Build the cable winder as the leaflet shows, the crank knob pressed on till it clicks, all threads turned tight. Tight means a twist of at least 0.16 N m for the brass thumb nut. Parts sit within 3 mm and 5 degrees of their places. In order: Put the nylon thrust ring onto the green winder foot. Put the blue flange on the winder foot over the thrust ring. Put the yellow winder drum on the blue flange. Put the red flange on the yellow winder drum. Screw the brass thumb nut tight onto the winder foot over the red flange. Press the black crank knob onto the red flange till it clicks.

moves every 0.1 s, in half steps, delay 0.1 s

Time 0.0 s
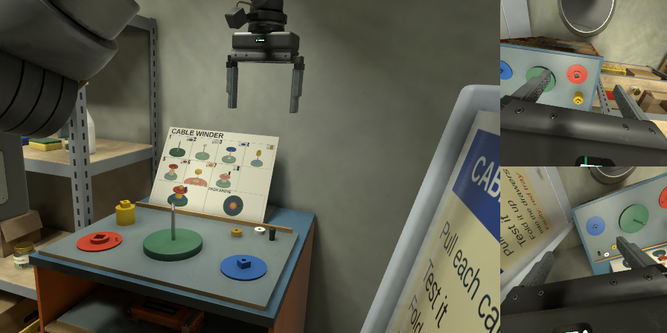C513 R507510406500600500408500539110e504433343 L393530424500600500408500539110e344444460

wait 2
R504500496
R510498490502502500500
R516498482504502500500
R522496474504502500500
R530498468506502500500e506506458
R534500462506504502500e506508450
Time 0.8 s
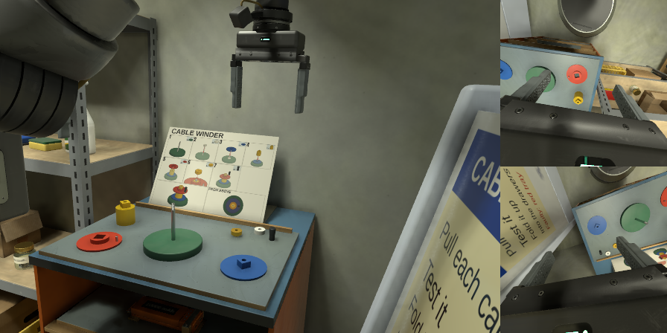C513 R509510404500600502408499540110e506434339 L393530424500600500408500539110e344444460

R536502456508504502500e510516440
R538506448508504504500e514524432
R540512444510502504500e514530426
R540520440510500504500e516536424
R536528440512500506500e518546422
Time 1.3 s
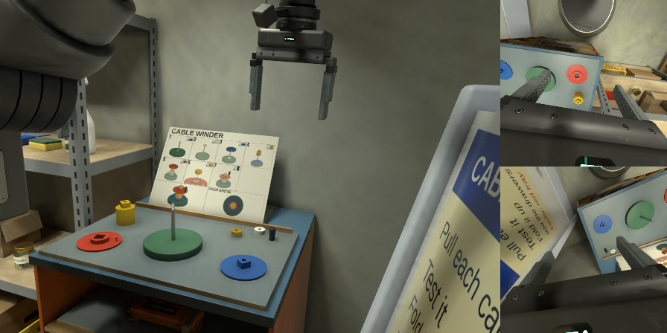C513 R518511393497600509409494542110e508438324 L393530424500600500408500539110e344444460

R530534440512498508500e520554422
R524544444512496510500e520564424
R516554450514492510500e522574430
R508564458514488512500e524584436
R498570470514484512500
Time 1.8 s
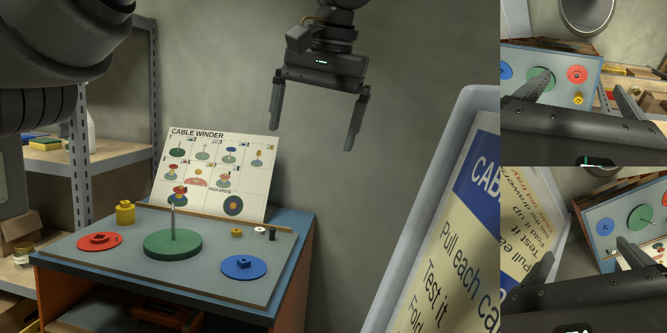C513 R525520379490598519409483538110e513452306 L393530424500600500408500539110e344444460

R488576482514480514500
R476580496516476514500e530602470
R466580510516470514500e532604482
R458580524516466512500e534604500
R450576536516462510500e536604518
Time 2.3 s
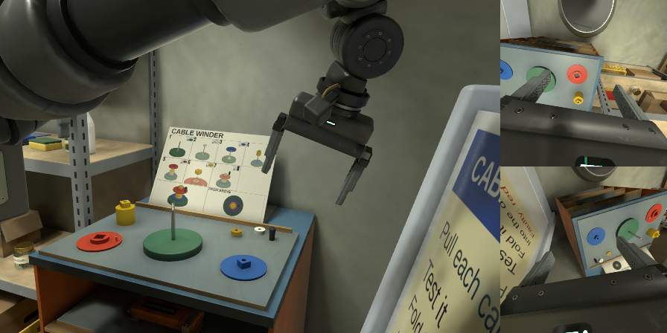C513 R522538376474592529407469519110e520475296 L393530424500600500408500539110e344444460

R440570546518456506500e534600534
R432560556518452504500e534590550
R428552560518448502500
R428542562516446500500e530566574
R426534564516444496500e528550584
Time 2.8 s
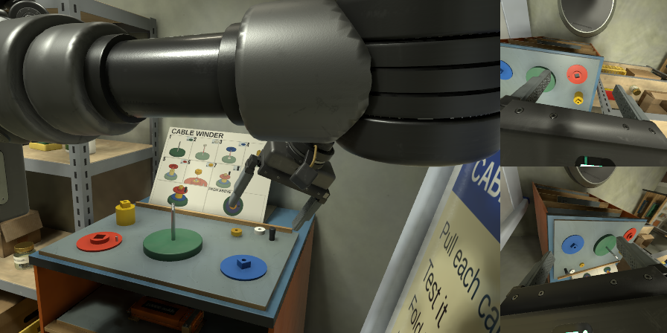C513 R508554387459586529409463479110e528498305 L394530424500600500408500539110e344444460

R428524562516444492500e526532592
R432518558516442488500e522516596
R438512552514442484500e516500598
R444506546512442480500e512486602
R452500540512444478500e506476596
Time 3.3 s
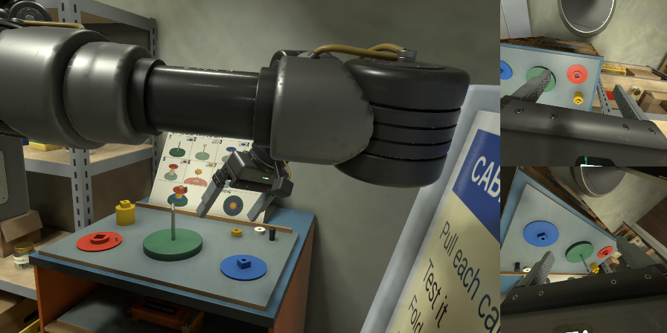C513 R491561401453586519428474436110e534505327 L393530424500600500408500539110e345444460

R462498534510446478500e504468590
R472496530508448476500e496456588
R482492524506452474500e492446580
R490490518506456472500e488444570
R498488514504458472500e486442562
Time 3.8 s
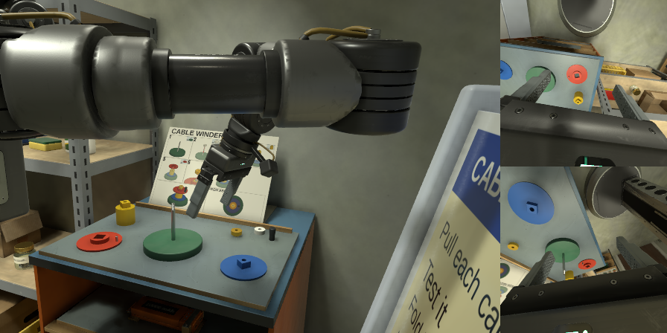C513 R483560409465593507460491409110e533496349 L393530424500600500408500539110e344444460

R504486512502462474500e482444558
R510484510502466474500e480440548
R512484508502472476500e480442538
R514484506500474478500e480446532
R514486504500478480500e482454526
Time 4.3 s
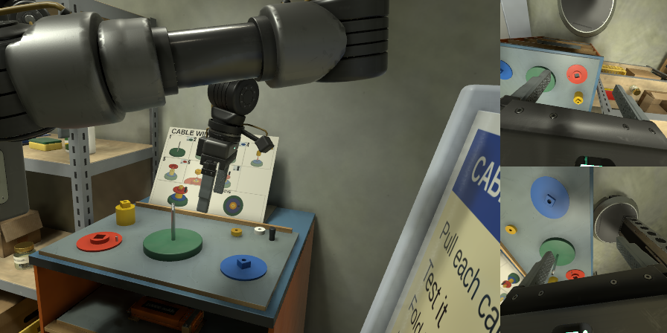C513 R484557412484599502488500401110e529483361 L393530424500600500408500539110e345444460

R514486504500482482500e482460522
R514488502500486484500e486466516
R512490500500490488500e488474512
R508492500500492492500e492482508
Re494490504
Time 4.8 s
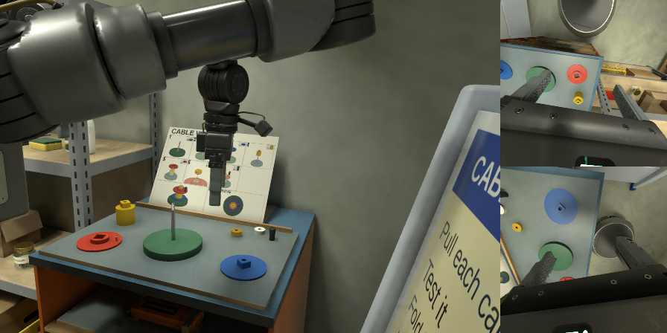C513 R487554412498600500503500400110e526473366 L393530424500600500408500539110e344444460

R502498500
hold
hold
hold
R504506512500496498460e494492512
R510514528500490496460e486484524
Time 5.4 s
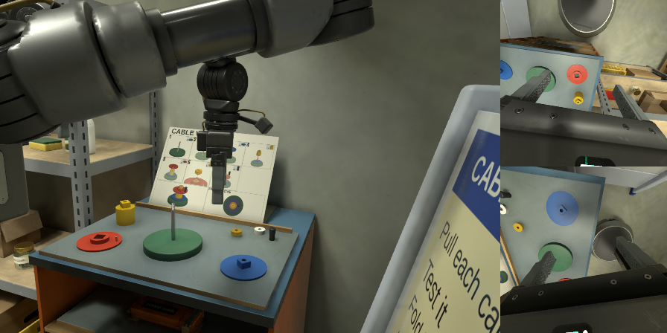C513 R488553412500600500505500400110e525472366 L393530424500600500408500539110e344444460

R518526552500478494460e476478544
R526538572500466492460e472488558
R536548594504448486462e470502572
R542556608506434482500
R546560616510420480500
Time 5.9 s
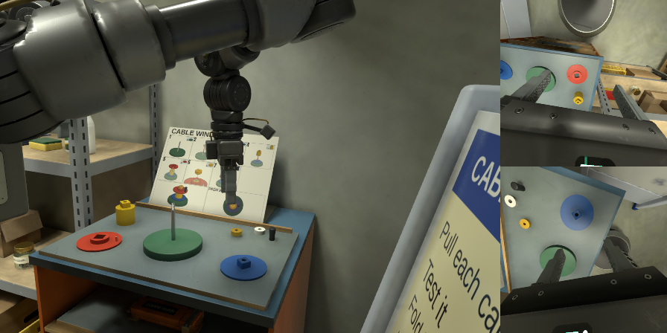C513 R492560426505600501526500403062e520470377 L393530424500600500408500539110e344444460

R546562618514412480500
R546564618518408482500
R544562618520408484500
R546562618522410486500e510574514
R544564616524414490500
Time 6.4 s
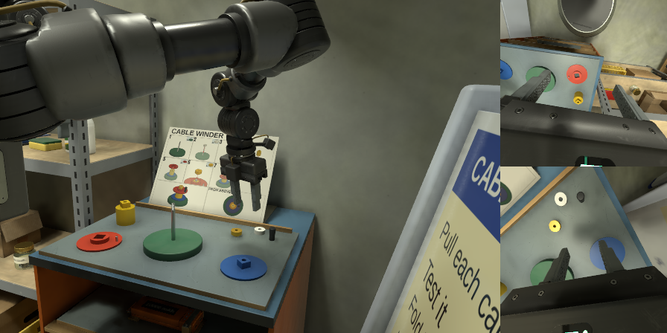C513 R503575453513597518582500443052e516480390 L393530424500600500408500539110e345444460

R542566602522424494500
R534566586520436496500
R524564562516448498500
R514562540514458498500
R506550518510472500500
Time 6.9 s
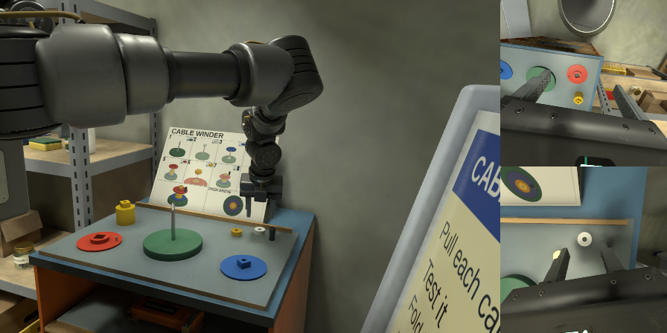C513 R511590476501593537600500498052e515496395 L394530424500600500408500539110e345444460

R502536506508484500500
R500518502
R500508498502496500500
hold
hold
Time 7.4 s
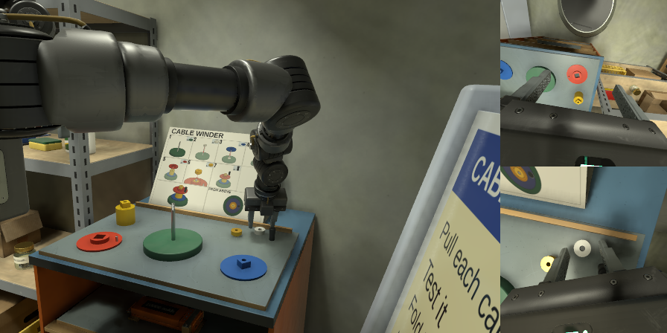C513 R512598478495591542599500512052e515502395 L394530424500600500408500539110e345444460

hold
R498502500
R498506500
R498510502
R498512502
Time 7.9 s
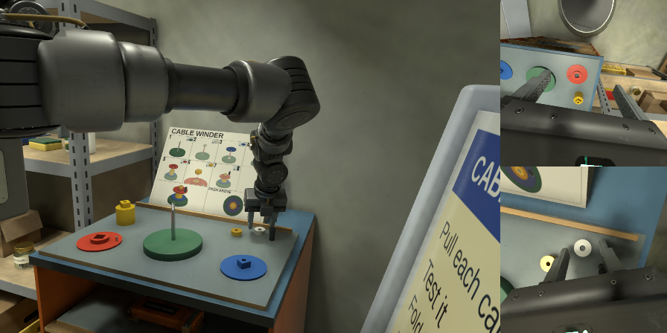C513 R512599478495591542599500513052e515503395 L393530424500600500408500539110e345444460

R496514500
R496514500
R498512500
R498508502
R500504500
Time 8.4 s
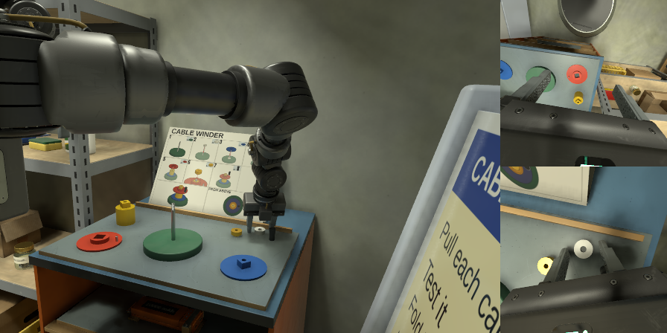C513 R511602478495591542599500513052e515505396 L393530424500600500408500539110e345444460

hold
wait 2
R498500500500502502460
R498500500500502502460
R500500500500500500460
R500500500500500500460
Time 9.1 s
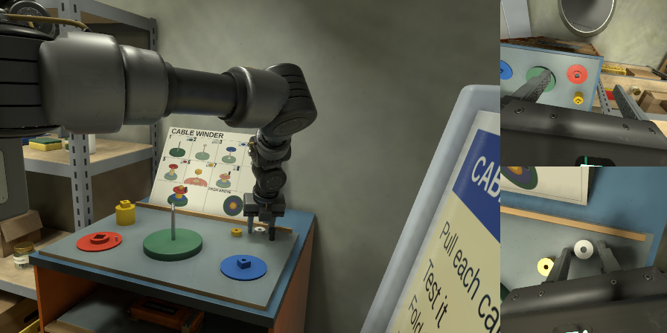C513 R511602478495591542599500512040e515506396 L393530424500600500408500539110e345444460

R500500500500500500467
hold
R500498498
R500486500
R500468500
R496442500
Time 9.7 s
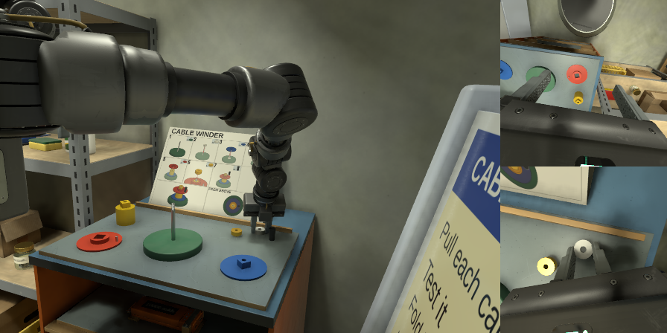C513 R511602478495591542599500512029e515505396 L393530424500600500408500539110e345444460

R488422494
R464408482e512430478
R438404468
R408420456
R390442446
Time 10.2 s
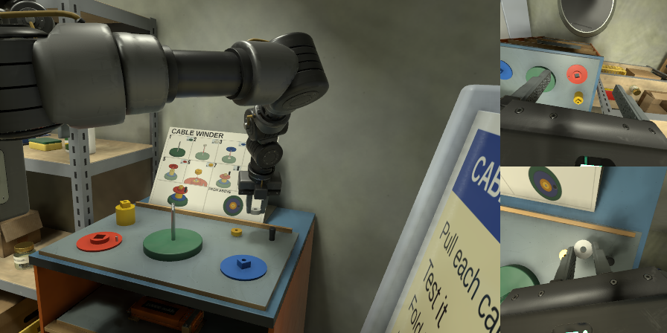C513 R506584476495591542599500512029e518492391 L394530424500600500408500539110e345444460

R378458440
R376464440e490464504
R376466440e480460516
R380468442e472458526
R390470446
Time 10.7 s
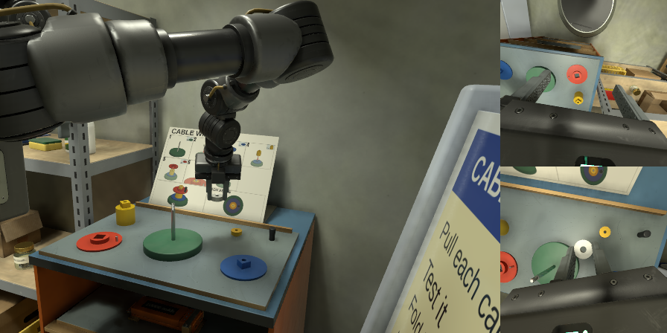C513 R478572462495590542599500512029e517482390 L394530424500600500408500539110e345444460

R402476454
R422488462
R440504472 L500500500
R464514482
R482520490
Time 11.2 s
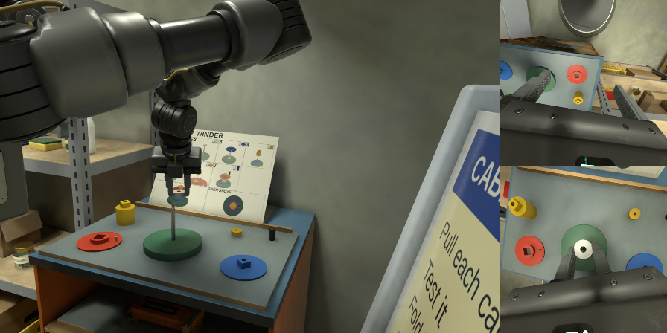C513 R457568451495591542599500512029e509476397 L393530424500600500408500539110e344444460

R494514496
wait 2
R500500500
hold
R500502500
R500504500
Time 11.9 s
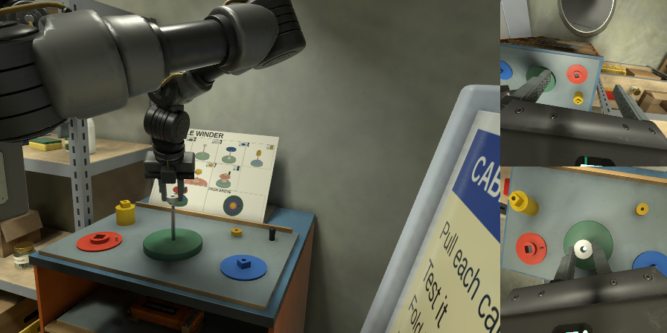C513 R455571450495591542599500512029e508477400 L393530424500600500408500539110e344444460

R502508500
R500510500
R500512500
R500512500
R500512500
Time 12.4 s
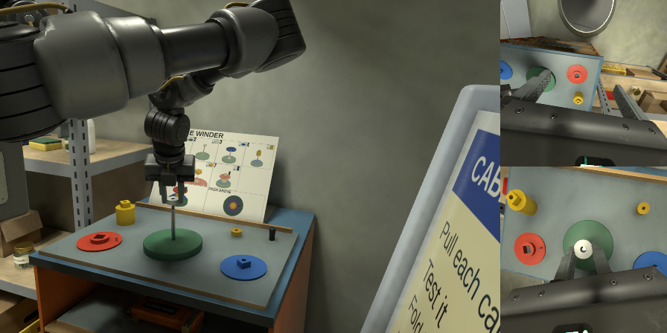C513 R455573450495591542599500512029e508479400 L393530424500600500408500539110e344444460

R500512500
R500512500
R500514500
R500514500
R500514498
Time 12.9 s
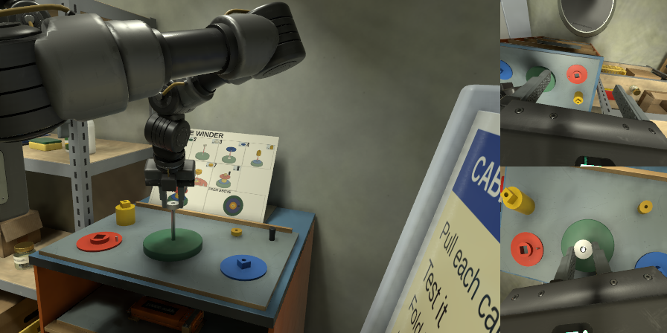C513 R455576450495591542599500512029e508482401 L393530424500600500408500539110e344444460

R500508500
hold
R498500500
hold
hold
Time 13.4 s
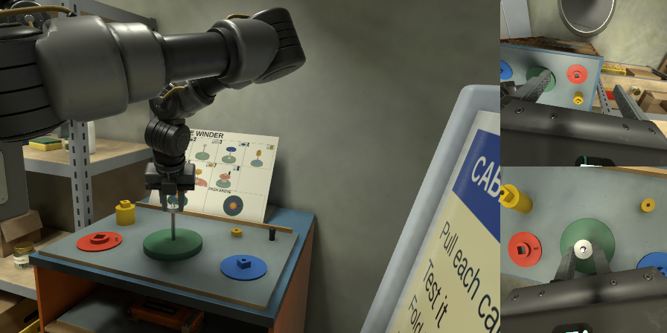C513 R455578450495591542599500512029e508483401 L393530424500600500408500539110e344444460

R500500500
R500504500
R500518500e496508506
R500536500
R500558500
R500572500
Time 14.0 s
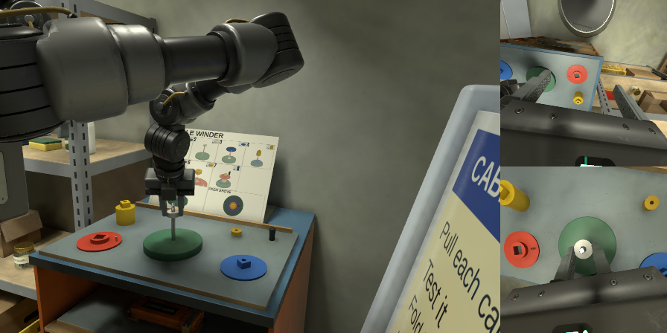C513 R455582450495591542599500512029e508485402 L393530424500600500408500539110e344444460

R500572500
R500562500
R500544500
R500528500
R500514500
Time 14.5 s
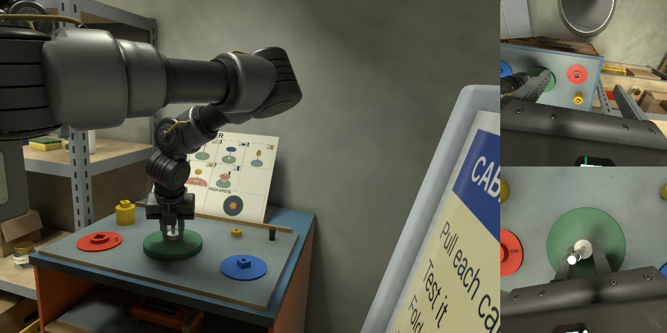C513 R455597450495591542599500512029e508498404 L393530424500600500408500539110e344444460

hold
hold
R500502500500500500519
hold
hold
hold
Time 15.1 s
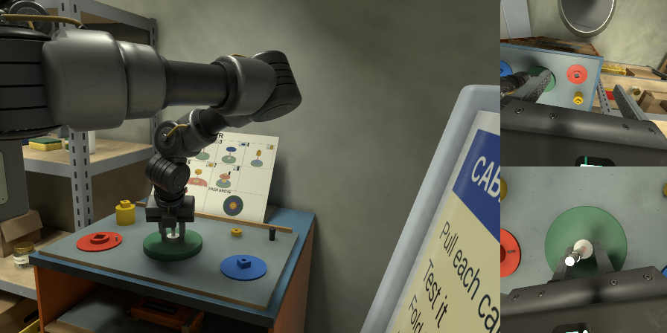C513 R455598450495591542599500512041e509500404 L393530424500600500408500539110e344444460

hold
R500500500
R500498500
R500486494500498500500
R502470486500496500500
R504446474500494500500e514450480
R510428464500490500496
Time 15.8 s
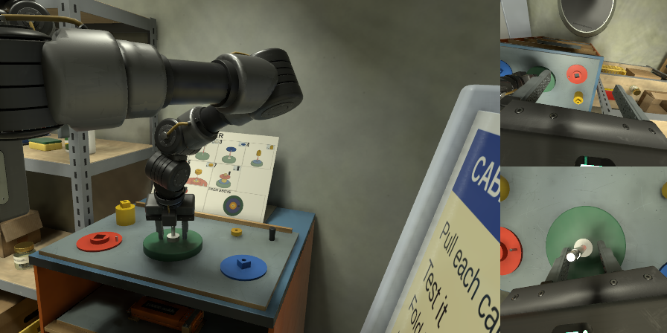C513 R455595449494591542599500513048e509498403 L393530424500600500408500539110e344444460

R532424454498482500500
R560436450496476498500
R594466450490474498500
R618498454486472496500e564494382
R632518460482472494500e554516392
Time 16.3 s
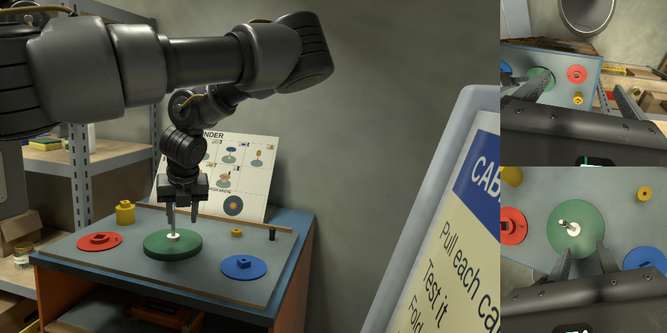C513 R465581439489592539596500527044e520487386 L393530424500600500408500539110e344444460

R630524462482474494500e540524410
R620530466484476494500
R604536468486480494500
R578546476488482492500e510530480
R552552486490486494500e502536502
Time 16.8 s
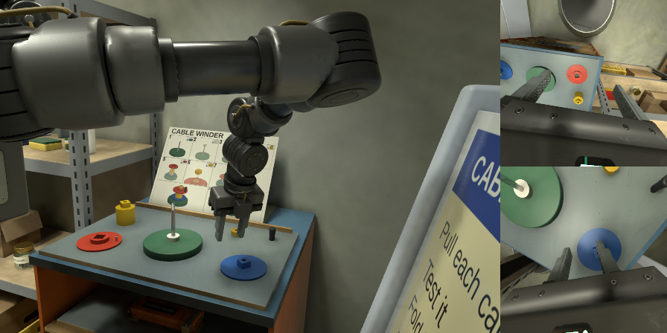C513 R495587430487596524588501547044e530491366 L393530424500600500408500539110e344444460

R526548492492490494500
R510536498
R500518500
hold
hold
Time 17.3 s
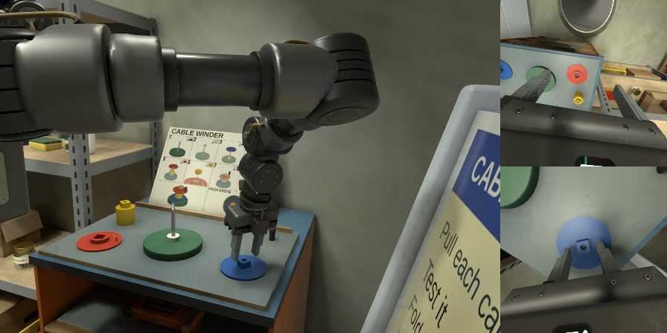C513 R502596429489598517585500553044e530497367 L393530424500600500408500539110e344444460

hold
hold
R500502500
R500506500
R500510500
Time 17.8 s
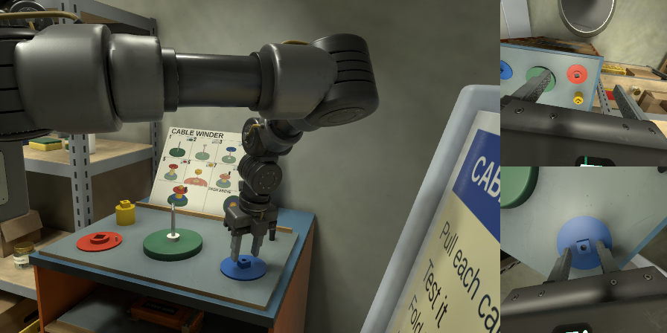C513 R502597428489598518585500553044e530497367 L393530424500600500408500539110e344444460

R498512500
R498514500
R498514500
R500512500
R500512500
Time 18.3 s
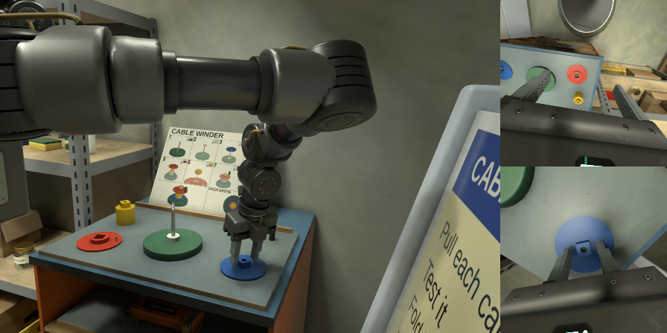C513 R501600428489598518585500553044e530499368 L393530424500600500408500539110e344444460

R500512498
R500508498500502500500
hold
hold
R498498500500500500460
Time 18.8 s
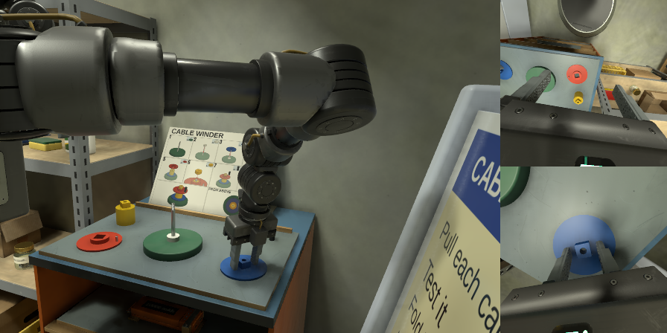C513 R501602428489598518585500552044e530500368 L393530424500600500408500539110e344444460

R498498500500500500460
R500500500500500500460
R500500500
R500500500500500500471
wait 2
R500492500
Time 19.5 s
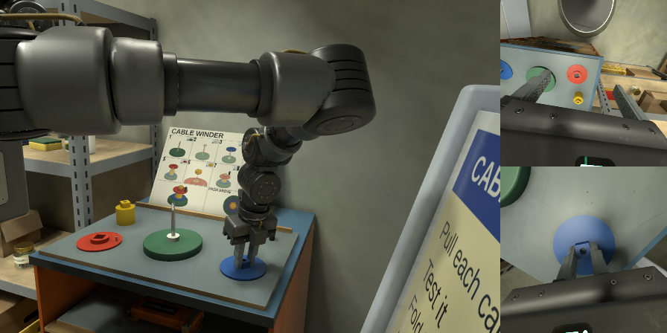C513 R501602428489598518585500552023e530500368 L393530424500600500408500539110e344444460

R500480500500502500500
R500456500500508500500
R498434500500514500500
R494408502500522500500
R486390506500530500500
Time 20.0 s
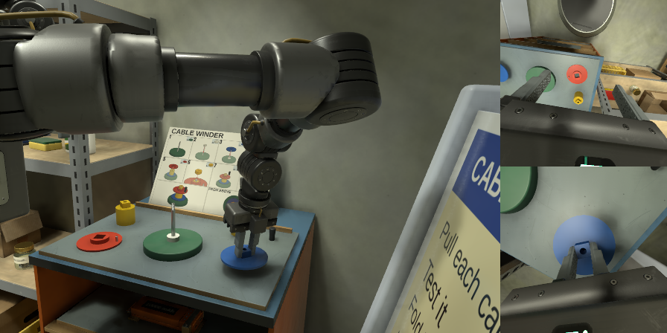C513 R501593428490598519588500547023e530497366 L393530424500600500408500539110e344444460

R464390518500542500500e488434514
R434404532498552500500
R404430546498554500500
R386454556498552500500
R380474558500548500500
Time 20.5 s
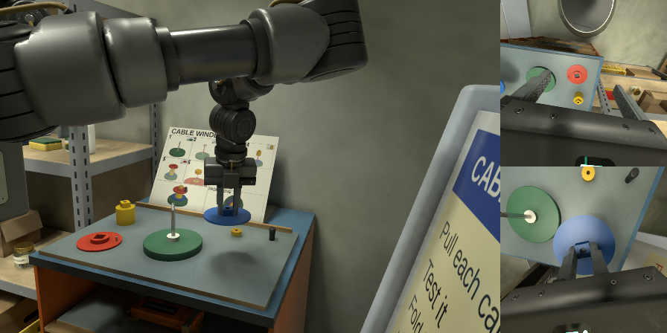C513 R488571435498598521599500511023e526483373 L393530424500600500408500539110e344444460

R382480556500544500500e418468624
R392484550500538500500e414470610
R402486546500530500500e418476594
R420496536502524502500e430490572
R438506530502520502500
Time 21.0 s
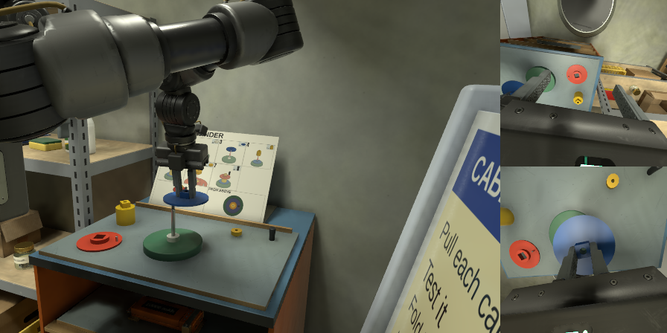C513 R462567447505598520598500480023e507476400 L393530424500600500408500539110e344444460

R462516518500516500500
R480520510500510500500
R494516502
hold
R500502500
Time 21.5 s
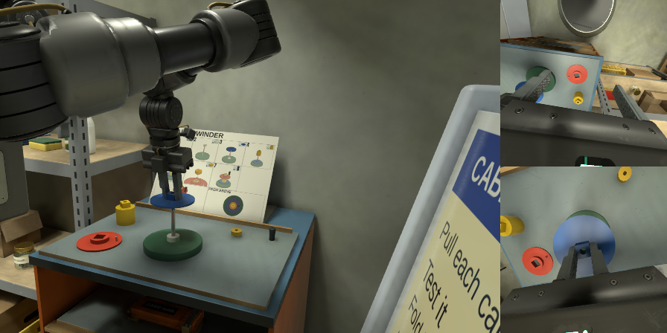C513 R455570450506598520596500471023e499478409 L393530424500600500408500539110e344444460

R500500500500502500500
hold
hold
hold
R500502500
R500504500
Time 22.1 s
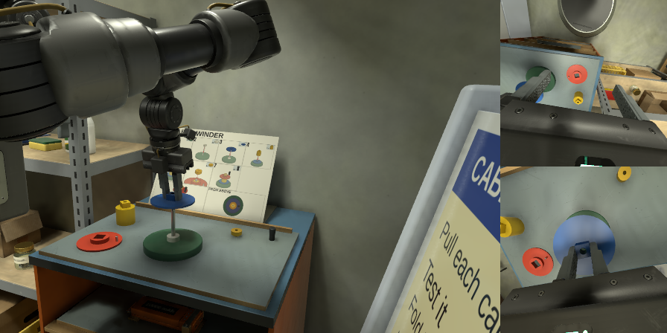C513 R455570450506598520595500470023e498478409 L393530424500600500408500539110e344444460

R500508498
R500512498
R500514498
R500512500
R500512500
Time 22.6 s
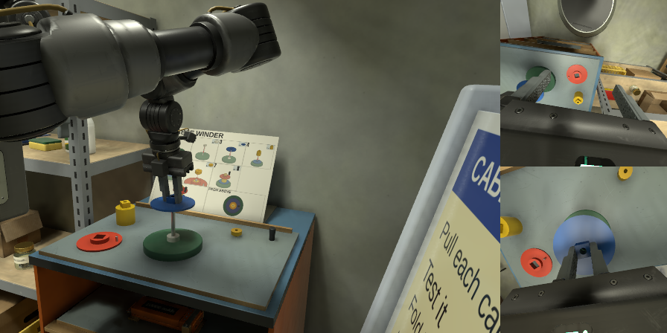C513 R455573450506598520595500470023e499480409 L393530424500600500408500539110e344444460

R500512500
R498512500
R498512500
R500512500
R500500500
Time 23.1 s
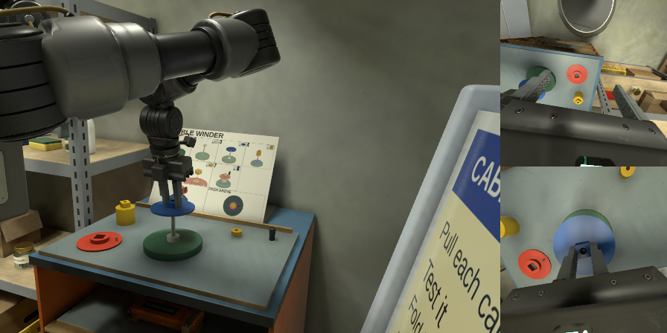C513 R455575450506598520595500470023e498482410 L393530424500600500408500539110e344444460

hold
hold
hold
hold
hold
hold
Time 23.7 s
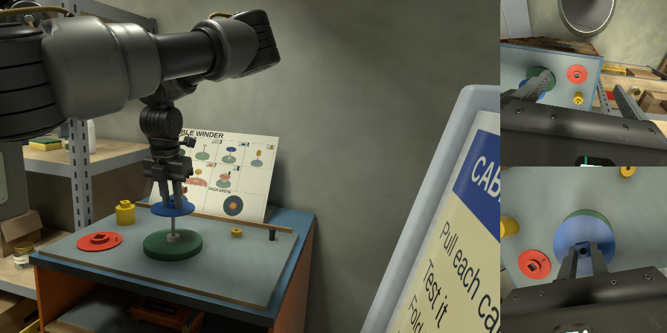C513 R455575450506598520595500470023e499482410 L393530424500600500408500539110e344444460

hold
R502502498
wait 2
R498504500
R498506502
R498506502
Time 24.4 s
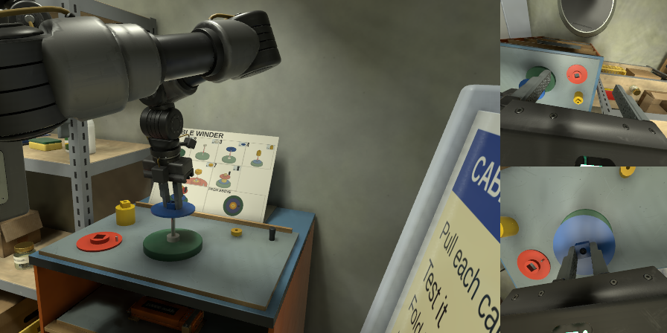C513 R455576450506598520595500470023e499482410 L393530424500600500408500539110e344444460

hold
R500500500
hold
hold
R500514500
R500532500
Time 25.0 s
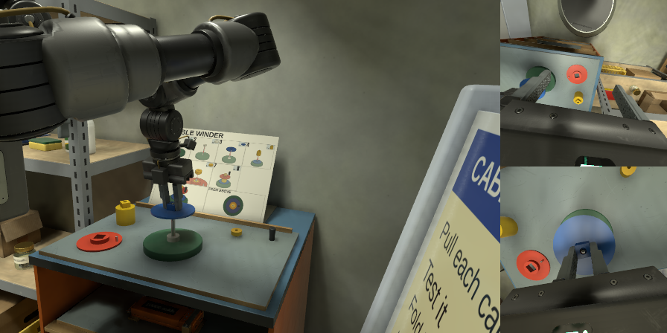C513 R455577450506598520595500470023e499483410 L393530424500600500408500539110e344444460

R500554500
R500564500
R500562500
R498550500
R498534500
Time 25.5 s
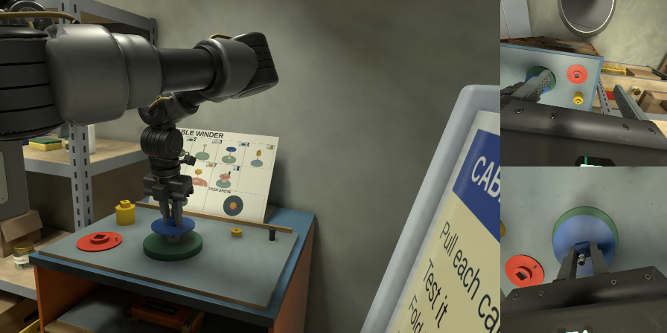C513 R455589450506598520595500470023e498492412 L393530424500600500408500539110e344444460

R500522500
R500512500
hold
hold
R500502500500500500517
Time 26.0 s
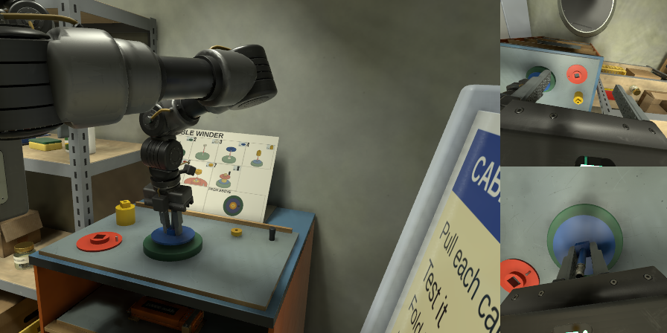C513 R455594450506598520595500470023e498496413 L393530424500600500408500539110e344444460

hold
hold
hold
R498496500
R498484496500498500500
R496464492500494500500
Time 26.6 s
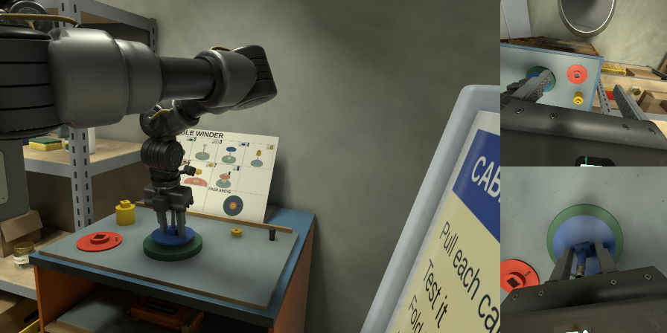C513 R455594450506598520595500470040e498497413 L393530424500600500408500539110e344444460

R496436486500488500500e506448488
R494412484500482500500e506426482
R490396484500478500500
R480392492500472500504
R462396514498464500500
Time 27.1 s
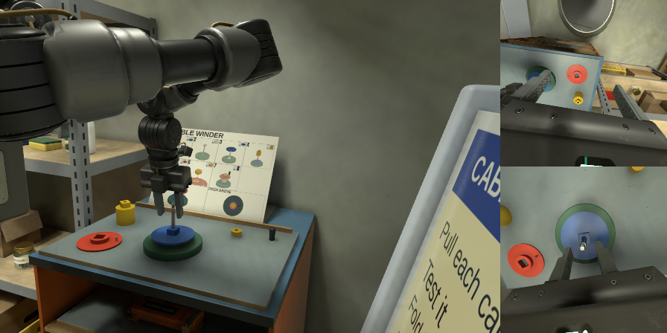C513 R454578447504598521598500480040e500484410 L393530424500600500408500539110e344444460

R442404540498458500500
R422424568498454500500
R408444586500452500500e422466544
R400480596500450500500e408492558
R400512598500448500500e402512562
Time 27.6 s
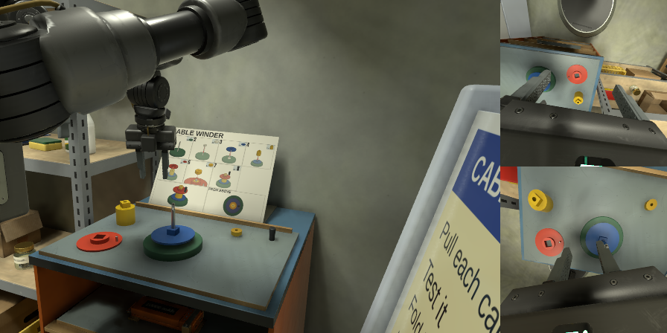C513 R440558457497598520599500514044e490471413 L393530424500600500408500539110e344444460

R404548592500452500500
R414570586502456500500
R426586574502464500500
R438590562502470502500
R458584542502478502500
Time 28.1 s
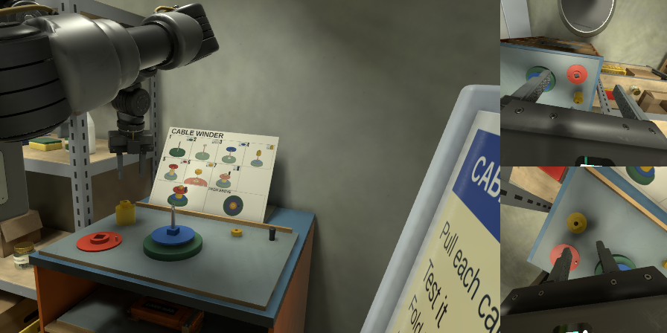C513 R418568479490598517587500550044e467479427 L393530424500600500408500539110e344444460

R474576526502482500500
R488560514502488500500
R496542504502492500500
R500522502
hold
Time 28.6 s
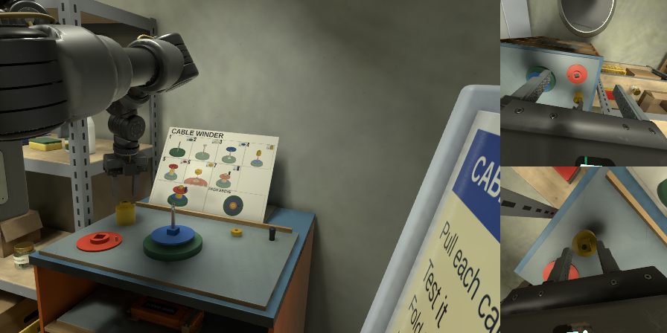C513 R411584485487598516579500562044e457491431 L393530424500600500408500539110e344444460

hold
hold
R500502498
R500506498
R500512500
R500514500
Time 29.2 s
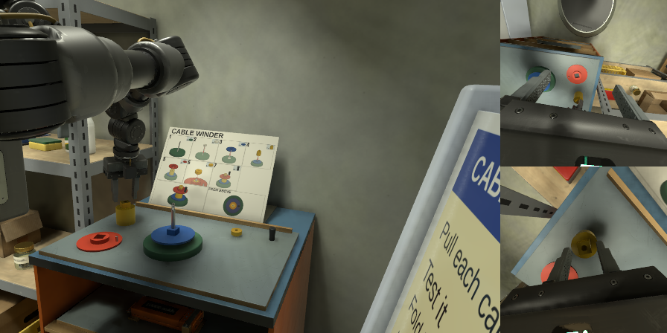C513 R411586485487598516578500562044e458492431 L393530424500600500408500539110e344444460

R500514500
R500512500
R502512500
R502512500
R502512500
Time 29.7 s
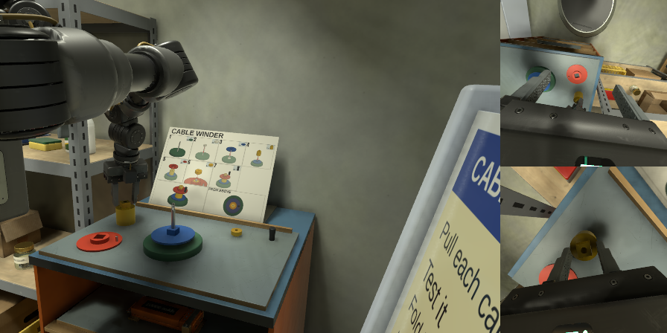C513 R411589485487598516578500562044e457495432 L393530424500600500408500539110e344444460

R500508500
hold
hold
hold
R500500498500500500460
R500500500500500500460
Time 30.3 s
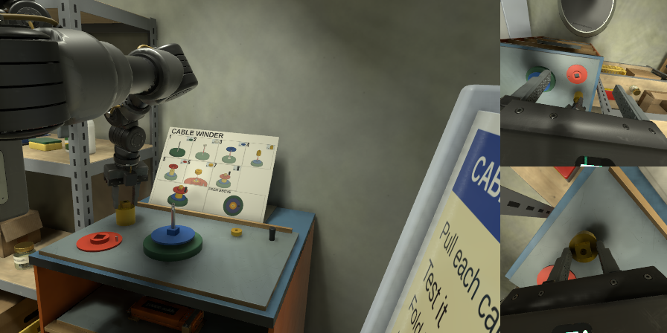C513 R411590485487598517579500562044e457496432 L393530424500600500408500539110e344444460

R500500500500500500460
R500500500500500500464
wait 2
R500494500500502500500
R500482500500504500500
R502460500500508500500
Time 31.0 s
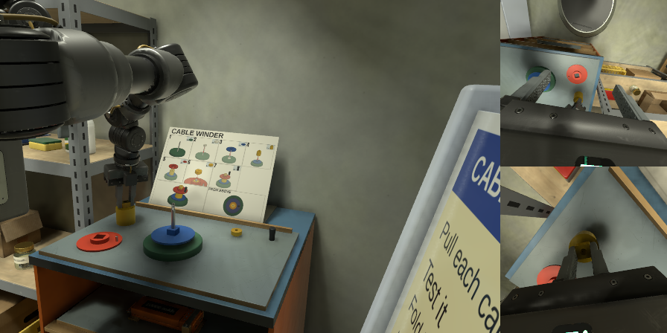C513 R411590485487598516579500562023e457496432 L393530424500600500408500539110e344444460

R502438498500514500500
R512418488500526500500
R530406474500538500500
R556408456500548500500e562430470
R578424438498554500500
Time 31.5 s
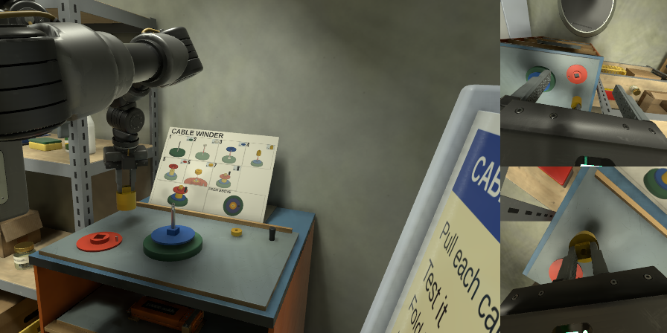C513 R413576483490598519588500548023e461486430 L393530424500600500408500539110e344444460

R592444424498556500500
R600456418498558500500
R600460420500556500500
R598464422500552500500e582466442
R590468428498544500500e566452440
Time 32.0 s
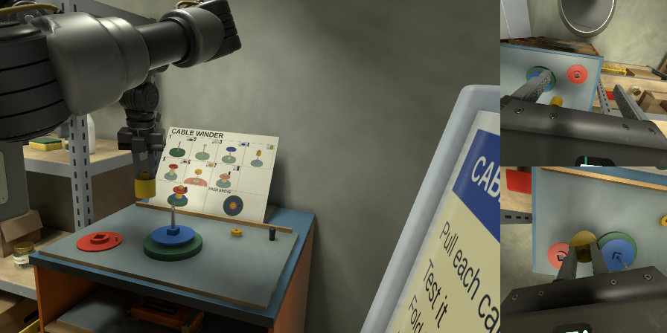C513 R434561467499598521600500505023e482475419 L393530424500600500408500539110e344444460

R582472434498536500500e556452440
R568482444498530500500e548468450
R554496454498524500500
R536510470498518500500
R520518484498512500500
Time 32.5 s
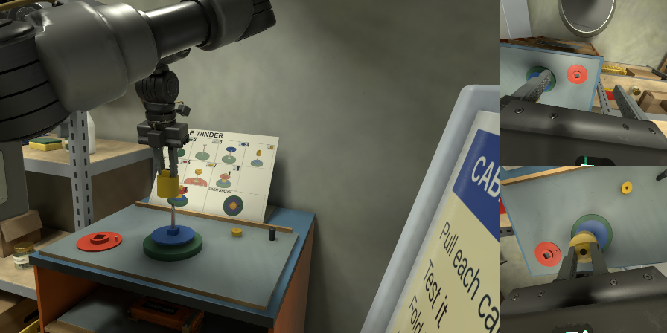C513 R452556452505598521597500476023e496467406 L393530424500600500408500539110e344444460

R508516494500508500500
R500508498
hold
hold
hold
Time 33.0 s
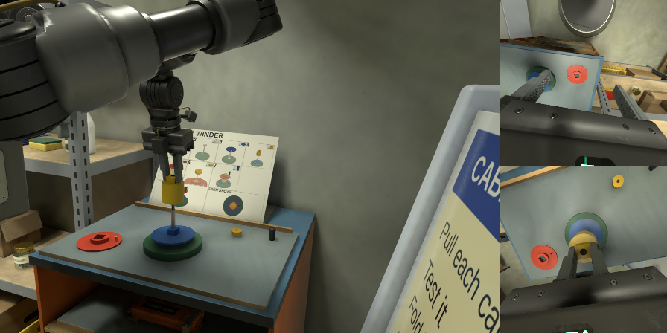C513 R455559450506598520595500470023e498469406 L393530424500600500408500539110e345444460

R500500500
R500502500
R500504500
R500508500
R500510500
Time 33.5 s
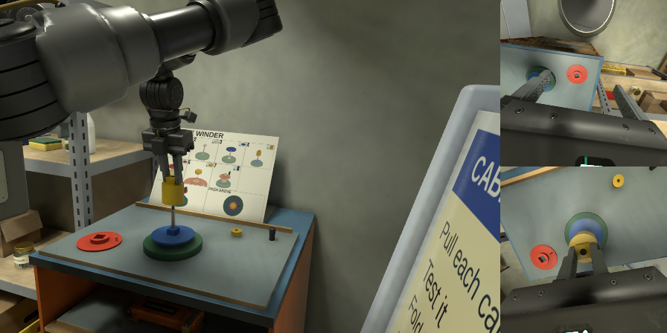C513 R455560450506598520595500470023e498469406 L393530424500600500408500539110e345444460

R500512500
R500512500
R498512500
R498512500
R500512500
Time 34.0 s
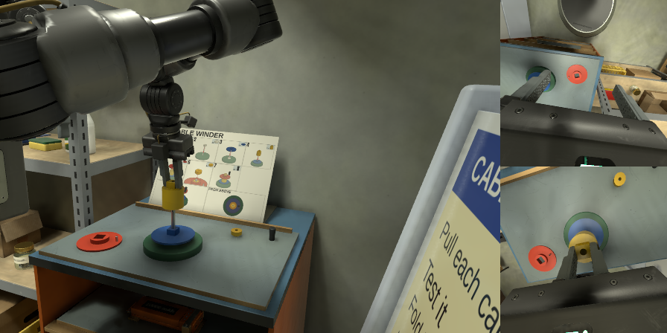C513 R455563450506598520595500470023e498472407 L393530424500600500408500539110e345444460

R500512500
R500512500
R500512500
R500512498
R500512498
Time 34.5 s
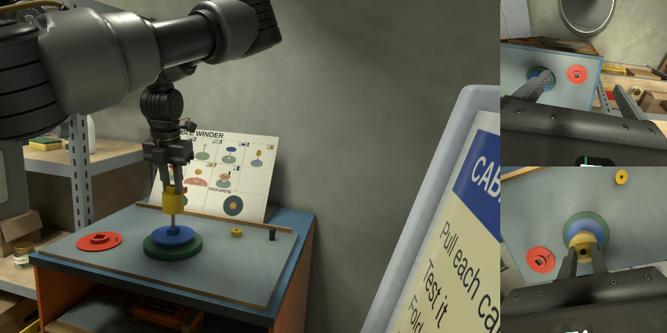C513 R455566450506598520595500470023e498474408 L393530424500600500408500539110e345444460

R500512500
R500512500
R500512500
R498512500
R498512500
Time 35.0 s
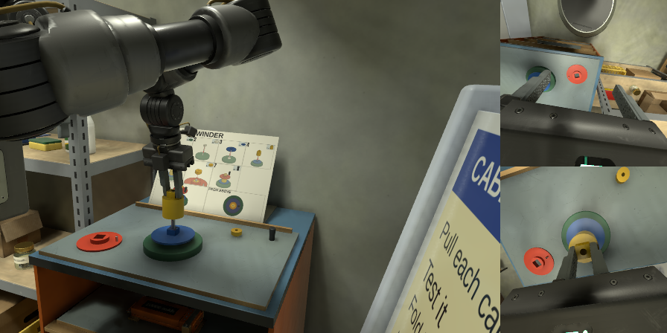C513 R455569450506598520595500470023e499476408 L393530424500600500408500539110e345444460

R500512500
R500512500
R500512500
R500512498
R500512498
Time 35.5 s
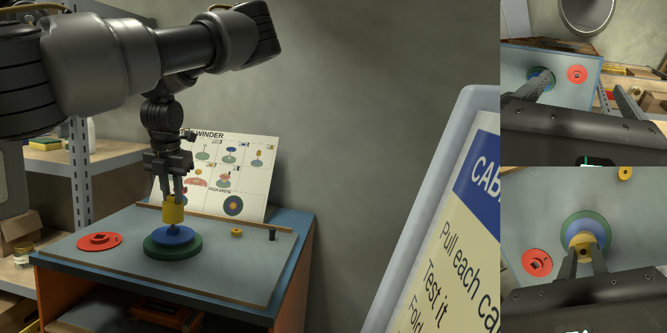C513 R455572450506598520595500470023e499479409 L393530424500600500408500539110e345444460

R500512498
R500512500
R500512500
R498512500
R498512500
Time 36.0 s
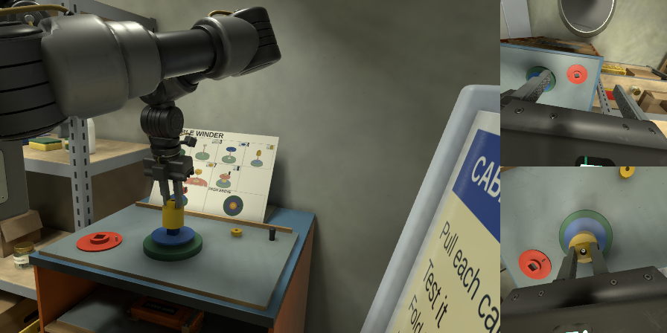C513 R455575450506598520595500470023e499481410 L393530424500600500408500539110e345444460

R500512500
R500512500
R500512500e494502504
R500512500
R500510500
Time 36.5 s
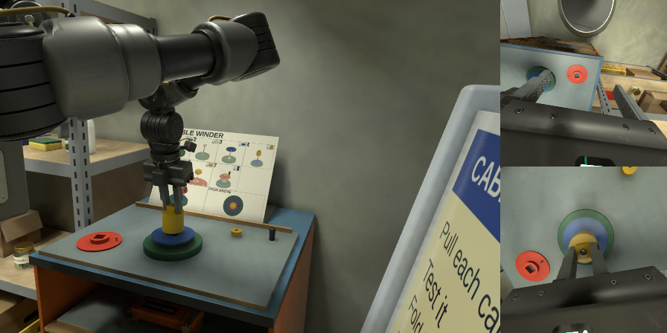C513 R455579450506598520595500470023e498483411 L393530424500600500408500539110e345444460

R500510500
R500512500
R500514498
hold
hold
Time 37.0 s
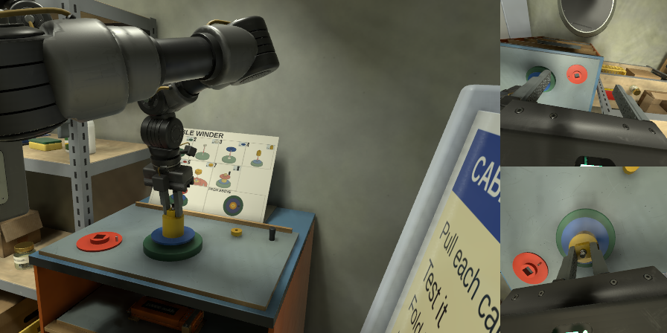C513 R455581450506598520595500470023e498485411 L393530424500600500408500539110e344444460

R500500500
hold
hold
hold
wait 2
R498500500500500500517 L506510490500490500500
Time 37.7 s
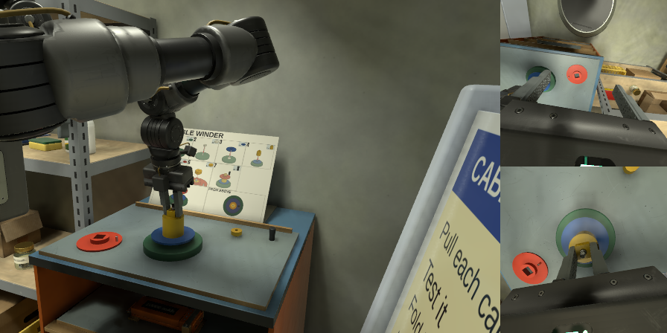C513 R455581450506598520595500470023e498485411 L393530424500600500408500539110e344444460

L512524480498476500500
L524544466496452500500
L530556456496430502500
L534562450494412500500
L534562448494404500500
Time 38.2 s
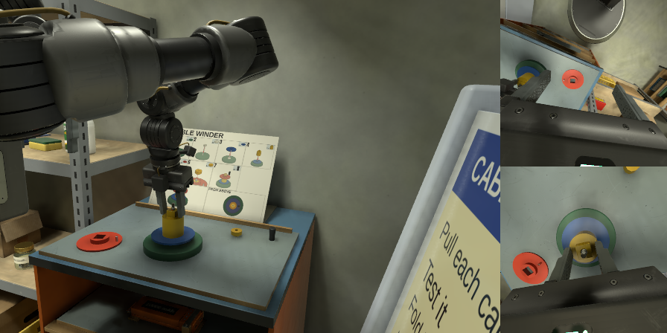C513 R455581450506598520595500470040e498485411 L398538418500600498400500505110e353449460

L532562448492398498500e564546492
L532562448494400496500
L530558452496412496500
L528552456496430496500
L522540466496452496500
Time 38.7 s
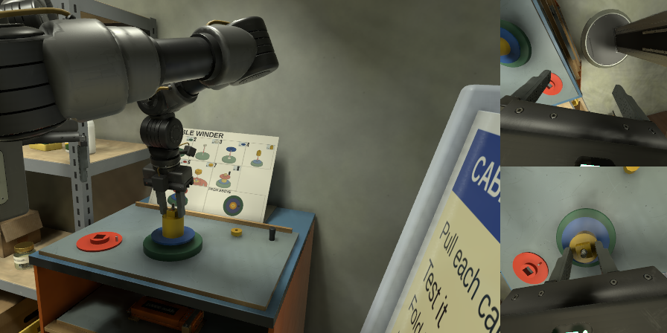C513 R455581450506598520595500470040e498485411 L406553406505600495425500433110e370460458

L516528476498470498500
R500500500 L506514488500486498500
R500496500
R498484496500498500500
R496464492500494500500
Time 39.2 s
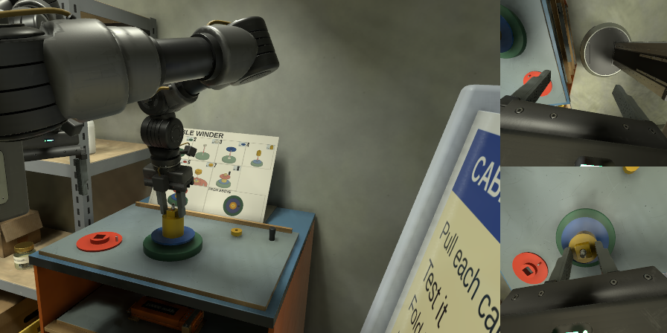C513 R455581450506598520595500470040e498485411 L408558402507600495439500421110e377465455

R492438488500484500500
R484420484500474500526
R450436486500456500500
R414468494500442500500
R386516504498438498500e434506554
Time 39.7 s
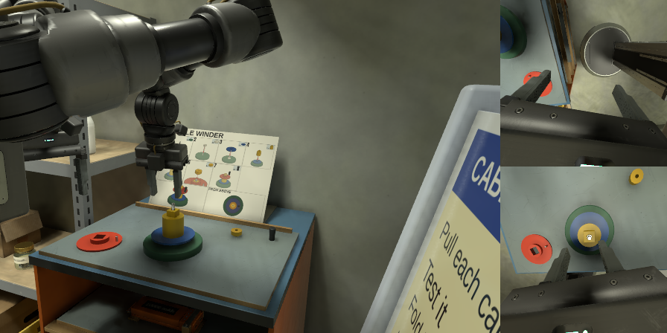C513 R449567447501598521600500491059e499475408 L409558401507600495439500421110e377465455

R374548514498438500500e418534568
R372570516500442500500e414550570 L500500502
R374572516500444502500
R386572512502452500500
R400574510502458500500
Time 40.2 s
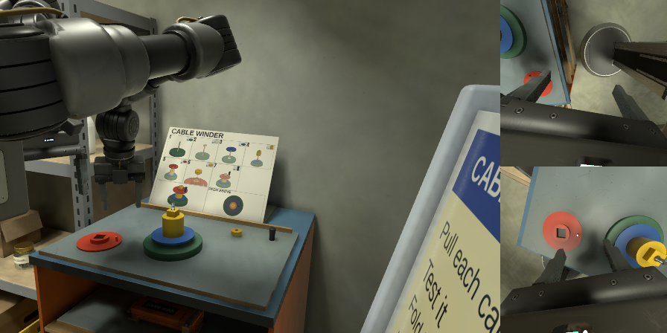C513 R420580450492598518592500539066e480483422 L408558402507600495439500421110e377465455

R428574508502466500500
R454570506500474502500
R478554504500482502500
R492540500500490502500
R500520500
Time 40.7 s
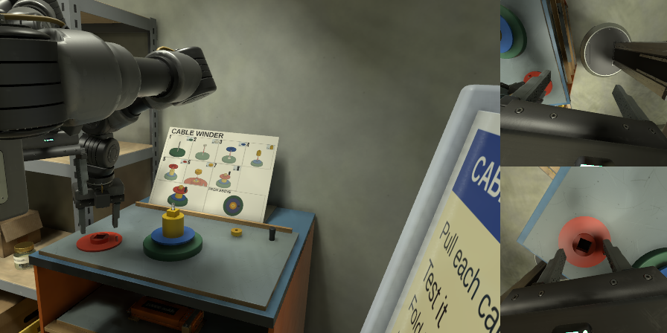C513 R407595451488598516580500560066e468497429 L408558402507600495439500421110e377465455

hold
R500500500
hold
hold
R500502500
R500506500
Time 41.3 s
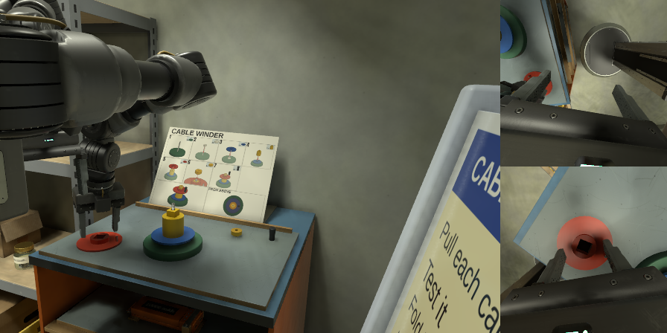C513 R407597451487598516580500560066e468499429 L409558402507600495439500421110e377465455

R500510500
R500512500
R500514500
R500514500
R500514500
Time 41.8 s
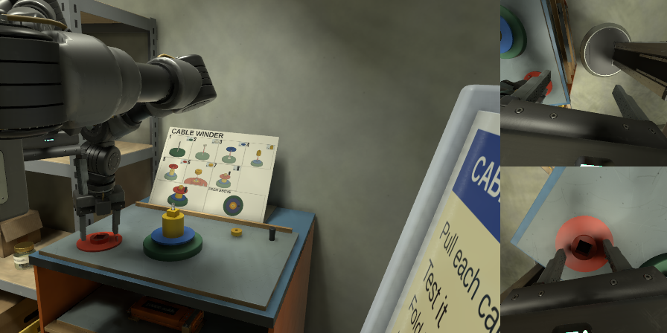C513 R407599451487598516580500560066e468501429 L409558402507600495439500421110e377465455

R498512500
hold
hold
hold
R500500498500498500460
R500500500500498500460
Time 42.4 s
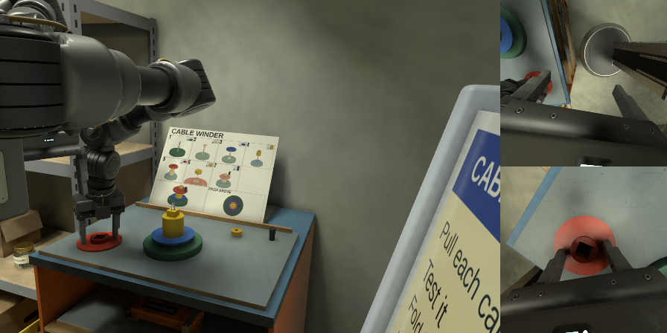C513 R406602451487598516580500560066e467503429 L409558402507600495439500421110e377465455

R502500500500500500460
hold
R500500500500500500460
R500500500500500500490
R500498500500500500490
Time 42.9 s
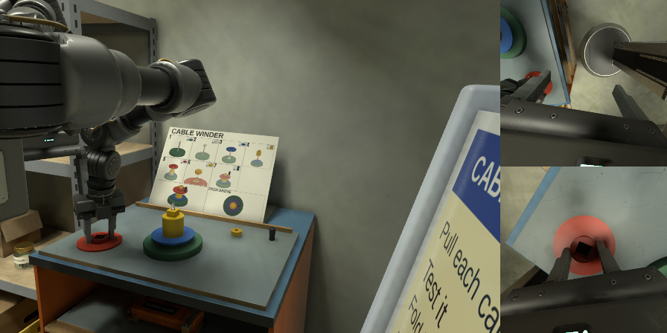C513 R407602451487598516580500560045e468503429 L409558402507600495439500421110e377465455

R500484500500500500490
R498466500500502500500
R498438500500506500500e500442498
R502412498500508498500e504424494
R516386498500512498500e514410486
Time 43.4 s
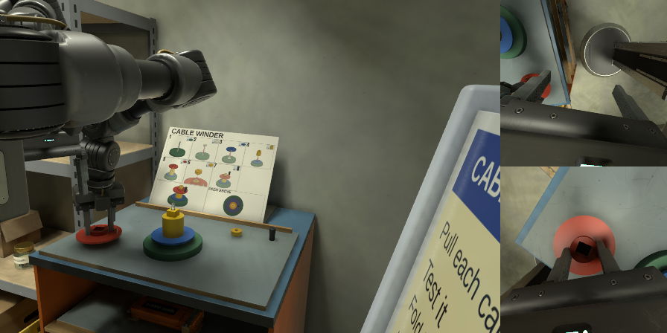C513 R407594451487598517581500559045e468498429 L409558402507600495439500421110e377465455

R538378498500518500500e536402472
R576396498500522500500e566416458
R612426496500524500500e592442444
R638454494498522500500e608468434
R644468496500520500500e610478426
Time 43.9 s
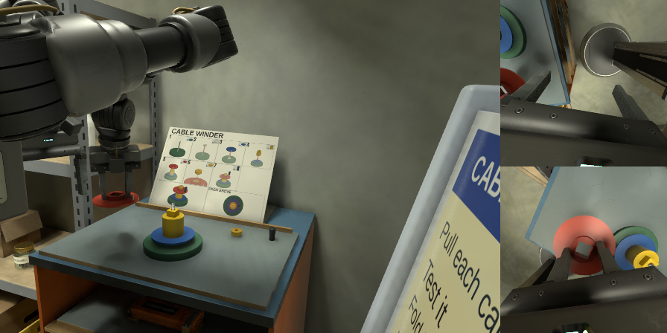C513 R422571451491598519589500545045e479479422 L408558402507600495439500421110e377465455

R636480494498516500500e598488428
R618484496500514500500
R594496496500512498500
R572506498500510498500
R546518500
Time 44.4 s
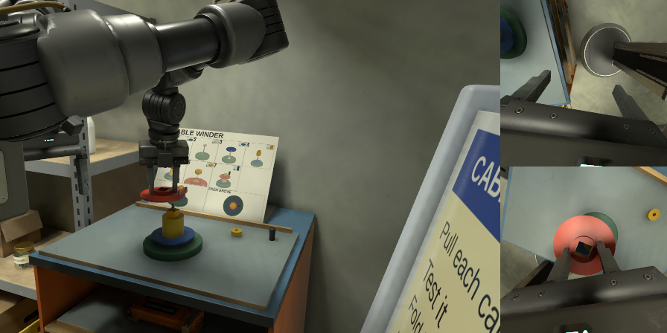C513 R451567450493598520594500534045e501476406 L409558402507600495439500421110e377465455

R524520500500504500500
R506516500
hold
hold
hold
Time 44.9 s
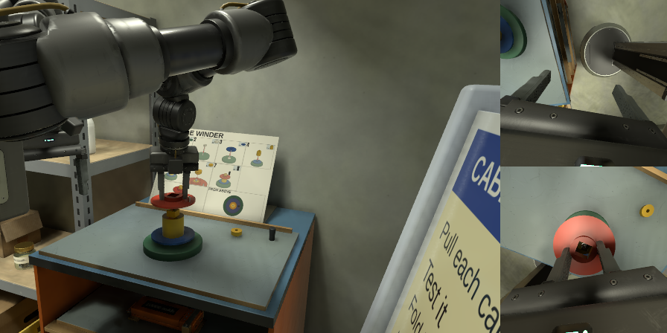C513 R455570450493598520595500532045e505479403 L409558402507600495439500421110e377465455

hold
R500500500
R500504500
R498506500
R498510498
R498512498
R500514498
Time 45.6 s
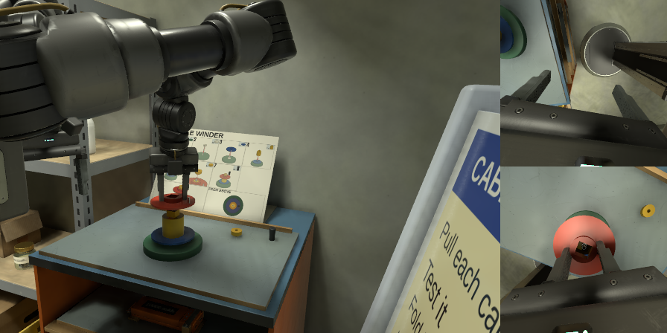C513 R455571450494598520595500532045e505480404 L409558402507600495439500421110e377465455

R500512500
R500512500
R500512500
R500512500
R500512500
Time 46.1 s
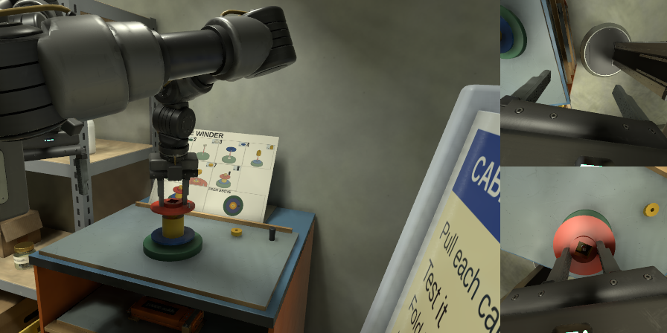C513 R455574450494598520595500532045e505482404 L409558402507600495439500421110e377465455

R500512500
R500512500
R500512500
R500512500
R500512500
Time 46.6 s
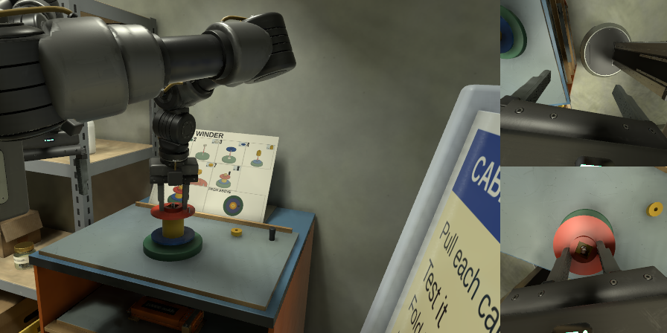C513 R455577450493598520595500532045e505484405 L409558402507600495439500421110e377465455

R498512500
R498510500
R500506500
R500500500
hold
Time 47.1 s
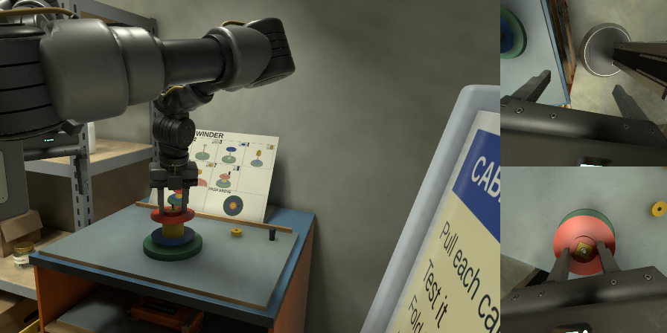C513 R455580450493598520595500532045e505486405 L409558402507600495439500421110e377465455

hold
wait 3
R500500500500500500517
hold
hold
hold
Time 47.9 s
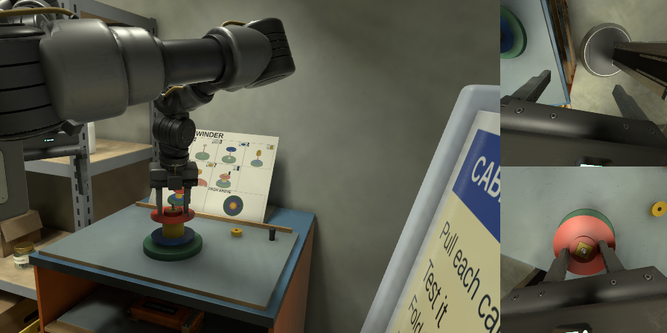C513 R455580450493598520595500532060e505486405 L409558402507600495439500421110e377465455

hold
R500488496500498500500
R502472494500494500489
R520454500500476500500
R544444510498452498500
R574462530494432496500
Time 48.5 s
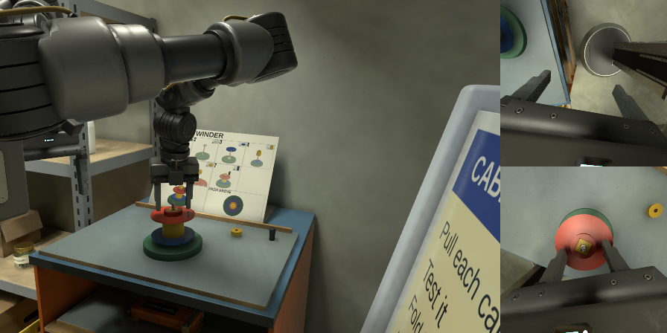C513 R456576450492598519593500537058e506483403 L408558402507600495439500421110e377465455

R598502552490420492500
R614542568488414490500e474510532
R616562574488412486500
R610570570492418484500e446536562
R596574562494428484500e446558562
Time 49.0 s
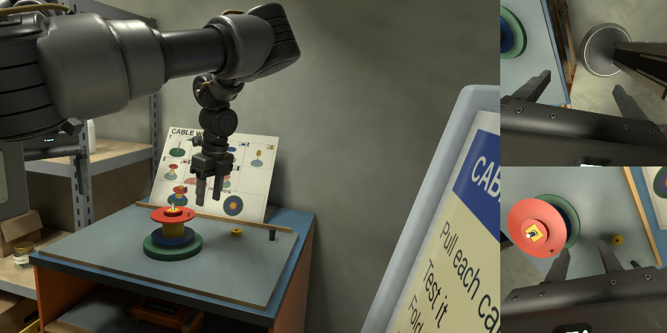C513 R478577462490599506553501585051e505482405 L409558402507600495439500421110e377464455

R574576546498442486500
R550576530498454488500
R528568516500466490500
R512552508500478494500
R502530502
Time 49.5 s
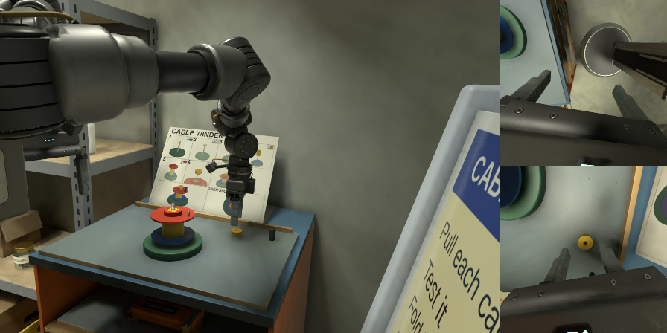C513 R495594472498600499510501600051e493495416 L409558402507600495439500421110e377465455

R500514500500496498500
hold
hold
hold
hold
R498504500
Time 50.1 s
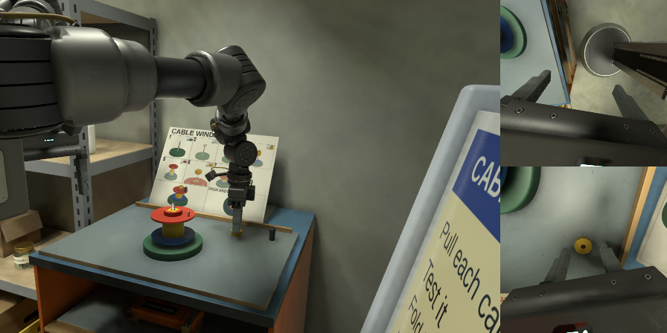C513 R495598472500600500505500600051e492497417 L409558402507600495439500421110e377465455

R498510498
R500514498
R500514500
R500512500
R498512500
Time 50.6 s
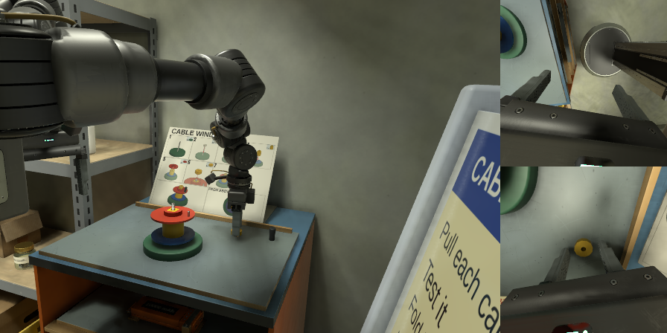C513 R495601472500600500505500600051e492499418 L409558402507600495439500421110e377465455

R500512500
R500512500
hold
hold
R500500500
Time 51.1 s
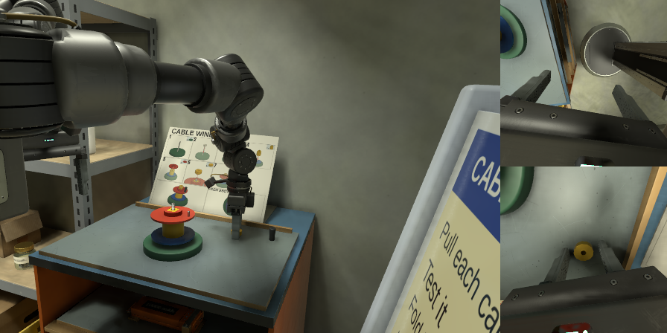C513 R495603472500600500505500600051e491501418 L409558402507600495439500421110e377465455

hold
R500500500502500500460
R500500500502500500460
R500500500500500500460
R500500500500500500460
R498500500500500500469
hold
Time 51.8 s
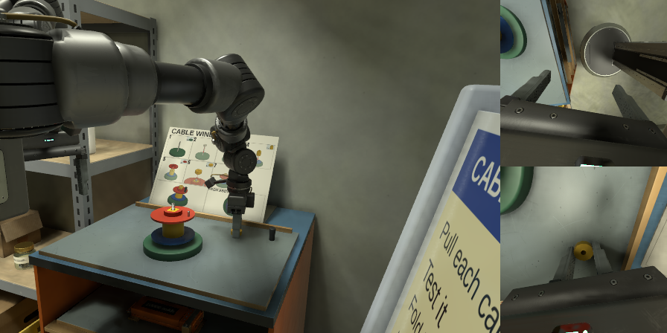C513 R495603472500600500505500600031e492501418 L409558402507600495439500421110e377465455

hold
R500490500500498500500
R500478500500496500500
R498456498500492500500
R494436496500486500500
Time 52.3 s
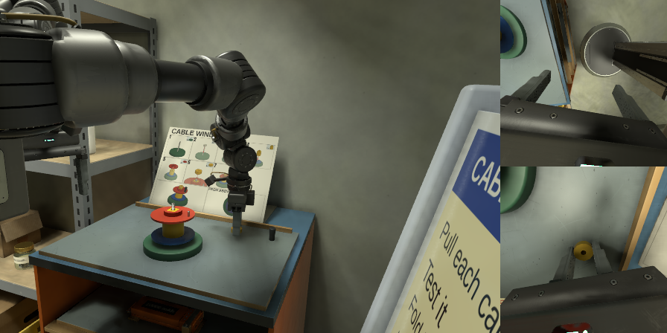C513 R495601472500600500503500600031e492500417 L409558402507600495439500421110e377465455

R482412490500476500500
R462400478498464500500
R432404464498454500500
R408422450498450500500
R394440440498450500500
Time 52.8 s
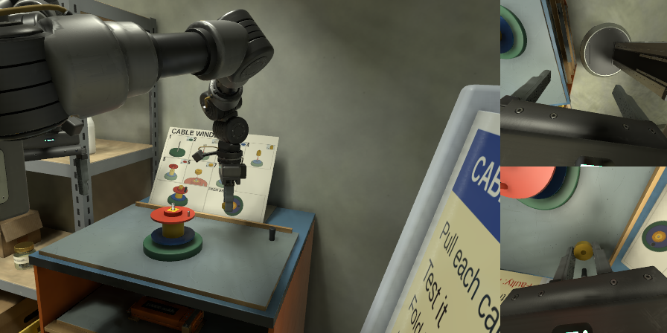C513 R486581468500600500477500597030e495483413 L409558402507600495439500421110e377465455

R392450438500452500500
R398458442500458502500
R406464448498466502500
R422476458498474502500
R436490466498478500500
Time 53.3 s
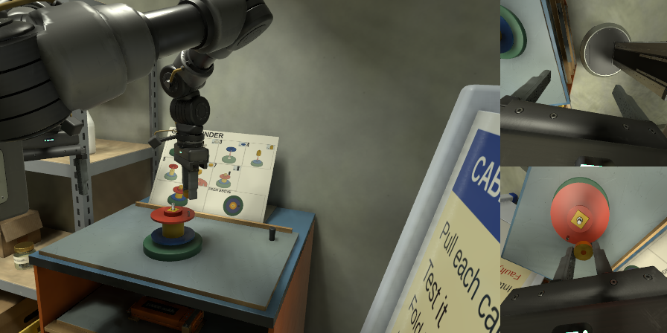C513 R463570454500600501446500584031e493469410 L409558402507600495439500421110e377465455

R456506478498482500500
R476516486498488500500
R492516494500494500500
R498510498
hold
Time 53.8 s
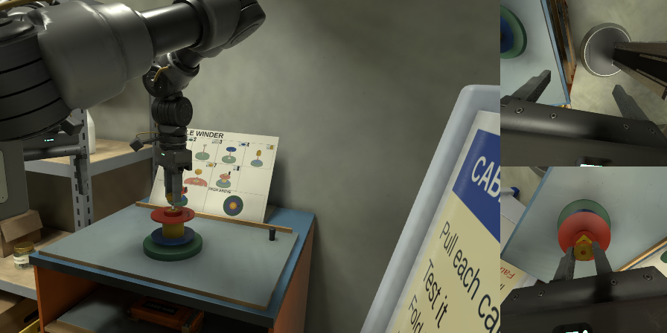C513 R455571450500600500437500578031e490468411 L409558402507600495439500421110e377465455

hold
hold
hold
R500502502
R500504502
R500508500
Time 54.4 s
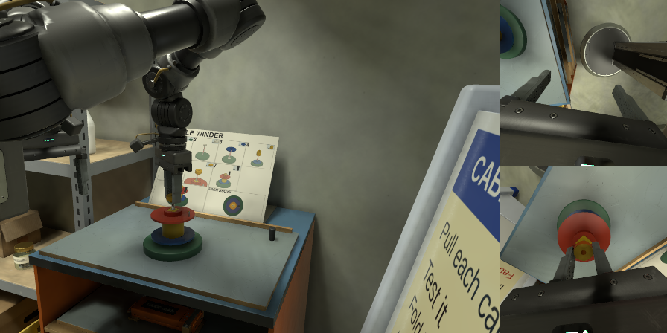C513 R455572450500600500437500578031e490468412 L409558402507600495439500421110e377465455

R500510500
R500512500
R500512500
R500514500
R500512500
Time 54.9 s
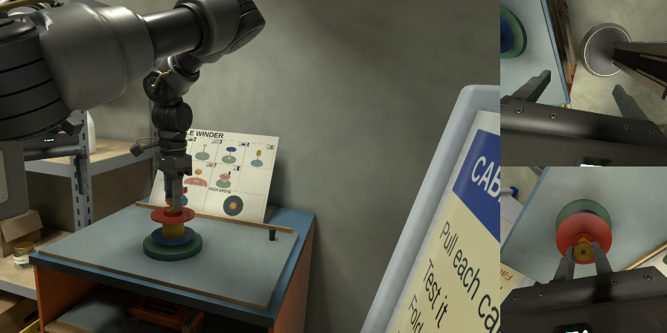C513 R455575450500600500437500578030e490470413 L409558402507600495439500421110e377465455

hold
R500498500
hold
hold
hold
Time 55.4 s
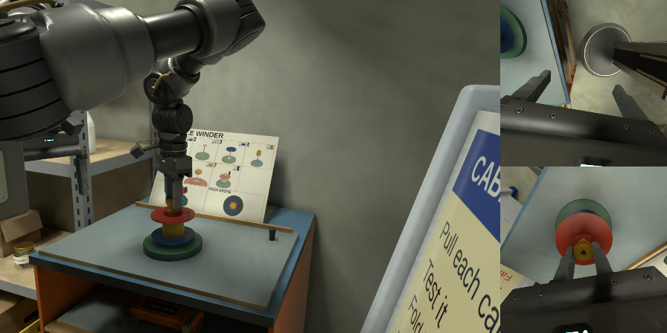C513 R455575450500600500437500578030e490471413 L409558402507600495439500421110e377465455

hold
hold
R500500498500546500500
R500500498500594500500
R500500498500626502500
R500500498500630502500
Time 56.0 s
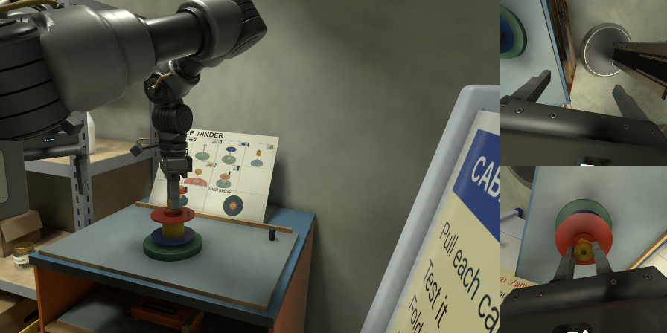C513 R455575450500600500470500595030e491472413 L409558402507600495439500421110e377465455

R500500498500628500500e512518498
R500500498500630500500
R500500498500628500500
R500500498500628500500
R500500498500630500500
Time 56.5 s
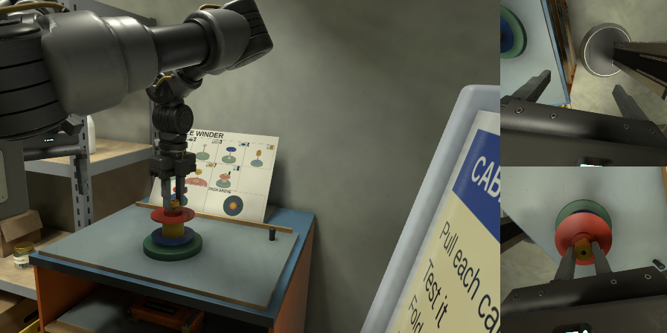C513 R455575450500600500568500573029e495478412 L408558402507600495439500421110e377465455

R500500498500630500500e506518500
R498500500500630500500
R498500500500630500500
R500500500500630500500e498500502
R500500500500628500500
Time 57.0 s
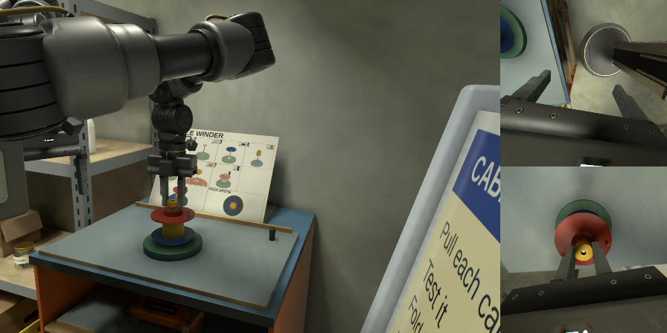C513 R455575450500600500597500475029e497483412 L409558402507600495439500421110e377465455

R500500500500630500500e500500500
R500500500500630500500e498496500
R500500500500632500500e494492502
R500500500500630500500
R500500500500630500500e502506500
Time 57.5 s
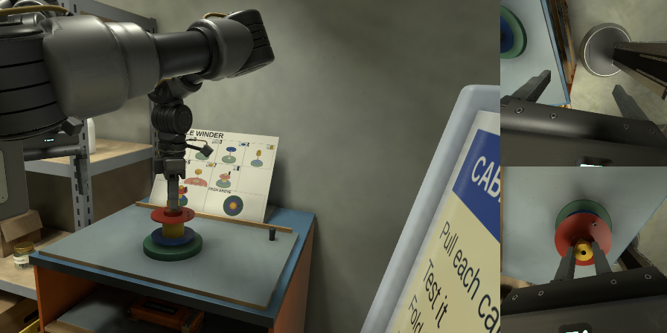C513 R455576450500600500525500403029e496482412 L409558402507600495439500421110e377465455

R500500500500630500500e500498500
R500500500500630500500
R500500500500628500500e504502498
R500500500500630500500e502496498
R500500500500630500500
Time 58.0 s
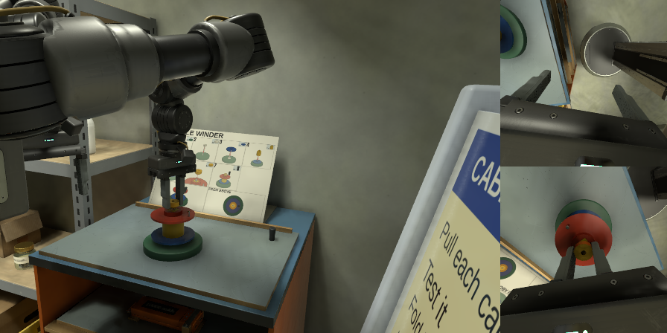C513 R455576450500600500428500431029e496483412 L409558402507600495439500421110e377465455

R500500500500630500500e506508498
R500500500500622500500
R500500498500582500500
hold
R500500498500508500500
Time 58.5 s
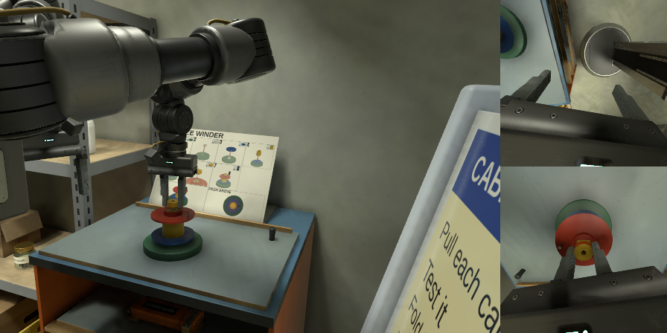C513 R455576450500600500401500513029e497485412 L409558402507600495439500421110e377465455

hold
hold
R500500498500500500511
hold
hold
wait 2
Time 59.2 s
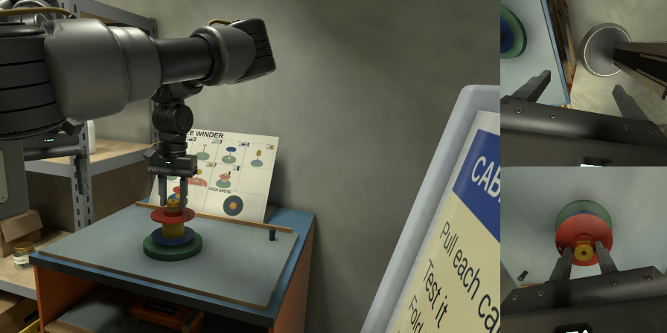C513 R455576450500600500401500514040e497485412 L409558402507600495439500421110e377465455

hold
R498500502500474500500
R498500500500430500500e496484500
R500498500500392500500
R500498498500374500500
R500500500500370500500e492478500
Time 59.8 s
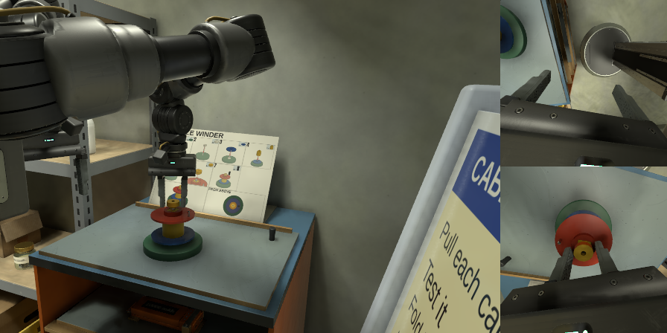C513 R455576450500600500403500477040e496483412 L409558402507600495439500421110e377464455

R500500500500372500500
R500500500500372500500
R498498500500372500500
R500500500500370500500e492478500
R500500498500370500500
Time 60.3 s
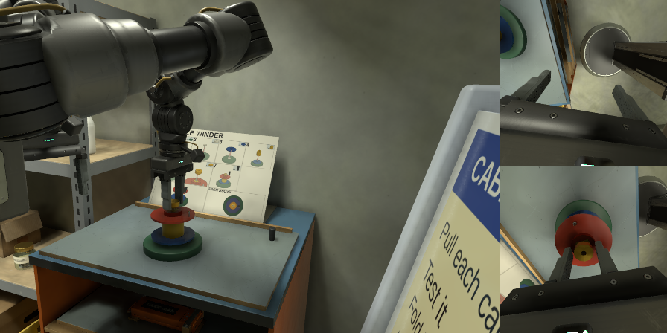C513 R455576450500600500472500404040e494479412 L409558402507600495439500421110e377465455

R500500498500370500500e488474500
R498500500500372500500
R500500500500372500500
R500498500500370500500e488476500
R500498500500372500500
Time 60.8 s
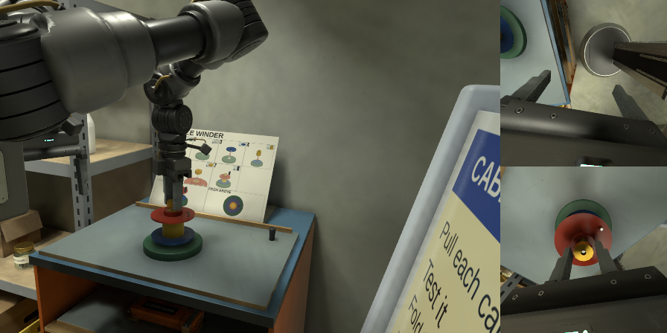C513 R455576450500600500571500429040e492473413 L409558402507600495439500421110e377465455

R500498500500372500500e496492500
R500500500500372500500
R500500500500370502500e506506498
R500500500500372502500
R500500500500372500500
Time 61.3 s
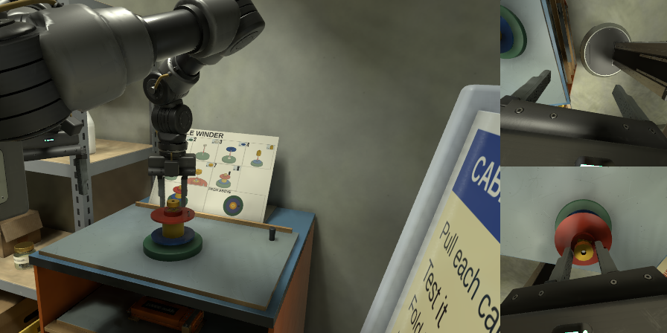C513 R455576450500600500596500527040e490471413 L409558402507600495439500421110e377465455

R500500500500372500500e502504500
R498500500500370500500
R500500500500372500500
R500500500500372500500e502500500
R500500500500372500500
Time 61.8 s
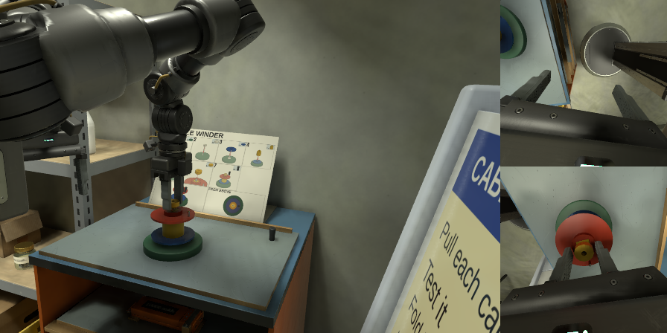C513 R455576450500600500524500597040e490471413 L409558402507600495439500421110e377465455

R500500500500370500500
R500500500500396500460
R498498500500442500500
hold
R500500500500498500500
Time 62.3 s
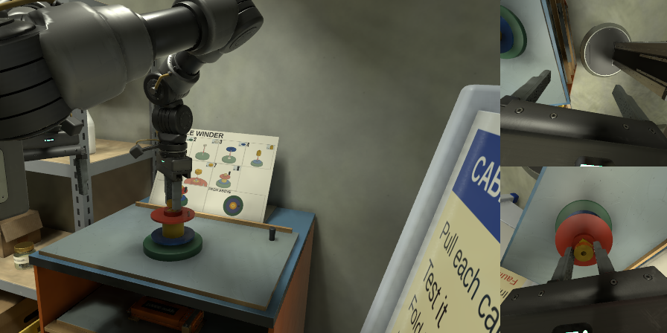C513 R455576450500600500440500580029e489469413 L409558402507600495439500421110e377465455

hold
hold
R500500500500526500500
R500500500500570500500
R500500500500608500500
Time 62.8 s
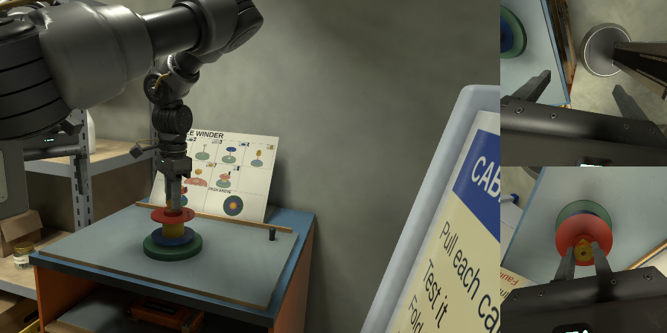C513 R455576450500600500448500585029e489470413 L409558402507600495439500421110e377464455

R500500500500624500500
R500500500500630500500e512518498
R500500500500630500500
R500500500500628500500
R500500498500628500500
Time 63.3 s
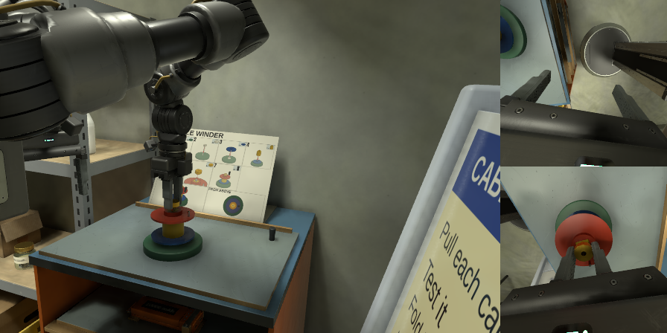C513 R455576450500600500545500589029e492474413 L408558402507600495439500421110e377465455

R500500498500630500500
R500500498500630500500e510518498
R500500498500630500500
R500500498500630500500
R500500498500630500500
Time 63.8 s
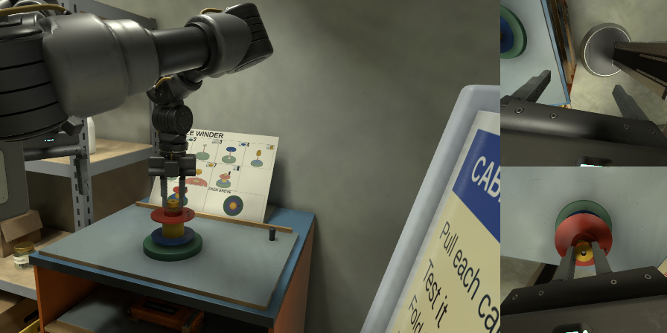C513 R455576450500600500600500505029e495479412 L409558402507600495439500421110e377465455

R500500498500630500500e506518500
R500500498500628500500e502504500
R498500498500628500500e498492500
R498500498500628500500
R498500498500628500500e502506500
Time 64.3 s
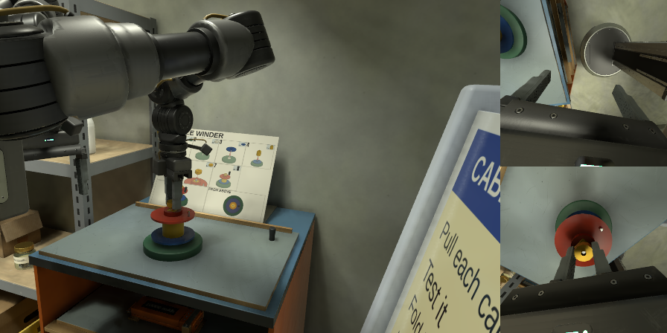C513 R455576450500600500553500415029e496482412 L409558402507600495439500421110e377464455

R498500498500628500500e500498500
R498500498500628500500
R498500500500630500500e500500500
R498500500500628500500e498494500
R498500500500628500500
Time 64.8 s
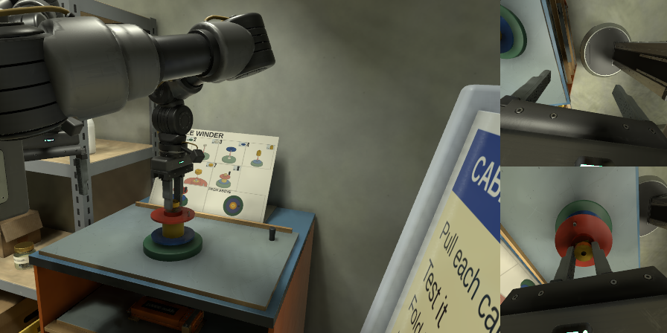C513 R455576450500600500452500412029e496483412 L409558402507600495439500421110e377465455

R498500500500628500500e504510500
R498500500500628500500e504500498
R500500500500630500500e498494500
R500500500500604500500
R500500500500560500500
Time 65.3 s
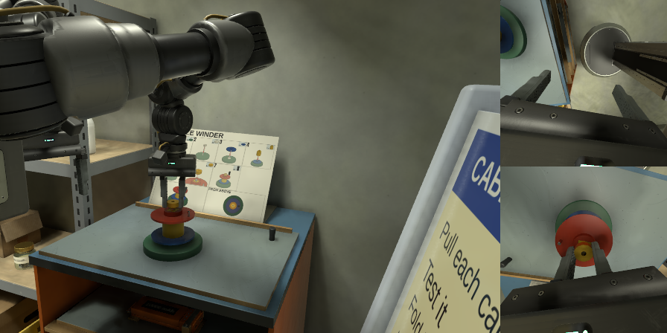C513 R455576450500600500400500498029e496482412 L409558402507600495439500421110e377465455

hold
hold
hold
R500500500500500500511
hold
hold
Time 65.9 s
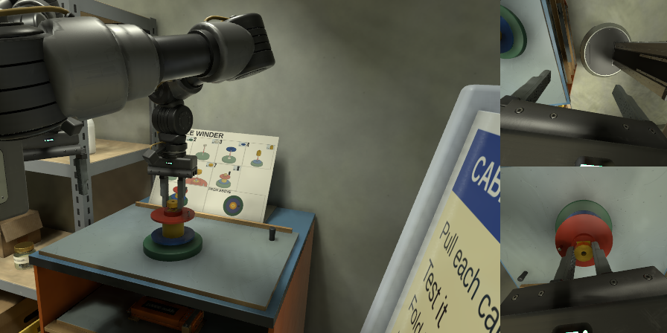C513 R455576450500600500401500514031e496483412 L409558402507600495439500421110e377465455

hold
R500498500500492500500
R500498500500452500500
R500498500500408500500e494482500
R498500500500380500500
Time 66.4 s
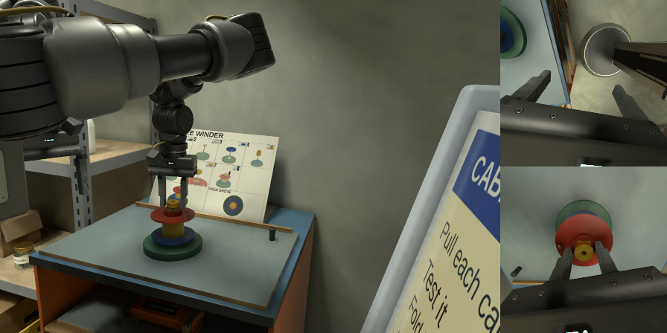C513 R455576450500600500400500496040e496483412 L409558402507600495439500421110e377465455

R498500500500372500500
R498500498500370500500e488476502
R500500500500370500500
R500498500500372500500
R500500500500372500500
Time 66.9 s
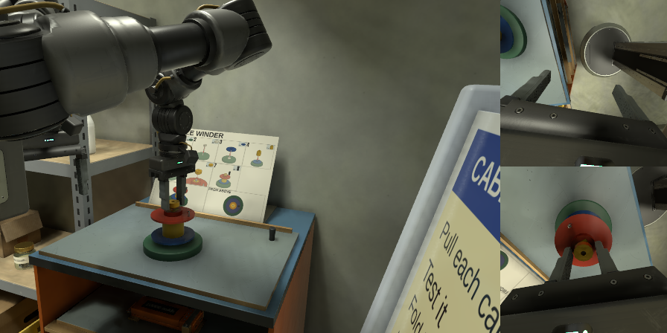C513 R455576450500600500454500411040e494478413 L409558402507600495439500421110e377464455

R500498500500372500500e488476500
R500500500500372500500
R500500500500372500500
R500500500500372500500
R500500500500370500500e498492500
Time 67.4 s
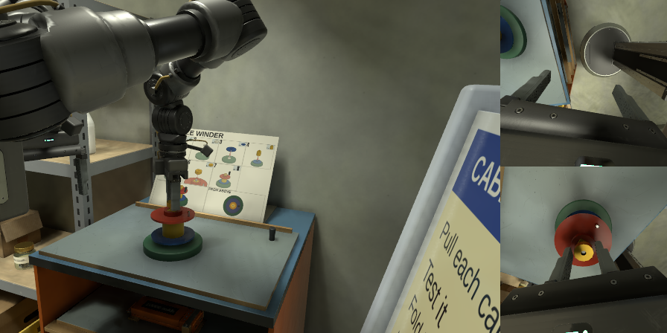C513 R455576450500600500554500416040e491473413 L409558402507600495439500421110e377465455

R500498500500370500500
R500500500500372500500
R500500500500372500500e502500498
R498500500500372500500
R498500498500372502500e506506498
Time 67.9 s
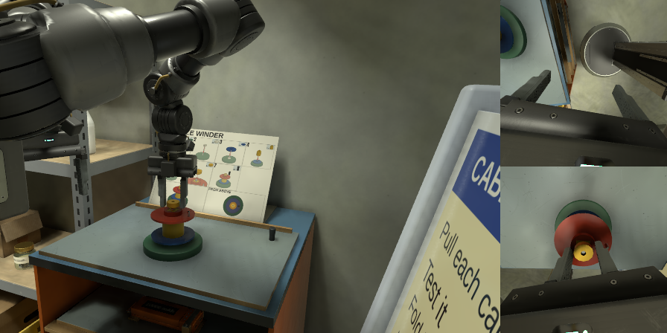C513 R455576450500600500600500506040e490471413 L409558402507600495439500421110e377465455

R500498500500370500500e504500498
R500500500500372500500
R500500500500370500500e500500500
R500500500500370500500
R500500500500372500500e498496500
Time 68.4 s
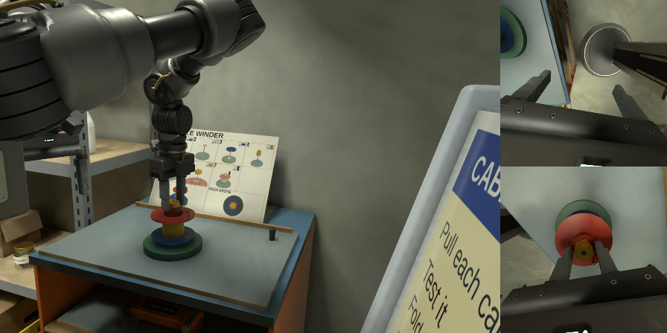C513 R455576450500600500544500590040e490471413 L409558402507600495439500421110e377465455

R500500500500372500500e502504500
R500500500500372500500
R500500500500380500460
R500498500500418500500
R498498498500462500500
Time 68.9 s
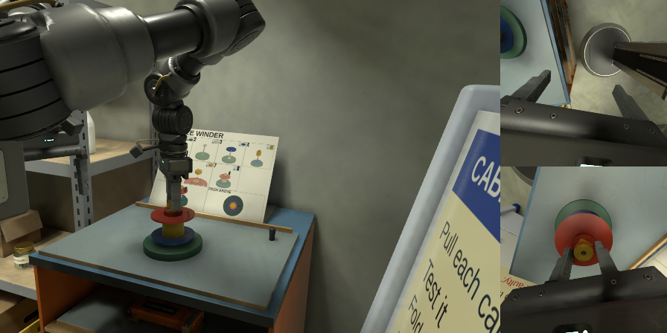C513 R455576450500600500447500585039e490471413 L409558402507600495439500421110e377465455

hold
R500500500500508500500
R500500500500548500500
R500500500500592500500
R500500500500620500500
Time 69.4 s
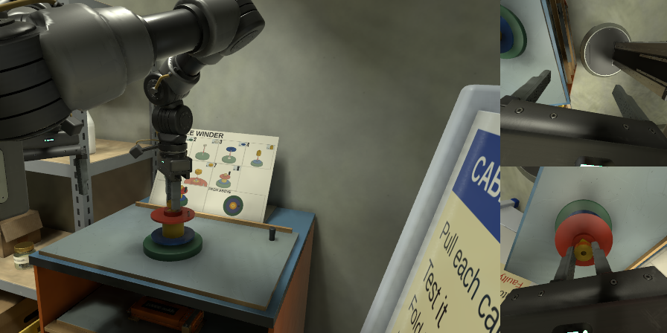C513 R455576450500600500455500589029e490471413 L409558402507600495439500421110e377465455

R500500500500626500500
R500500500500628500500e512518498
R500500500500630500500
R500500500500630500500
R500500500500628500500
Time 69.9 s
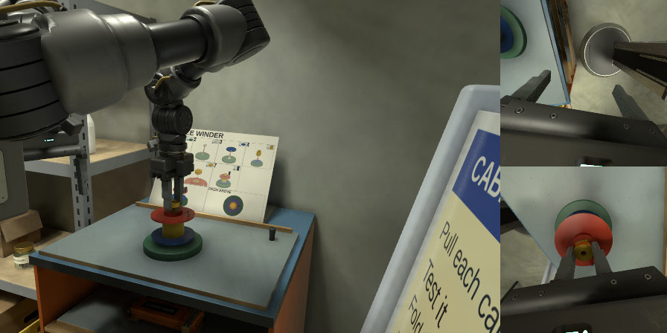C513 R455576450500600500555500584029e493476413 L408558402507600495439500421110e377465455

R500500500500628500500
R500500500500628500500e510518498
R500500500500628500500
R500500500500628500500
R500500500500628500500
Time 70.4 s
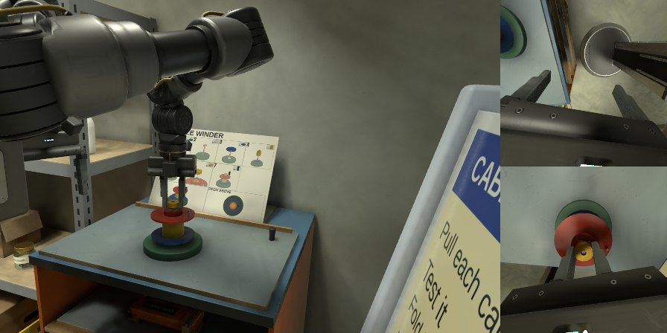C513 R455576450500600500600500494029e495481412 L408558402507600495439500421110e377465455

R500500500500630500500e502504500
R500500500500630500500e498492500
R500500500500630500500
R500500500500628500500e502498498
R500500500500628500500e502496498
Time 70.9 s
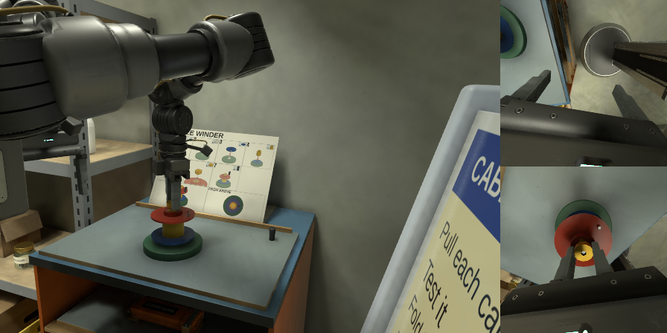C513 R455576450500600500544500410029e496483412 L408558402507600495439500421110e377465455

R500500500500630500500
R500500500500628500500e502506500
R500500500500628500500e498494500
R500500500500630500500
R500500500500630500500e500504500
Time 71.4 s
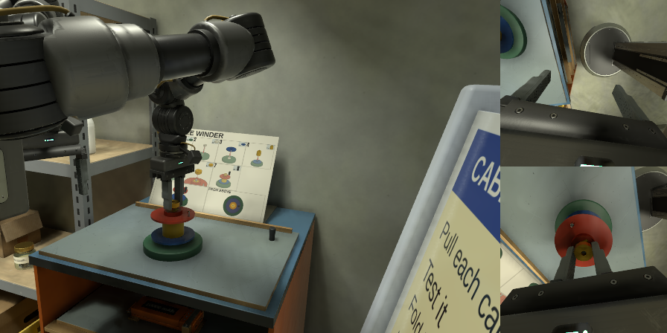C513 R455576450500600500443500418029e496483412 L409558402507600495439500421110e377464455

R500500500500628500500e498496500
R500500500500628500500
R500500500500622500500e502506500
R500500500500582500500
R500500500500538500500
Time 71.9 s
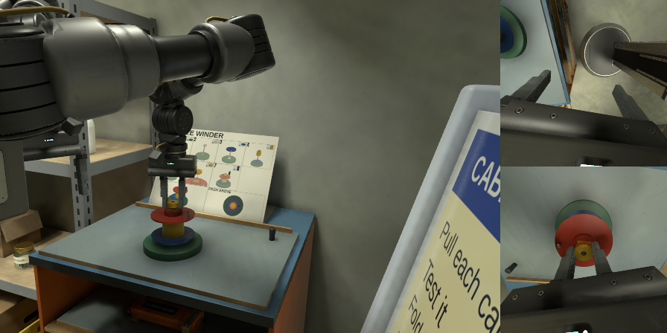C513 R455576450500600500400500506029e497484412 L409558402507600495439500421110e377465455

hold
hold
hold
R500500500500500500511
hold
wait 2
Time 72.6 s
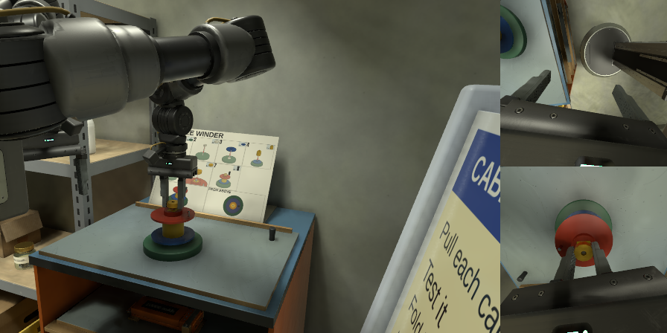C513 R455576450500600500401500514034e497484412 L409558402507600495439500421110e377465455

hold
hold
R498498498500474500500
R498500498500430500500
R500500500500392500500e490478502
R500500500500374500500
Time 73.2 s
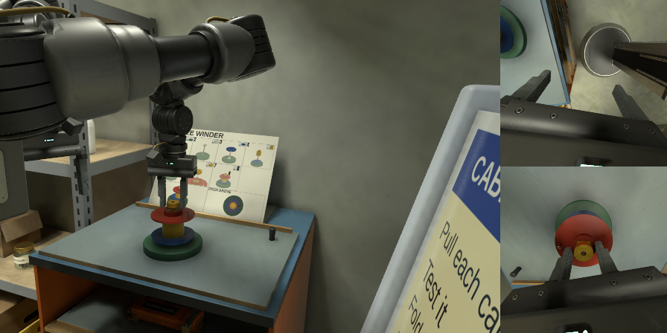C513 R455576450500600500400500496040e497483412 L409558402507600495439500421110e377465455

R500498500500370500500
R498500498500370500500
R500500500500372500500e488478502
R500498500500372500500
R500498500500372500500
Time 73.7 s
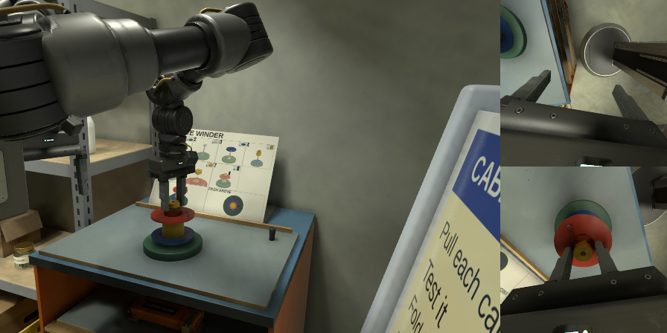C513 R455576450500600500453500412040e494479412 L409558402507600495439500421110e377465455

R500498500500372500500
R500500500502370500500e486476502
R500500500502370500500
R500500500500372500500
R500500500500372500500e494492500
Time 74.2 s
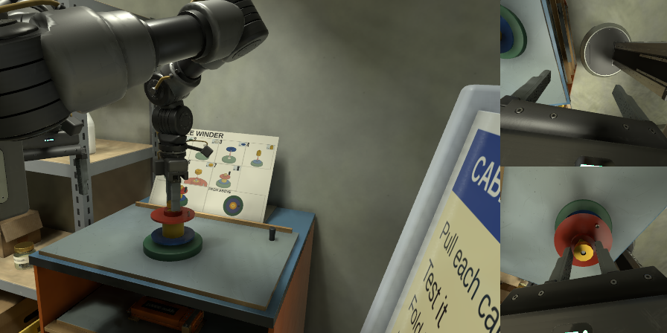C513 R455576450500600500554500416040e491473413 L409558402507600495439500421110e377464455

R500498500500372500500
R500500500500372500500e498496500
R500500500500370500500e504504500
R500500500500372500500
R500500500500372500500e504502498
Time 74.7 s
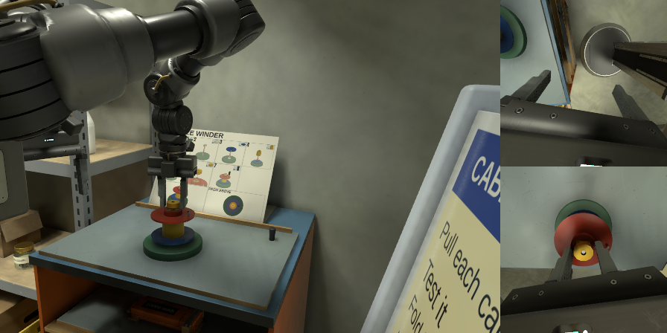C513 R455576450500600500600500506040e490472413 L409558402507600495439500421110e377464455

R500498500500370500500e500502500
R498500500500370500500
R500500500500372500500e500500500
R500500500500372500500
R500500498500372500500e500498500
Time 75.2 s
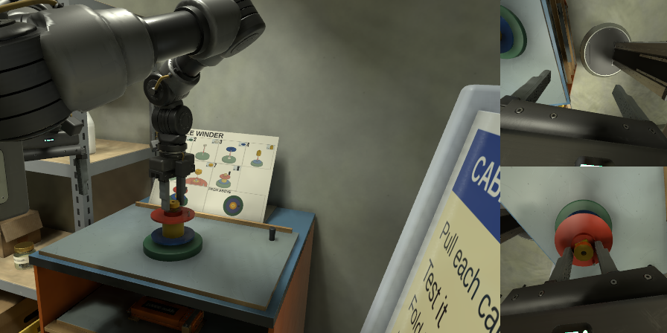C513 R455576450500600500544500590040e490472413 L409558402507600495439500421110e377465455

R500500500500372500500e506504498
R500500500500372500500
R500500500500398500460
R500498500500442500500
hold
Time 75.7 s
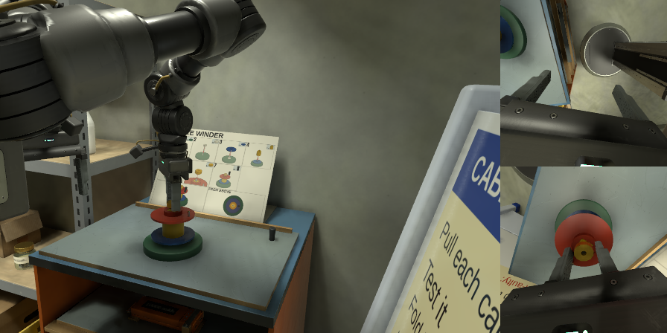C513 R455576450500600500447500585040e490471413 L409558402507600495439500421110e377465455

hold
hold
hold
R500500498500526500500
R498500498500570500500
R498500498500608500500
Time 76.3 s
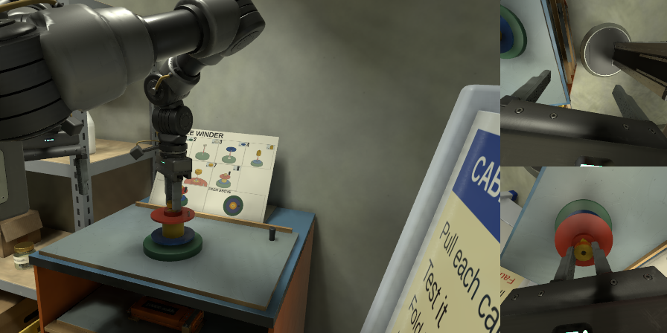C513 R455576450500600500443500582029e490471413 L409558402507600495439500421110e377465455

R498500498500626500500
R498500500500630500500
R498500500500630500500
R500500500500630500500e508518500
R500500500500628502500
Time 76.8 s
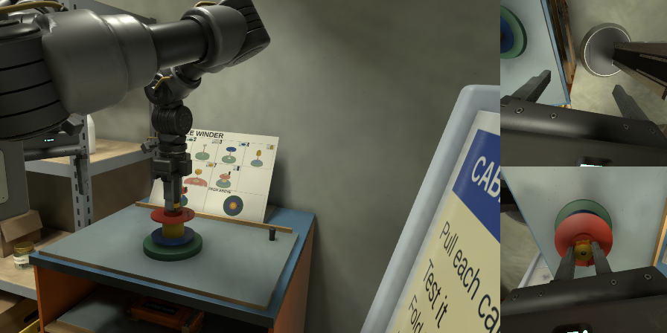C513 R455576450500600500535500594029e493477413 L409558402507600495439500421110e377465455

R500500500500628500500
R500500500500630500500
R500500500500630500500
R500500500500630500500e510520498
R500500500500630500500
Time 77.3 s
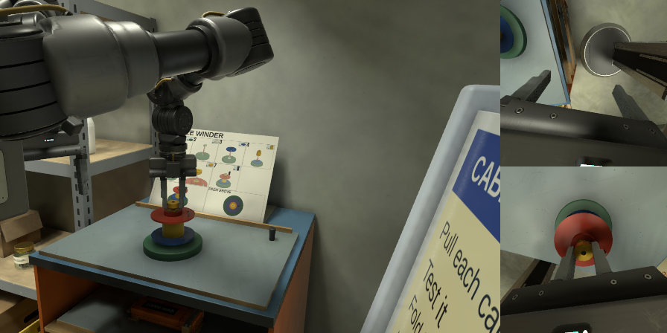C513 R455576450500600500599500515029e496482412 L409558402507600495439500421110e377465455

R500500500500628500500e500500500
R500500500500630500500e498494500
R500500500500630500500
R500500500500630500500e500502500
R500500500500630500500e498496500
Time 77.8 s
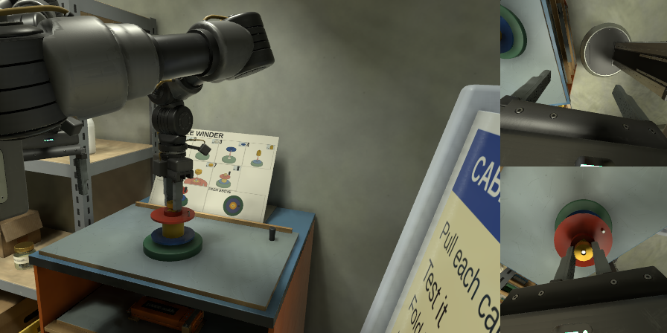C513 R455576450500600500562500421029e496483412 L408558402507600495439500421110e377465455

R500500500500628500500
R500500500500628500500e504502498
R500500500500628500500e498494500
R500500500500630500500
R500500498500630500500e504504498
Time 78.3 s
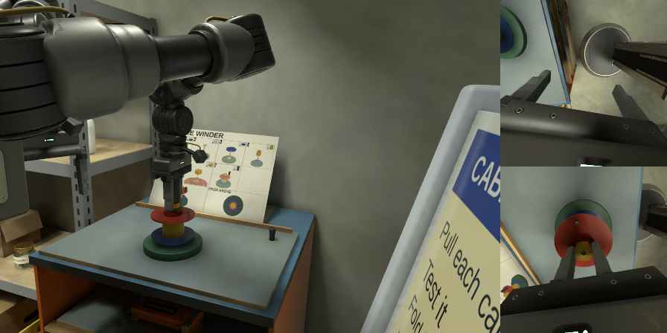C513 R455576450500600500462500407029e496483412 L409558402507600495439500421110e377464455

R500500498500628500500e498494500
R500500498500628500500
R500500498500628500500
R500500498500604500500
R500500498500558500500
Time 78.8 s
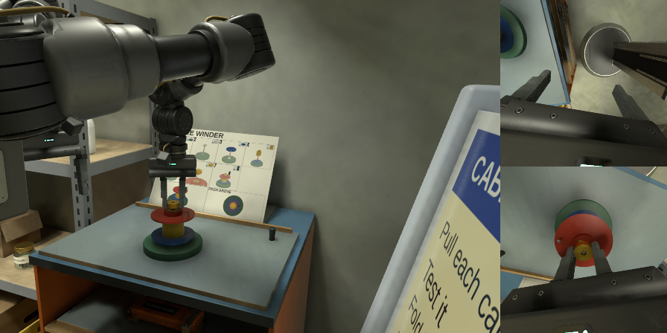C513 R455576450500600500401500488029e497484412 L408558402507600495439500421110e377465455

hold
hold
hold
R500500498500500500511
hold
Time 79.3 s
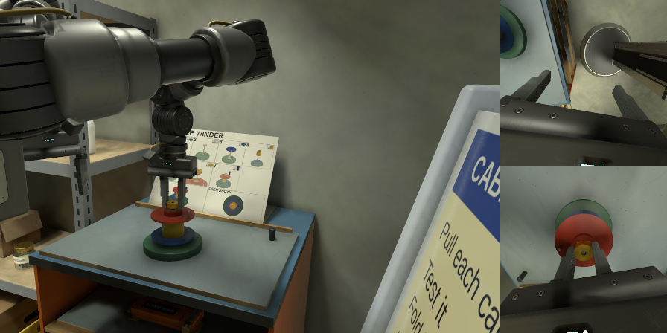C513 R455576450500600500401500514029e497485412 L409558402507600495439500421110e377465455

hold
hold
R498500502500474500500e494488502
R498500502500430500500
R500498500500390500500
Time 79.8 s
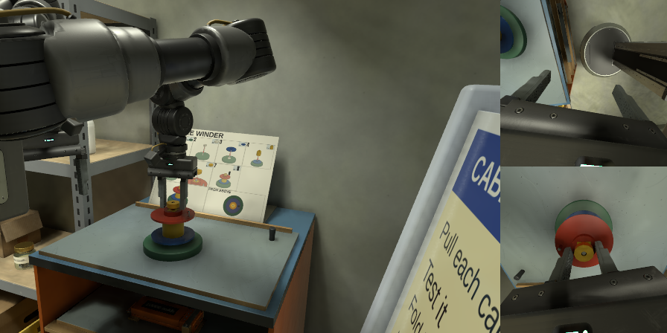C513 R455577450500600500400500504040e497485412 L409558402507600495439500421110e377465455

R500498498500374500500
R500498500500372500500e490476502
R500500500500372500500
R500500500500372498500
R500500500500370498500e488478502
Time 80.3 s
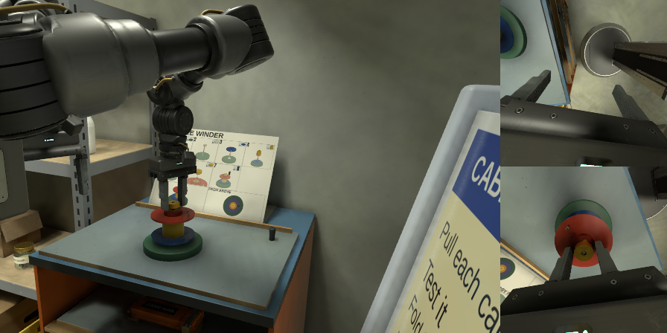C513 R455577450500600500444500417040e495480412 L409558402507600495439500421110e377464455

R498498500500372500500
R500500500500372500500
R500500500500372500500e490478500
R500500500500370500500
R500498498500372500500
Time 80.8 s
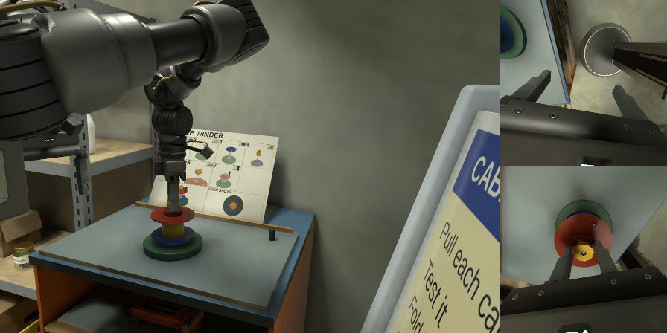C513 R455577450500600500545500411040e493476413 L409558402507600495439500421110e377465455

R500498500500372500500e486480502
R500500500500372500500e496492500
R500500500500370500500
R500500500500372500500e502502500
R500500500500372500500e502502500
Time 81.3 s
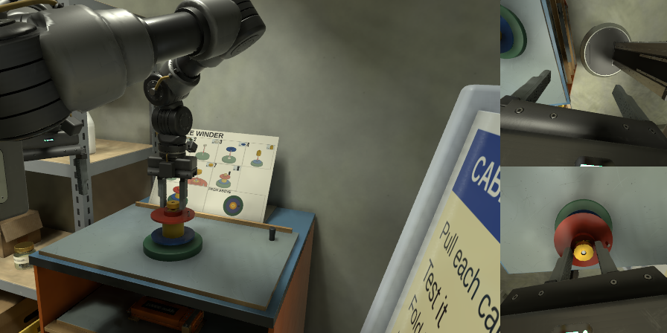C513 R455577450500600500600500496040e491472413 L409558402507600495439500421110e377465455

R500500500500372500500
R500500500500370500500e500502500
R500498500500370500500
R498500500500372500500
R500500500500372500500e502502500
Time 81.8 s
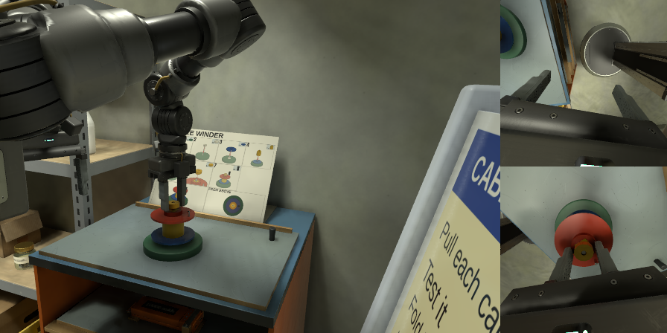C513 R455576450500600500553500585040e490472413 L409558402507600495439500421110e377465455

R500500500500372500500
R500500500500372500500
R500500500500372500500
R498500498500396500460
R498498498500442500500
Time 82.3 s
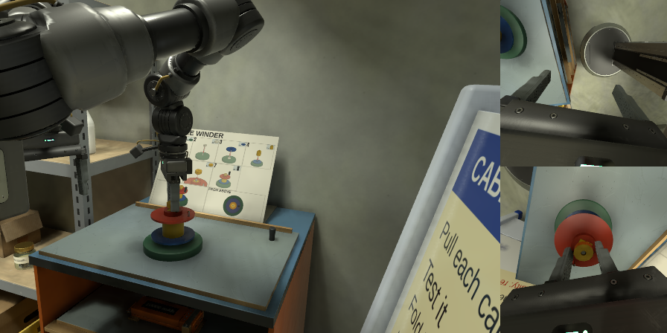C513 R455577450500600500453500588040e489470413 L409558402507600495439500421110e377464455

R500498500500480500500
hold
R500498500500526500500
R500498500500572500500
R500498500500610500500
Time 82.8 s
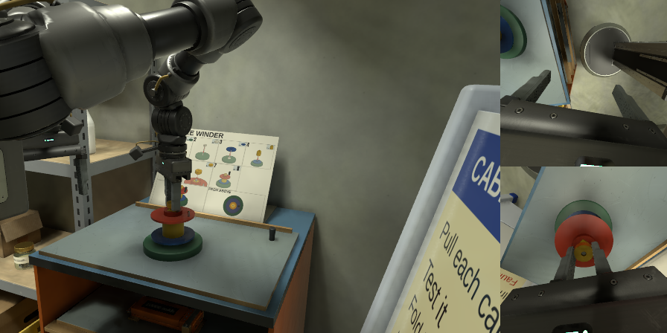C513 R455577450500600500448500585029e489470413 L408558402507600495439500421110e377465455

R500498500500624500500
R502498500500628500500e512518498
R502498500500630500500
R502498498500630500500
R500498498500630500500
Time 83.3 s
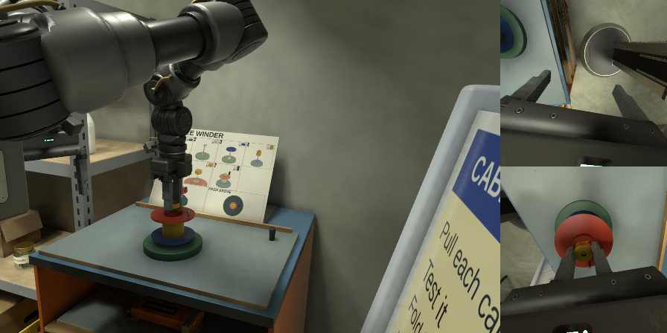C513 R455577450500600500545500589029e492474413 L408558402507600495439500421110e377465455

R500498498500630500500
R500498498500628500500e510516498
R500498498500628500500
R500498498500628500500
R500498498500630500500
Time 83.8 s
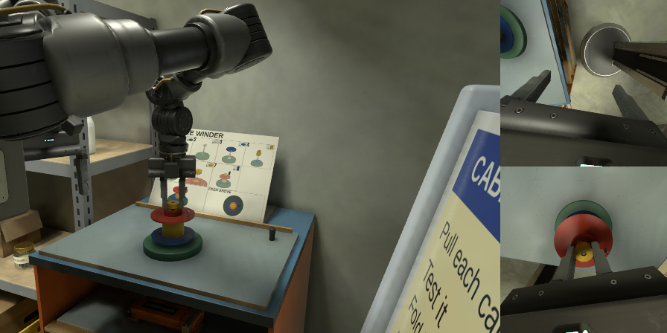C513 R455577450500600500600500504029e494480413 L409558402507600495439500421110e377465455

R500498498500628500500e508516498
R498498498500628500500
R498498498500628500500e504502498
R498498498500628500500e502494498
R498498498500628500500
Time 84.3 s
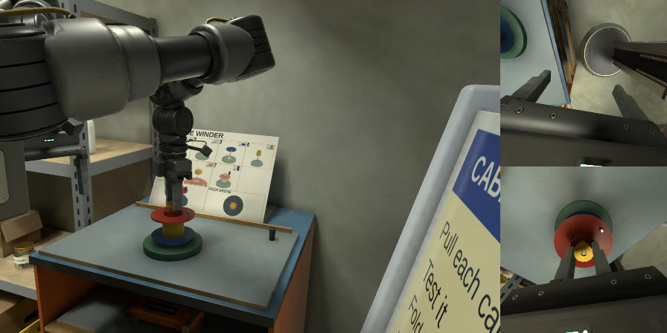C513 R455577450500600500553500415029e496484412 L409558402507600495439500421110e377465455

R498498498500628500500e500502500
R498498498500630500500e498496500
R498498500500630500500
R498498500500628500500e500502500
R498498500500628500500e498496500
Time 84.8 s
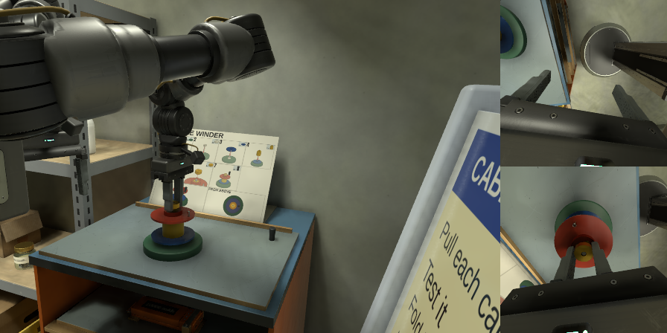C513 R455577450500600500452500412029e496483412 L409558402507600495439500421110e377465455

R498498500500628500500
R498498500500628500500e502508500
R498498500500630500500
R500498500500604500500e498504502
R500498500500560500500
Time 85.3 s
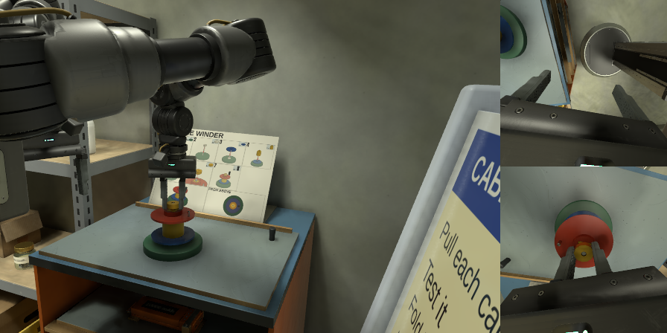C513 R455577450500600500400500497029e497485412 L409558402507600495439500421110e377465455

hold
hold
hold
hold
R500498500500500498511
hold
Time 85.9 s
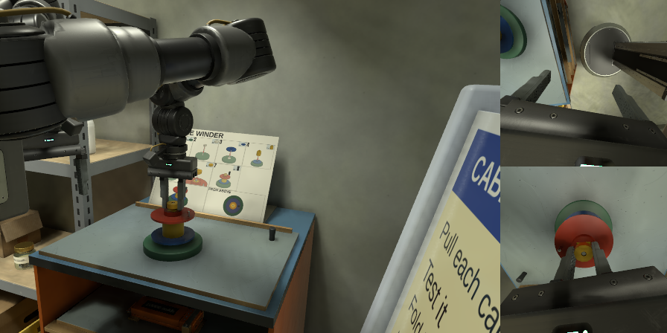C513 R455577450500600500401500514029e497485412 L409558402507600495439500421110e377465455

hold
hold
R500500500500492500500
R500500500500452500500
R500500500500408500500e496486500
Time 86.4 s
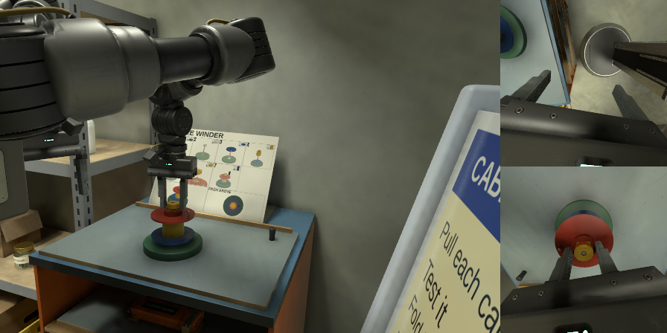C513 R455577450500600500401500510040e497485412 L409558402507600495439500421110e377465455

R498500500500378500500
R498500500500370500500e488474502
R500500500500370500500
R500500500500370500500
R500500498500368500500e488478502
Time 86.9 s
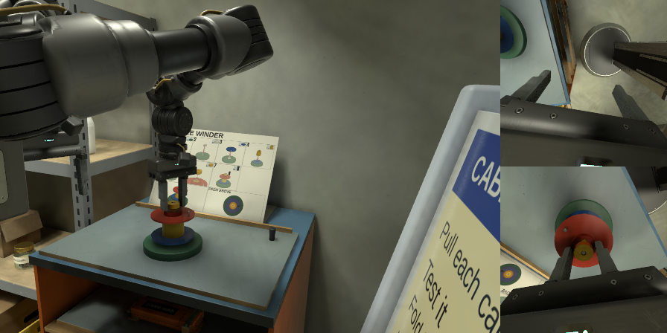C513 R455577450500600500437500423040e495480412 L409558402507600495439500421110e377465455

R500498500500370500500
R500498500500370500500
R500498500500370500500
R500500500500370500500e484474502
R500500500500368500500
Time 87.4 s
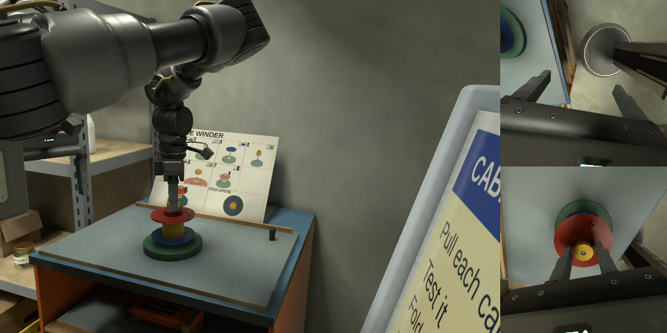C513 R455577450500600500538500407040e493476413 L409558402507600495439500421110e377465455

R500500500500370500500
R500500498500370500500e498498500
R500500500500370500500
R500500500500370500500e504504500
R500498500502370500500
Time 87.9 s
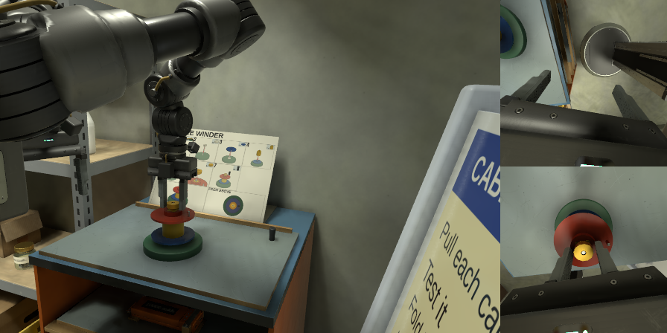C513 R455577450500600500599500489040e490472413 L409558402507600495439500421110e377465455

R500500500502370500500
R500500500500370500500e504504498
R498500500500370500500
R498500500500370500500e504506500
R500498500500378500460e502502500
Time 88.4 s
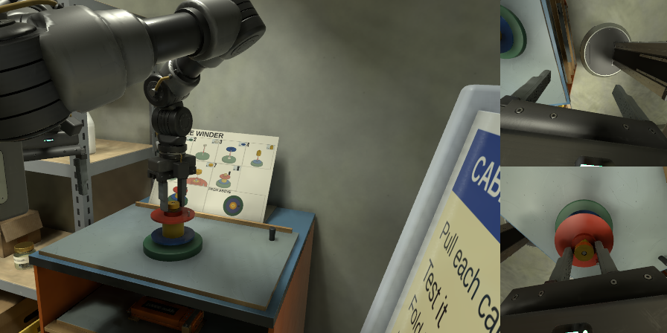C513 R455577450500600500558500582040e491472413 L409558402507600495439500421110e377465455

R500500500500418500500
R500500500500462500500
hold
R500500500500508500500
R500500500500550500500
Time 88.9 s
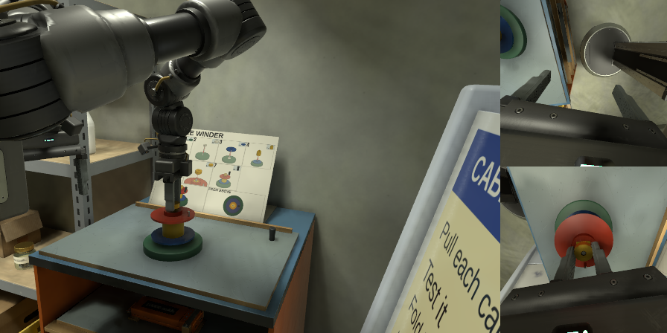C513 R455577450500600500514500599029e491473413 L409558402507600495439500421110e377465455

R500500500500596500500
R500500500500626500500
R500500498500634500500
R500500498500634500500e512520498
R500500498500636500500
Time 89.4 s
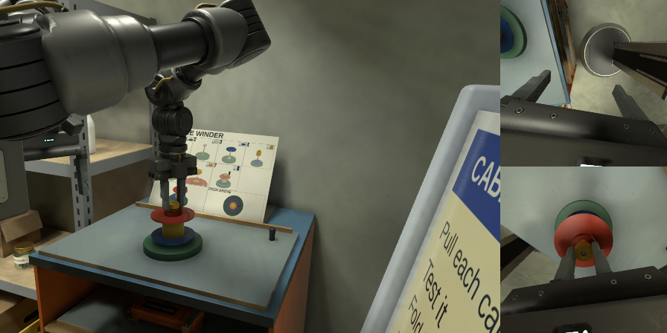C513 R455577450500600500583500556029e493477413 L409558402507600495439500421110e377465455

R500500498500634500500
R500500498500634500500
R500500498500636500500e510520498
R500500498500636500500
R500500498500636500500e504514500
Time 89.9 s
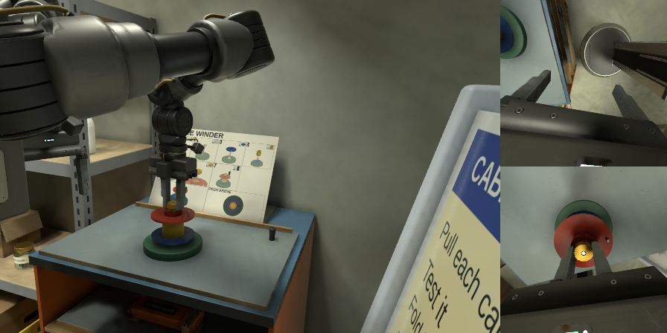C513 R455577450500600500587500451029e496482412 L409558402507600495439500421110e377465455

R498500498500634500500e500498500
R498500498500634500500
R498500498500630500500e502506500
R498500500500606500500e502506500
R498500500500580500500e494490502
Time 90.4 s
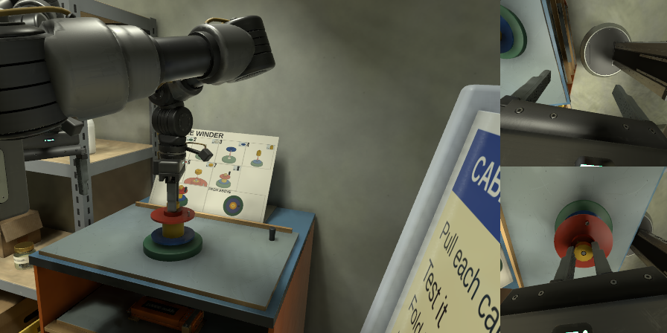C513 R455577450500600500497500400029e496484412 L409558402507600495439500421110e377465455

R498500500500562500500
R500500500500556500500
R500500500500556500500e504504498
R500500500500556500500
R500500500500556500500
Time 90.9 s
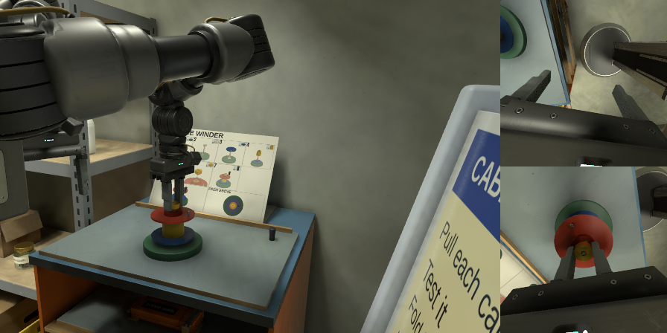C513 R455577450500600500448500414029e496484412 L409558402507600495439500421110e377465455

R500500500500556500500
R498500500500556500500e498490500
R500500500500554500500e492482502
R500500500500544500500
R500500500500496500500
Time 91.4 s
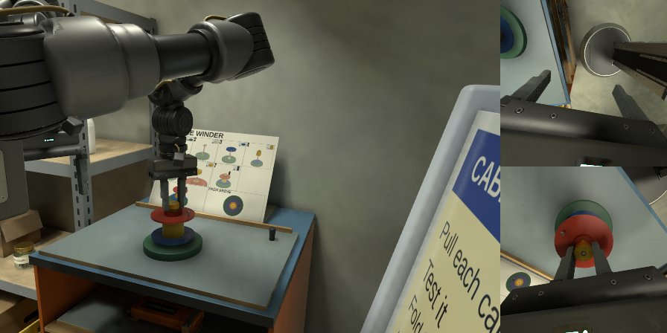C513 R455577450500600500417500445029e496483413 L409558402507600495439500421110e377464455

hold
hold
hold
hold
R500500500500498500518
hold
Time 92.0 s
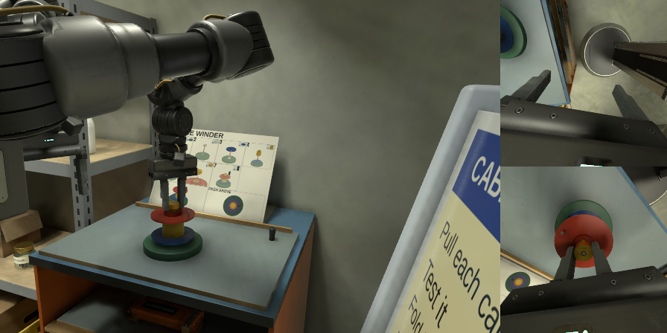C513 R455577450500600500419500441029e496482412 L409558402507600495439500421110e377465455

hold
hold
R498498500
R500486500500494500500
R506472502500488500490
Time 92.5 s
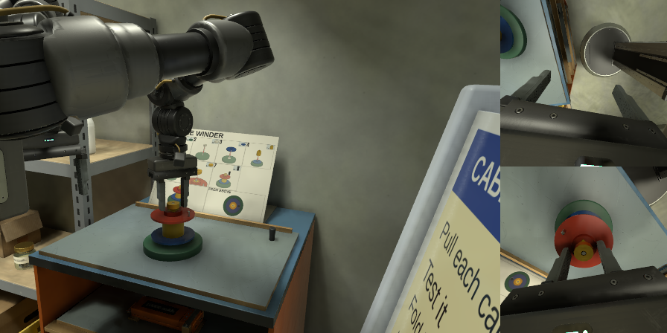C513 R455577450500600500420500440047e496482413 L409558402507600495439500421110e377465455

R528456508500474500500
R554446514500460500500
R588444524500442500500
R612452530500430500500
R626470534500418500500
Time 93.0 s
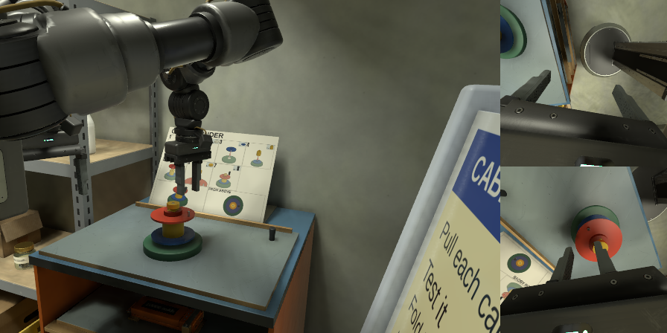C513 R467566453500600500442500419037e499475408 L408558402507600495439500421110e377465455

R630490536500408500500
R628514536500402498500
R624534536502402498500
R622556534502404498500e506558518
R618572534500410500500e502586526
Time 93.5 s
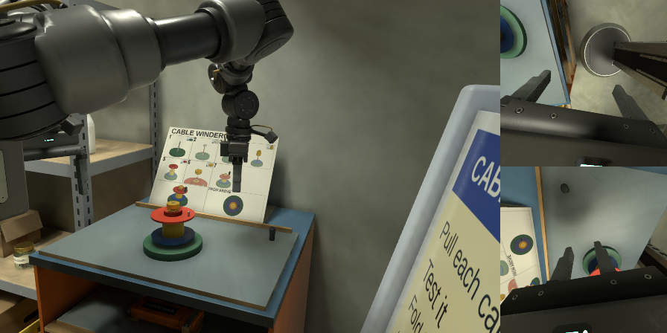C513 R497567462500600500514500401037e502474404 L408558402507600495439500421110e377465455

R604584528500422500500e494596532
R586586524502434498500e484592532
R562582518502446498500e478584530
R540576512502456498500e480578526
R518560506500468498500e480558520
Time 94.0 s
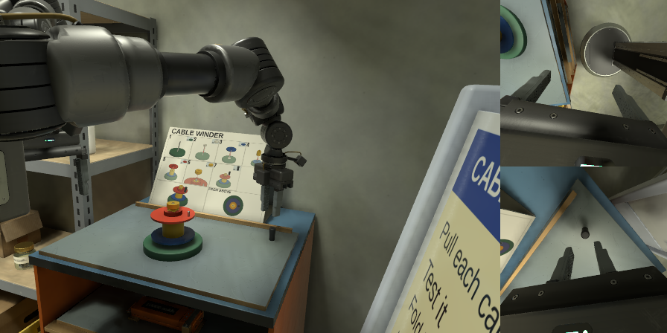C513 R518586468499600500565500424037e500494411 L409558402507600495439500421110e377465455

R506546502500480498500
R500524502
R500510500
hold
hold
R500502500
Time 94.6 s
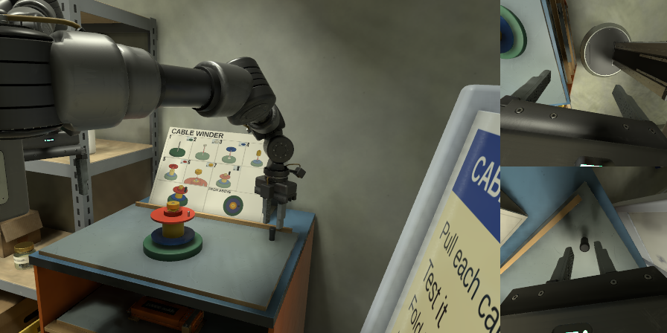C513 R520593469500600500574500432037e497503414 L409558402507600495439500421110e377465455

R500506500
R500510500
R498514500
R498514498
R500514498
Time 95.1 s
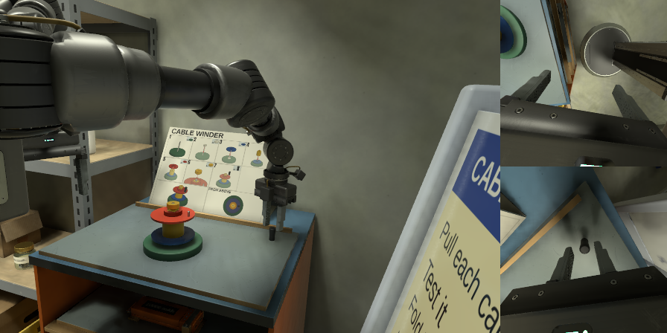C513 R520595469500600500574500432037e497504414 L409558402507600495439500421110e377465455

R500512498
R500512500
R500512500
R500512500
R500512498
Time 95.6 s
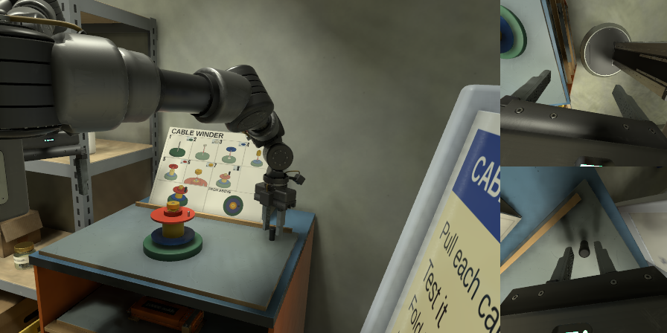C513 R520598468500600500573500432037e497506414 L409558402507600495439500421110e377465455

R500510498
hold
hold
hold
R498500500502500500463
hold
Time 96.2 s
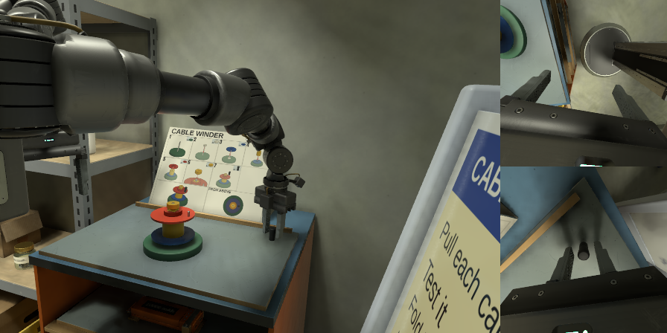C513 R520600468500600500573500432037e496507414 L409558402507600495439500421110e377465455

hold
hold
R500496500
R500486500500496500500
R500472500500492500500e502488498
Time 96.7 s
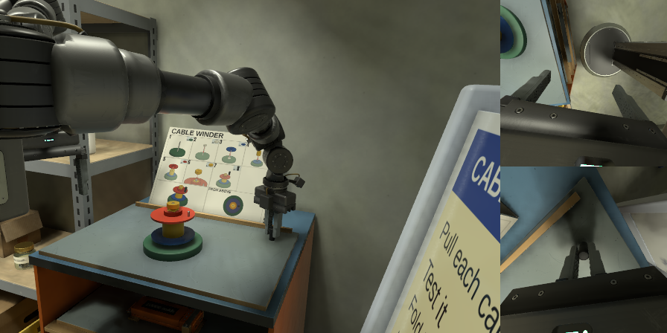C513 R520600468500600501573500432018e497507413 L409558402507600495439500421110e377465455

R496450498500484500500e510470492
R490432494498474500500e514448488
R470416488498454500500
R446408478498438500500
R416418468500426500500
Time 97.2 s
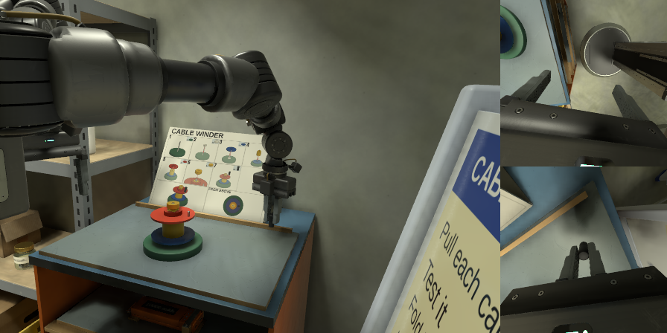C513 R518588467500600500584500446018e501498411 L409558402507600495439500421110e377465455

R394438458500420500500
R380456452500418502500
R378462454498418502500
R378466454498422502500
R382466456498430500500
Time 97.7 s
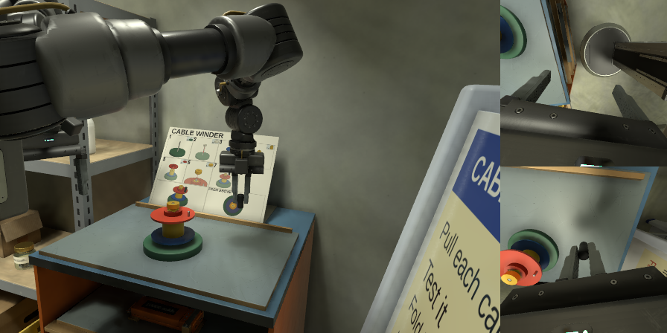C513 R494573458501600501600499508018e507481402 L409558402507600495439500421110e377465455

R394470460498442500500
R406476464498454502500e478468510
R424488470498464502500
R440500476498470502500
R462510486500478502500
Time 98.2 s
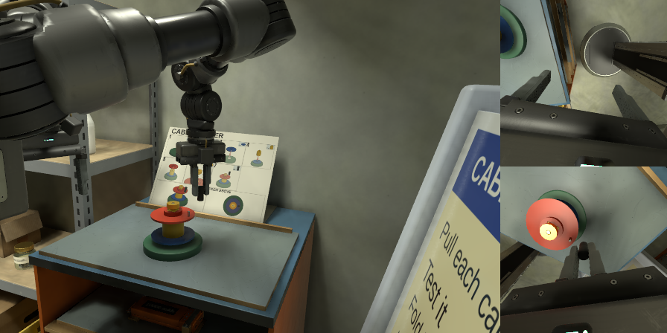C513 R471567449500600501586499551018e503472403 L408558402507600495439500421110e377464455

R480516494500486500500
R492512498500492500500
hold
hold
hold
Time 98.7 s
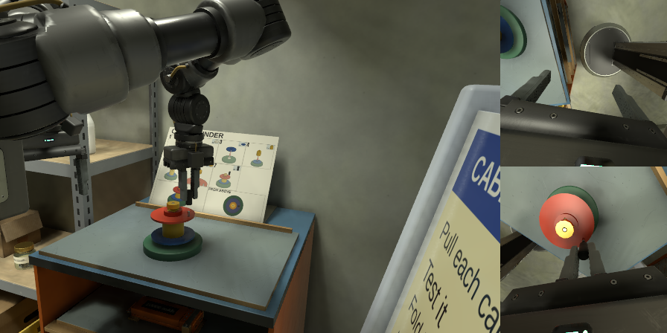C513 R465569447500600500579500561018e502473405 L409558402507600495439500421110e377464455

R500502500
R500508500
R500512500
R500512500
R500512500
R500512500
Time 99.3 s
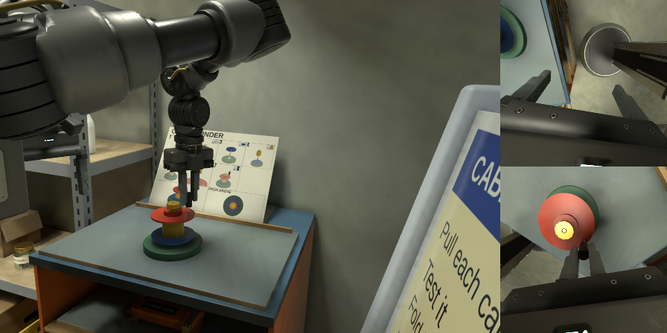C513 R465571447500600500579500561018e502475405 L409558402507600495439500421110e377464455

R500514500
R500512500
R498514500
R498512500
R500514500
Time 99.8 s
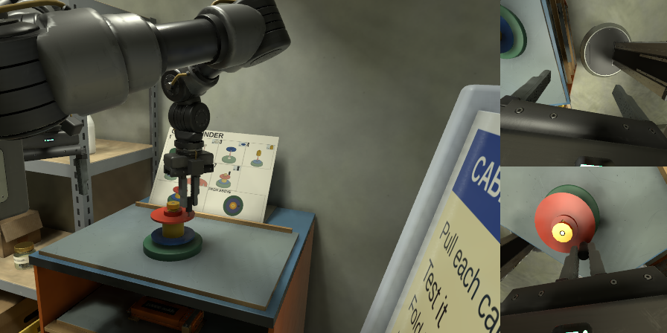C513 R466574447500600500579500561018e502477406 L409558402507600495439500421110e377464455

R500512500
R500512500
R500512500
R500510500
hold
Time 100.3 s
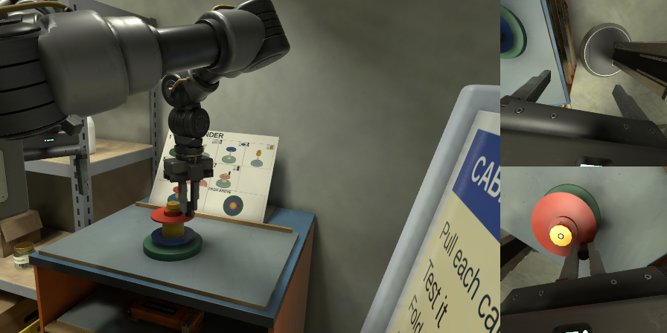C513 R466577447500600500579500561018e502479407 L409558402507600495439500421110e377464455

hold
hold
R498512500
R498518500
R498524500
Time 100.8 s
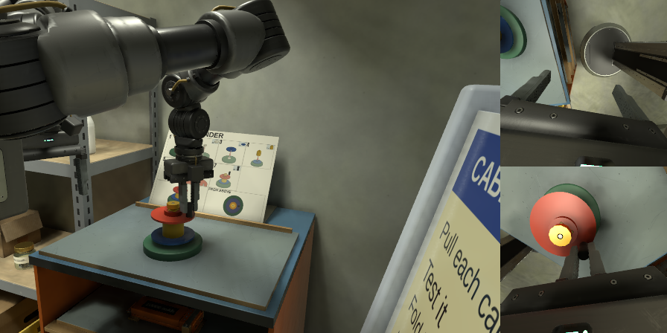C513 R466577447500600501580500561018e502479407 L409558402507600495439500421110e377464455

R496526500
R496524500
hold
R496508500
R498500500
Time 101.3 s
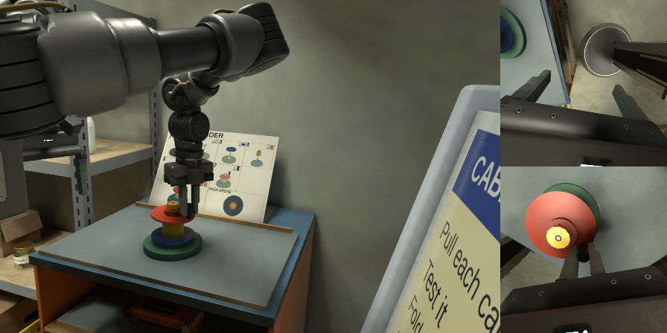C513 R466579447501600501580499561018e502481407 L408558401507600495439500421110e377465455

R498492500
R498488500
R498488500
hold
hold
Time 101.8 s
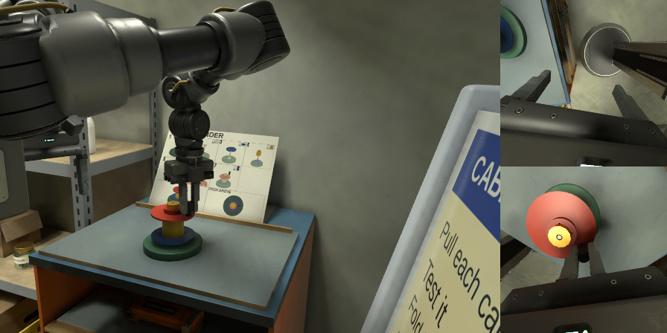C513 R466578447500600500579500561018e502479407 L409558402507600495439500421110e377464455

hold
R498502500
R498504500
hold
R500502500500500500516
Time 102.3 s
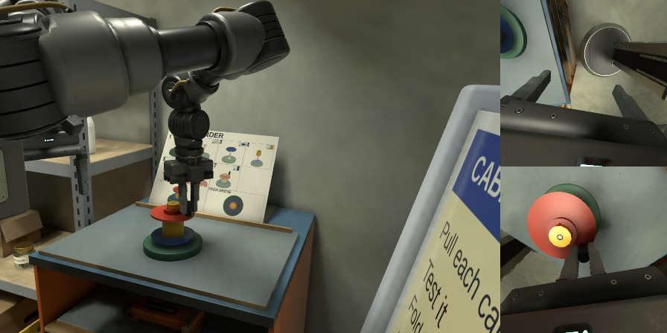C513 R466578447500600500579500561017e502480407 L409558402507600495439500421110e377464455

hold
hold
hold
R500498500
R500484498
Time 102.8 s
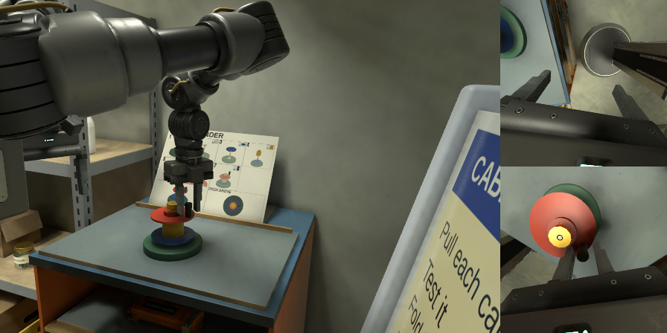C513 R466578447500600500579500561033e502480407 L409558402507600495439500421110e377464455

R500466496
R506436486502500502500
R512414474e520440454
R520400454506500504500e536432426
R526400440508500506500e546436408
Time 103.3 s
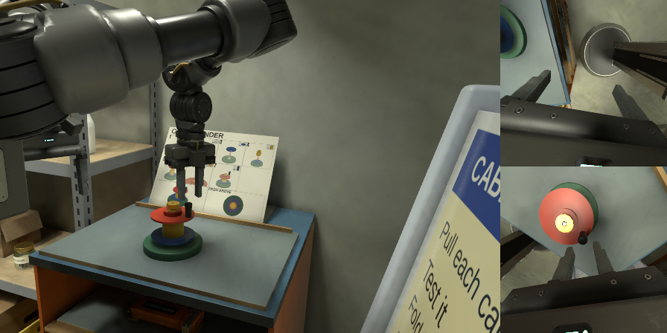C513 R467565444499600502579500561033e504473402 L409558402507600495439500421110e377465455

R526414440508500508500
R524430450506500506500
R516452464
R510468478
R504484490500500500500
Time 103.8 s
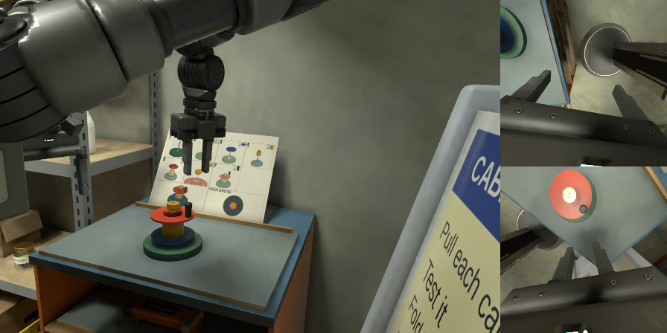C513 R473548432495600507579500561033e514462383 L409558401507600495439500421110e377465455

hold
hold
hold
hold
hold
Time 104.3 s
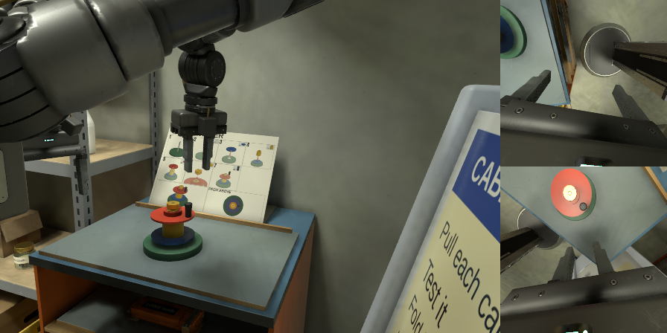C513 R473547431495600507579499561033e514461381 L409558402507600495439500421110e377465455

hold
hold
hold
hold
hold
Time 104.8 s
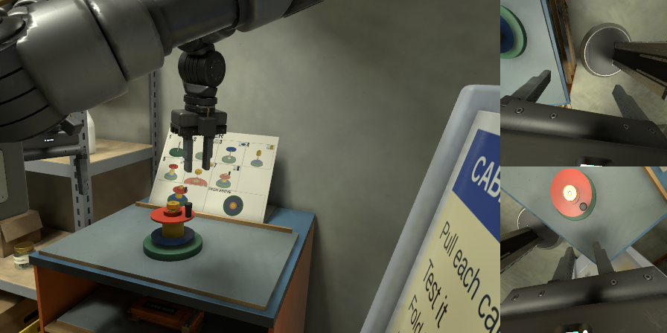C513 R473547431495600507579500561033e514461381 L409558402507600495439500421110e377464455

hold
hold
hold
hold
hold
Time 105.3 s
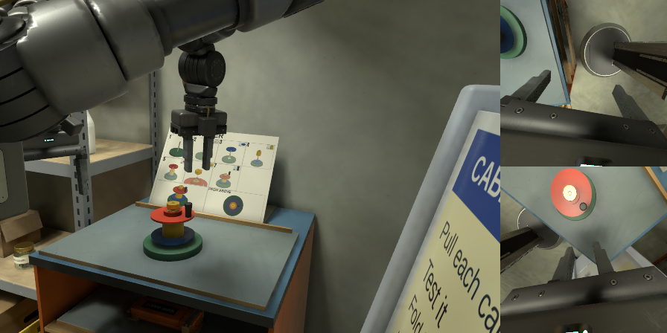C513 R473547431495600507579500561033e514461381 L409558402507600495439500421110e377464455

done
